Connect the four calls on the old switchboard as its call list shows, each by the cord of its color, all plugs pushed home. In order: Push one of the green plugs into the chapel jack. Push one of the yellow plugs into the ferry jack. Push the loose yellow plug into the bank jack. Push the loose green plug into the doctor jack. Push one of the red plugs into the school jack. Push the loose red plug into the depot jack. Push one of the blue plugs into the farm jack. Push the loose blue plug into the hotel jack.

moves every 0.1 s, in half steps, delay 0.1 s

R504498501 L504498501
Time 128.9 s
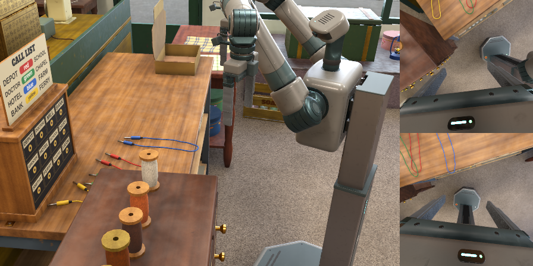C529 R533645669500600500549500587128e582594736 L530638531500600500549500587128e533578615

B501502503
B504508513
B508516525
B512525537
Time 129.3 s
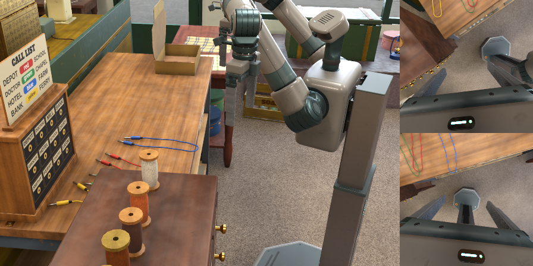C529 R529645664500600499546501589128e575594732 L532637527500600500546501589128e531578609

B515532548
B518538557
B520543565
B521547571
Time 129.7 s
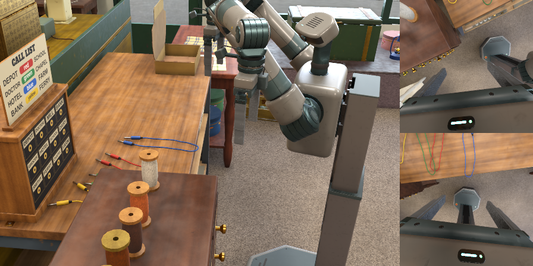C529 R510646634500600500530500595128e545594709 L535638499500600500530500595128e522578581

B521549574
B521550575
B521550575
B521548572
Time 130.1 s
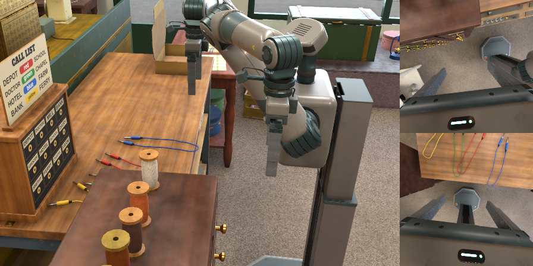C529 R494645589500600500508500600128e511594671 L550638464500600500508500600128e518578541

B520544567
B518539560
B515533551
B512526540
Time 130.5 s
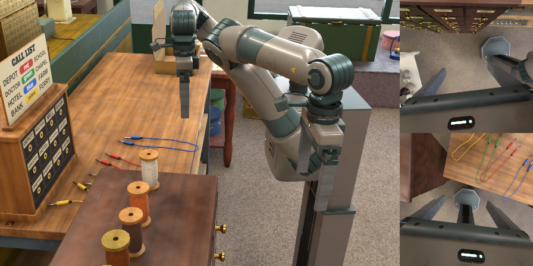C529 R489646551500600501489499599128e491594636 L567638438500600500489500599128e522578509

B509519529
B505511517
hold
hold
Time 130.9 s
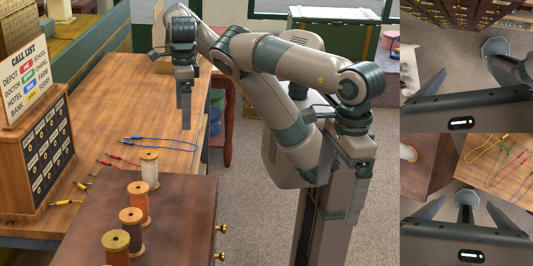C529 R489645539500600501483499599128e486594624 L574638431500600500483500599128e524578499

hold
hold
hold
hold
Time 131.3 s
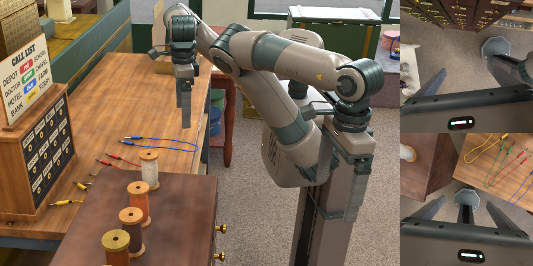C529 R489645541500600500483500599128e486594623 L574638432500600500483500599128e524578499

hold
hold
R502498507
hold
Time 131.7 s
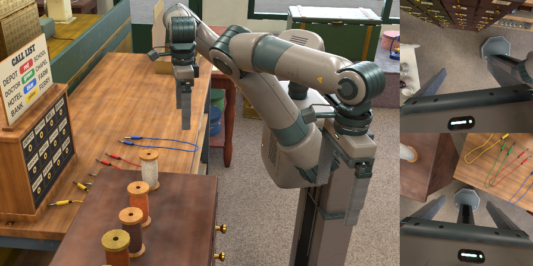C529 R489645540500600500483500599128e486594623 L574638432500600500483500599128e524578499

hold
hold
R491510511500500503460
R477524523499502504460
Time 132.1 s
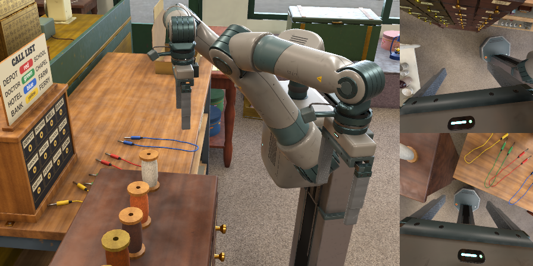C529 R489646540500600500483500599126e486594624 L574638431500600500483500599128e524578499

R458542538500502510460
R441556550499504514460
R429570558499506517460
R419578564498506522469e475534567
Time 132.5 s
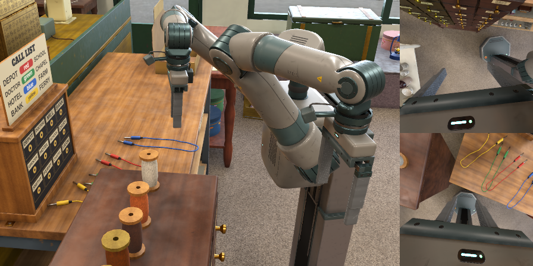C529 R480654547493600500485499599047e482598631 L574638432500600500483500599128e524578499

R417584567498506522500e477536571
R414584567499506524500 L503498502
R413584569499506527500
R412584571499508527500
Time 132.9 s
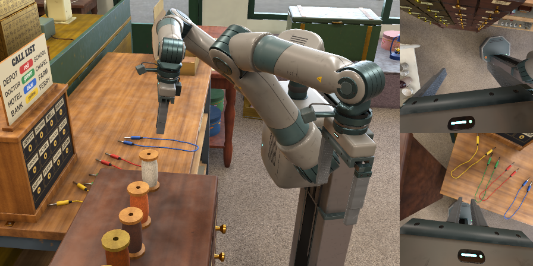C529 R466668557481598500489498599026e479604642 L574638432500600500483500599128e524578499

R412584571499508527500
R413584569498508529500
R413584569498508529500
R413582569498508529500e487546556
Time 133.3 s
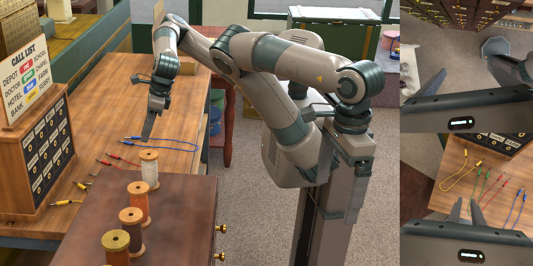C529 R452682568466594500494498600026e476611652 L574638432500600500483500599128e524578499

R413582569498508529500
R413582569499508530500
R414582570499508530500
R414582567499506527500
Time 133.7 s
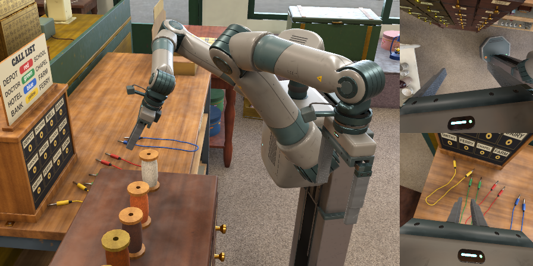C529 R437695578451587501499498600026e474619661 L574638432500600500483500599128e524578499

R414582567499506527500
R415584566499506527500
R419588561499508527500
R421592555499508524500
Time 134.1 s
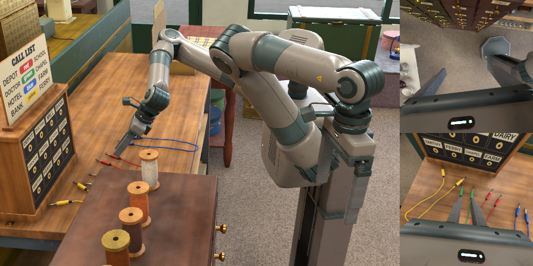C529 R423709589439579503503499600026e471631668 L574638432500600500483500599128e524578499

R430592544498506522500e485574513
R440588534499504517500
R458570521499502514500
R471552511500502510500
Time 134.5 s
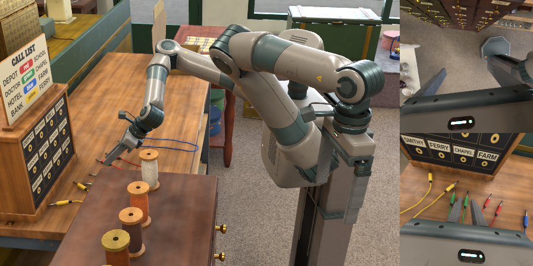C529 R412724595432573504506500600026e469642670 L574638432500600500483500599128e524578499

R485532506499502507500
R493516502
hold
hold
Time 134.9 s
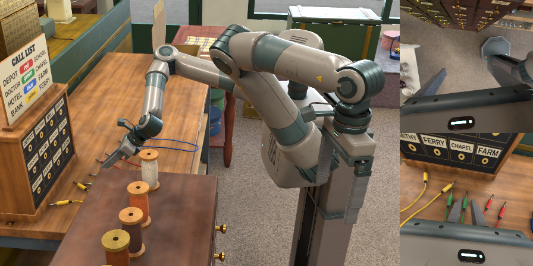C529 R410728596430571504507500600026e468646670 L574638432500600500483500599128e524578499

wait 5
R504496501
hold
hold
hold
R494510501500504500500
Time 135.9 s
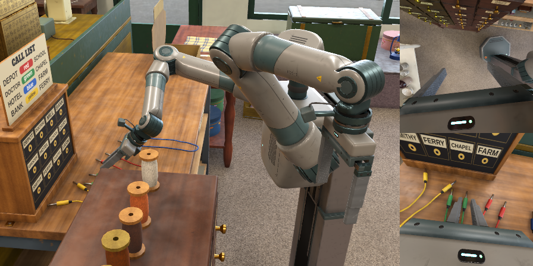C529 R410728596430571505507500600026e468646670 L574638432500600500483500599128e524578499

R487522500500506500500
R483538499502508501500
R484544500
R490542500500504500500
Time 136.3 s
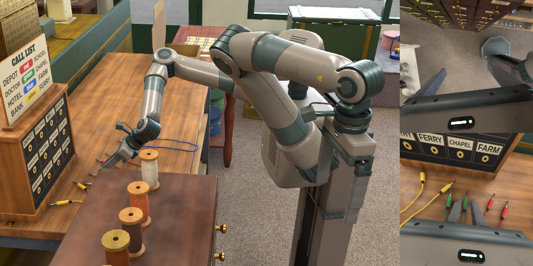C529 R408733595430571507510500599026e467649667 L574638432500600500483500599128e524578499

R496534502
hold
R502510501
hold
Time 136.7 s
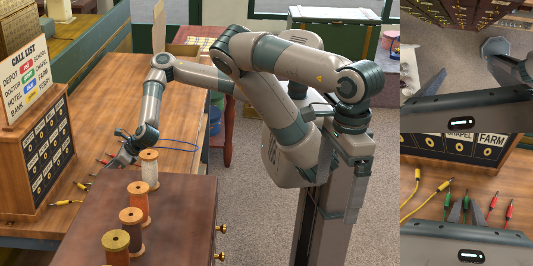C529 R407737596430571508511500599026e466652666 L574638432500600500483500599128e524578499

hold
hold
hold
R502498501500500500474
hold
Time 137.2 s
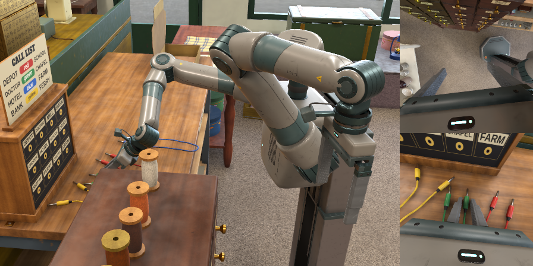C529 R407738595430571508511500599024e466652666 L574638432500600500483500599128e524578499

hold
hold
hold
hold
R506480499
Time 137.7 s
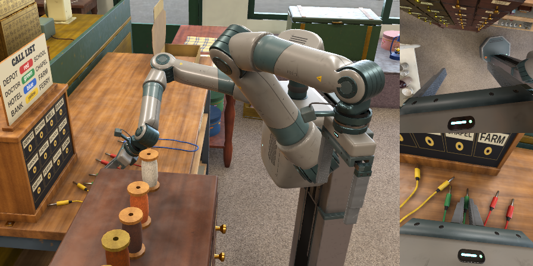C529 R407738595430571508511500599014e466652666 L574638432500600500483500599128e524578499

R505460497
R499434492
R484416485500498500500e506444492
R457416471
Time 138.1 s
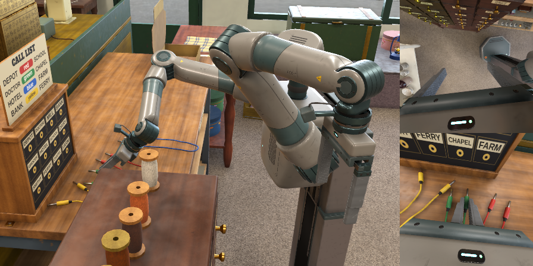C529 R406730594430571508511500599014e467647666 L574638432500600500483500599128e524578499

R427426460500496500500
R411446461
R407464470
R422476482
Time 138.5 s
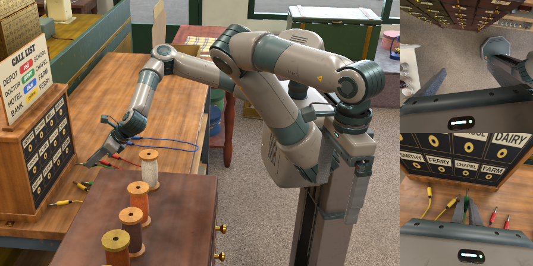C529 R394720588430571507509500600014e466642660 L574638432500600500483500599128e524578499

R442486493
R466492498
hold
R494496501
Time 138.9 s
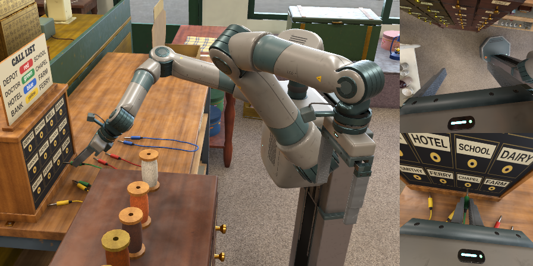C529 R386719587430571506509500600014e465643657 L574638432500600500483500599128e524578499

hold
hold
R502498501
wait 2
R493498502
R486498502
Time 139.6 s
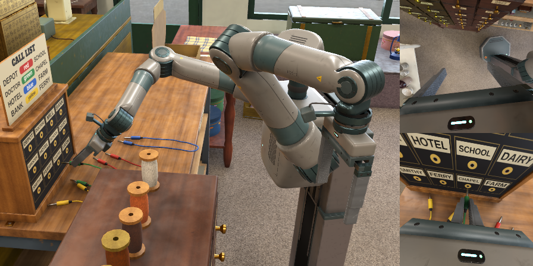C529 R385718587430571506509500600014e465643657 L574638432500600500483500599128e524578499

R480498502
R475498503
R466498504500500503500
R459500506
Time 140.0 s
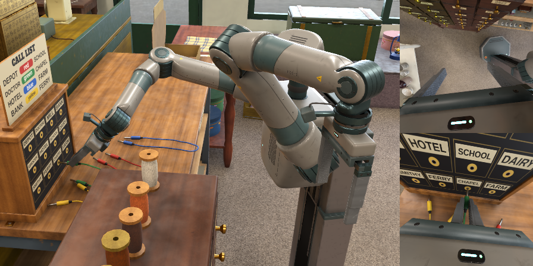C529 R382719588430571506509500600014e464644656 L574638432500600500483500599128e524578499

R454500507501500506500
R451500507
R452500506501500506500
R451500507
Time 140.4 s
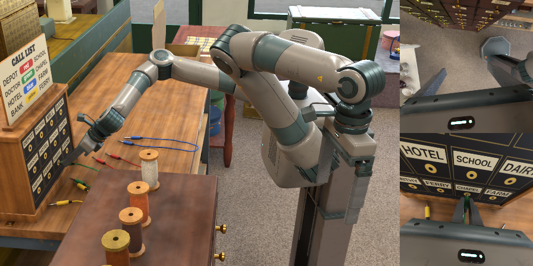C529 R376719588430571507509500600014e464645654 L574638432500600500483500599128e524578499

R459500506
hold
hold
hold
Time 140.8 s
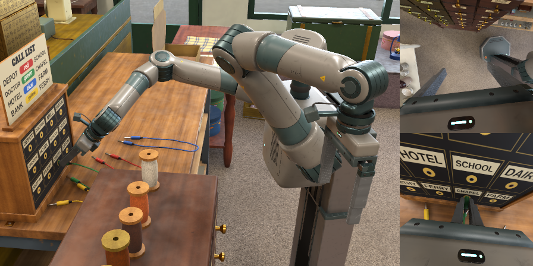C529 R374719588430571507509499600014e463646652 L575638432500600500483500599128e523579499

hold
hold
R483498505498500506500
R498498503498500503500
R503496502
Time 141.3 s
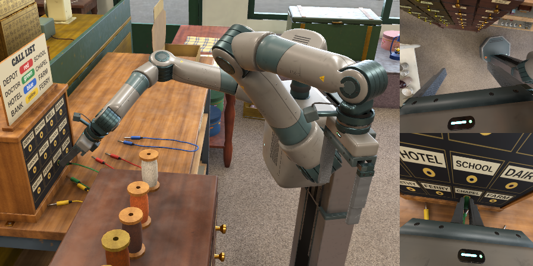C529 R374719588430571507509499600014e463646653 L575638432500600500483500599128e523579499

R506496502
R507496501
hold
hold
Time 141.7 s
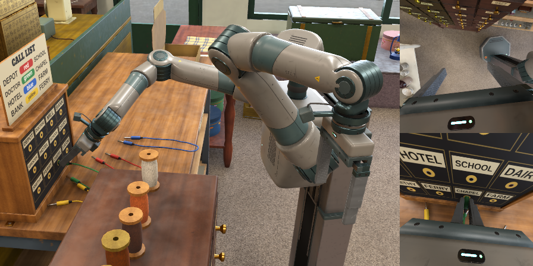C529 R374719588430571506509500600014e463645654 L573638432500600500483500599128e524578499

hold
hold
R504496501500500500513
R503496502
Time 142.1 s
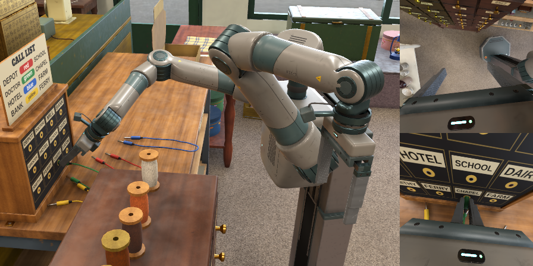C529 R374719588430571506509500600015e464645654 L574638432500600500483500599128e524578499

hold
hold
hold
hold
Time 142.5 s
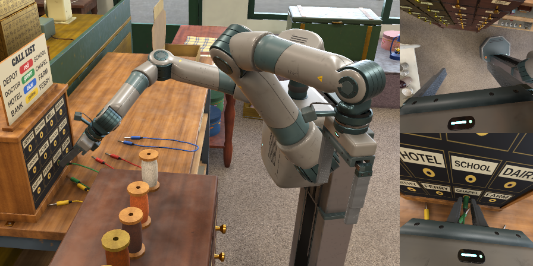C529 R375718588430571506509500600027e464645654 L574638432500600500483500599128e524578499

hold
hold
hold
R517486501
R532472497
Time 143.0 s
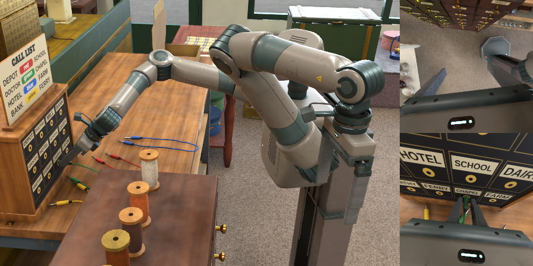C529 R375719588430571506509500600027e464645655 L574638432500600500483500599128e524578499

R554450496500508500500
R572434493500516500500e510446490
R587436474500528500500e503446454
R595452450503538500500
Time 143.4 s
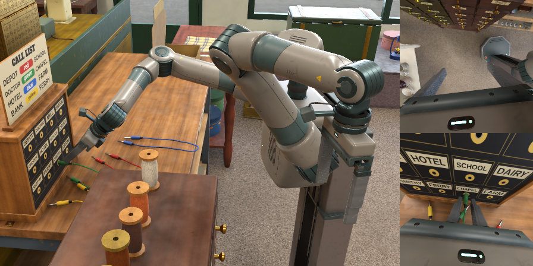C529 R383711587430571509514501599027e465638654 L574638432500600500483500599128e524578499

R594478429503544500500
R585504417502548501500
R564542425500548500500
R539574444500548500500
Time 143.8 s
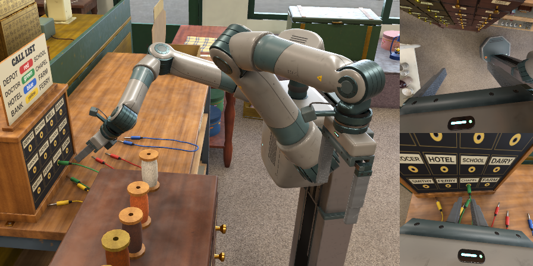C529 R397708577434570526537500593027e463636635 L574638432500600500483500599128e524578499

R507590478500544500500
R485590506500536500500
R474574523500524500500
R476552524500514500500
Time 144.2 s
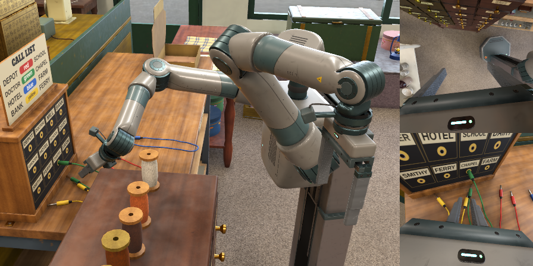C529 R398722572442571541558500582027e461647621 L574638431500600500483500599128e524578499

R484530518
R491514508
R496506505
hold
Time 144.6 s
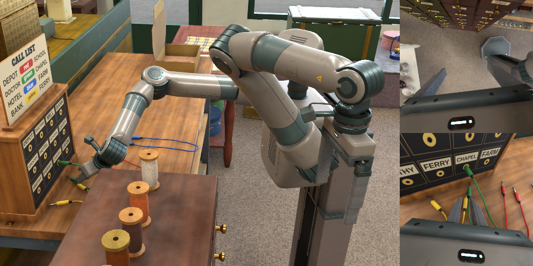C529 R395727575444571544561499579027e461650620 L574638432500600500483500599128e524578499

hold
hold
hold
hold
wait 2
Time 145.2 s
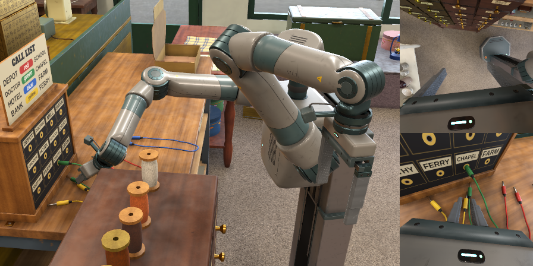C529 R395728575444571543561499579027e461650621 L574638432500600500483500599128e524578499

hold
R502498504
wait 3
R499506507
R496514512
R492526514
R487532513499502502500
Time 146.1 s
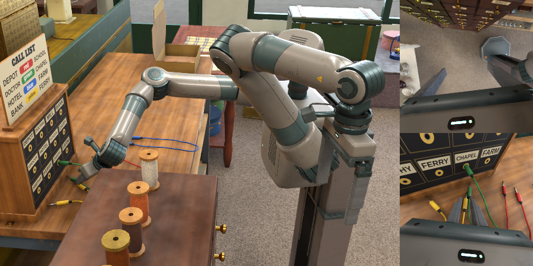C529 R394730576444571543561499579027e461652621 L574638432500600500483500599128e524578499

R488534509
R492532504
R494522495
R492512491
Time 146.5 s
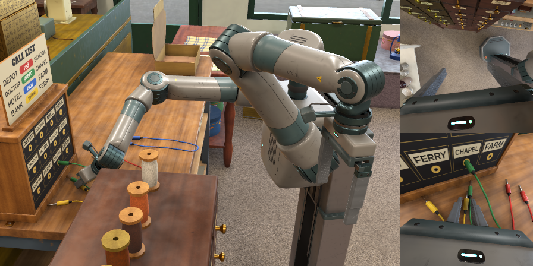C529 R392735577444570544562500579027e460655620 L574638432500600500483500599128e524578499

R491508488
R493508489
R497510495
R498508499
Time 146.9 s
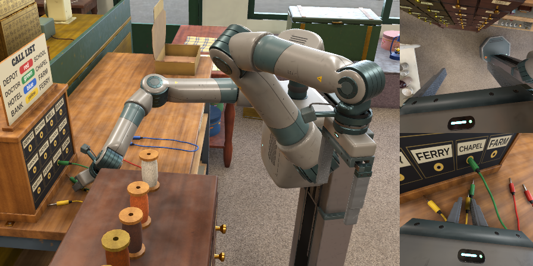C529 R391737575444570544562500579027e461657618 L574638432500600500483500599128e524578499

hold
R502506501
hold
hold
R502494501
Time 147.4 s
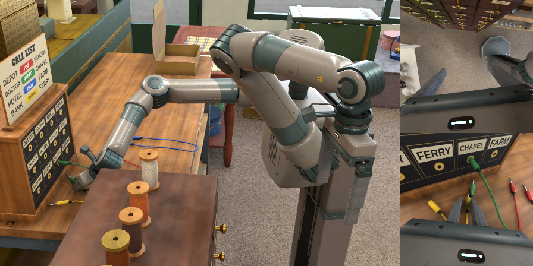C529 R391737575444570544562500579027e461657617 L574638432500600500483500599128e524578499

R502486501
R498484499
R495486496
R493492489
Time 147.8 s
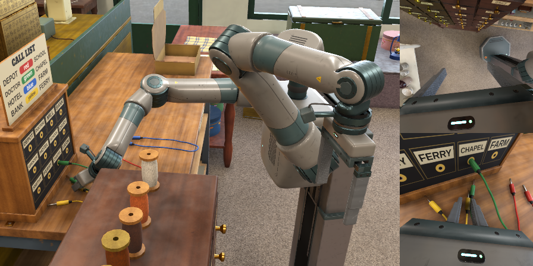C529 R390735574444570544561500579027e461656617 L574638432500600500483500599128e524578499

R491496485
R493504487
R493510492
R497516498
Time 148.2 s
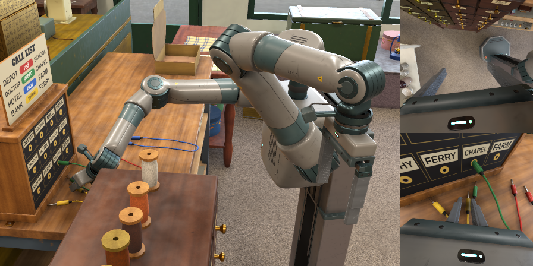C529 R389735572444570544562500579027e461657615 L574638432500600500483500599128e524578499

R498520499
R498520499498498499500
R498520499
hold
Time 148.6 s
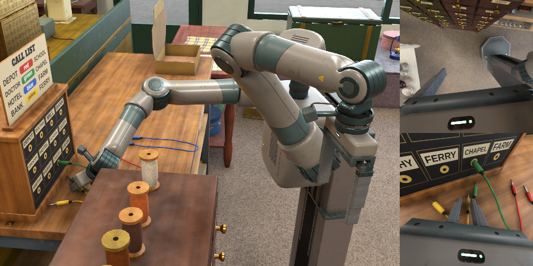C529 R389737572444570544561499579027e461659613 L574638432500600500483500599128e524578499

hold
hold
hold
hold
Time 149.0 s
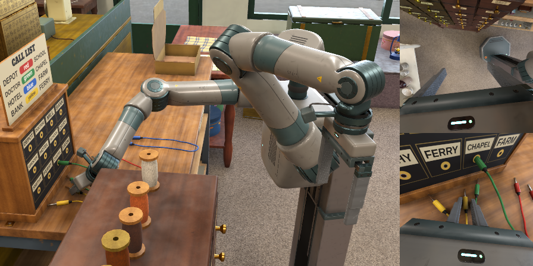C529 R388738572444571543561500579027e461659614 L574638432500600500483500599128e524578499

hold
R502496501500500500473
R503496500
hold
hold
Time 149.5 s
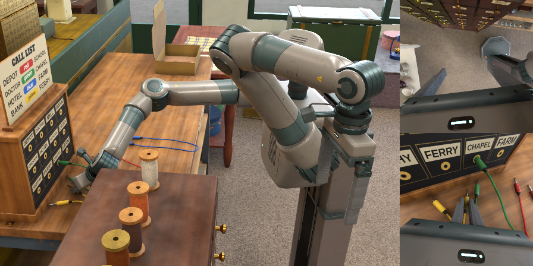C529 R388738571444571543561500579014e461659614 L574638432500600500483500599128e524578499

hold
hold
hold
R504484501499496502500
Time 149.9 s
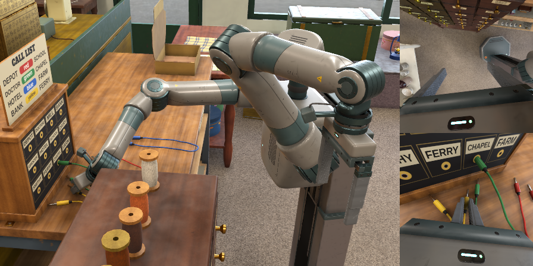C529 R389737571444571543561500579014e461659614 L574638432500600500483500599128e524578499

R506470499499490502500
R507456498500480500500
R508450496500468500500
R509446492498458499500
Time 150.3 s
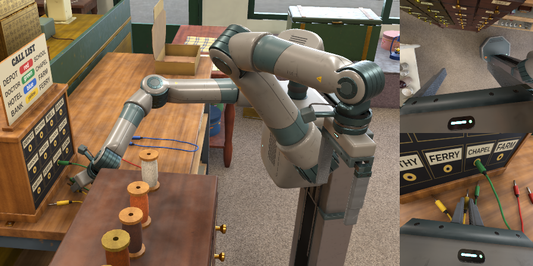C529 R389733571441570540556500583014e461654619 L574638431500600500483500599128e524578499

R509446489498454499500
R507446485498450499500
R506448482500450500500
R494452482500452500500
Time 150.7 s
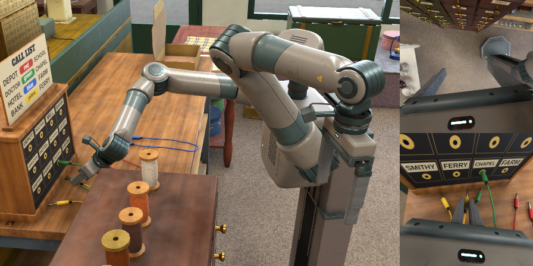C529 R390725569433571523532500595014e461645630 L574638432500600500483500599128e524578499

R480460484500458500500
R467472490500470500500
R464484494500482500500
R470492499
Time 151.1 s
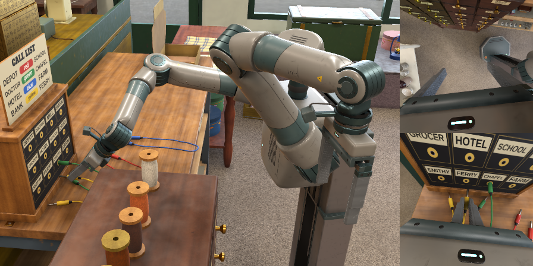C529 R387719566430571508511500599014e462643636 L574638432500600500483500599128e524578499

hold
R493496502
hold
hold
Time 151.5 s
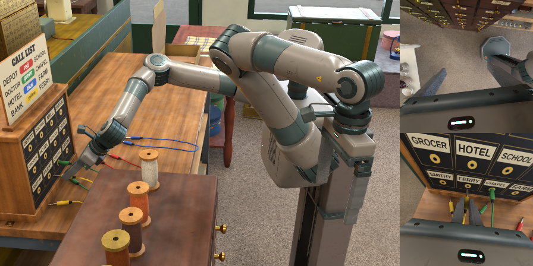C529 R383719566430571506509500600014e462643636 L574638432500600500483500599128e524578499

hold
hold
R493498502
R488496503
R481496505
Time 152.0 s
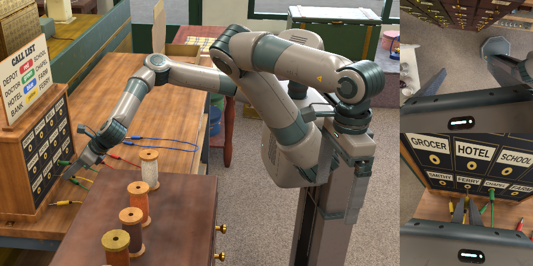C529 R382718566430571507509500600014e462643636 L574638432500600500483500599128e524578499

R476498504
R468498505
R461500505500498503500
R451498510501500506500
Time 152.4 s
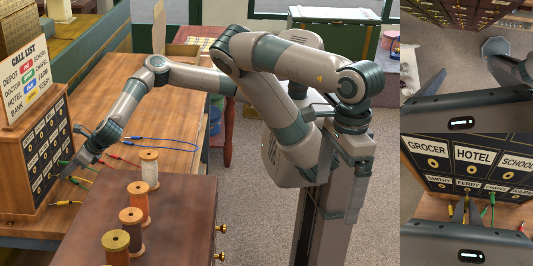C529 R378718566430571506509500600014e461645635 L574638432500600500483500599128e524578499

R450498509
R451498510501500506500
R453498509
R463498509
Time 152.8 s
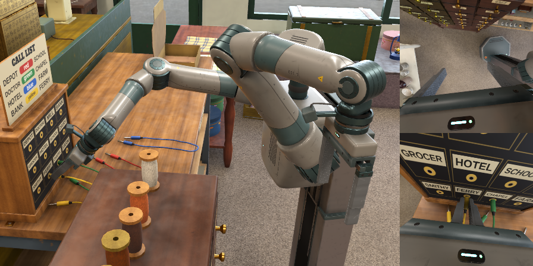C529 R372719567429570506508500600014e461647633 L574638432500600500483500599128e524578499

R468498508499500507500
R470498509499500507500
R470498509
hold
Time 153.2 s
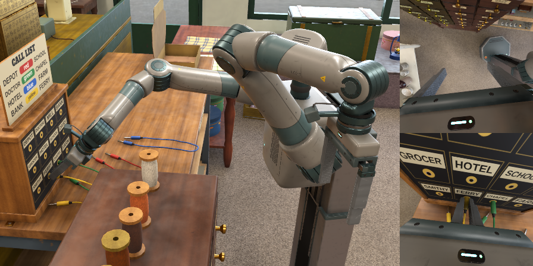C529 R372719566430571506509500600014e461647632 L575638432500600500483500599128e523579499

hold
R484496508499500504500
R498494506499500502500
R503494505
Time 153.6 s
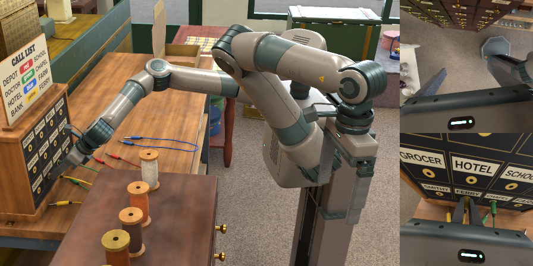C529 R372719566430571506509500600014e461647632 L574638431500600500483500599128e523579499

R508494503
R508494503500500500500
hold
hold
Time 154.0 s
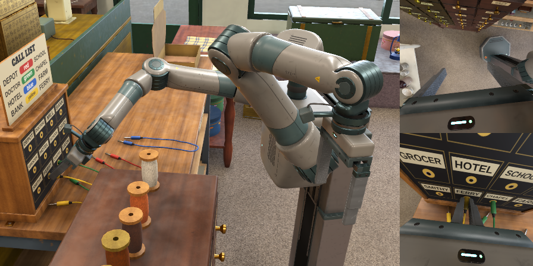C529 R372719567430571506508500600014e461646633 L573638432500600500483500599128e524578499

hold
hold
hold
R506494505500502500513
R503494505
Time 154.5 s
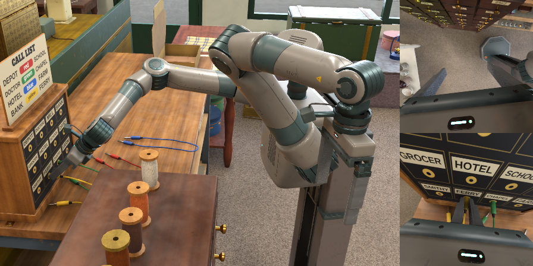C529 R372719567430571506508500600022e461646634 L574638432500600500483500599128e524578499

hold
R502498501
hold
hold
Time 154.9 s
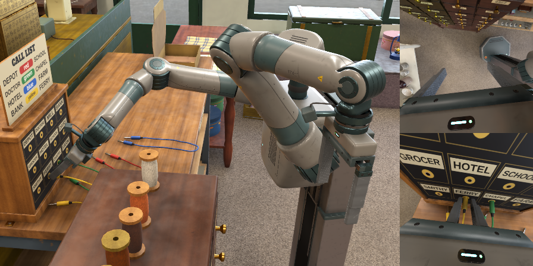C529 R372718567430571507509500600027e461646633 L574638432500600500483500599128e524578499

hold
hold
hold
hold
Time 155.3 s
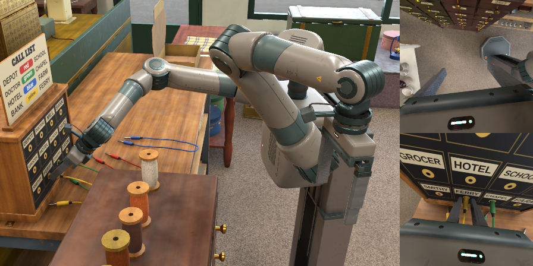C529 R372718567430571507509500600027e461646633 L574638432500600500483500599128e524578499

hold
R517486501
R534470499
R556446496
R576432491500498500500
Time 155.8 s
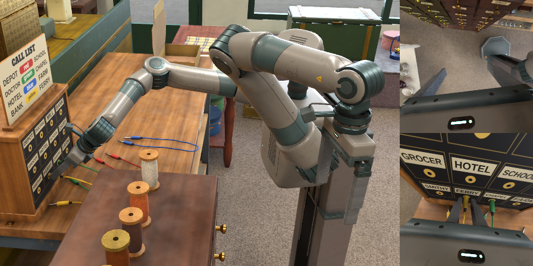C529 R375716567430571507509500600027e462643635 L574638432500600500483500599128e524578499

R597442477500494500500
R605468460500488500500
R579520445500478500500
R540566440500468500500e492532491
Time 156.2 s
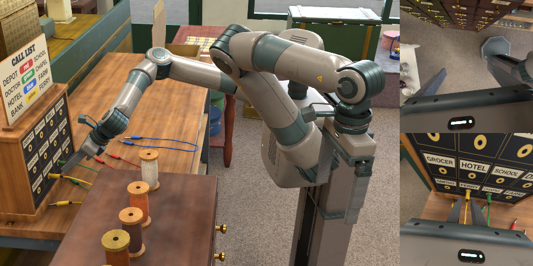C529 R389708562429570503505500600027e463636637 L574638432500600500483500599128e524578499

R495592448500466500500
R466596463500468500500
R459576478498476499500
R463554489
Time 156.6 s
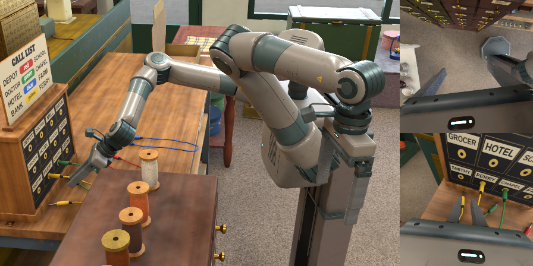C529 R389722554430571492488500599027e461645636 L574638432500600500483500599128e524578499

R478530496500492500500
R488514499
hold
hold
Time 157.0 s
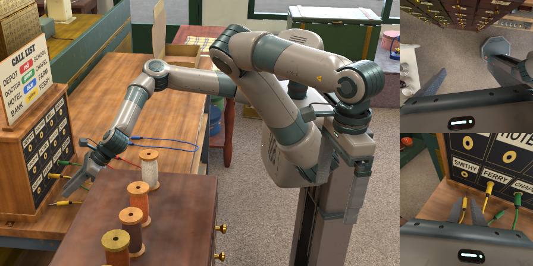C529 R385727553431571488483500598027e461649635 L574638432500600500483500599128e524578499

R500500503
hold
hold
hold
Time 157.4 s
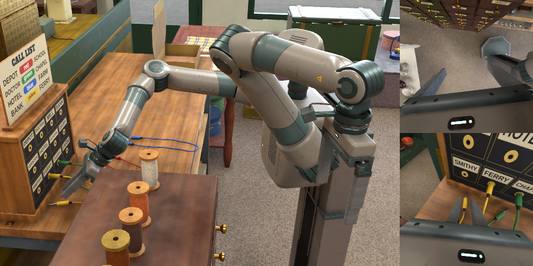C529 R385728553430571488483500598027e461649635 L574638432500600500483500599128e524578499

R494510501
R488524499
R486538499
R488546499
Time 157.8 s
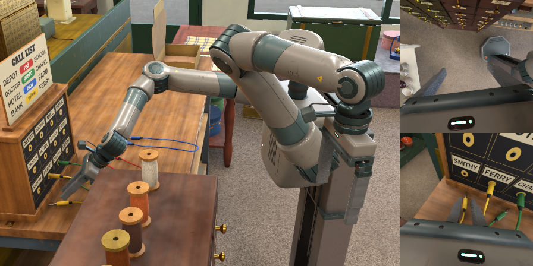C529 R383731552431571488483500598027e460651634 L574638432500600500483500599128e524578499

R493542499
R497532500499500502500
R500520500
hold
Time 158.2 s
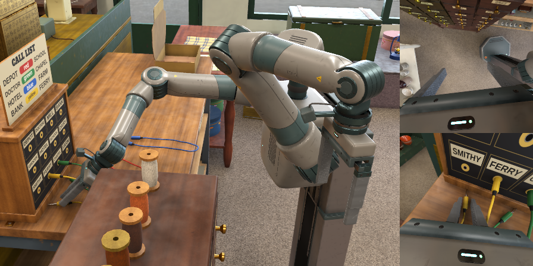C529 R382737552430571488483500599027e460656633 L574638432500600500483500599128e524578499

hold
hold
hold
R503498502500500500473
hold
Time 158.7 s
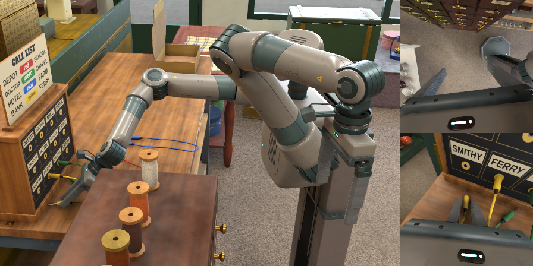C529 R382738552430571488483500599025e460656633 L574638432500600500483500599128e524578499

hold
hold
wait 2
R512484504
R525466507
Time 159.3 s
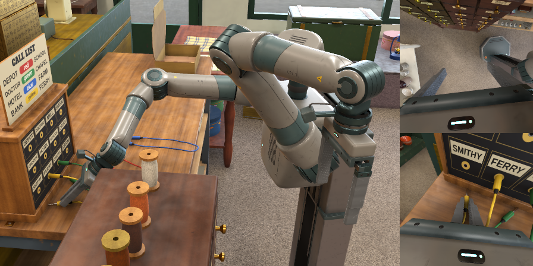C529 R382737552430571488483500599014e460656633 L574638432500600500483500599128e524578499

R545442510500502500500
R559422516500506500500
R570404524500512500500
R570392537500518500500
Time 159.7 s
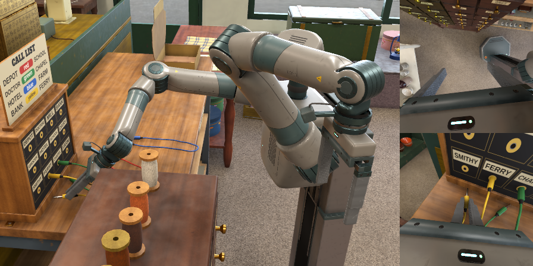C529 R390727554430570489485500599014e461648637 L574638432500600500483500599128e524578499

R562388551500522500500
R548386568500526500500e523418536
R531390583501526498500
R518394598501526498500
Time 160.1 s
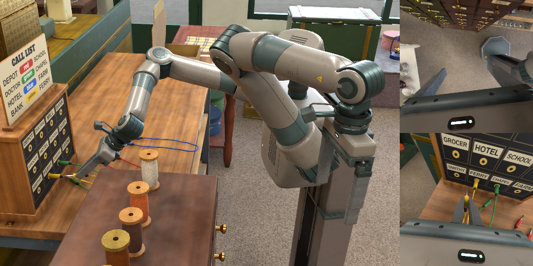C529 R398709563429570498498500600014e464635644 L574638432500600500483500599128e524578499

R503402606501522498500
R494406612500518500500
R488408613500512500500
R484410612
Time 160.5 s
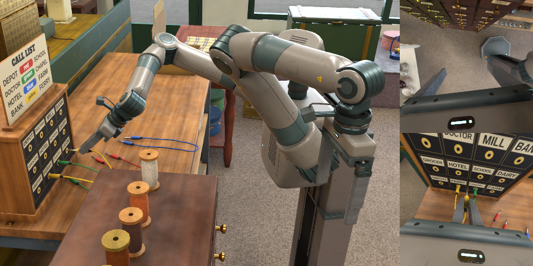C529 R398694580429570506508500600014e469626656 L574638432500600500483500599128e524578499

R481414612
R475420613e542474586
R469432608
R463448598
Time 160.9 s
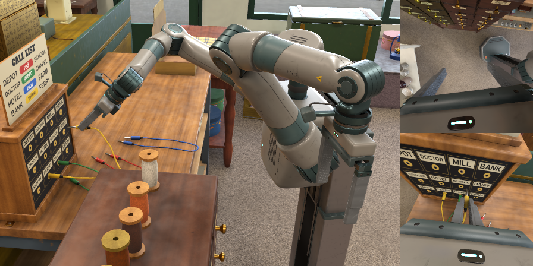C529 R393681598429571506509500600014e476621670 L574638432500600500483500599128e524578499

R467466578
R471480556
R481488534
hold
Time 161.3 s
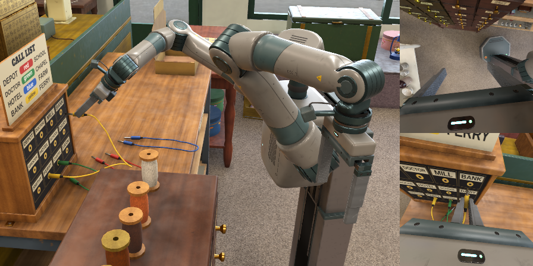C529 R388677608430571507509500600014e479622677 L574638432500600500483500599128e524578499

R497496508
hold
hold
hold
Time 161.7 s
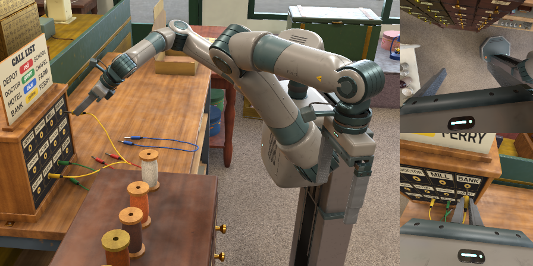C529 R387677609429570507509500600014e479622678 L574638432500600500483500599128e524578499

hold
hold
hold
R504496498
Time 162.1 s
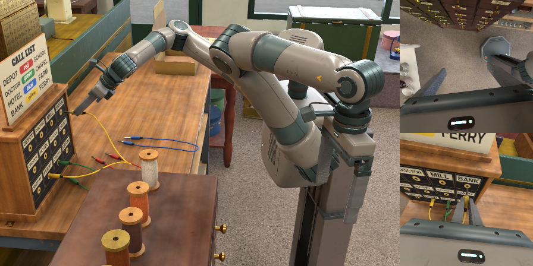C529 R387677609429570507509500600014e479622678 L574638432500600500483500599128e524578499

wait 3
R498498499
R491498498
R483498499
R476498501
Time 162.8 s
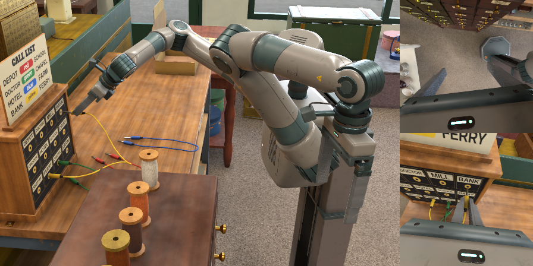C529 R386677609429570507510500600014e479622677 L574638432500600500483500599128e524578499

R469498504
R461498505499500502500
R453498504499500504500
R451500505501500506500
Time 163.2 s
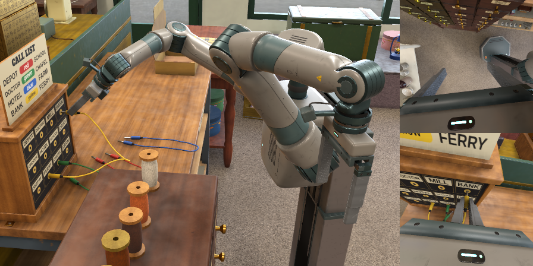C529 R380677610429571507510500600014e477624675 L574638432500600500483500599128e524578499

R452500506
R453500504501500506500
R463500504
hold
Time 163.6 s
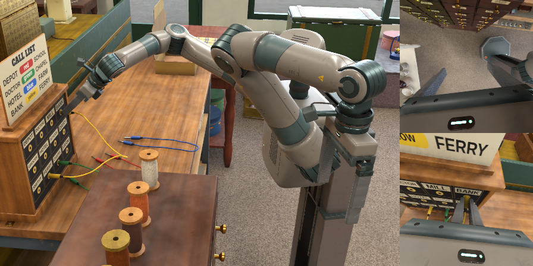C529 R377677610430571507510500599014e475625672 L575638432500600500483500599128e524578499

hold
hold
hold
hold
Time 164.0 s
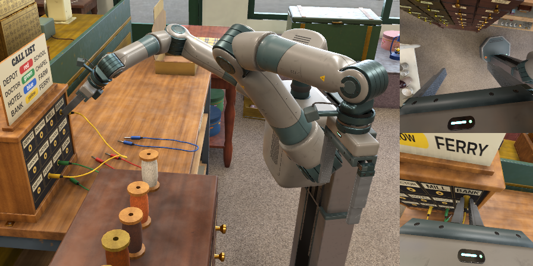C529 R377677610430571507510500599014e475625672 L575638432500600500483500599128e523578499

R485498503499498504500
R499496502499498502500
R504496501
R508496499
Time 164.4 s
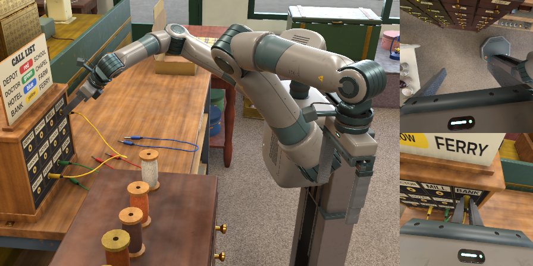C529 R377677610430571507510500599014e476625672 L574638432500600500483500599128e523578499

hold
hold
hold
hold
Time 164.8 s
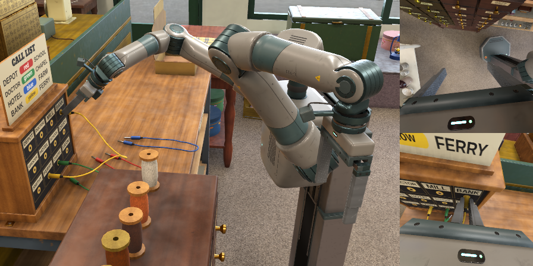C529 R377677610429570507510500600014e476625673 L573638432500600500483500599128e524578499

hold
R506496499500500500513
R504496498
hold
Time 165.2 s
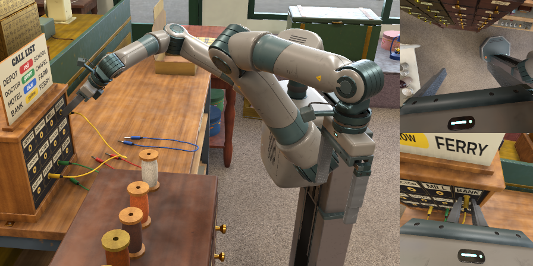C529 R377676610429570507510500600027e476624673 L574638432500600500483500599128e524578499

hold
hold
hold
hold
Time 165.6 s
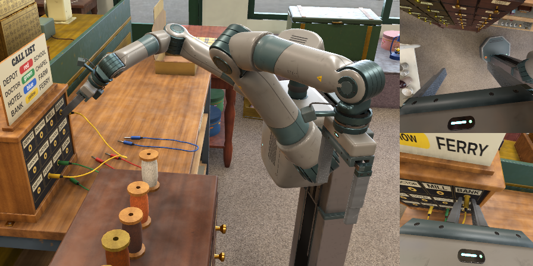C529 R377677610429570507510500600027e476625673 L574638432500600500483500599128e524578499

hold
hold
hold
R502498501
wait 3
R520486498e506486499
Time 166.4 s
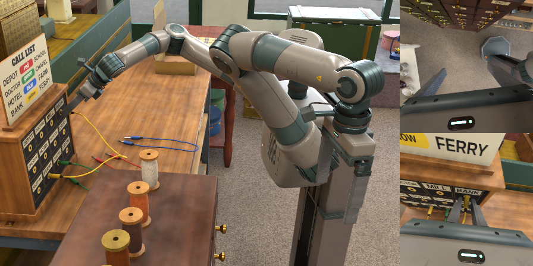C529 R377677610429570507510500600027e476625673 L574638432500600500483500599128e524578499

R537472491
R563460475
R582458457
R591474432500506500500
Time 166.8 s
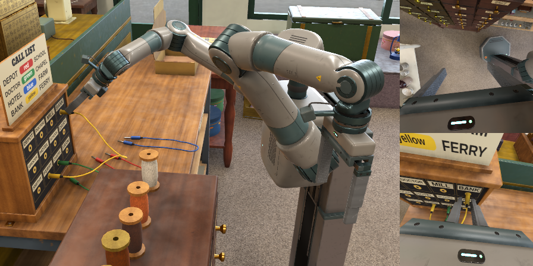C529 R385672607429570507510500600027e478620674 L574638432500600500483500599128e524578499

R589494409502514501500
R578520394502524504500
R569536386503530505500
R563546384502536507500e463490339
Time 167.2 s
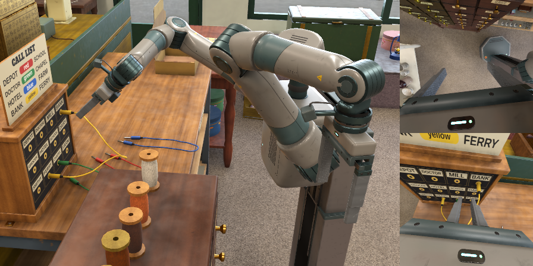C529 R397673591429569515520500598027e475615660 L574638432500600500483500599128e524578499

R559552386502538507500
R556560389504540508500
R553570397504540508500
R543590412504540508500
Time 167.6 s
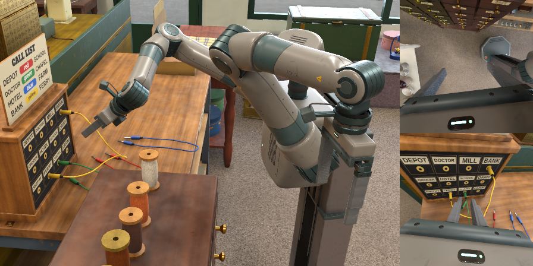C529 R406683573431566531541499591027e470617632 L574638432500600500483500599128e524578499

R530608432504540508500
R513624464502536507500
R497634490502532507500
R483636515501522506500
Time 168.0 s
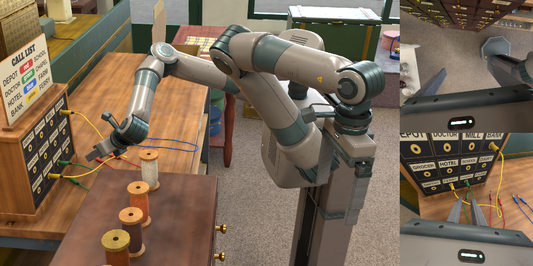C529 R409702565437562547559499581027e467630612 L574638431500600500483500599128e524578499

R469636529
R454624543
R438610556
R428586566
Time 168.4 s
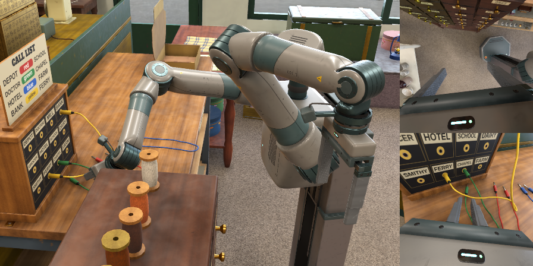C529 R402722570439561550564500577027e463644611 L574638432500600500483500599128e524578499

R424562568
R434538558
R450520547
R469508529
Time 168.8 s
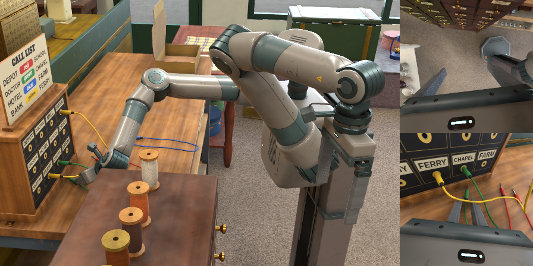C529 R391731579439561550563500577027e462650616 L574638432500600500483500599128e524578499

R484502518
hold
R499498504
hold
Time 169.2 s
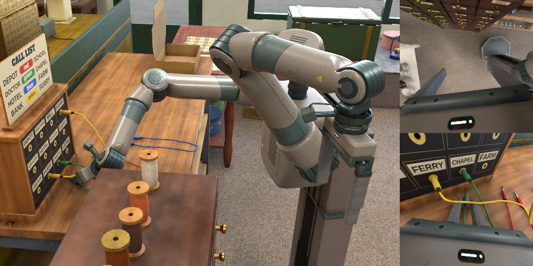C529 R389731581439561550563500577027e461651617 L574638432500600500483500599128e524578499

hold
hold
hold
hold
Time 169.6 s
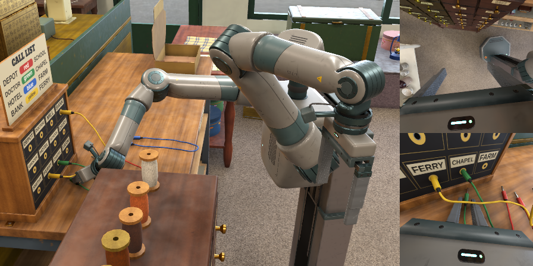C529 R389731581439561550563500577027e461651617 L574638432500600500483500599128e524578499

R502498504
hold
hold
R491506511
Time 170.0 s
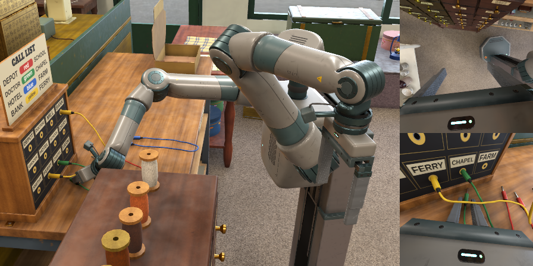C529 R389731581439561550563500577027e461651617 L574638432500600500483500599128e524578499

R484512518500502500500
R477522523
R475524526
R479524524500502500500
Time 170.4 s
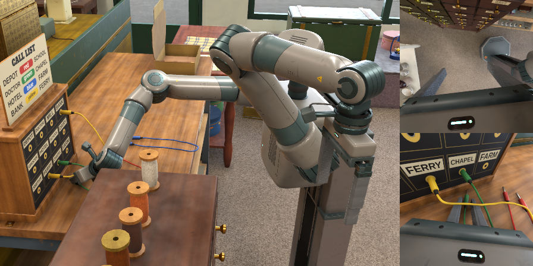C529 R386734584439561550564500577027e461653618 L574638432500600500483500599128e524578499

R484518520
R490512513
R497506508
hold
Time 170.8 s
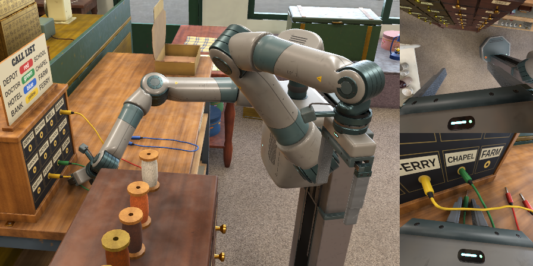C529 R383737586440561551564500577027e461656618 L574638432500600500483500599128e524578499

hold
hold
R502498501500500500473
hold
hold
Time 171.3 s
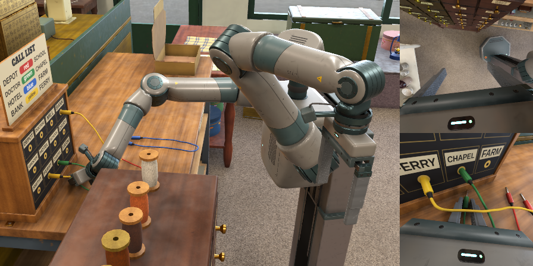C529 R383737586440561551564500577014e461656618 L574638432500600500483500599128e524578499

hold
hold
hold
hold
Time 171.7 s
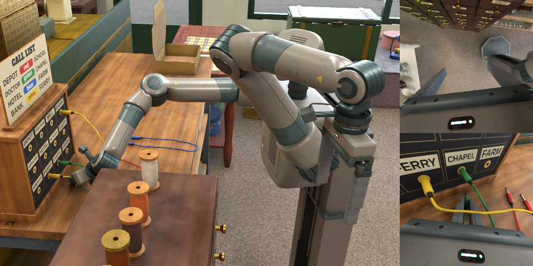C529 R383737586440561551564500577014e461656618 L574638432500600500483500599128e524578499

hold
R512486494
R526476483
R548466464
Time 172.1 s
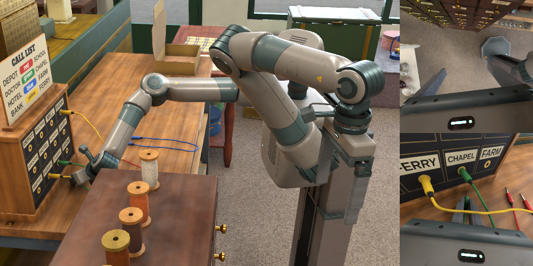C529 R384736585440561551564500577014e461655618 L574638432500600500483500599128e524578499

R566468448
R583470433500496500500
R594476422500492500500
R598474417500484500500
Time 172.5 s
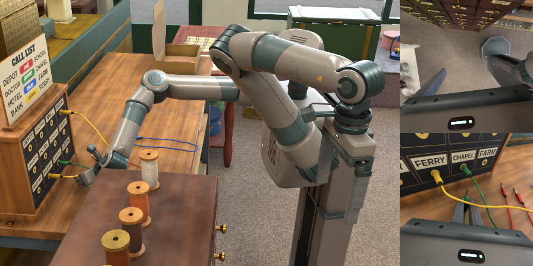C529 R396731575438561549563500578014e462650613 L574638432500600500483500599128e524578499

R595466414500474500500
R578440426500466500500
R558414442500462500500
R527388465500460500500
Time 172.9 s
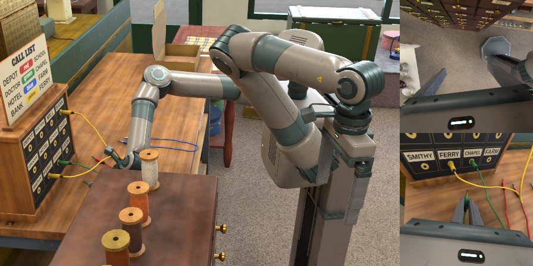C529 R409723562431561539549500587014e464642611 L574638431500600500483500599128e524578499

R500376487500458500500
R479370504500458500500
R470368512500458500500
R464368517500460500500
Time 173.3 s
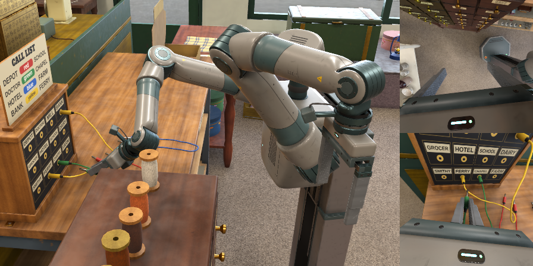C529 R407704561424561522528500596014e467627623 L574638432500600500483500599128e524578499

R458370518500462500500
R444380520500472500500
R428394520500482500500
R414416519e510482526
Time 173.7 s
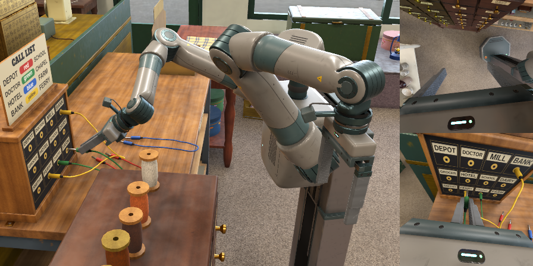C529 R399684563422562508511500599014e470617637 L574638432500600500483500599128e524578499

R411440516499496502500e502496507
R423462514
R444478510
R467488507
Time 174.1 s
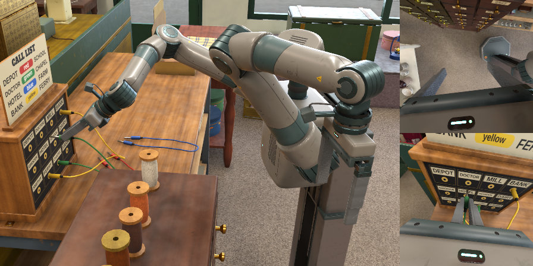C529 R386677565422562507509500600014e471617638 L574638432500600500483500599128e524578499

R483494505
R493496502
hold
hold
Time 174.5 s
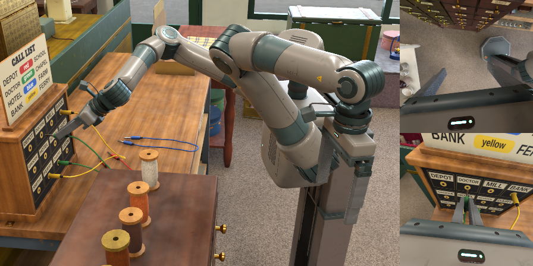C529 R383676566421561507509500600014e470617638 L574638432500600500483500599128e524578499

hold
hold
hold
R496496505
R489496504
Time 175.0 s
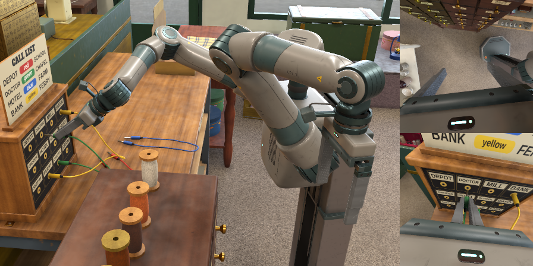C529 R383676566421561507509500600014e470617638 L574638432500600500483500599128e524578499

R482498504
R476498504
R469498504
R461498508500500503500
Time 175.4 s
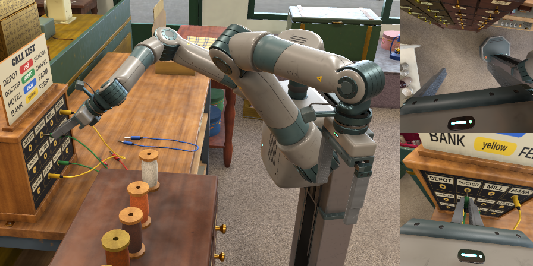C529 R379676566421561507509500600014e470619637 L574638432500600500483500599128e524578499

R455500508
R451500507501500506500
R450500509
R450500509
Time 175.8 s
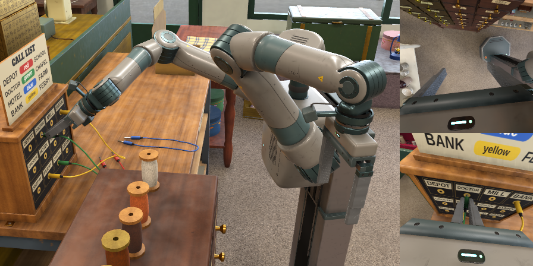C529 R374676566421561507509500600014e468621635 L575638432500600500483500599128e524578499

R458502508499500507500
hold
hold
hold
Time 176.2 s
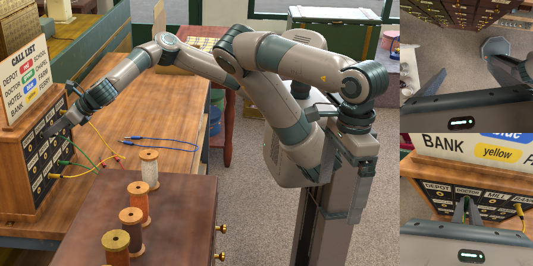C529 R373676566421561507509500600014e468623633 L575638432500600500483500599128e523579499

hold
hold
R482500506499500504500
R496498505499500502500
R503498505
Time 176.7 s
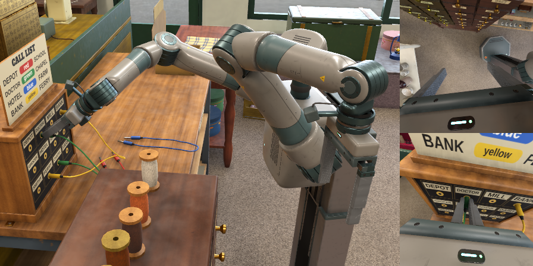C529 R373676566421561507509500600014e468622634 L575638432500600500483500599128e523579499

R508498503
hold
hold
hold
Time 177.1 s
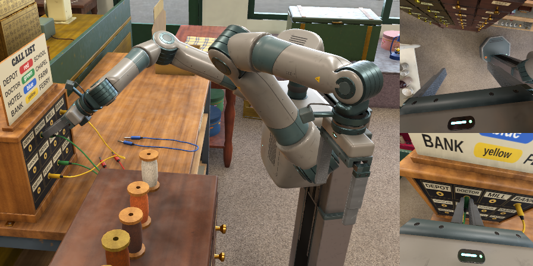C529 R373676566421561507509500600014e468621635 L573638432500600500483500599128e524578499

hold
hold
hold
R505496504501500498513
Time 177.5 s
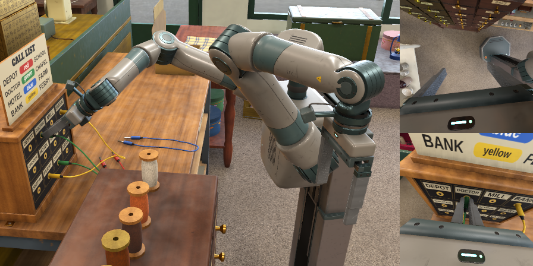C529 R373676566421561507509500600014e468621635 L574638432500600500483500599128e524578499

R503496502
R503496502
hold
hold
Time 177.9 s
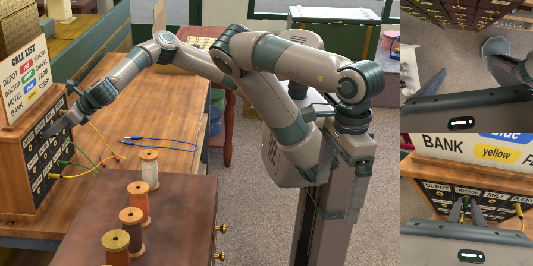C529 R373676567421561507509500600027e469621635 L574638432500600500483500599128e524578499

hold
hold
hold
hold
R519488502499500502516
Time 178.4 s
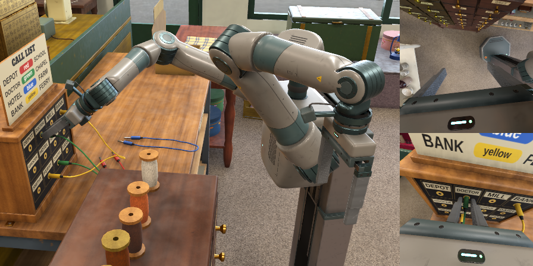C529 R373676567421561507509500600027e468621635 L574638432500600500483500599128e524578499

R536478506
R563464514
R583456527
R599458549
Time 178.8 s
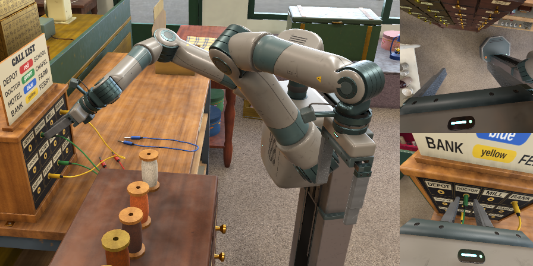C529 R379673567421561507509500600043e471616639 L574638432500600500483500599128e524578499

R601466572e537454582
R598482595500504497500
R589496610499508494500
R583510621499514494500
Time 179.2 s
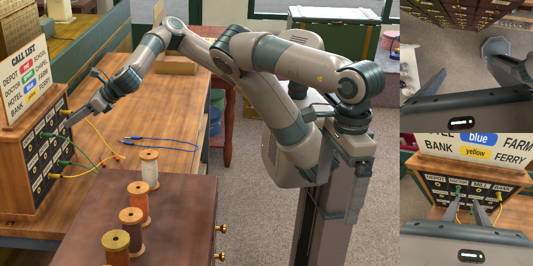C529 R394668578421561507509500600043e477610654 L574638432500600500483500599128e524578499

R578518624499518494500
R574530626499522494500
R571542624499522492500
R562562615499524492500e519522570
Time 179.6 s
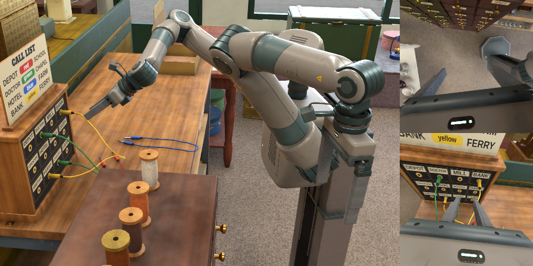C529 R406671598423563514518501598043e482610670 L574638432500600500483500599128e524578499

R553582605499524492500e508530555
R538604588499526492500e491542534
R524620570499526492500e476554514
R512630550498526493500e462564493
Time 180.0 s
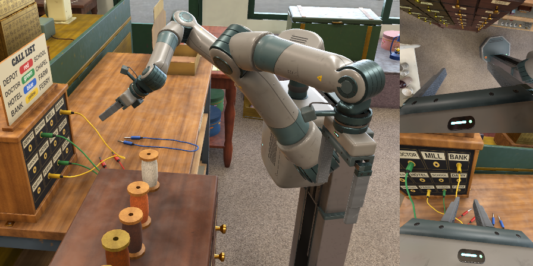C529 R414685614429566523531501595043e482616677 L574638432500600500483500599128e524578499

R503636535498524493500e455570480
R494638523498522493500e451574472
R489636517498520493500e452578465
R479626507498516496500
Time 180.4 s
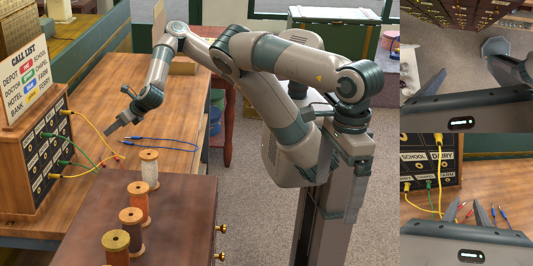C529 R413707620435569531544500590043e475627674 L574638432500600500483500599128e524578499

R472610496500514497500
R470584489
R474558487
R483532492
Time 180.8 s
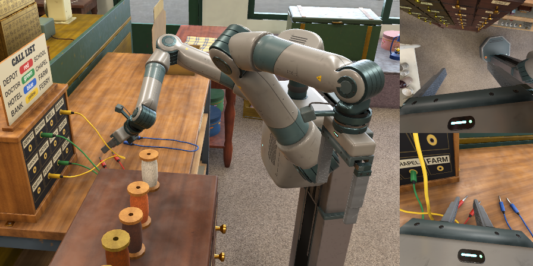C529 R409724619439570536550500587043e469637667 L574638432500600500483500599128e524578499

R494516495
hold
hold
hold
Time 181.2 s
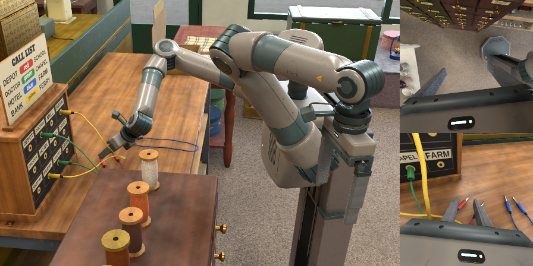C529 R407727618439570536550500586043e468639666 L574638432500600500483500599128e524578499

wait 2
R492510497
R485524493
R481540492
R482546494
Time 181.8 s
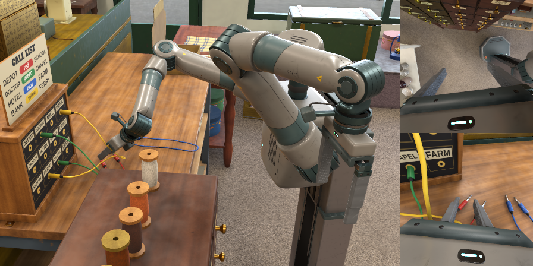C529 R406730618439571536550500586043e467641665 L574638432500600500483500599128e524578499

R488542496
R494536498
hold
hold
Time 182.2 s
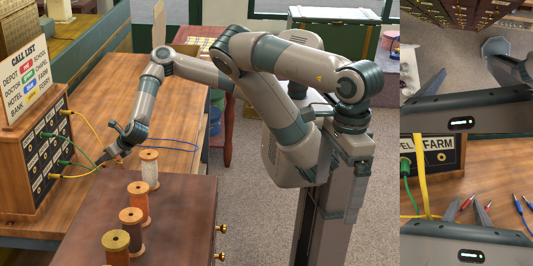C529 R403737617439571536550500586043e466645663 L574638432500600500483500599128e524578499

hold
hold
R502500501498500499460
R502498501498500499460
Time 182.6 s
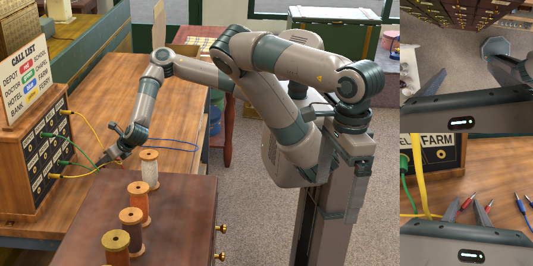C529 R403737617439571536550500587029e466646663 L574638432500600500483500599128e524578499

R502498501500500500471
hold
hold
hold
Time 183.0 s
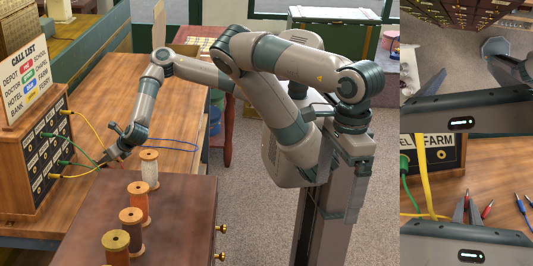C529 R403737617439571535550500587014e466646663 L574638432500600500483500599128e524578499

hold
hold
R517490508
R533478513
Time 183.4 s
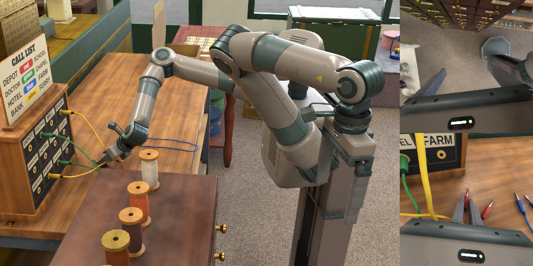C529 R404737617439571536550500587014e466645663 L574638432500600500483500599128e524578499

R559462516e514468524
R581454513
R604450510500494500500
R617454503500488500500
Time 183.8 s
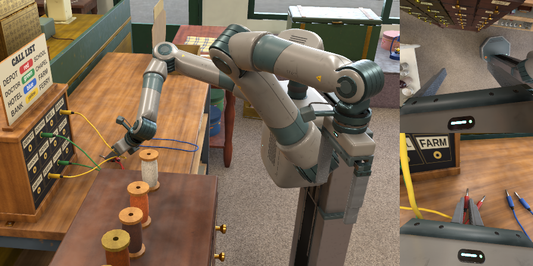C529 R415731619438571535549500587014e469640668 L574638432500600500483500599128e524578499

R625452493500482500500
R624450481500480500500
R608438460501478498500e512450491
R585424440501476498500e509438472
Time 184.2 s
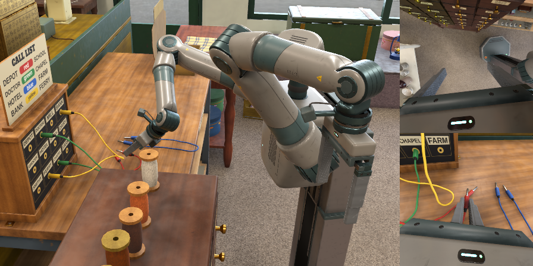C529 R434723617435570528539501592014e472634672 L574638432500600500483500599128e524578499

R553412420501474498500e509430459
R524406404500474500500e510430455
R498406399500474500500e510434455
R478408399500474500500e512440459
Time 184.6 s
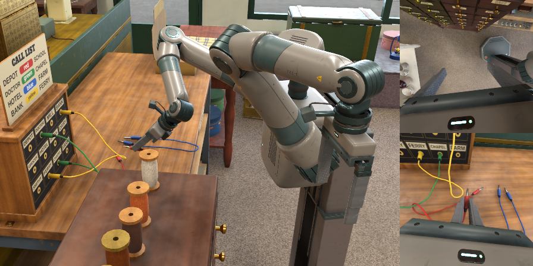C529 R439709603432571519526500596014e474623665 L574638432500600500483500599128e524578499

R454414406500476500500
R431424416500476500500
R404442435499480502500
R385462456499484502500
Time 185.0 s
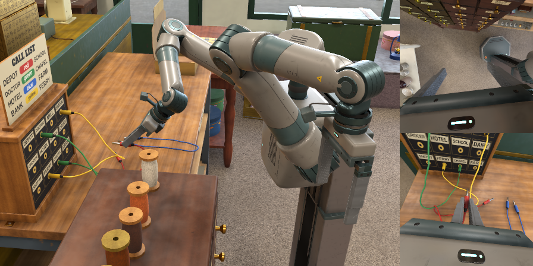C529 R430697589430571510514499599014e475616660 L574638432500600500483500599128e524578499

R372482478e490520500
R367498495499494502500e486528499
R364506505e482534496
R366510509e479538491
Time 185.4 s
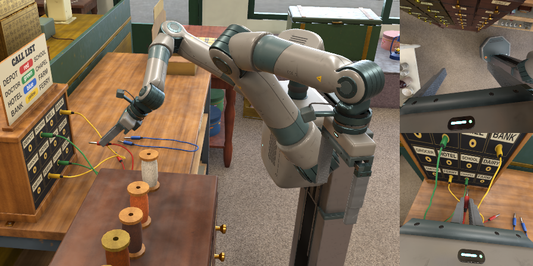C529 R409695586430571507509500600014e473620660 L574638432500600500483500599128e524578499

R373510512e480538487
R388508514e481536482
R413506511e484530485
R437502509e487522485
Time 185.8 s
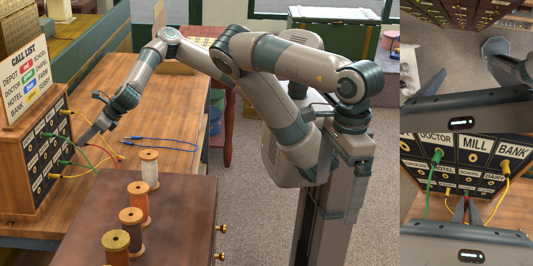C529 R390697587430571507509500600014e470625657 L574638432500600500483500599128e524578499

R462502506
R481500505
hold
hold
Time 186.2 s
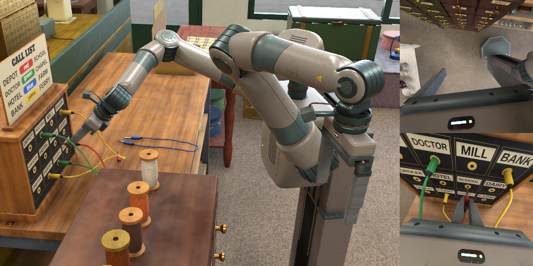C529 R385697587430571507509500600014e469626656 L574638432500600500483500599128e524578499

hold
R502498501
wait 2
R499498502
R496500502
R488500503
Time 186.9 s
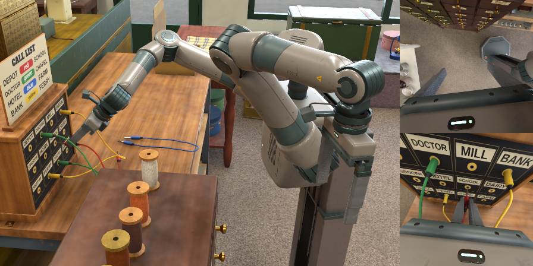C529 R384697587430571507509500600014e469626656 L574638432500600500483500599128e524578499

R480498502
R469498504499500502500
R461498505
R454500507499500504500
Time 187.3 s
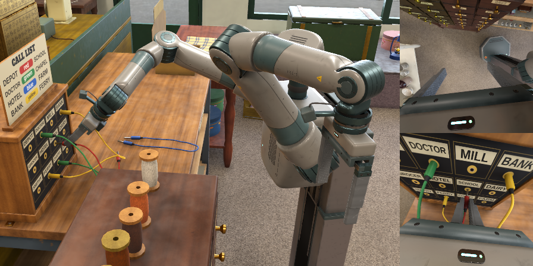C529 R380697588430571506509500600014e469628655 L574638432500600500483500599128e524578499

R450500509501500506500
R450502509
R450502509501500506500
R459502506
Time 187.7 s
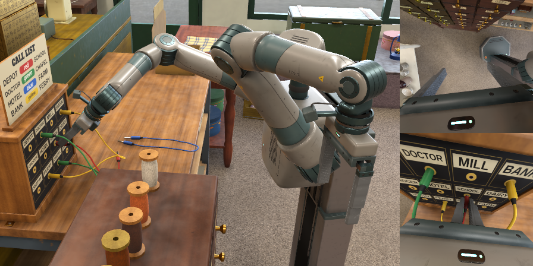C529 R375697588429571506509500600014e467630653 L575638432500600500483500599128e524578499

R464502507501500508500
hold
hold
hold
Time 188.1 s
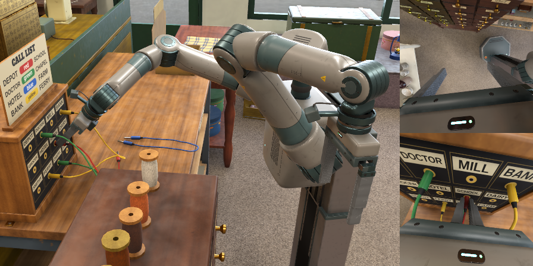C529 R375697588430571507509500600014e467631652 L575638432500600500483500599128e523579499

hold
R482500506498500506500
R496498505498500503500
R502498504499500502500
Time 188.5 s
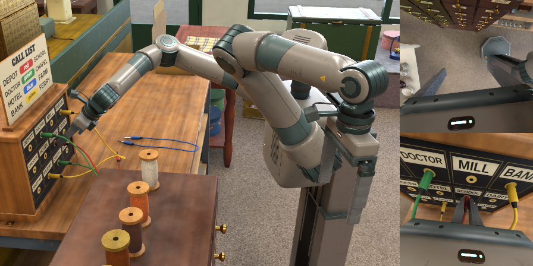C529 R375697588430571506509500600014e467630653 L575638432500600500483500599128e523579499

R506498502
R506498502
R506498502
hold
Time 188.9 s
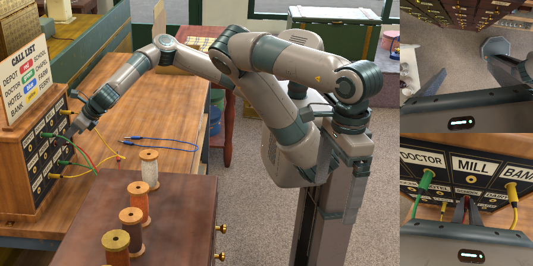C529 R375697588430571506509500600014e467630654 L573638432500600500483500599128e524578499

hold
hold
R503498502500500500513
hold
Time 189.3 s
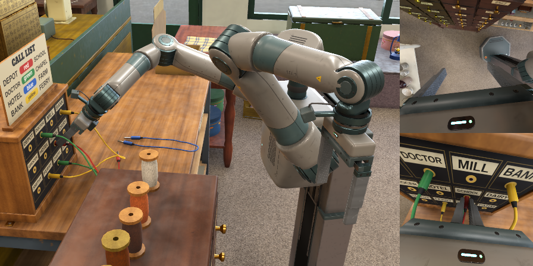C529 R375697588430571506509500600025e468630654 L574638432500600500483500599128e524578499

hold
R502498501
hold
hold
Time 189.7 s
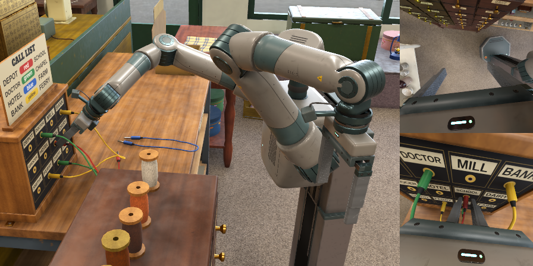C529 R375697588430571506509500600027e468630654 L574638432500600500483500599128e524578499

hold
hold
R518486499500500500516
R534470499
R556448496500502500500
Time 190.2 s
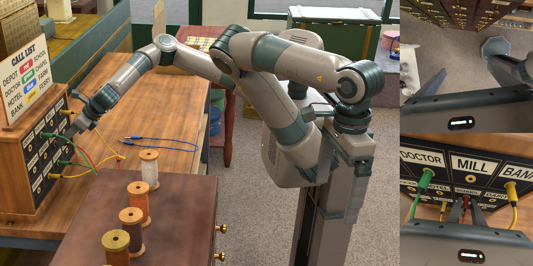C529 R376697588430571506509500600042e468628655 L574638432500600500483500599128e524578499

R574430497500504500500e524446511
R592420499500510500500e529436508
R606422507500518500500e532432505
R620448518500524500500e531442506
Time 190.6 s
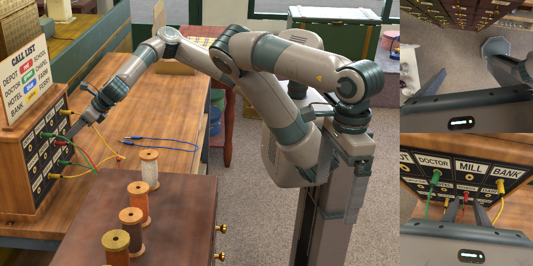C529 R388686588430571508512500599043e473619657 L574638432500600500483500599128e524578499

R629478533500528500500
R632512545501530498500
R629534553501532498500
R625552557501534498500
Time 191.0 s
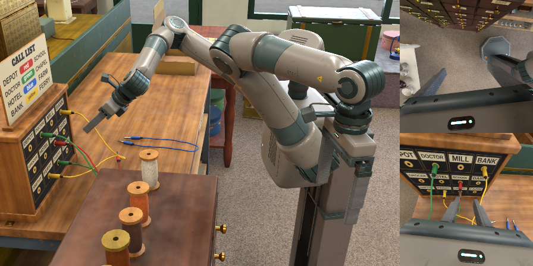C529 R408683592431571518526501597043e477613660 L574638432500600500483500599128e524578499

R620562561500536500500
R608576570500538500500e490516497
R589588575501536498500e484530498
R554602580501536498500e476546504
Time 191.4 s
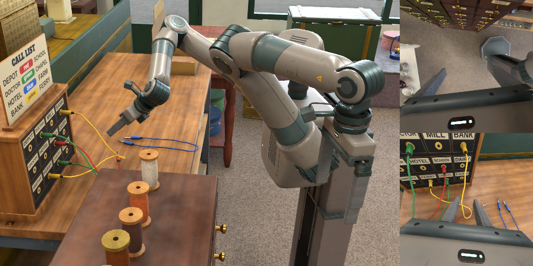C529 R426693602436570531544501590043e476614660 L574638432500600500483500599128e524578499

R520610582501534498500
R485612580501532498500
R462608577500530500500
R452600571500526500500
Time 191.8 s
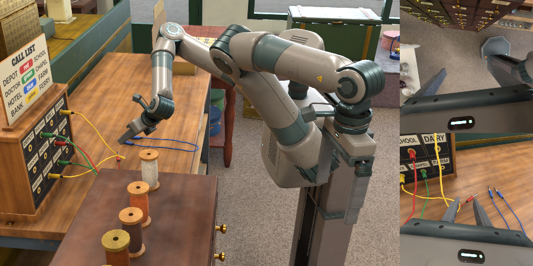C529 R428711615443571542560500580043e471625662 L574638432500600500483500599128e524578499

R451588563500520500500
R459568549500512500500
R470550535
R483528522
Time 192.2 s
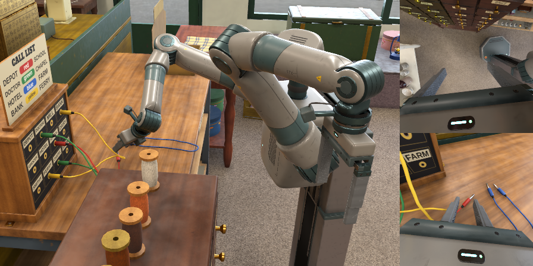C529 R420724624448571548568500573043e469635664 L574638432500600500483500599128e524578499

R491514511
hold
hold
hold
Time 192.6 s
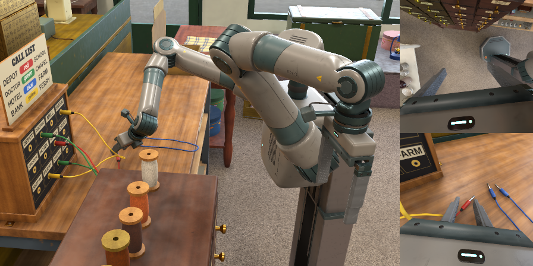C529 R418727626448571548568500573043e469636665 L574638432500600500483500599128e524578499

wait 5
R501500498
hold
hold
hold
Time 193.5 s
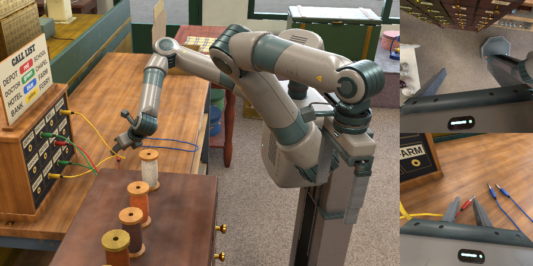C529 R418728626448571548568500573043e469636665 L574638432500600500483500599128e524578499

hold
R499510504500502500500e496520505
R495524509e495538513
R495538513e491552511
R494544511e491548505
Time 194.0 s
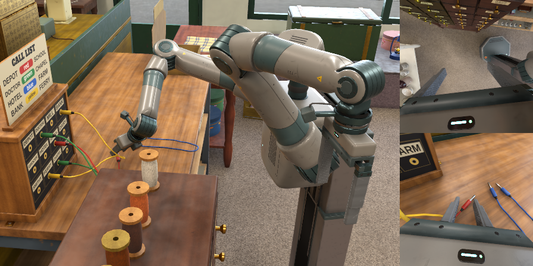C529 R418731627449571549569500573043e468641666 L574638432500600500483500599128e524578499

R498542509e491538498
R501534506e494524495
R502520501e495518496
Re497512498
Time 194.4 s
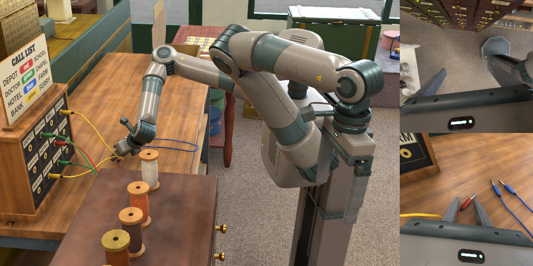C529 R417737628449571549569500572043e467645666 L574638432500600500483500599128e524578499

hold
hold
hold
R502498501500500500460
R502498501500500500460
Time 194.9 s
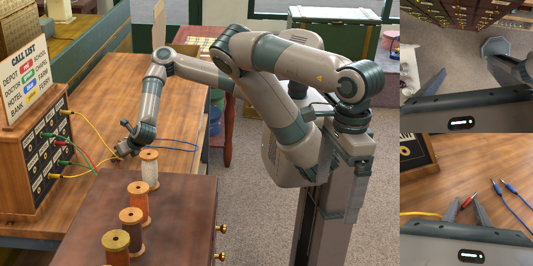C529 R417737628449571549569500572043e467646666 L574638432500600500483500599128e524578499

R502498501500500500460
R502500501500500500491
R502498501500500500493
R503498500500500500493
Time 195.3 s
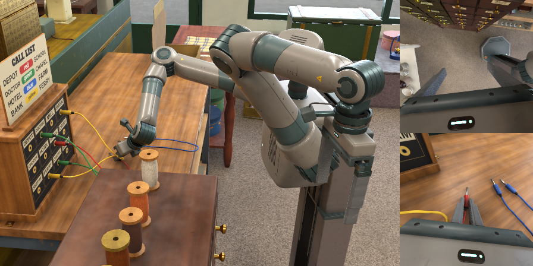C529 R417737628449571549569500572014e467646666 L574638432500600500483500599128e524578499

R503498500500500500493
hold
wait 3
R511482499
R522464492
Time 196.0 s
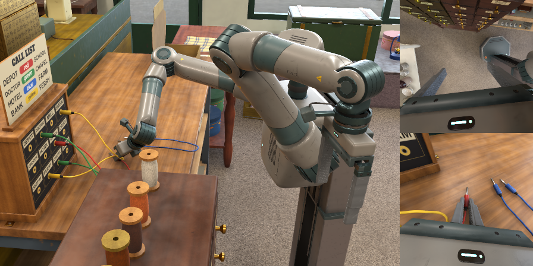C529 R417737627449571549569500572014e467646666 L574638432500600500483500599128e524578499

R540440481
R558424472
R570412459500494500500
R581406449500488500500e512434481
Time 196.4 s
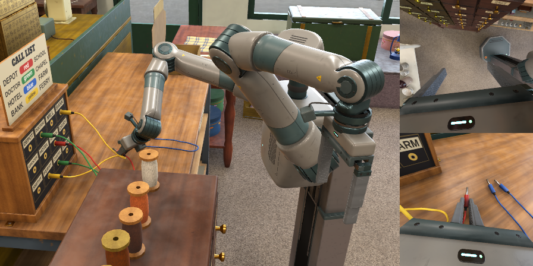C529 R425727623448571548568500573014e468639666 L574638432500600500483500599128e524578499

R584406439500480500500e513430474
R584408431500476500500
R574410418500472500500
R560414404501470498500
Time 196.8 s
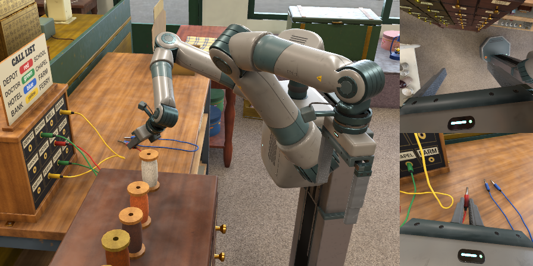C529 R438712613442571541559501581014e470628661 L574638432500600500483500599128e524578499

R541416392501470498500
R525420380500468500500
R510426373500468500500e507450427
R498432369500466500500e508456428
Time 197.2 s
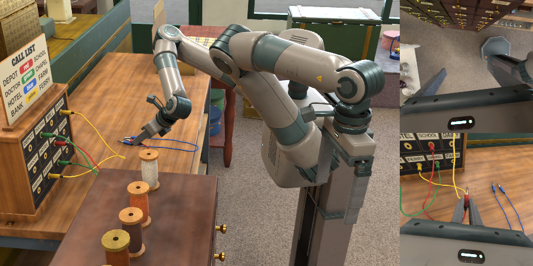C529 R443699594437571531544500590014e471619651 L574638432500600500483500599128e524578499

R486434369500466500500e509462431
R477436370500466500500
R465438373499468502500
R452440376499470502500
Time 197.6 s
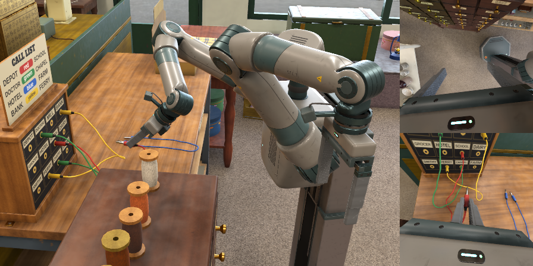C529 R439689573432571520527499596014e473613639 L574638432500600500483500599128e524578499

R436446384499472502500
R421450393497474500500
R405456408497480500500
R391462422
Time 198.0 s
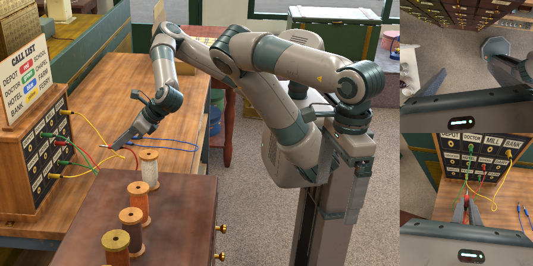C529 R428681555431572510513499599014e472613631 L574638432500600500483500599128e524578499

R381468435
R374472444
R367480459
R366486474
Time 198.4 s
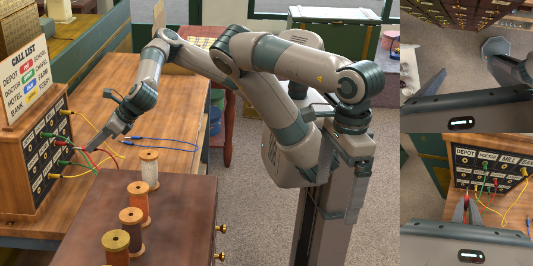C529 R408677544431572508511500599014e471617622 L574638432500600500483500599128e524578499

R371496493
R382500504
R405502512
R432502513
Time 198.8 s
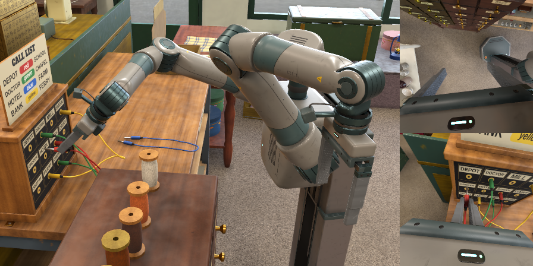C529 R388676543431572508511500599014e469623616 L574638432500600500483500599128e524578499

R459500511
R478500508
hold
hold
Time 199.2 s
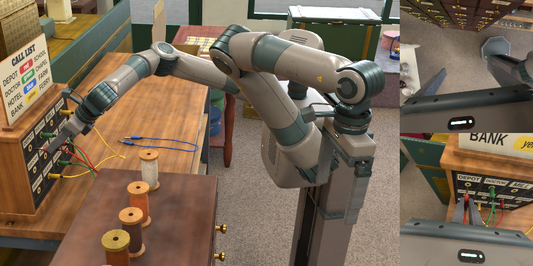C529 R383677544430571507511500599014e468625615 L574638432500600500483500599128e524578499

hold
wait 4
R503498505
hold
hold
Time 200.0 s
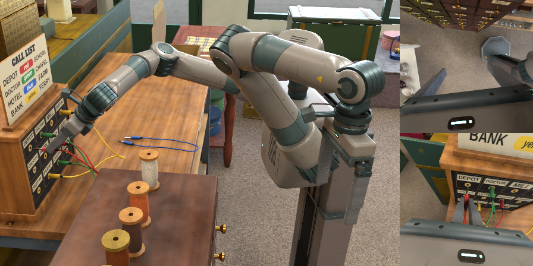C529 R383677544430571507511500599014e468625616 L574638432500600500483500599128e524578499

R502496504
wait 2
R496498505500498500500
R488498506
R482498506
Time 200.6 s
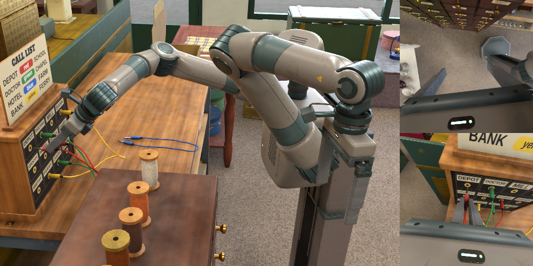C529 R382677544430571507510500599014e468625616 L574638432500600500483500599128e524578499

R475498506
R468498505500498503500
R459498506
R454500510501500506500
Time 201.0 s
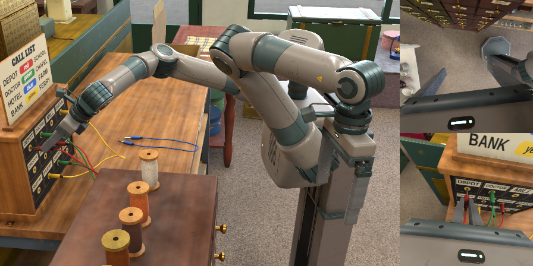C529 R377677545430571506509500600014e467627614 L574638431500600500483500599128e524578499

R451500510
R450500509501502506500
R446500511
R456502511
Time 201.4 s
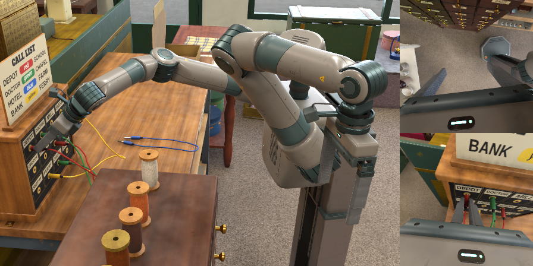C529 R372677545430571507510500600014e467630610 L575638432500600500483500599128e524578499

R466502511499500507500
R466502511
hold
hold
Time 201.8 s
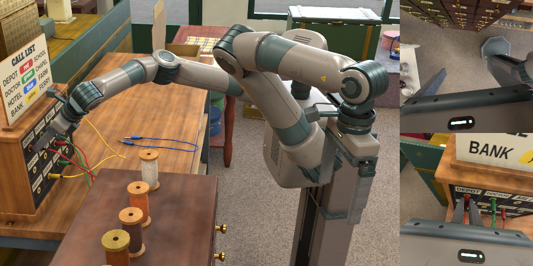C529 R372677545430571507509500600014e467631609 L575638432500600500483500599128e523579499

hold
R483500509501500506500
R497498508500500503500
R504498508
R508498506
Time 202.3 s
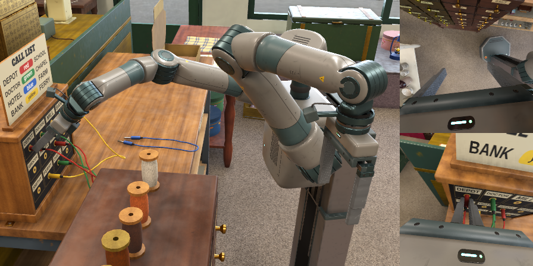C529 R372677545430571507509500600014e467630611 L574638431500600500483500599128e523579499

R508498506499502502500
hold
hold
hold
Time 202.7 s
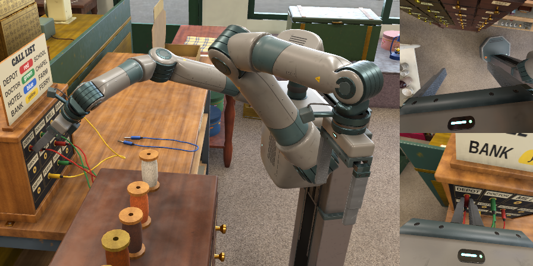C529 R372677545430571506509500600014e467629612 L573638431500600500483500599128e524578499

hold
hold
R505496507500502500513
hold
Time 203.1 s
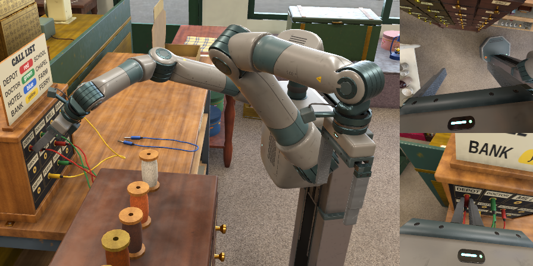C529 R372677545430571506509500600018e467629612 L574638431500600500483500599128e524578499

R503496505
R502498504
hold
hold
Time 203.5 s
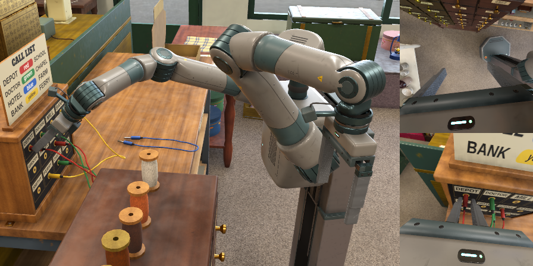C529 R372677545430571507510500600027e467629612 L574638432500600500483500599128e524578499

hold
hold
hold
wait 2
R517484501
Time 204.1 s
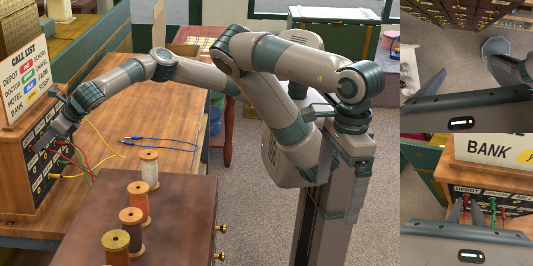C529 R372677545430571507510500599027e467629612 L574638432500600500483500599128e524578499

R536470500
R558444500
R577428509
R584432538500502500500
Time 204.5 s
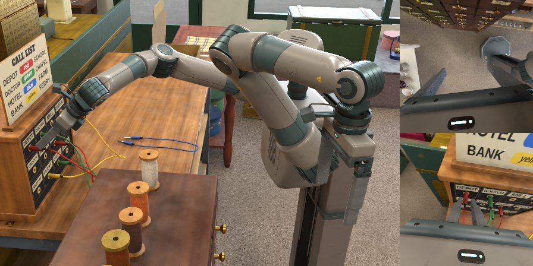C529 R379670545430571507510500600027e469623615 L574638432500600500483500599128e524578499

R584448578500504500500e516440589
R575470612501508498500
R566488633500510497500
R561500642500514497500
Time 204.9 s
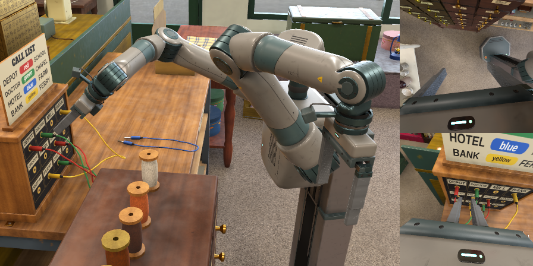C529 R391664559429570509513500599027e472614632 L574638432500600500483500599128e524578499

R558506647500514497500
R558510647501516498500
R556514646501516498500
R555524644501516498500
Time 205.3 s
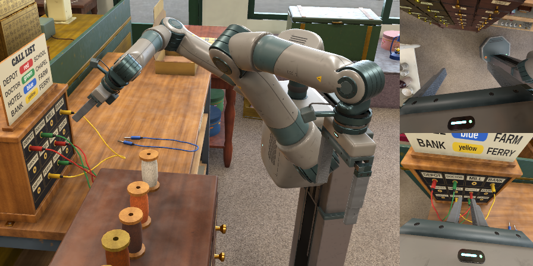C529 R400665582431571514520500598027e475612652 L574638432500600500483500599128e524578499

R554534642500516500500
R552550638500516500500e529520606
R550562634501516498500
R548574624501516498500
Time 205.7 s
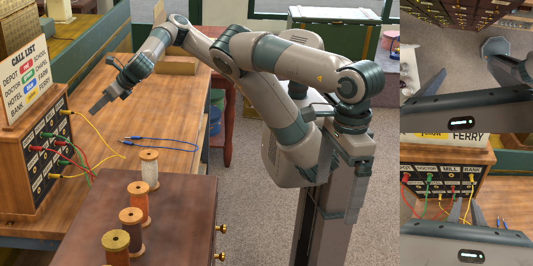C529 R408672604432570520529501596027e480615671 L574638432500600500483500599128e524578499

R547584615501514498500
R546592610501512498500
R543598607
R541598606500506500500
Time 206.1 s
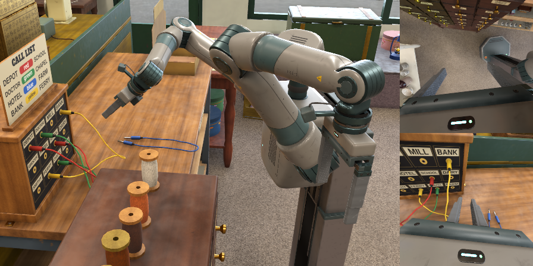C529 R415686622433570525535500594027e484623685 L574638432500600500483500599128e524578499

R543598605e535564588
R544598603e542564589
R544598603
R541600600
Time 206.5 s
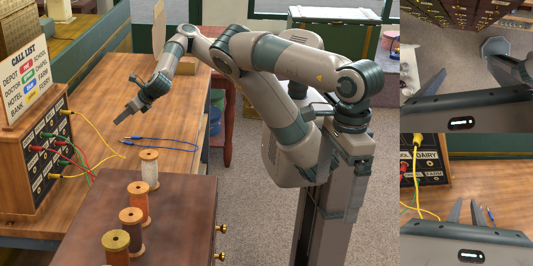C529 R421702639433570525536500593027e490633700 L574638432500600500483500599128e524578499

R538602598
R529602589
R520598574e544580560
R512582553e529568541
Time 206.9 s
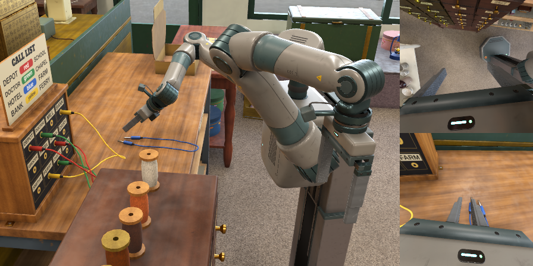C529 R426719653434570526536500593027e498646712 L574638432500600500483500599128e524578499

R504562534
R500536516
R499518507
hold
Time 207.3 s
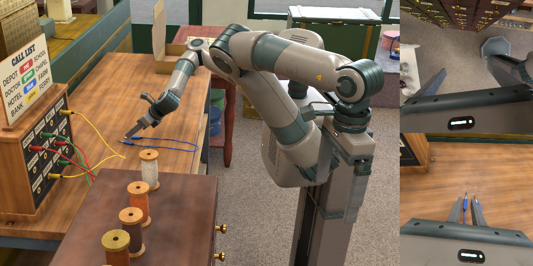C529 R426727658434570526536500593027e500652715 L574638432500600500483500599128e524578499

R502502501
R503500500
hold
hold
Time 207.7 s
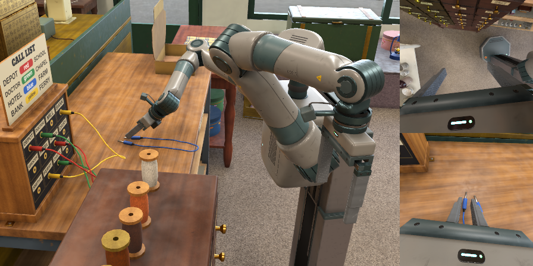C529 R426728658434570526536500593027e501653715 L574638432500600500483500599128e524578499

hold
hold
R502496497
R502496494
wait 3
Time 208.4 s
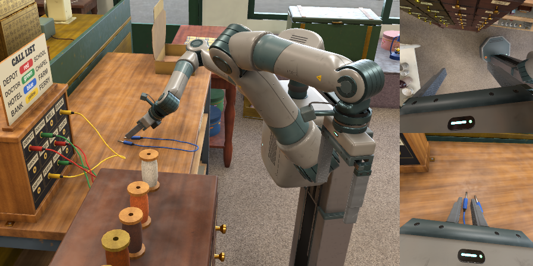C529 R426727657434570526536500593027e500652715 L574638432500600500483500599128e524578499

hold
R496510502
R489524504
R486540505
R488546503
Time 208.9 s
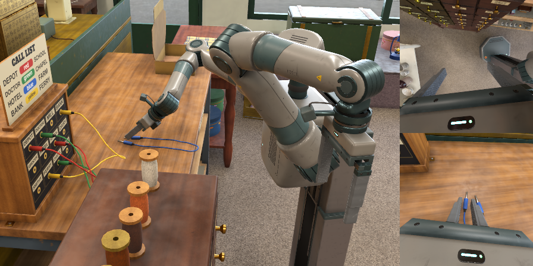C529 R425730658434570526536500593027e499654714 L574638432500600500483500599128e524578499

R493542502
R498534499
R501520498
hold
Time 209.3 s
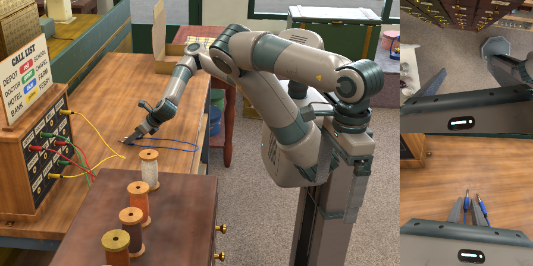C529 R423737658434570526536500593027e498657713 L574638432500600500483500599128e524578499

hold
hold
hold
R503498500500500500473
hold
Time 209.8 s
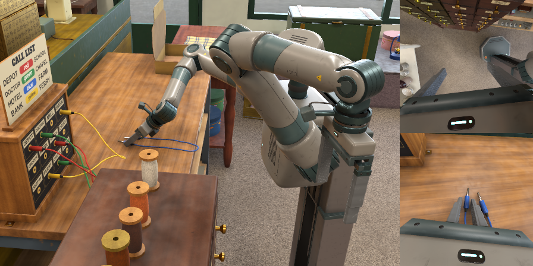C529 R423738658434570526536500593027e497657713 L574638432500600500483500599128e524578499

hold
hold
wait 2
R502480497
R503460492
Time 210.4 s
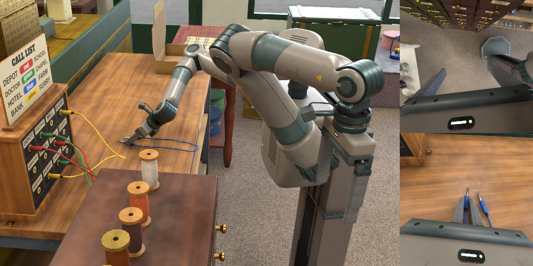C529 R423737658434570526536500593014e498657713 L574638432500600500483500599128e524578499

R496434476e490464487
R485420458
R467420431
R451426413501498498500
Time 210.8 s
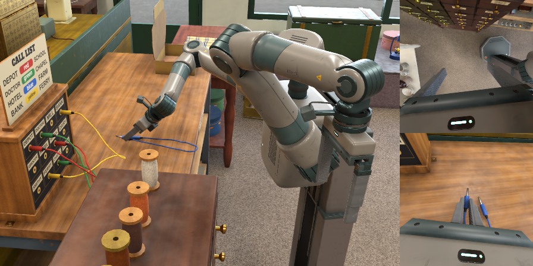C529 R421726653434571525536500593014e495651710 L574638432500600500483500599128e524578499

R437438399500492500500
R428448390500484500500
R424456387499474502500e446468427
R423462384499468502500
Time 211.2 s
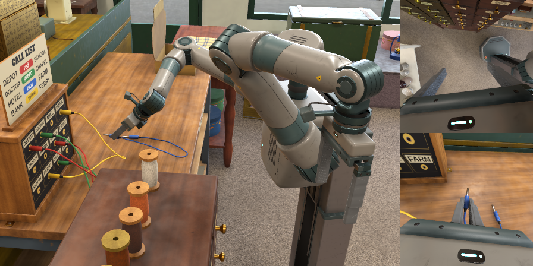C529 R410718636433571521530500595014e484645698 L573638432500600500483500599128e524578499

R420472384499464502500
R418482387500466503500
R422498398500474503500
R427512412
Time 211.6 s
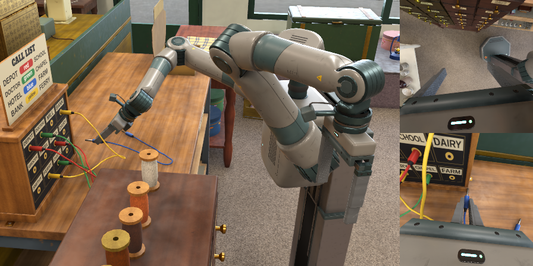C529 R397715618430571509513500599014e477642687 L574638432500600500483500599128e524578499

R442518434499492502500
R459520455
R479514476
R490506490
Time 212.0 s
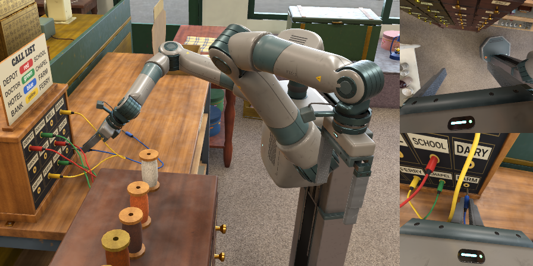C529 R388718609429570507509500600014e472645678 L574638432500600500483500599128e524578499

R497502498
hold
R501500498
hold
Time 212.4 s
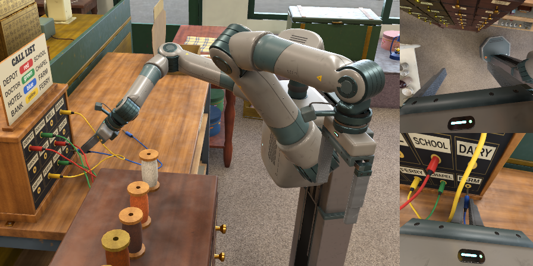C529 R388718609429570506509500600014e472645677 L574638432500600500483500599128e524578499

hold
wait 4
R503498502
hold
hold
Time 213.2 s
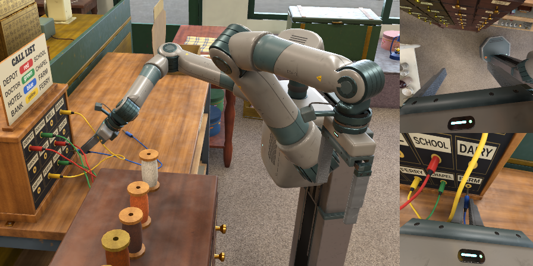C529 R388719609429570506509500600014e472645677 L574638432500600500483500599128e524578499

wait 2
R496498502
R488498503
R480498502
R475496503
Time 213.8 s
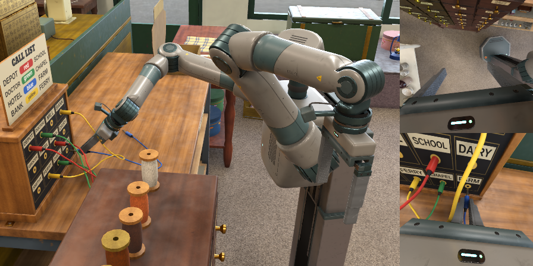C529 R387719609429570506509500600014e471646677 L574638432500600500483500599128e524578499

R469496504
R461498505500500503500e490502480
R452498506
R449500506501500506500
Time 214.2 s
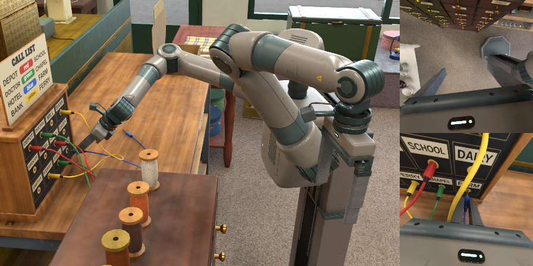C529 R381719609429570506509500600014e470646675 L574638432500600500483500599128e524578499

R451500507501500506500
R451500507
R462500506
hold
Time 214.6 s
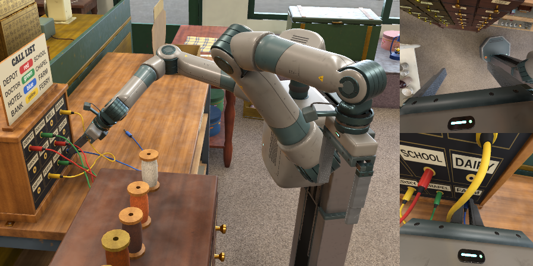C529 R377719610429570506509500600014e469647673 L575638432500600500483500599128e524578499

hold
hold
hold
hold
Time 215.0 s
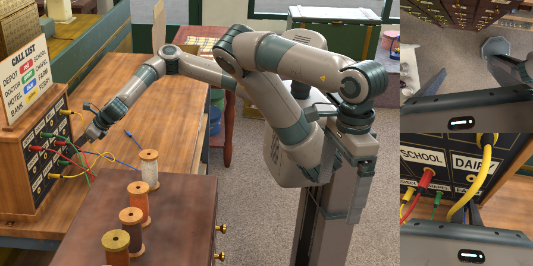C529 R377719610429570506509500600014e469647673 L575638432500600500483500599128e523579499

hold
R483498505499500504500
R498496503499500502500
R503496502
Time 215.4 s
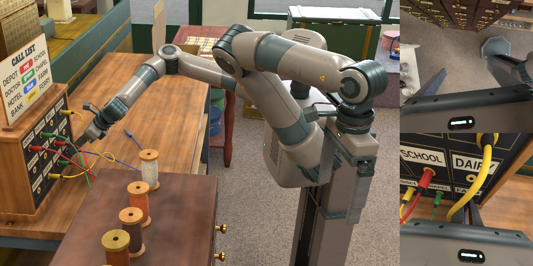C529 R377719610429570506509500600014e469646673 L574638432500600500483500599128e523578499

R507496501
R507496501
hold
hold
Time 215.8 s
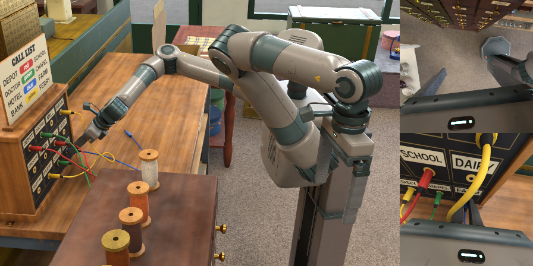C529 R377719610429570506509500600014e470646674 L573638432500600500483500599128e524578499

hold
hold
hold
R506496499501500498513
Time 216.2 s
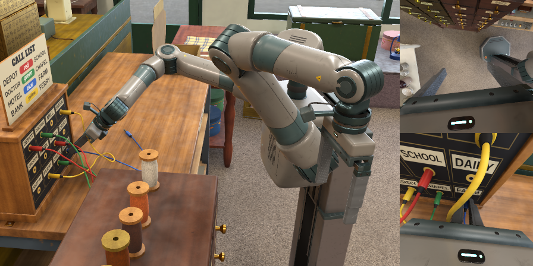C529 R377719610429570506509501600014e470646674 L574638432500600500483500599128e524578499

R504496501
hold
hold
R500500500
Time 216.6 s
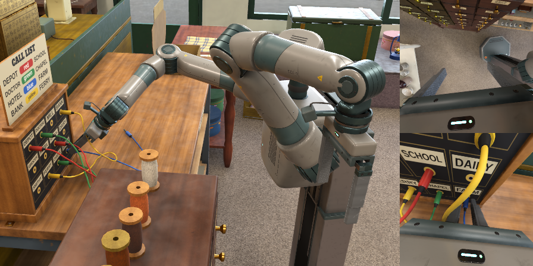C529 R377718610429570506509500600027e470646674 L574638432500600500483500599128e524578499

hold
hold
hold
hold
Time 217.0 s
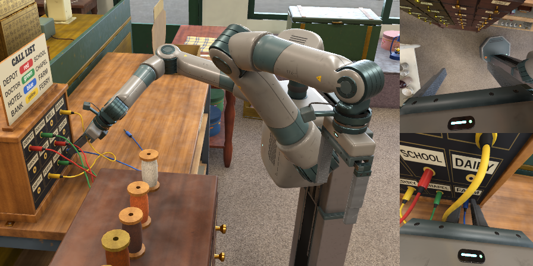C529 R377719610429571506509500600027e470646674 L574638432500600500483500599128e524578499

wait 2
R516486500
R533472500
R553450506499504502500
R570438521500508500500
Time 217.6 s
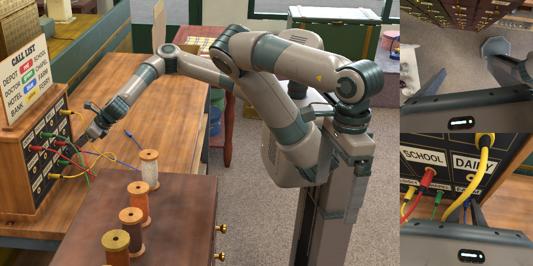C529 R380716610429570506509500600027e471644676 L574638432500600500483500599128e524578499

R585440547500518500500
R597450571500528500500e536464548
R605462590500538500500
R608472602501544498500
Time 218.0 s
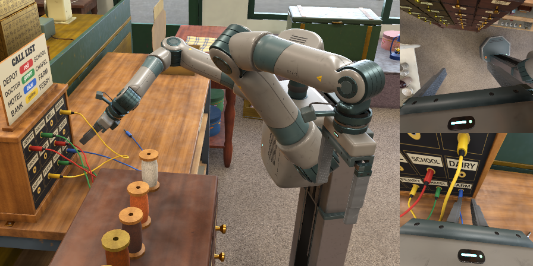C529 R393707617430570513519501598027e477638684 L574638432500600500483500599128e524578499

R606480608501548498500
R599488613501550498500
R591500620501550498500
R581512624501550498500e531508547
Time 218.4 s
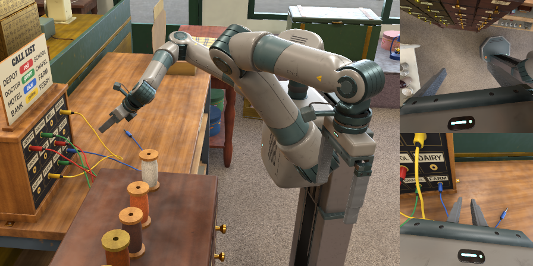C529 R409704634435570530543501590027e483637692 L574638432500600500483500599128e524578499

R567528629501550498500e530516546
R552544632501550498500e527526544
R539558632500550500500e524538541
R527568628500546500500e520544536
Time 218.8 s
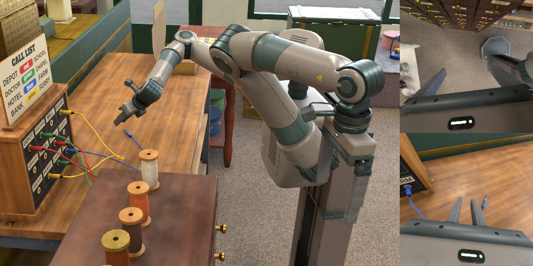C529 R419709655446571546565500576027e488640700 L574638432500600500483500599128e524578499

R521574613500540500500
R516576594501532498500
R513566564
R509552537500510500500
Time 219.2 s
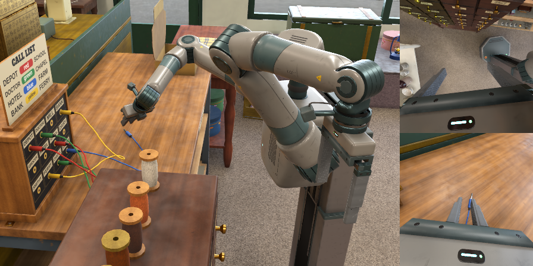C529 R422721673458571556580500560027e490647705 L574638432500600500483500599128e524578499

R505532517
R503518505500502500500
R503506502
R503502500
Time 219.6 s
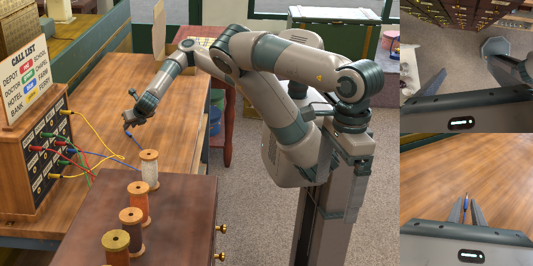C529 R422727676459571558582500558027e490650706 L574638432500600500483500599128e524578499

hold
hold
hold
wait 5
R499510504
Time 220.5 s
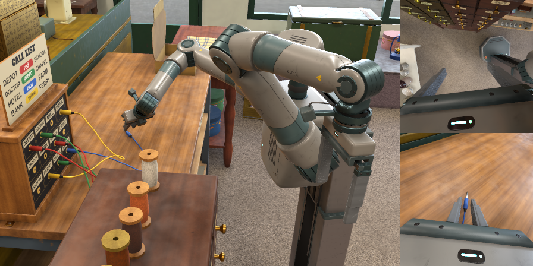C529 R422727676460571558582500558027e490650706 L574638432500600500483500599128e524578499

R497524510502502501500
R497538513
R496546512
R498542509
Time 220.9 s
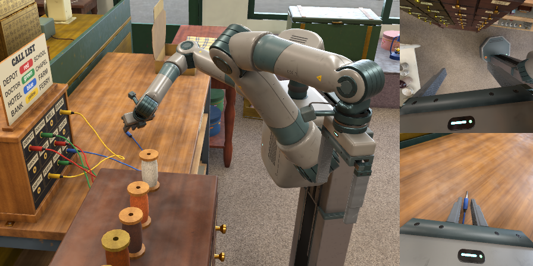C529 R422733678460570559582500557027e490652705 L574638432500600500483500599128e524578499

R500534503
R502520501
hold
hold
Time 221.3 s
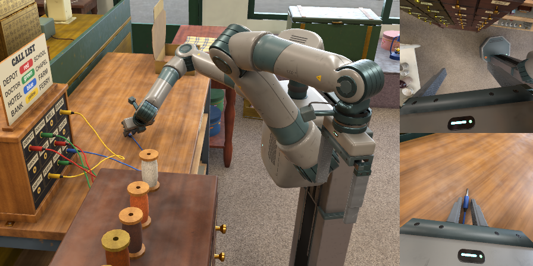C529 R421737678460570559582500557027e489655705 L574638432500600500483500599128e524578499

hold
hold
R503496500499500502473
hold
hold
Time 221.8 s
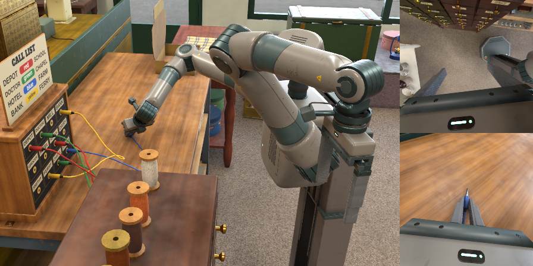C529 R421737678460570558582500557014e489655705 L574638432500600500483500599128e524578499

hold
R501498498
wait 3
R502480497
R503458492
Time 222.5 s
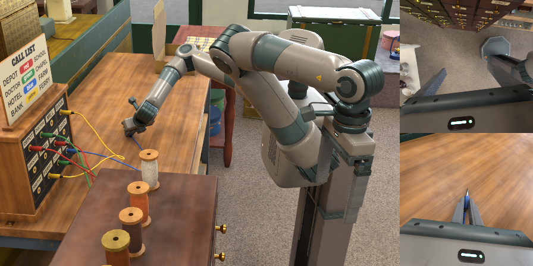C529 R421737678459570558582500557014e489655705 L574638432500600500483500599128e524578499

R502428481500490500500e511464506
R502408468501480498500e515452507
R501396447501468498500
R501392427500462500500
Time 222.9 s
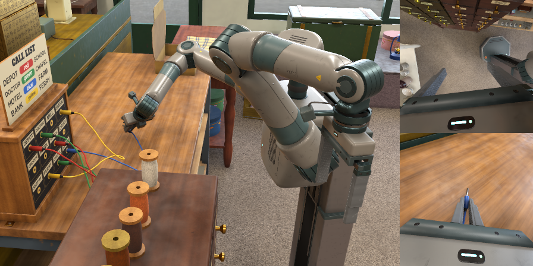C529 R421727675456571555578500562014e492648707 L574638432500600500483500599128e524578499

R499396410500456500500
R501404402500454500500
R501410399500452500500
R501412399502452501500e505454491
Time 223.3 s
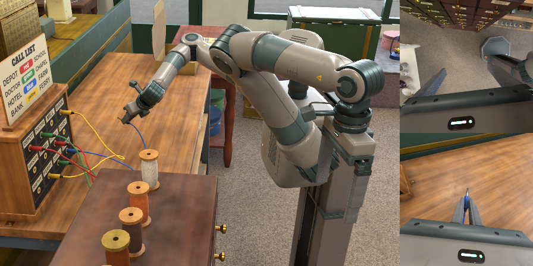C529 R421711661444571543561500579014e493641706 L574638432500600500483500599128e524578499

R502414397500452500500e503454487
R503414396500452500500e503454487
R501416392500452500500e500458484
R499418385499452502500e496456476
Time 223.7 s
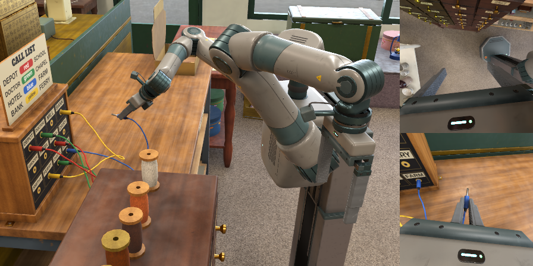C529 R421697645435571527538500592014e494634704 L574638432500600500483500599128e524578499

R495422379499454502500
R492428374500458500500
R487434370500470500500
R482446367500482500500
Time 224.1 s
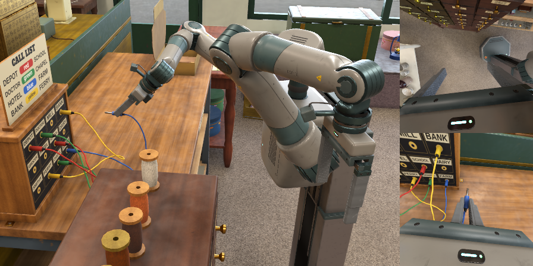C529 R420685626430571510515500599014e491626698 L574638432500600500483500599128e524578499

R478458366e441452388
R473470362e438458378
R469480364e440468372
R464490365e442482370
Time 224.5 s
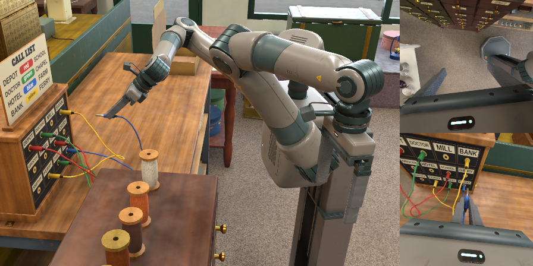C529 R415679604430571507510500600014e481619679 L574638432500600500483500599128e524578499

R456502371e446494371
R445514378
R431534400
R418554423
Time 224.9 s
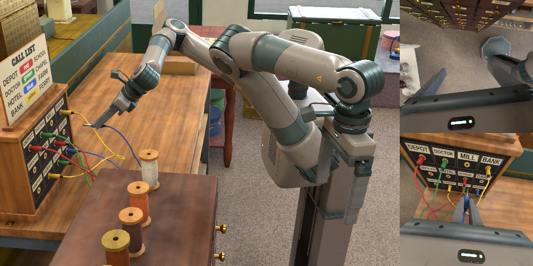C529 R408680584430571507510500600014e473619659 L574638432500600500483500599128e524578499

R407572453
R405582472
R413574468
R428558456
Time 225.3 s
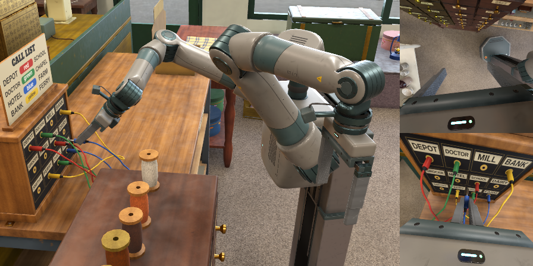C529 R393691574430571507510500600014e467628648 L574638432500600500483500599128e524578499

R450536451
R469518455
R485508470
R494500485
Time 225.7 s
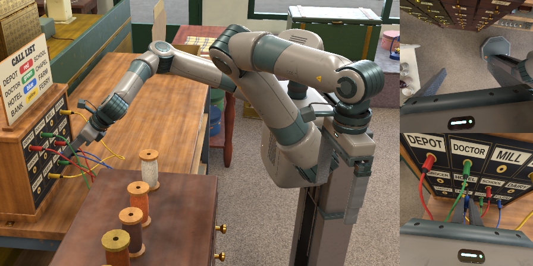C529 R385697567430571507509500600014e464633639 L574638432500600500483500599128e524578499

R498500496
hold
hold
R502498501
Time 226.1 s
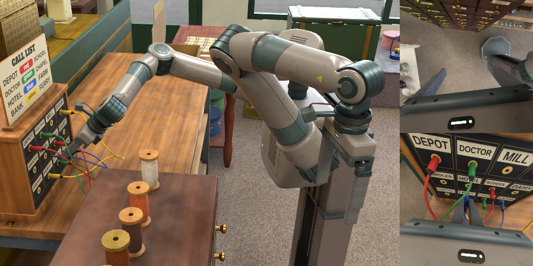C529 R384698565429571507509500600014e464633638 L574638432500600500483500599128e524578499

hold
hold
hold
hold
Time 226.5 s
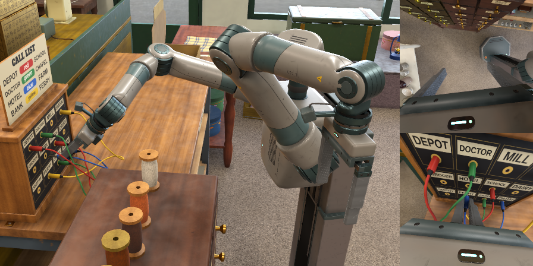C529 R384698565429571507509500600014e464633638 L574638432500600500483500599128e524578499

hold
R502498504
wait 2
R502498504
hold
R498498503
R491498505
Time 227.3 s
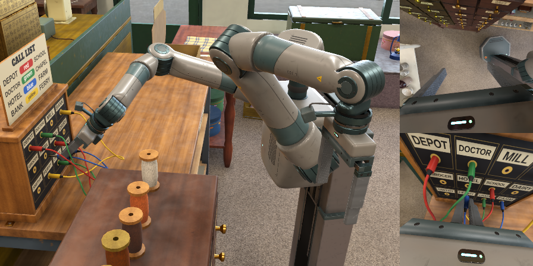C529 R384698566429571507509500600014e464634638 L574638432500600500483500599128e524578499

R485498506
R479498507
R472498506
R462498506500500503500
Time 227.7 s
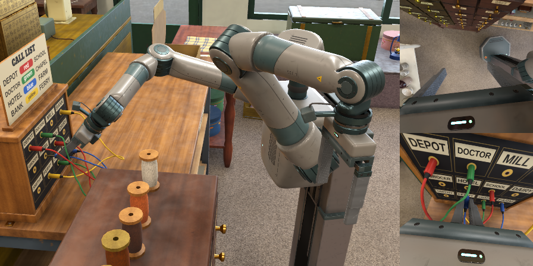C529 R381698566430571506509500600014e464634638 L574638432500600500483500599128e524578499

R454500510
R450500509501500506500
R450500509501500506500
R451500510
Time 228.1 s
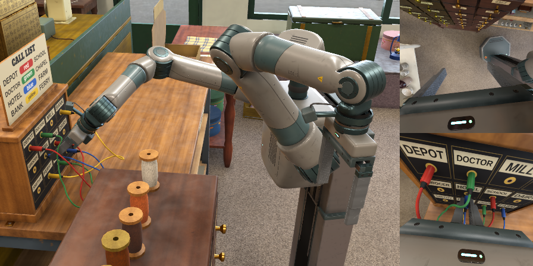C529 R374698566429570506508500600014e463637636 L574638432500600500483500599128e524578499

R457500509
R467500510
R469500511499500507500
hold
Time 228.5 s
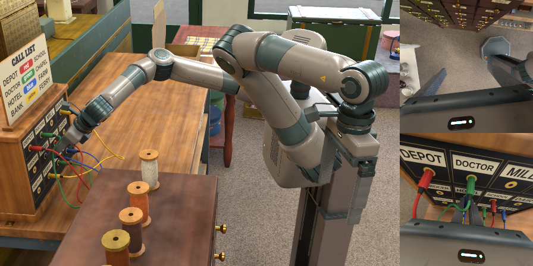C529 R373698566429570507509500600014e463638634 L575638432500600500483500599128e524578499

hold
hold
R471500511499500507500
R484500508499500504500
R498498506499500502500
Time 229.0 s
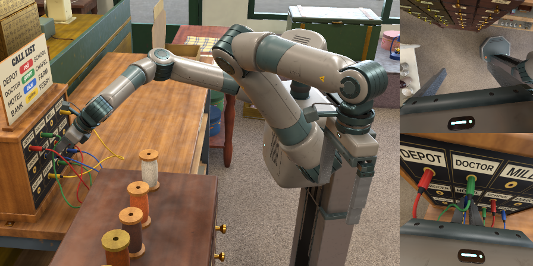C529 R373698566429570506509500600014e463638634 L575638432500600500483500599128e523579499

R503498505
R508498506
hold
R508498506500500500500
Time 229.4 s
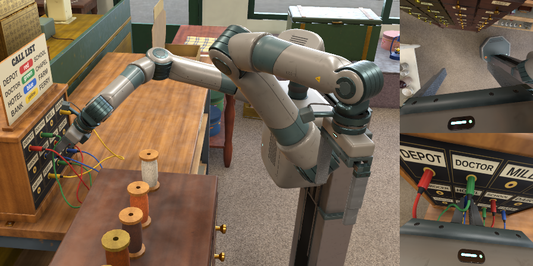C529 R373698566429570506509500600014e463637636 L573638431500600500483500599128e523578499

hold
hold
hold
R506496505501502498516
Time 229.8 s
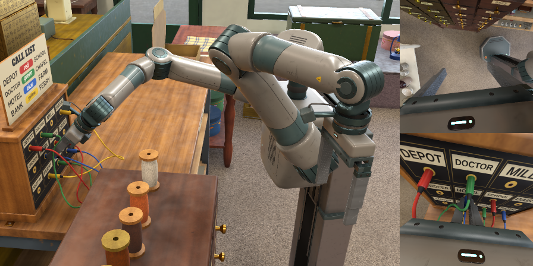C529 R373698566429570505508500600014e463637636 L573638431500600500483500599128e524578499

R503496505
hold
hold
hold
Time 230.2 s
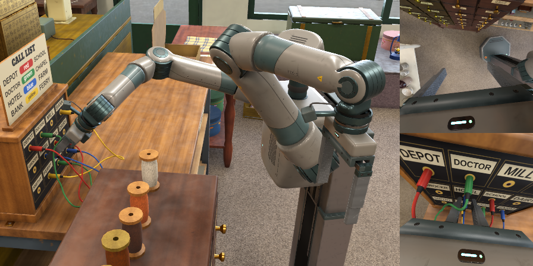C529 R373697567429570506509500600030e463637636 L574638432500600500483500599128e524578499

hold
hold
hold
hold
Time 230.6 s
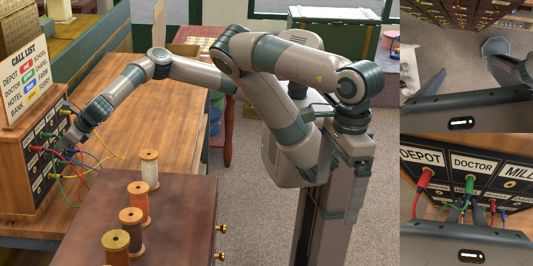C529 R373698567429570506509500600030e463637636 L574638432500600500483500599128e524578499

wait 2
R514490501500500500510
R528478499
R548460497
R566448496
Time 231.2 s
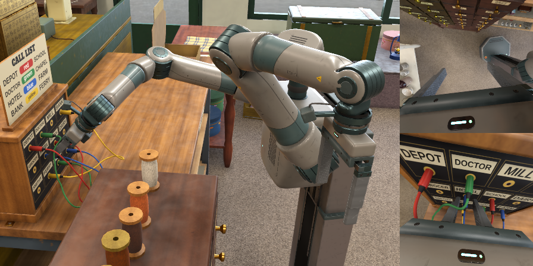C529 R375696567429570506509500600040e464634637 L574638432500600500483500599128e524578499

R581436495e519446518
R591430495
R589430493
R581438495
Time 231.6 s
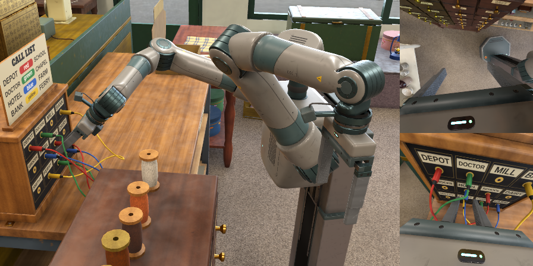C529 R388686566429570506509500600040e467625640 L574638432500600500483500599128e524578499

R564450497
R547464499
R528478499
hold
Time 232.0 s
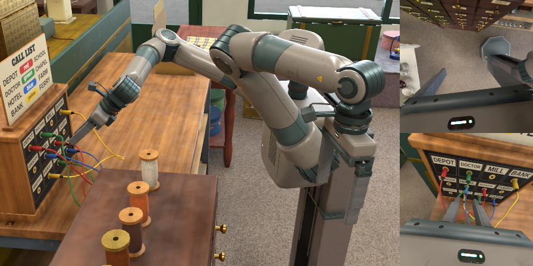C529 R397679565429570506509500600040e469620642 L574638432500600500483500599128e524578499

R509494502
hold
R504496501
hold
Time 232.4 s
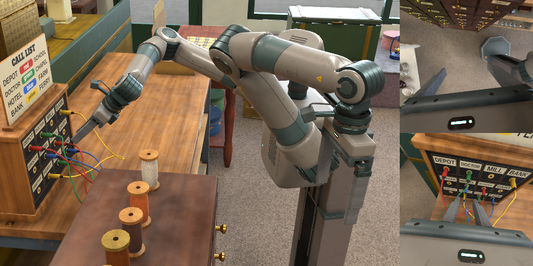C529 R399678565429570507509500600040e470619642 L574638432500600500483500599128e524578499

hold
hold
hold
R512488501
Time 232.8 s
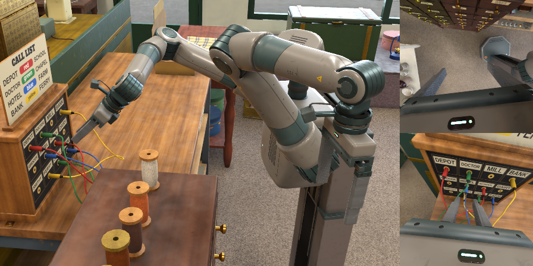C529 R399678565429570507509500600040e470619642 L574638432500600500483500599128e524578499

R524476501
R540460498
R552450498
R558444497
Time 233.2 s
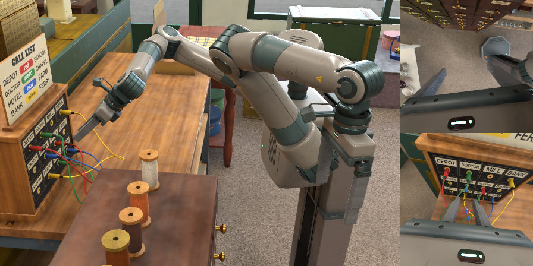C529 R402674564429570506509500600040e471616642 L574638432500600500483500599128e524578499

R558442497
R547452499
R536464500
R523478500
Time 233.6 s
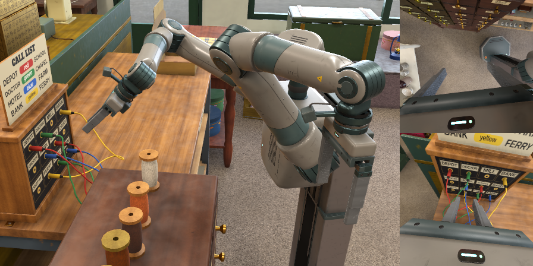C529 R411666564429570506509500600040e474611643 L574638432500600500483500599128e524578499

hold
R507494501
hold
hold
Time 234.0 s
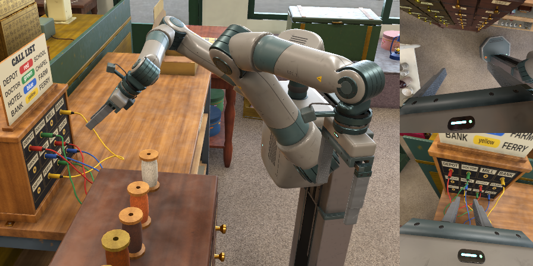C529 R413664563429570507509500600040e475610643 L574638432500600500483500599128e524578499

R503496502
hold
hold
hold
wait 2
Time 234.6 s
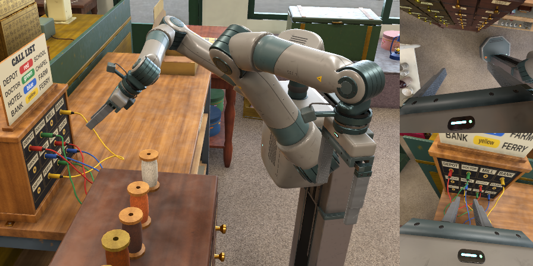C529 R413663563429570507509500600040e475609643 L574638432500600500483500599128e524578499

hold
hold
hold
hold
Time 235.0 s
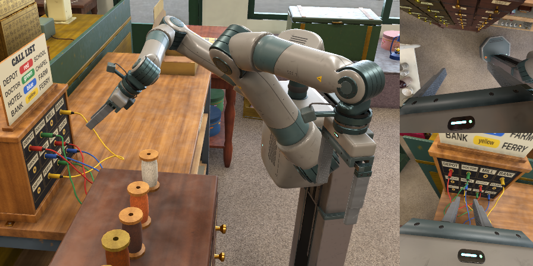C529 R413663563429570507509500600040e475609643 L574638432500600500483500599128e524578499

done
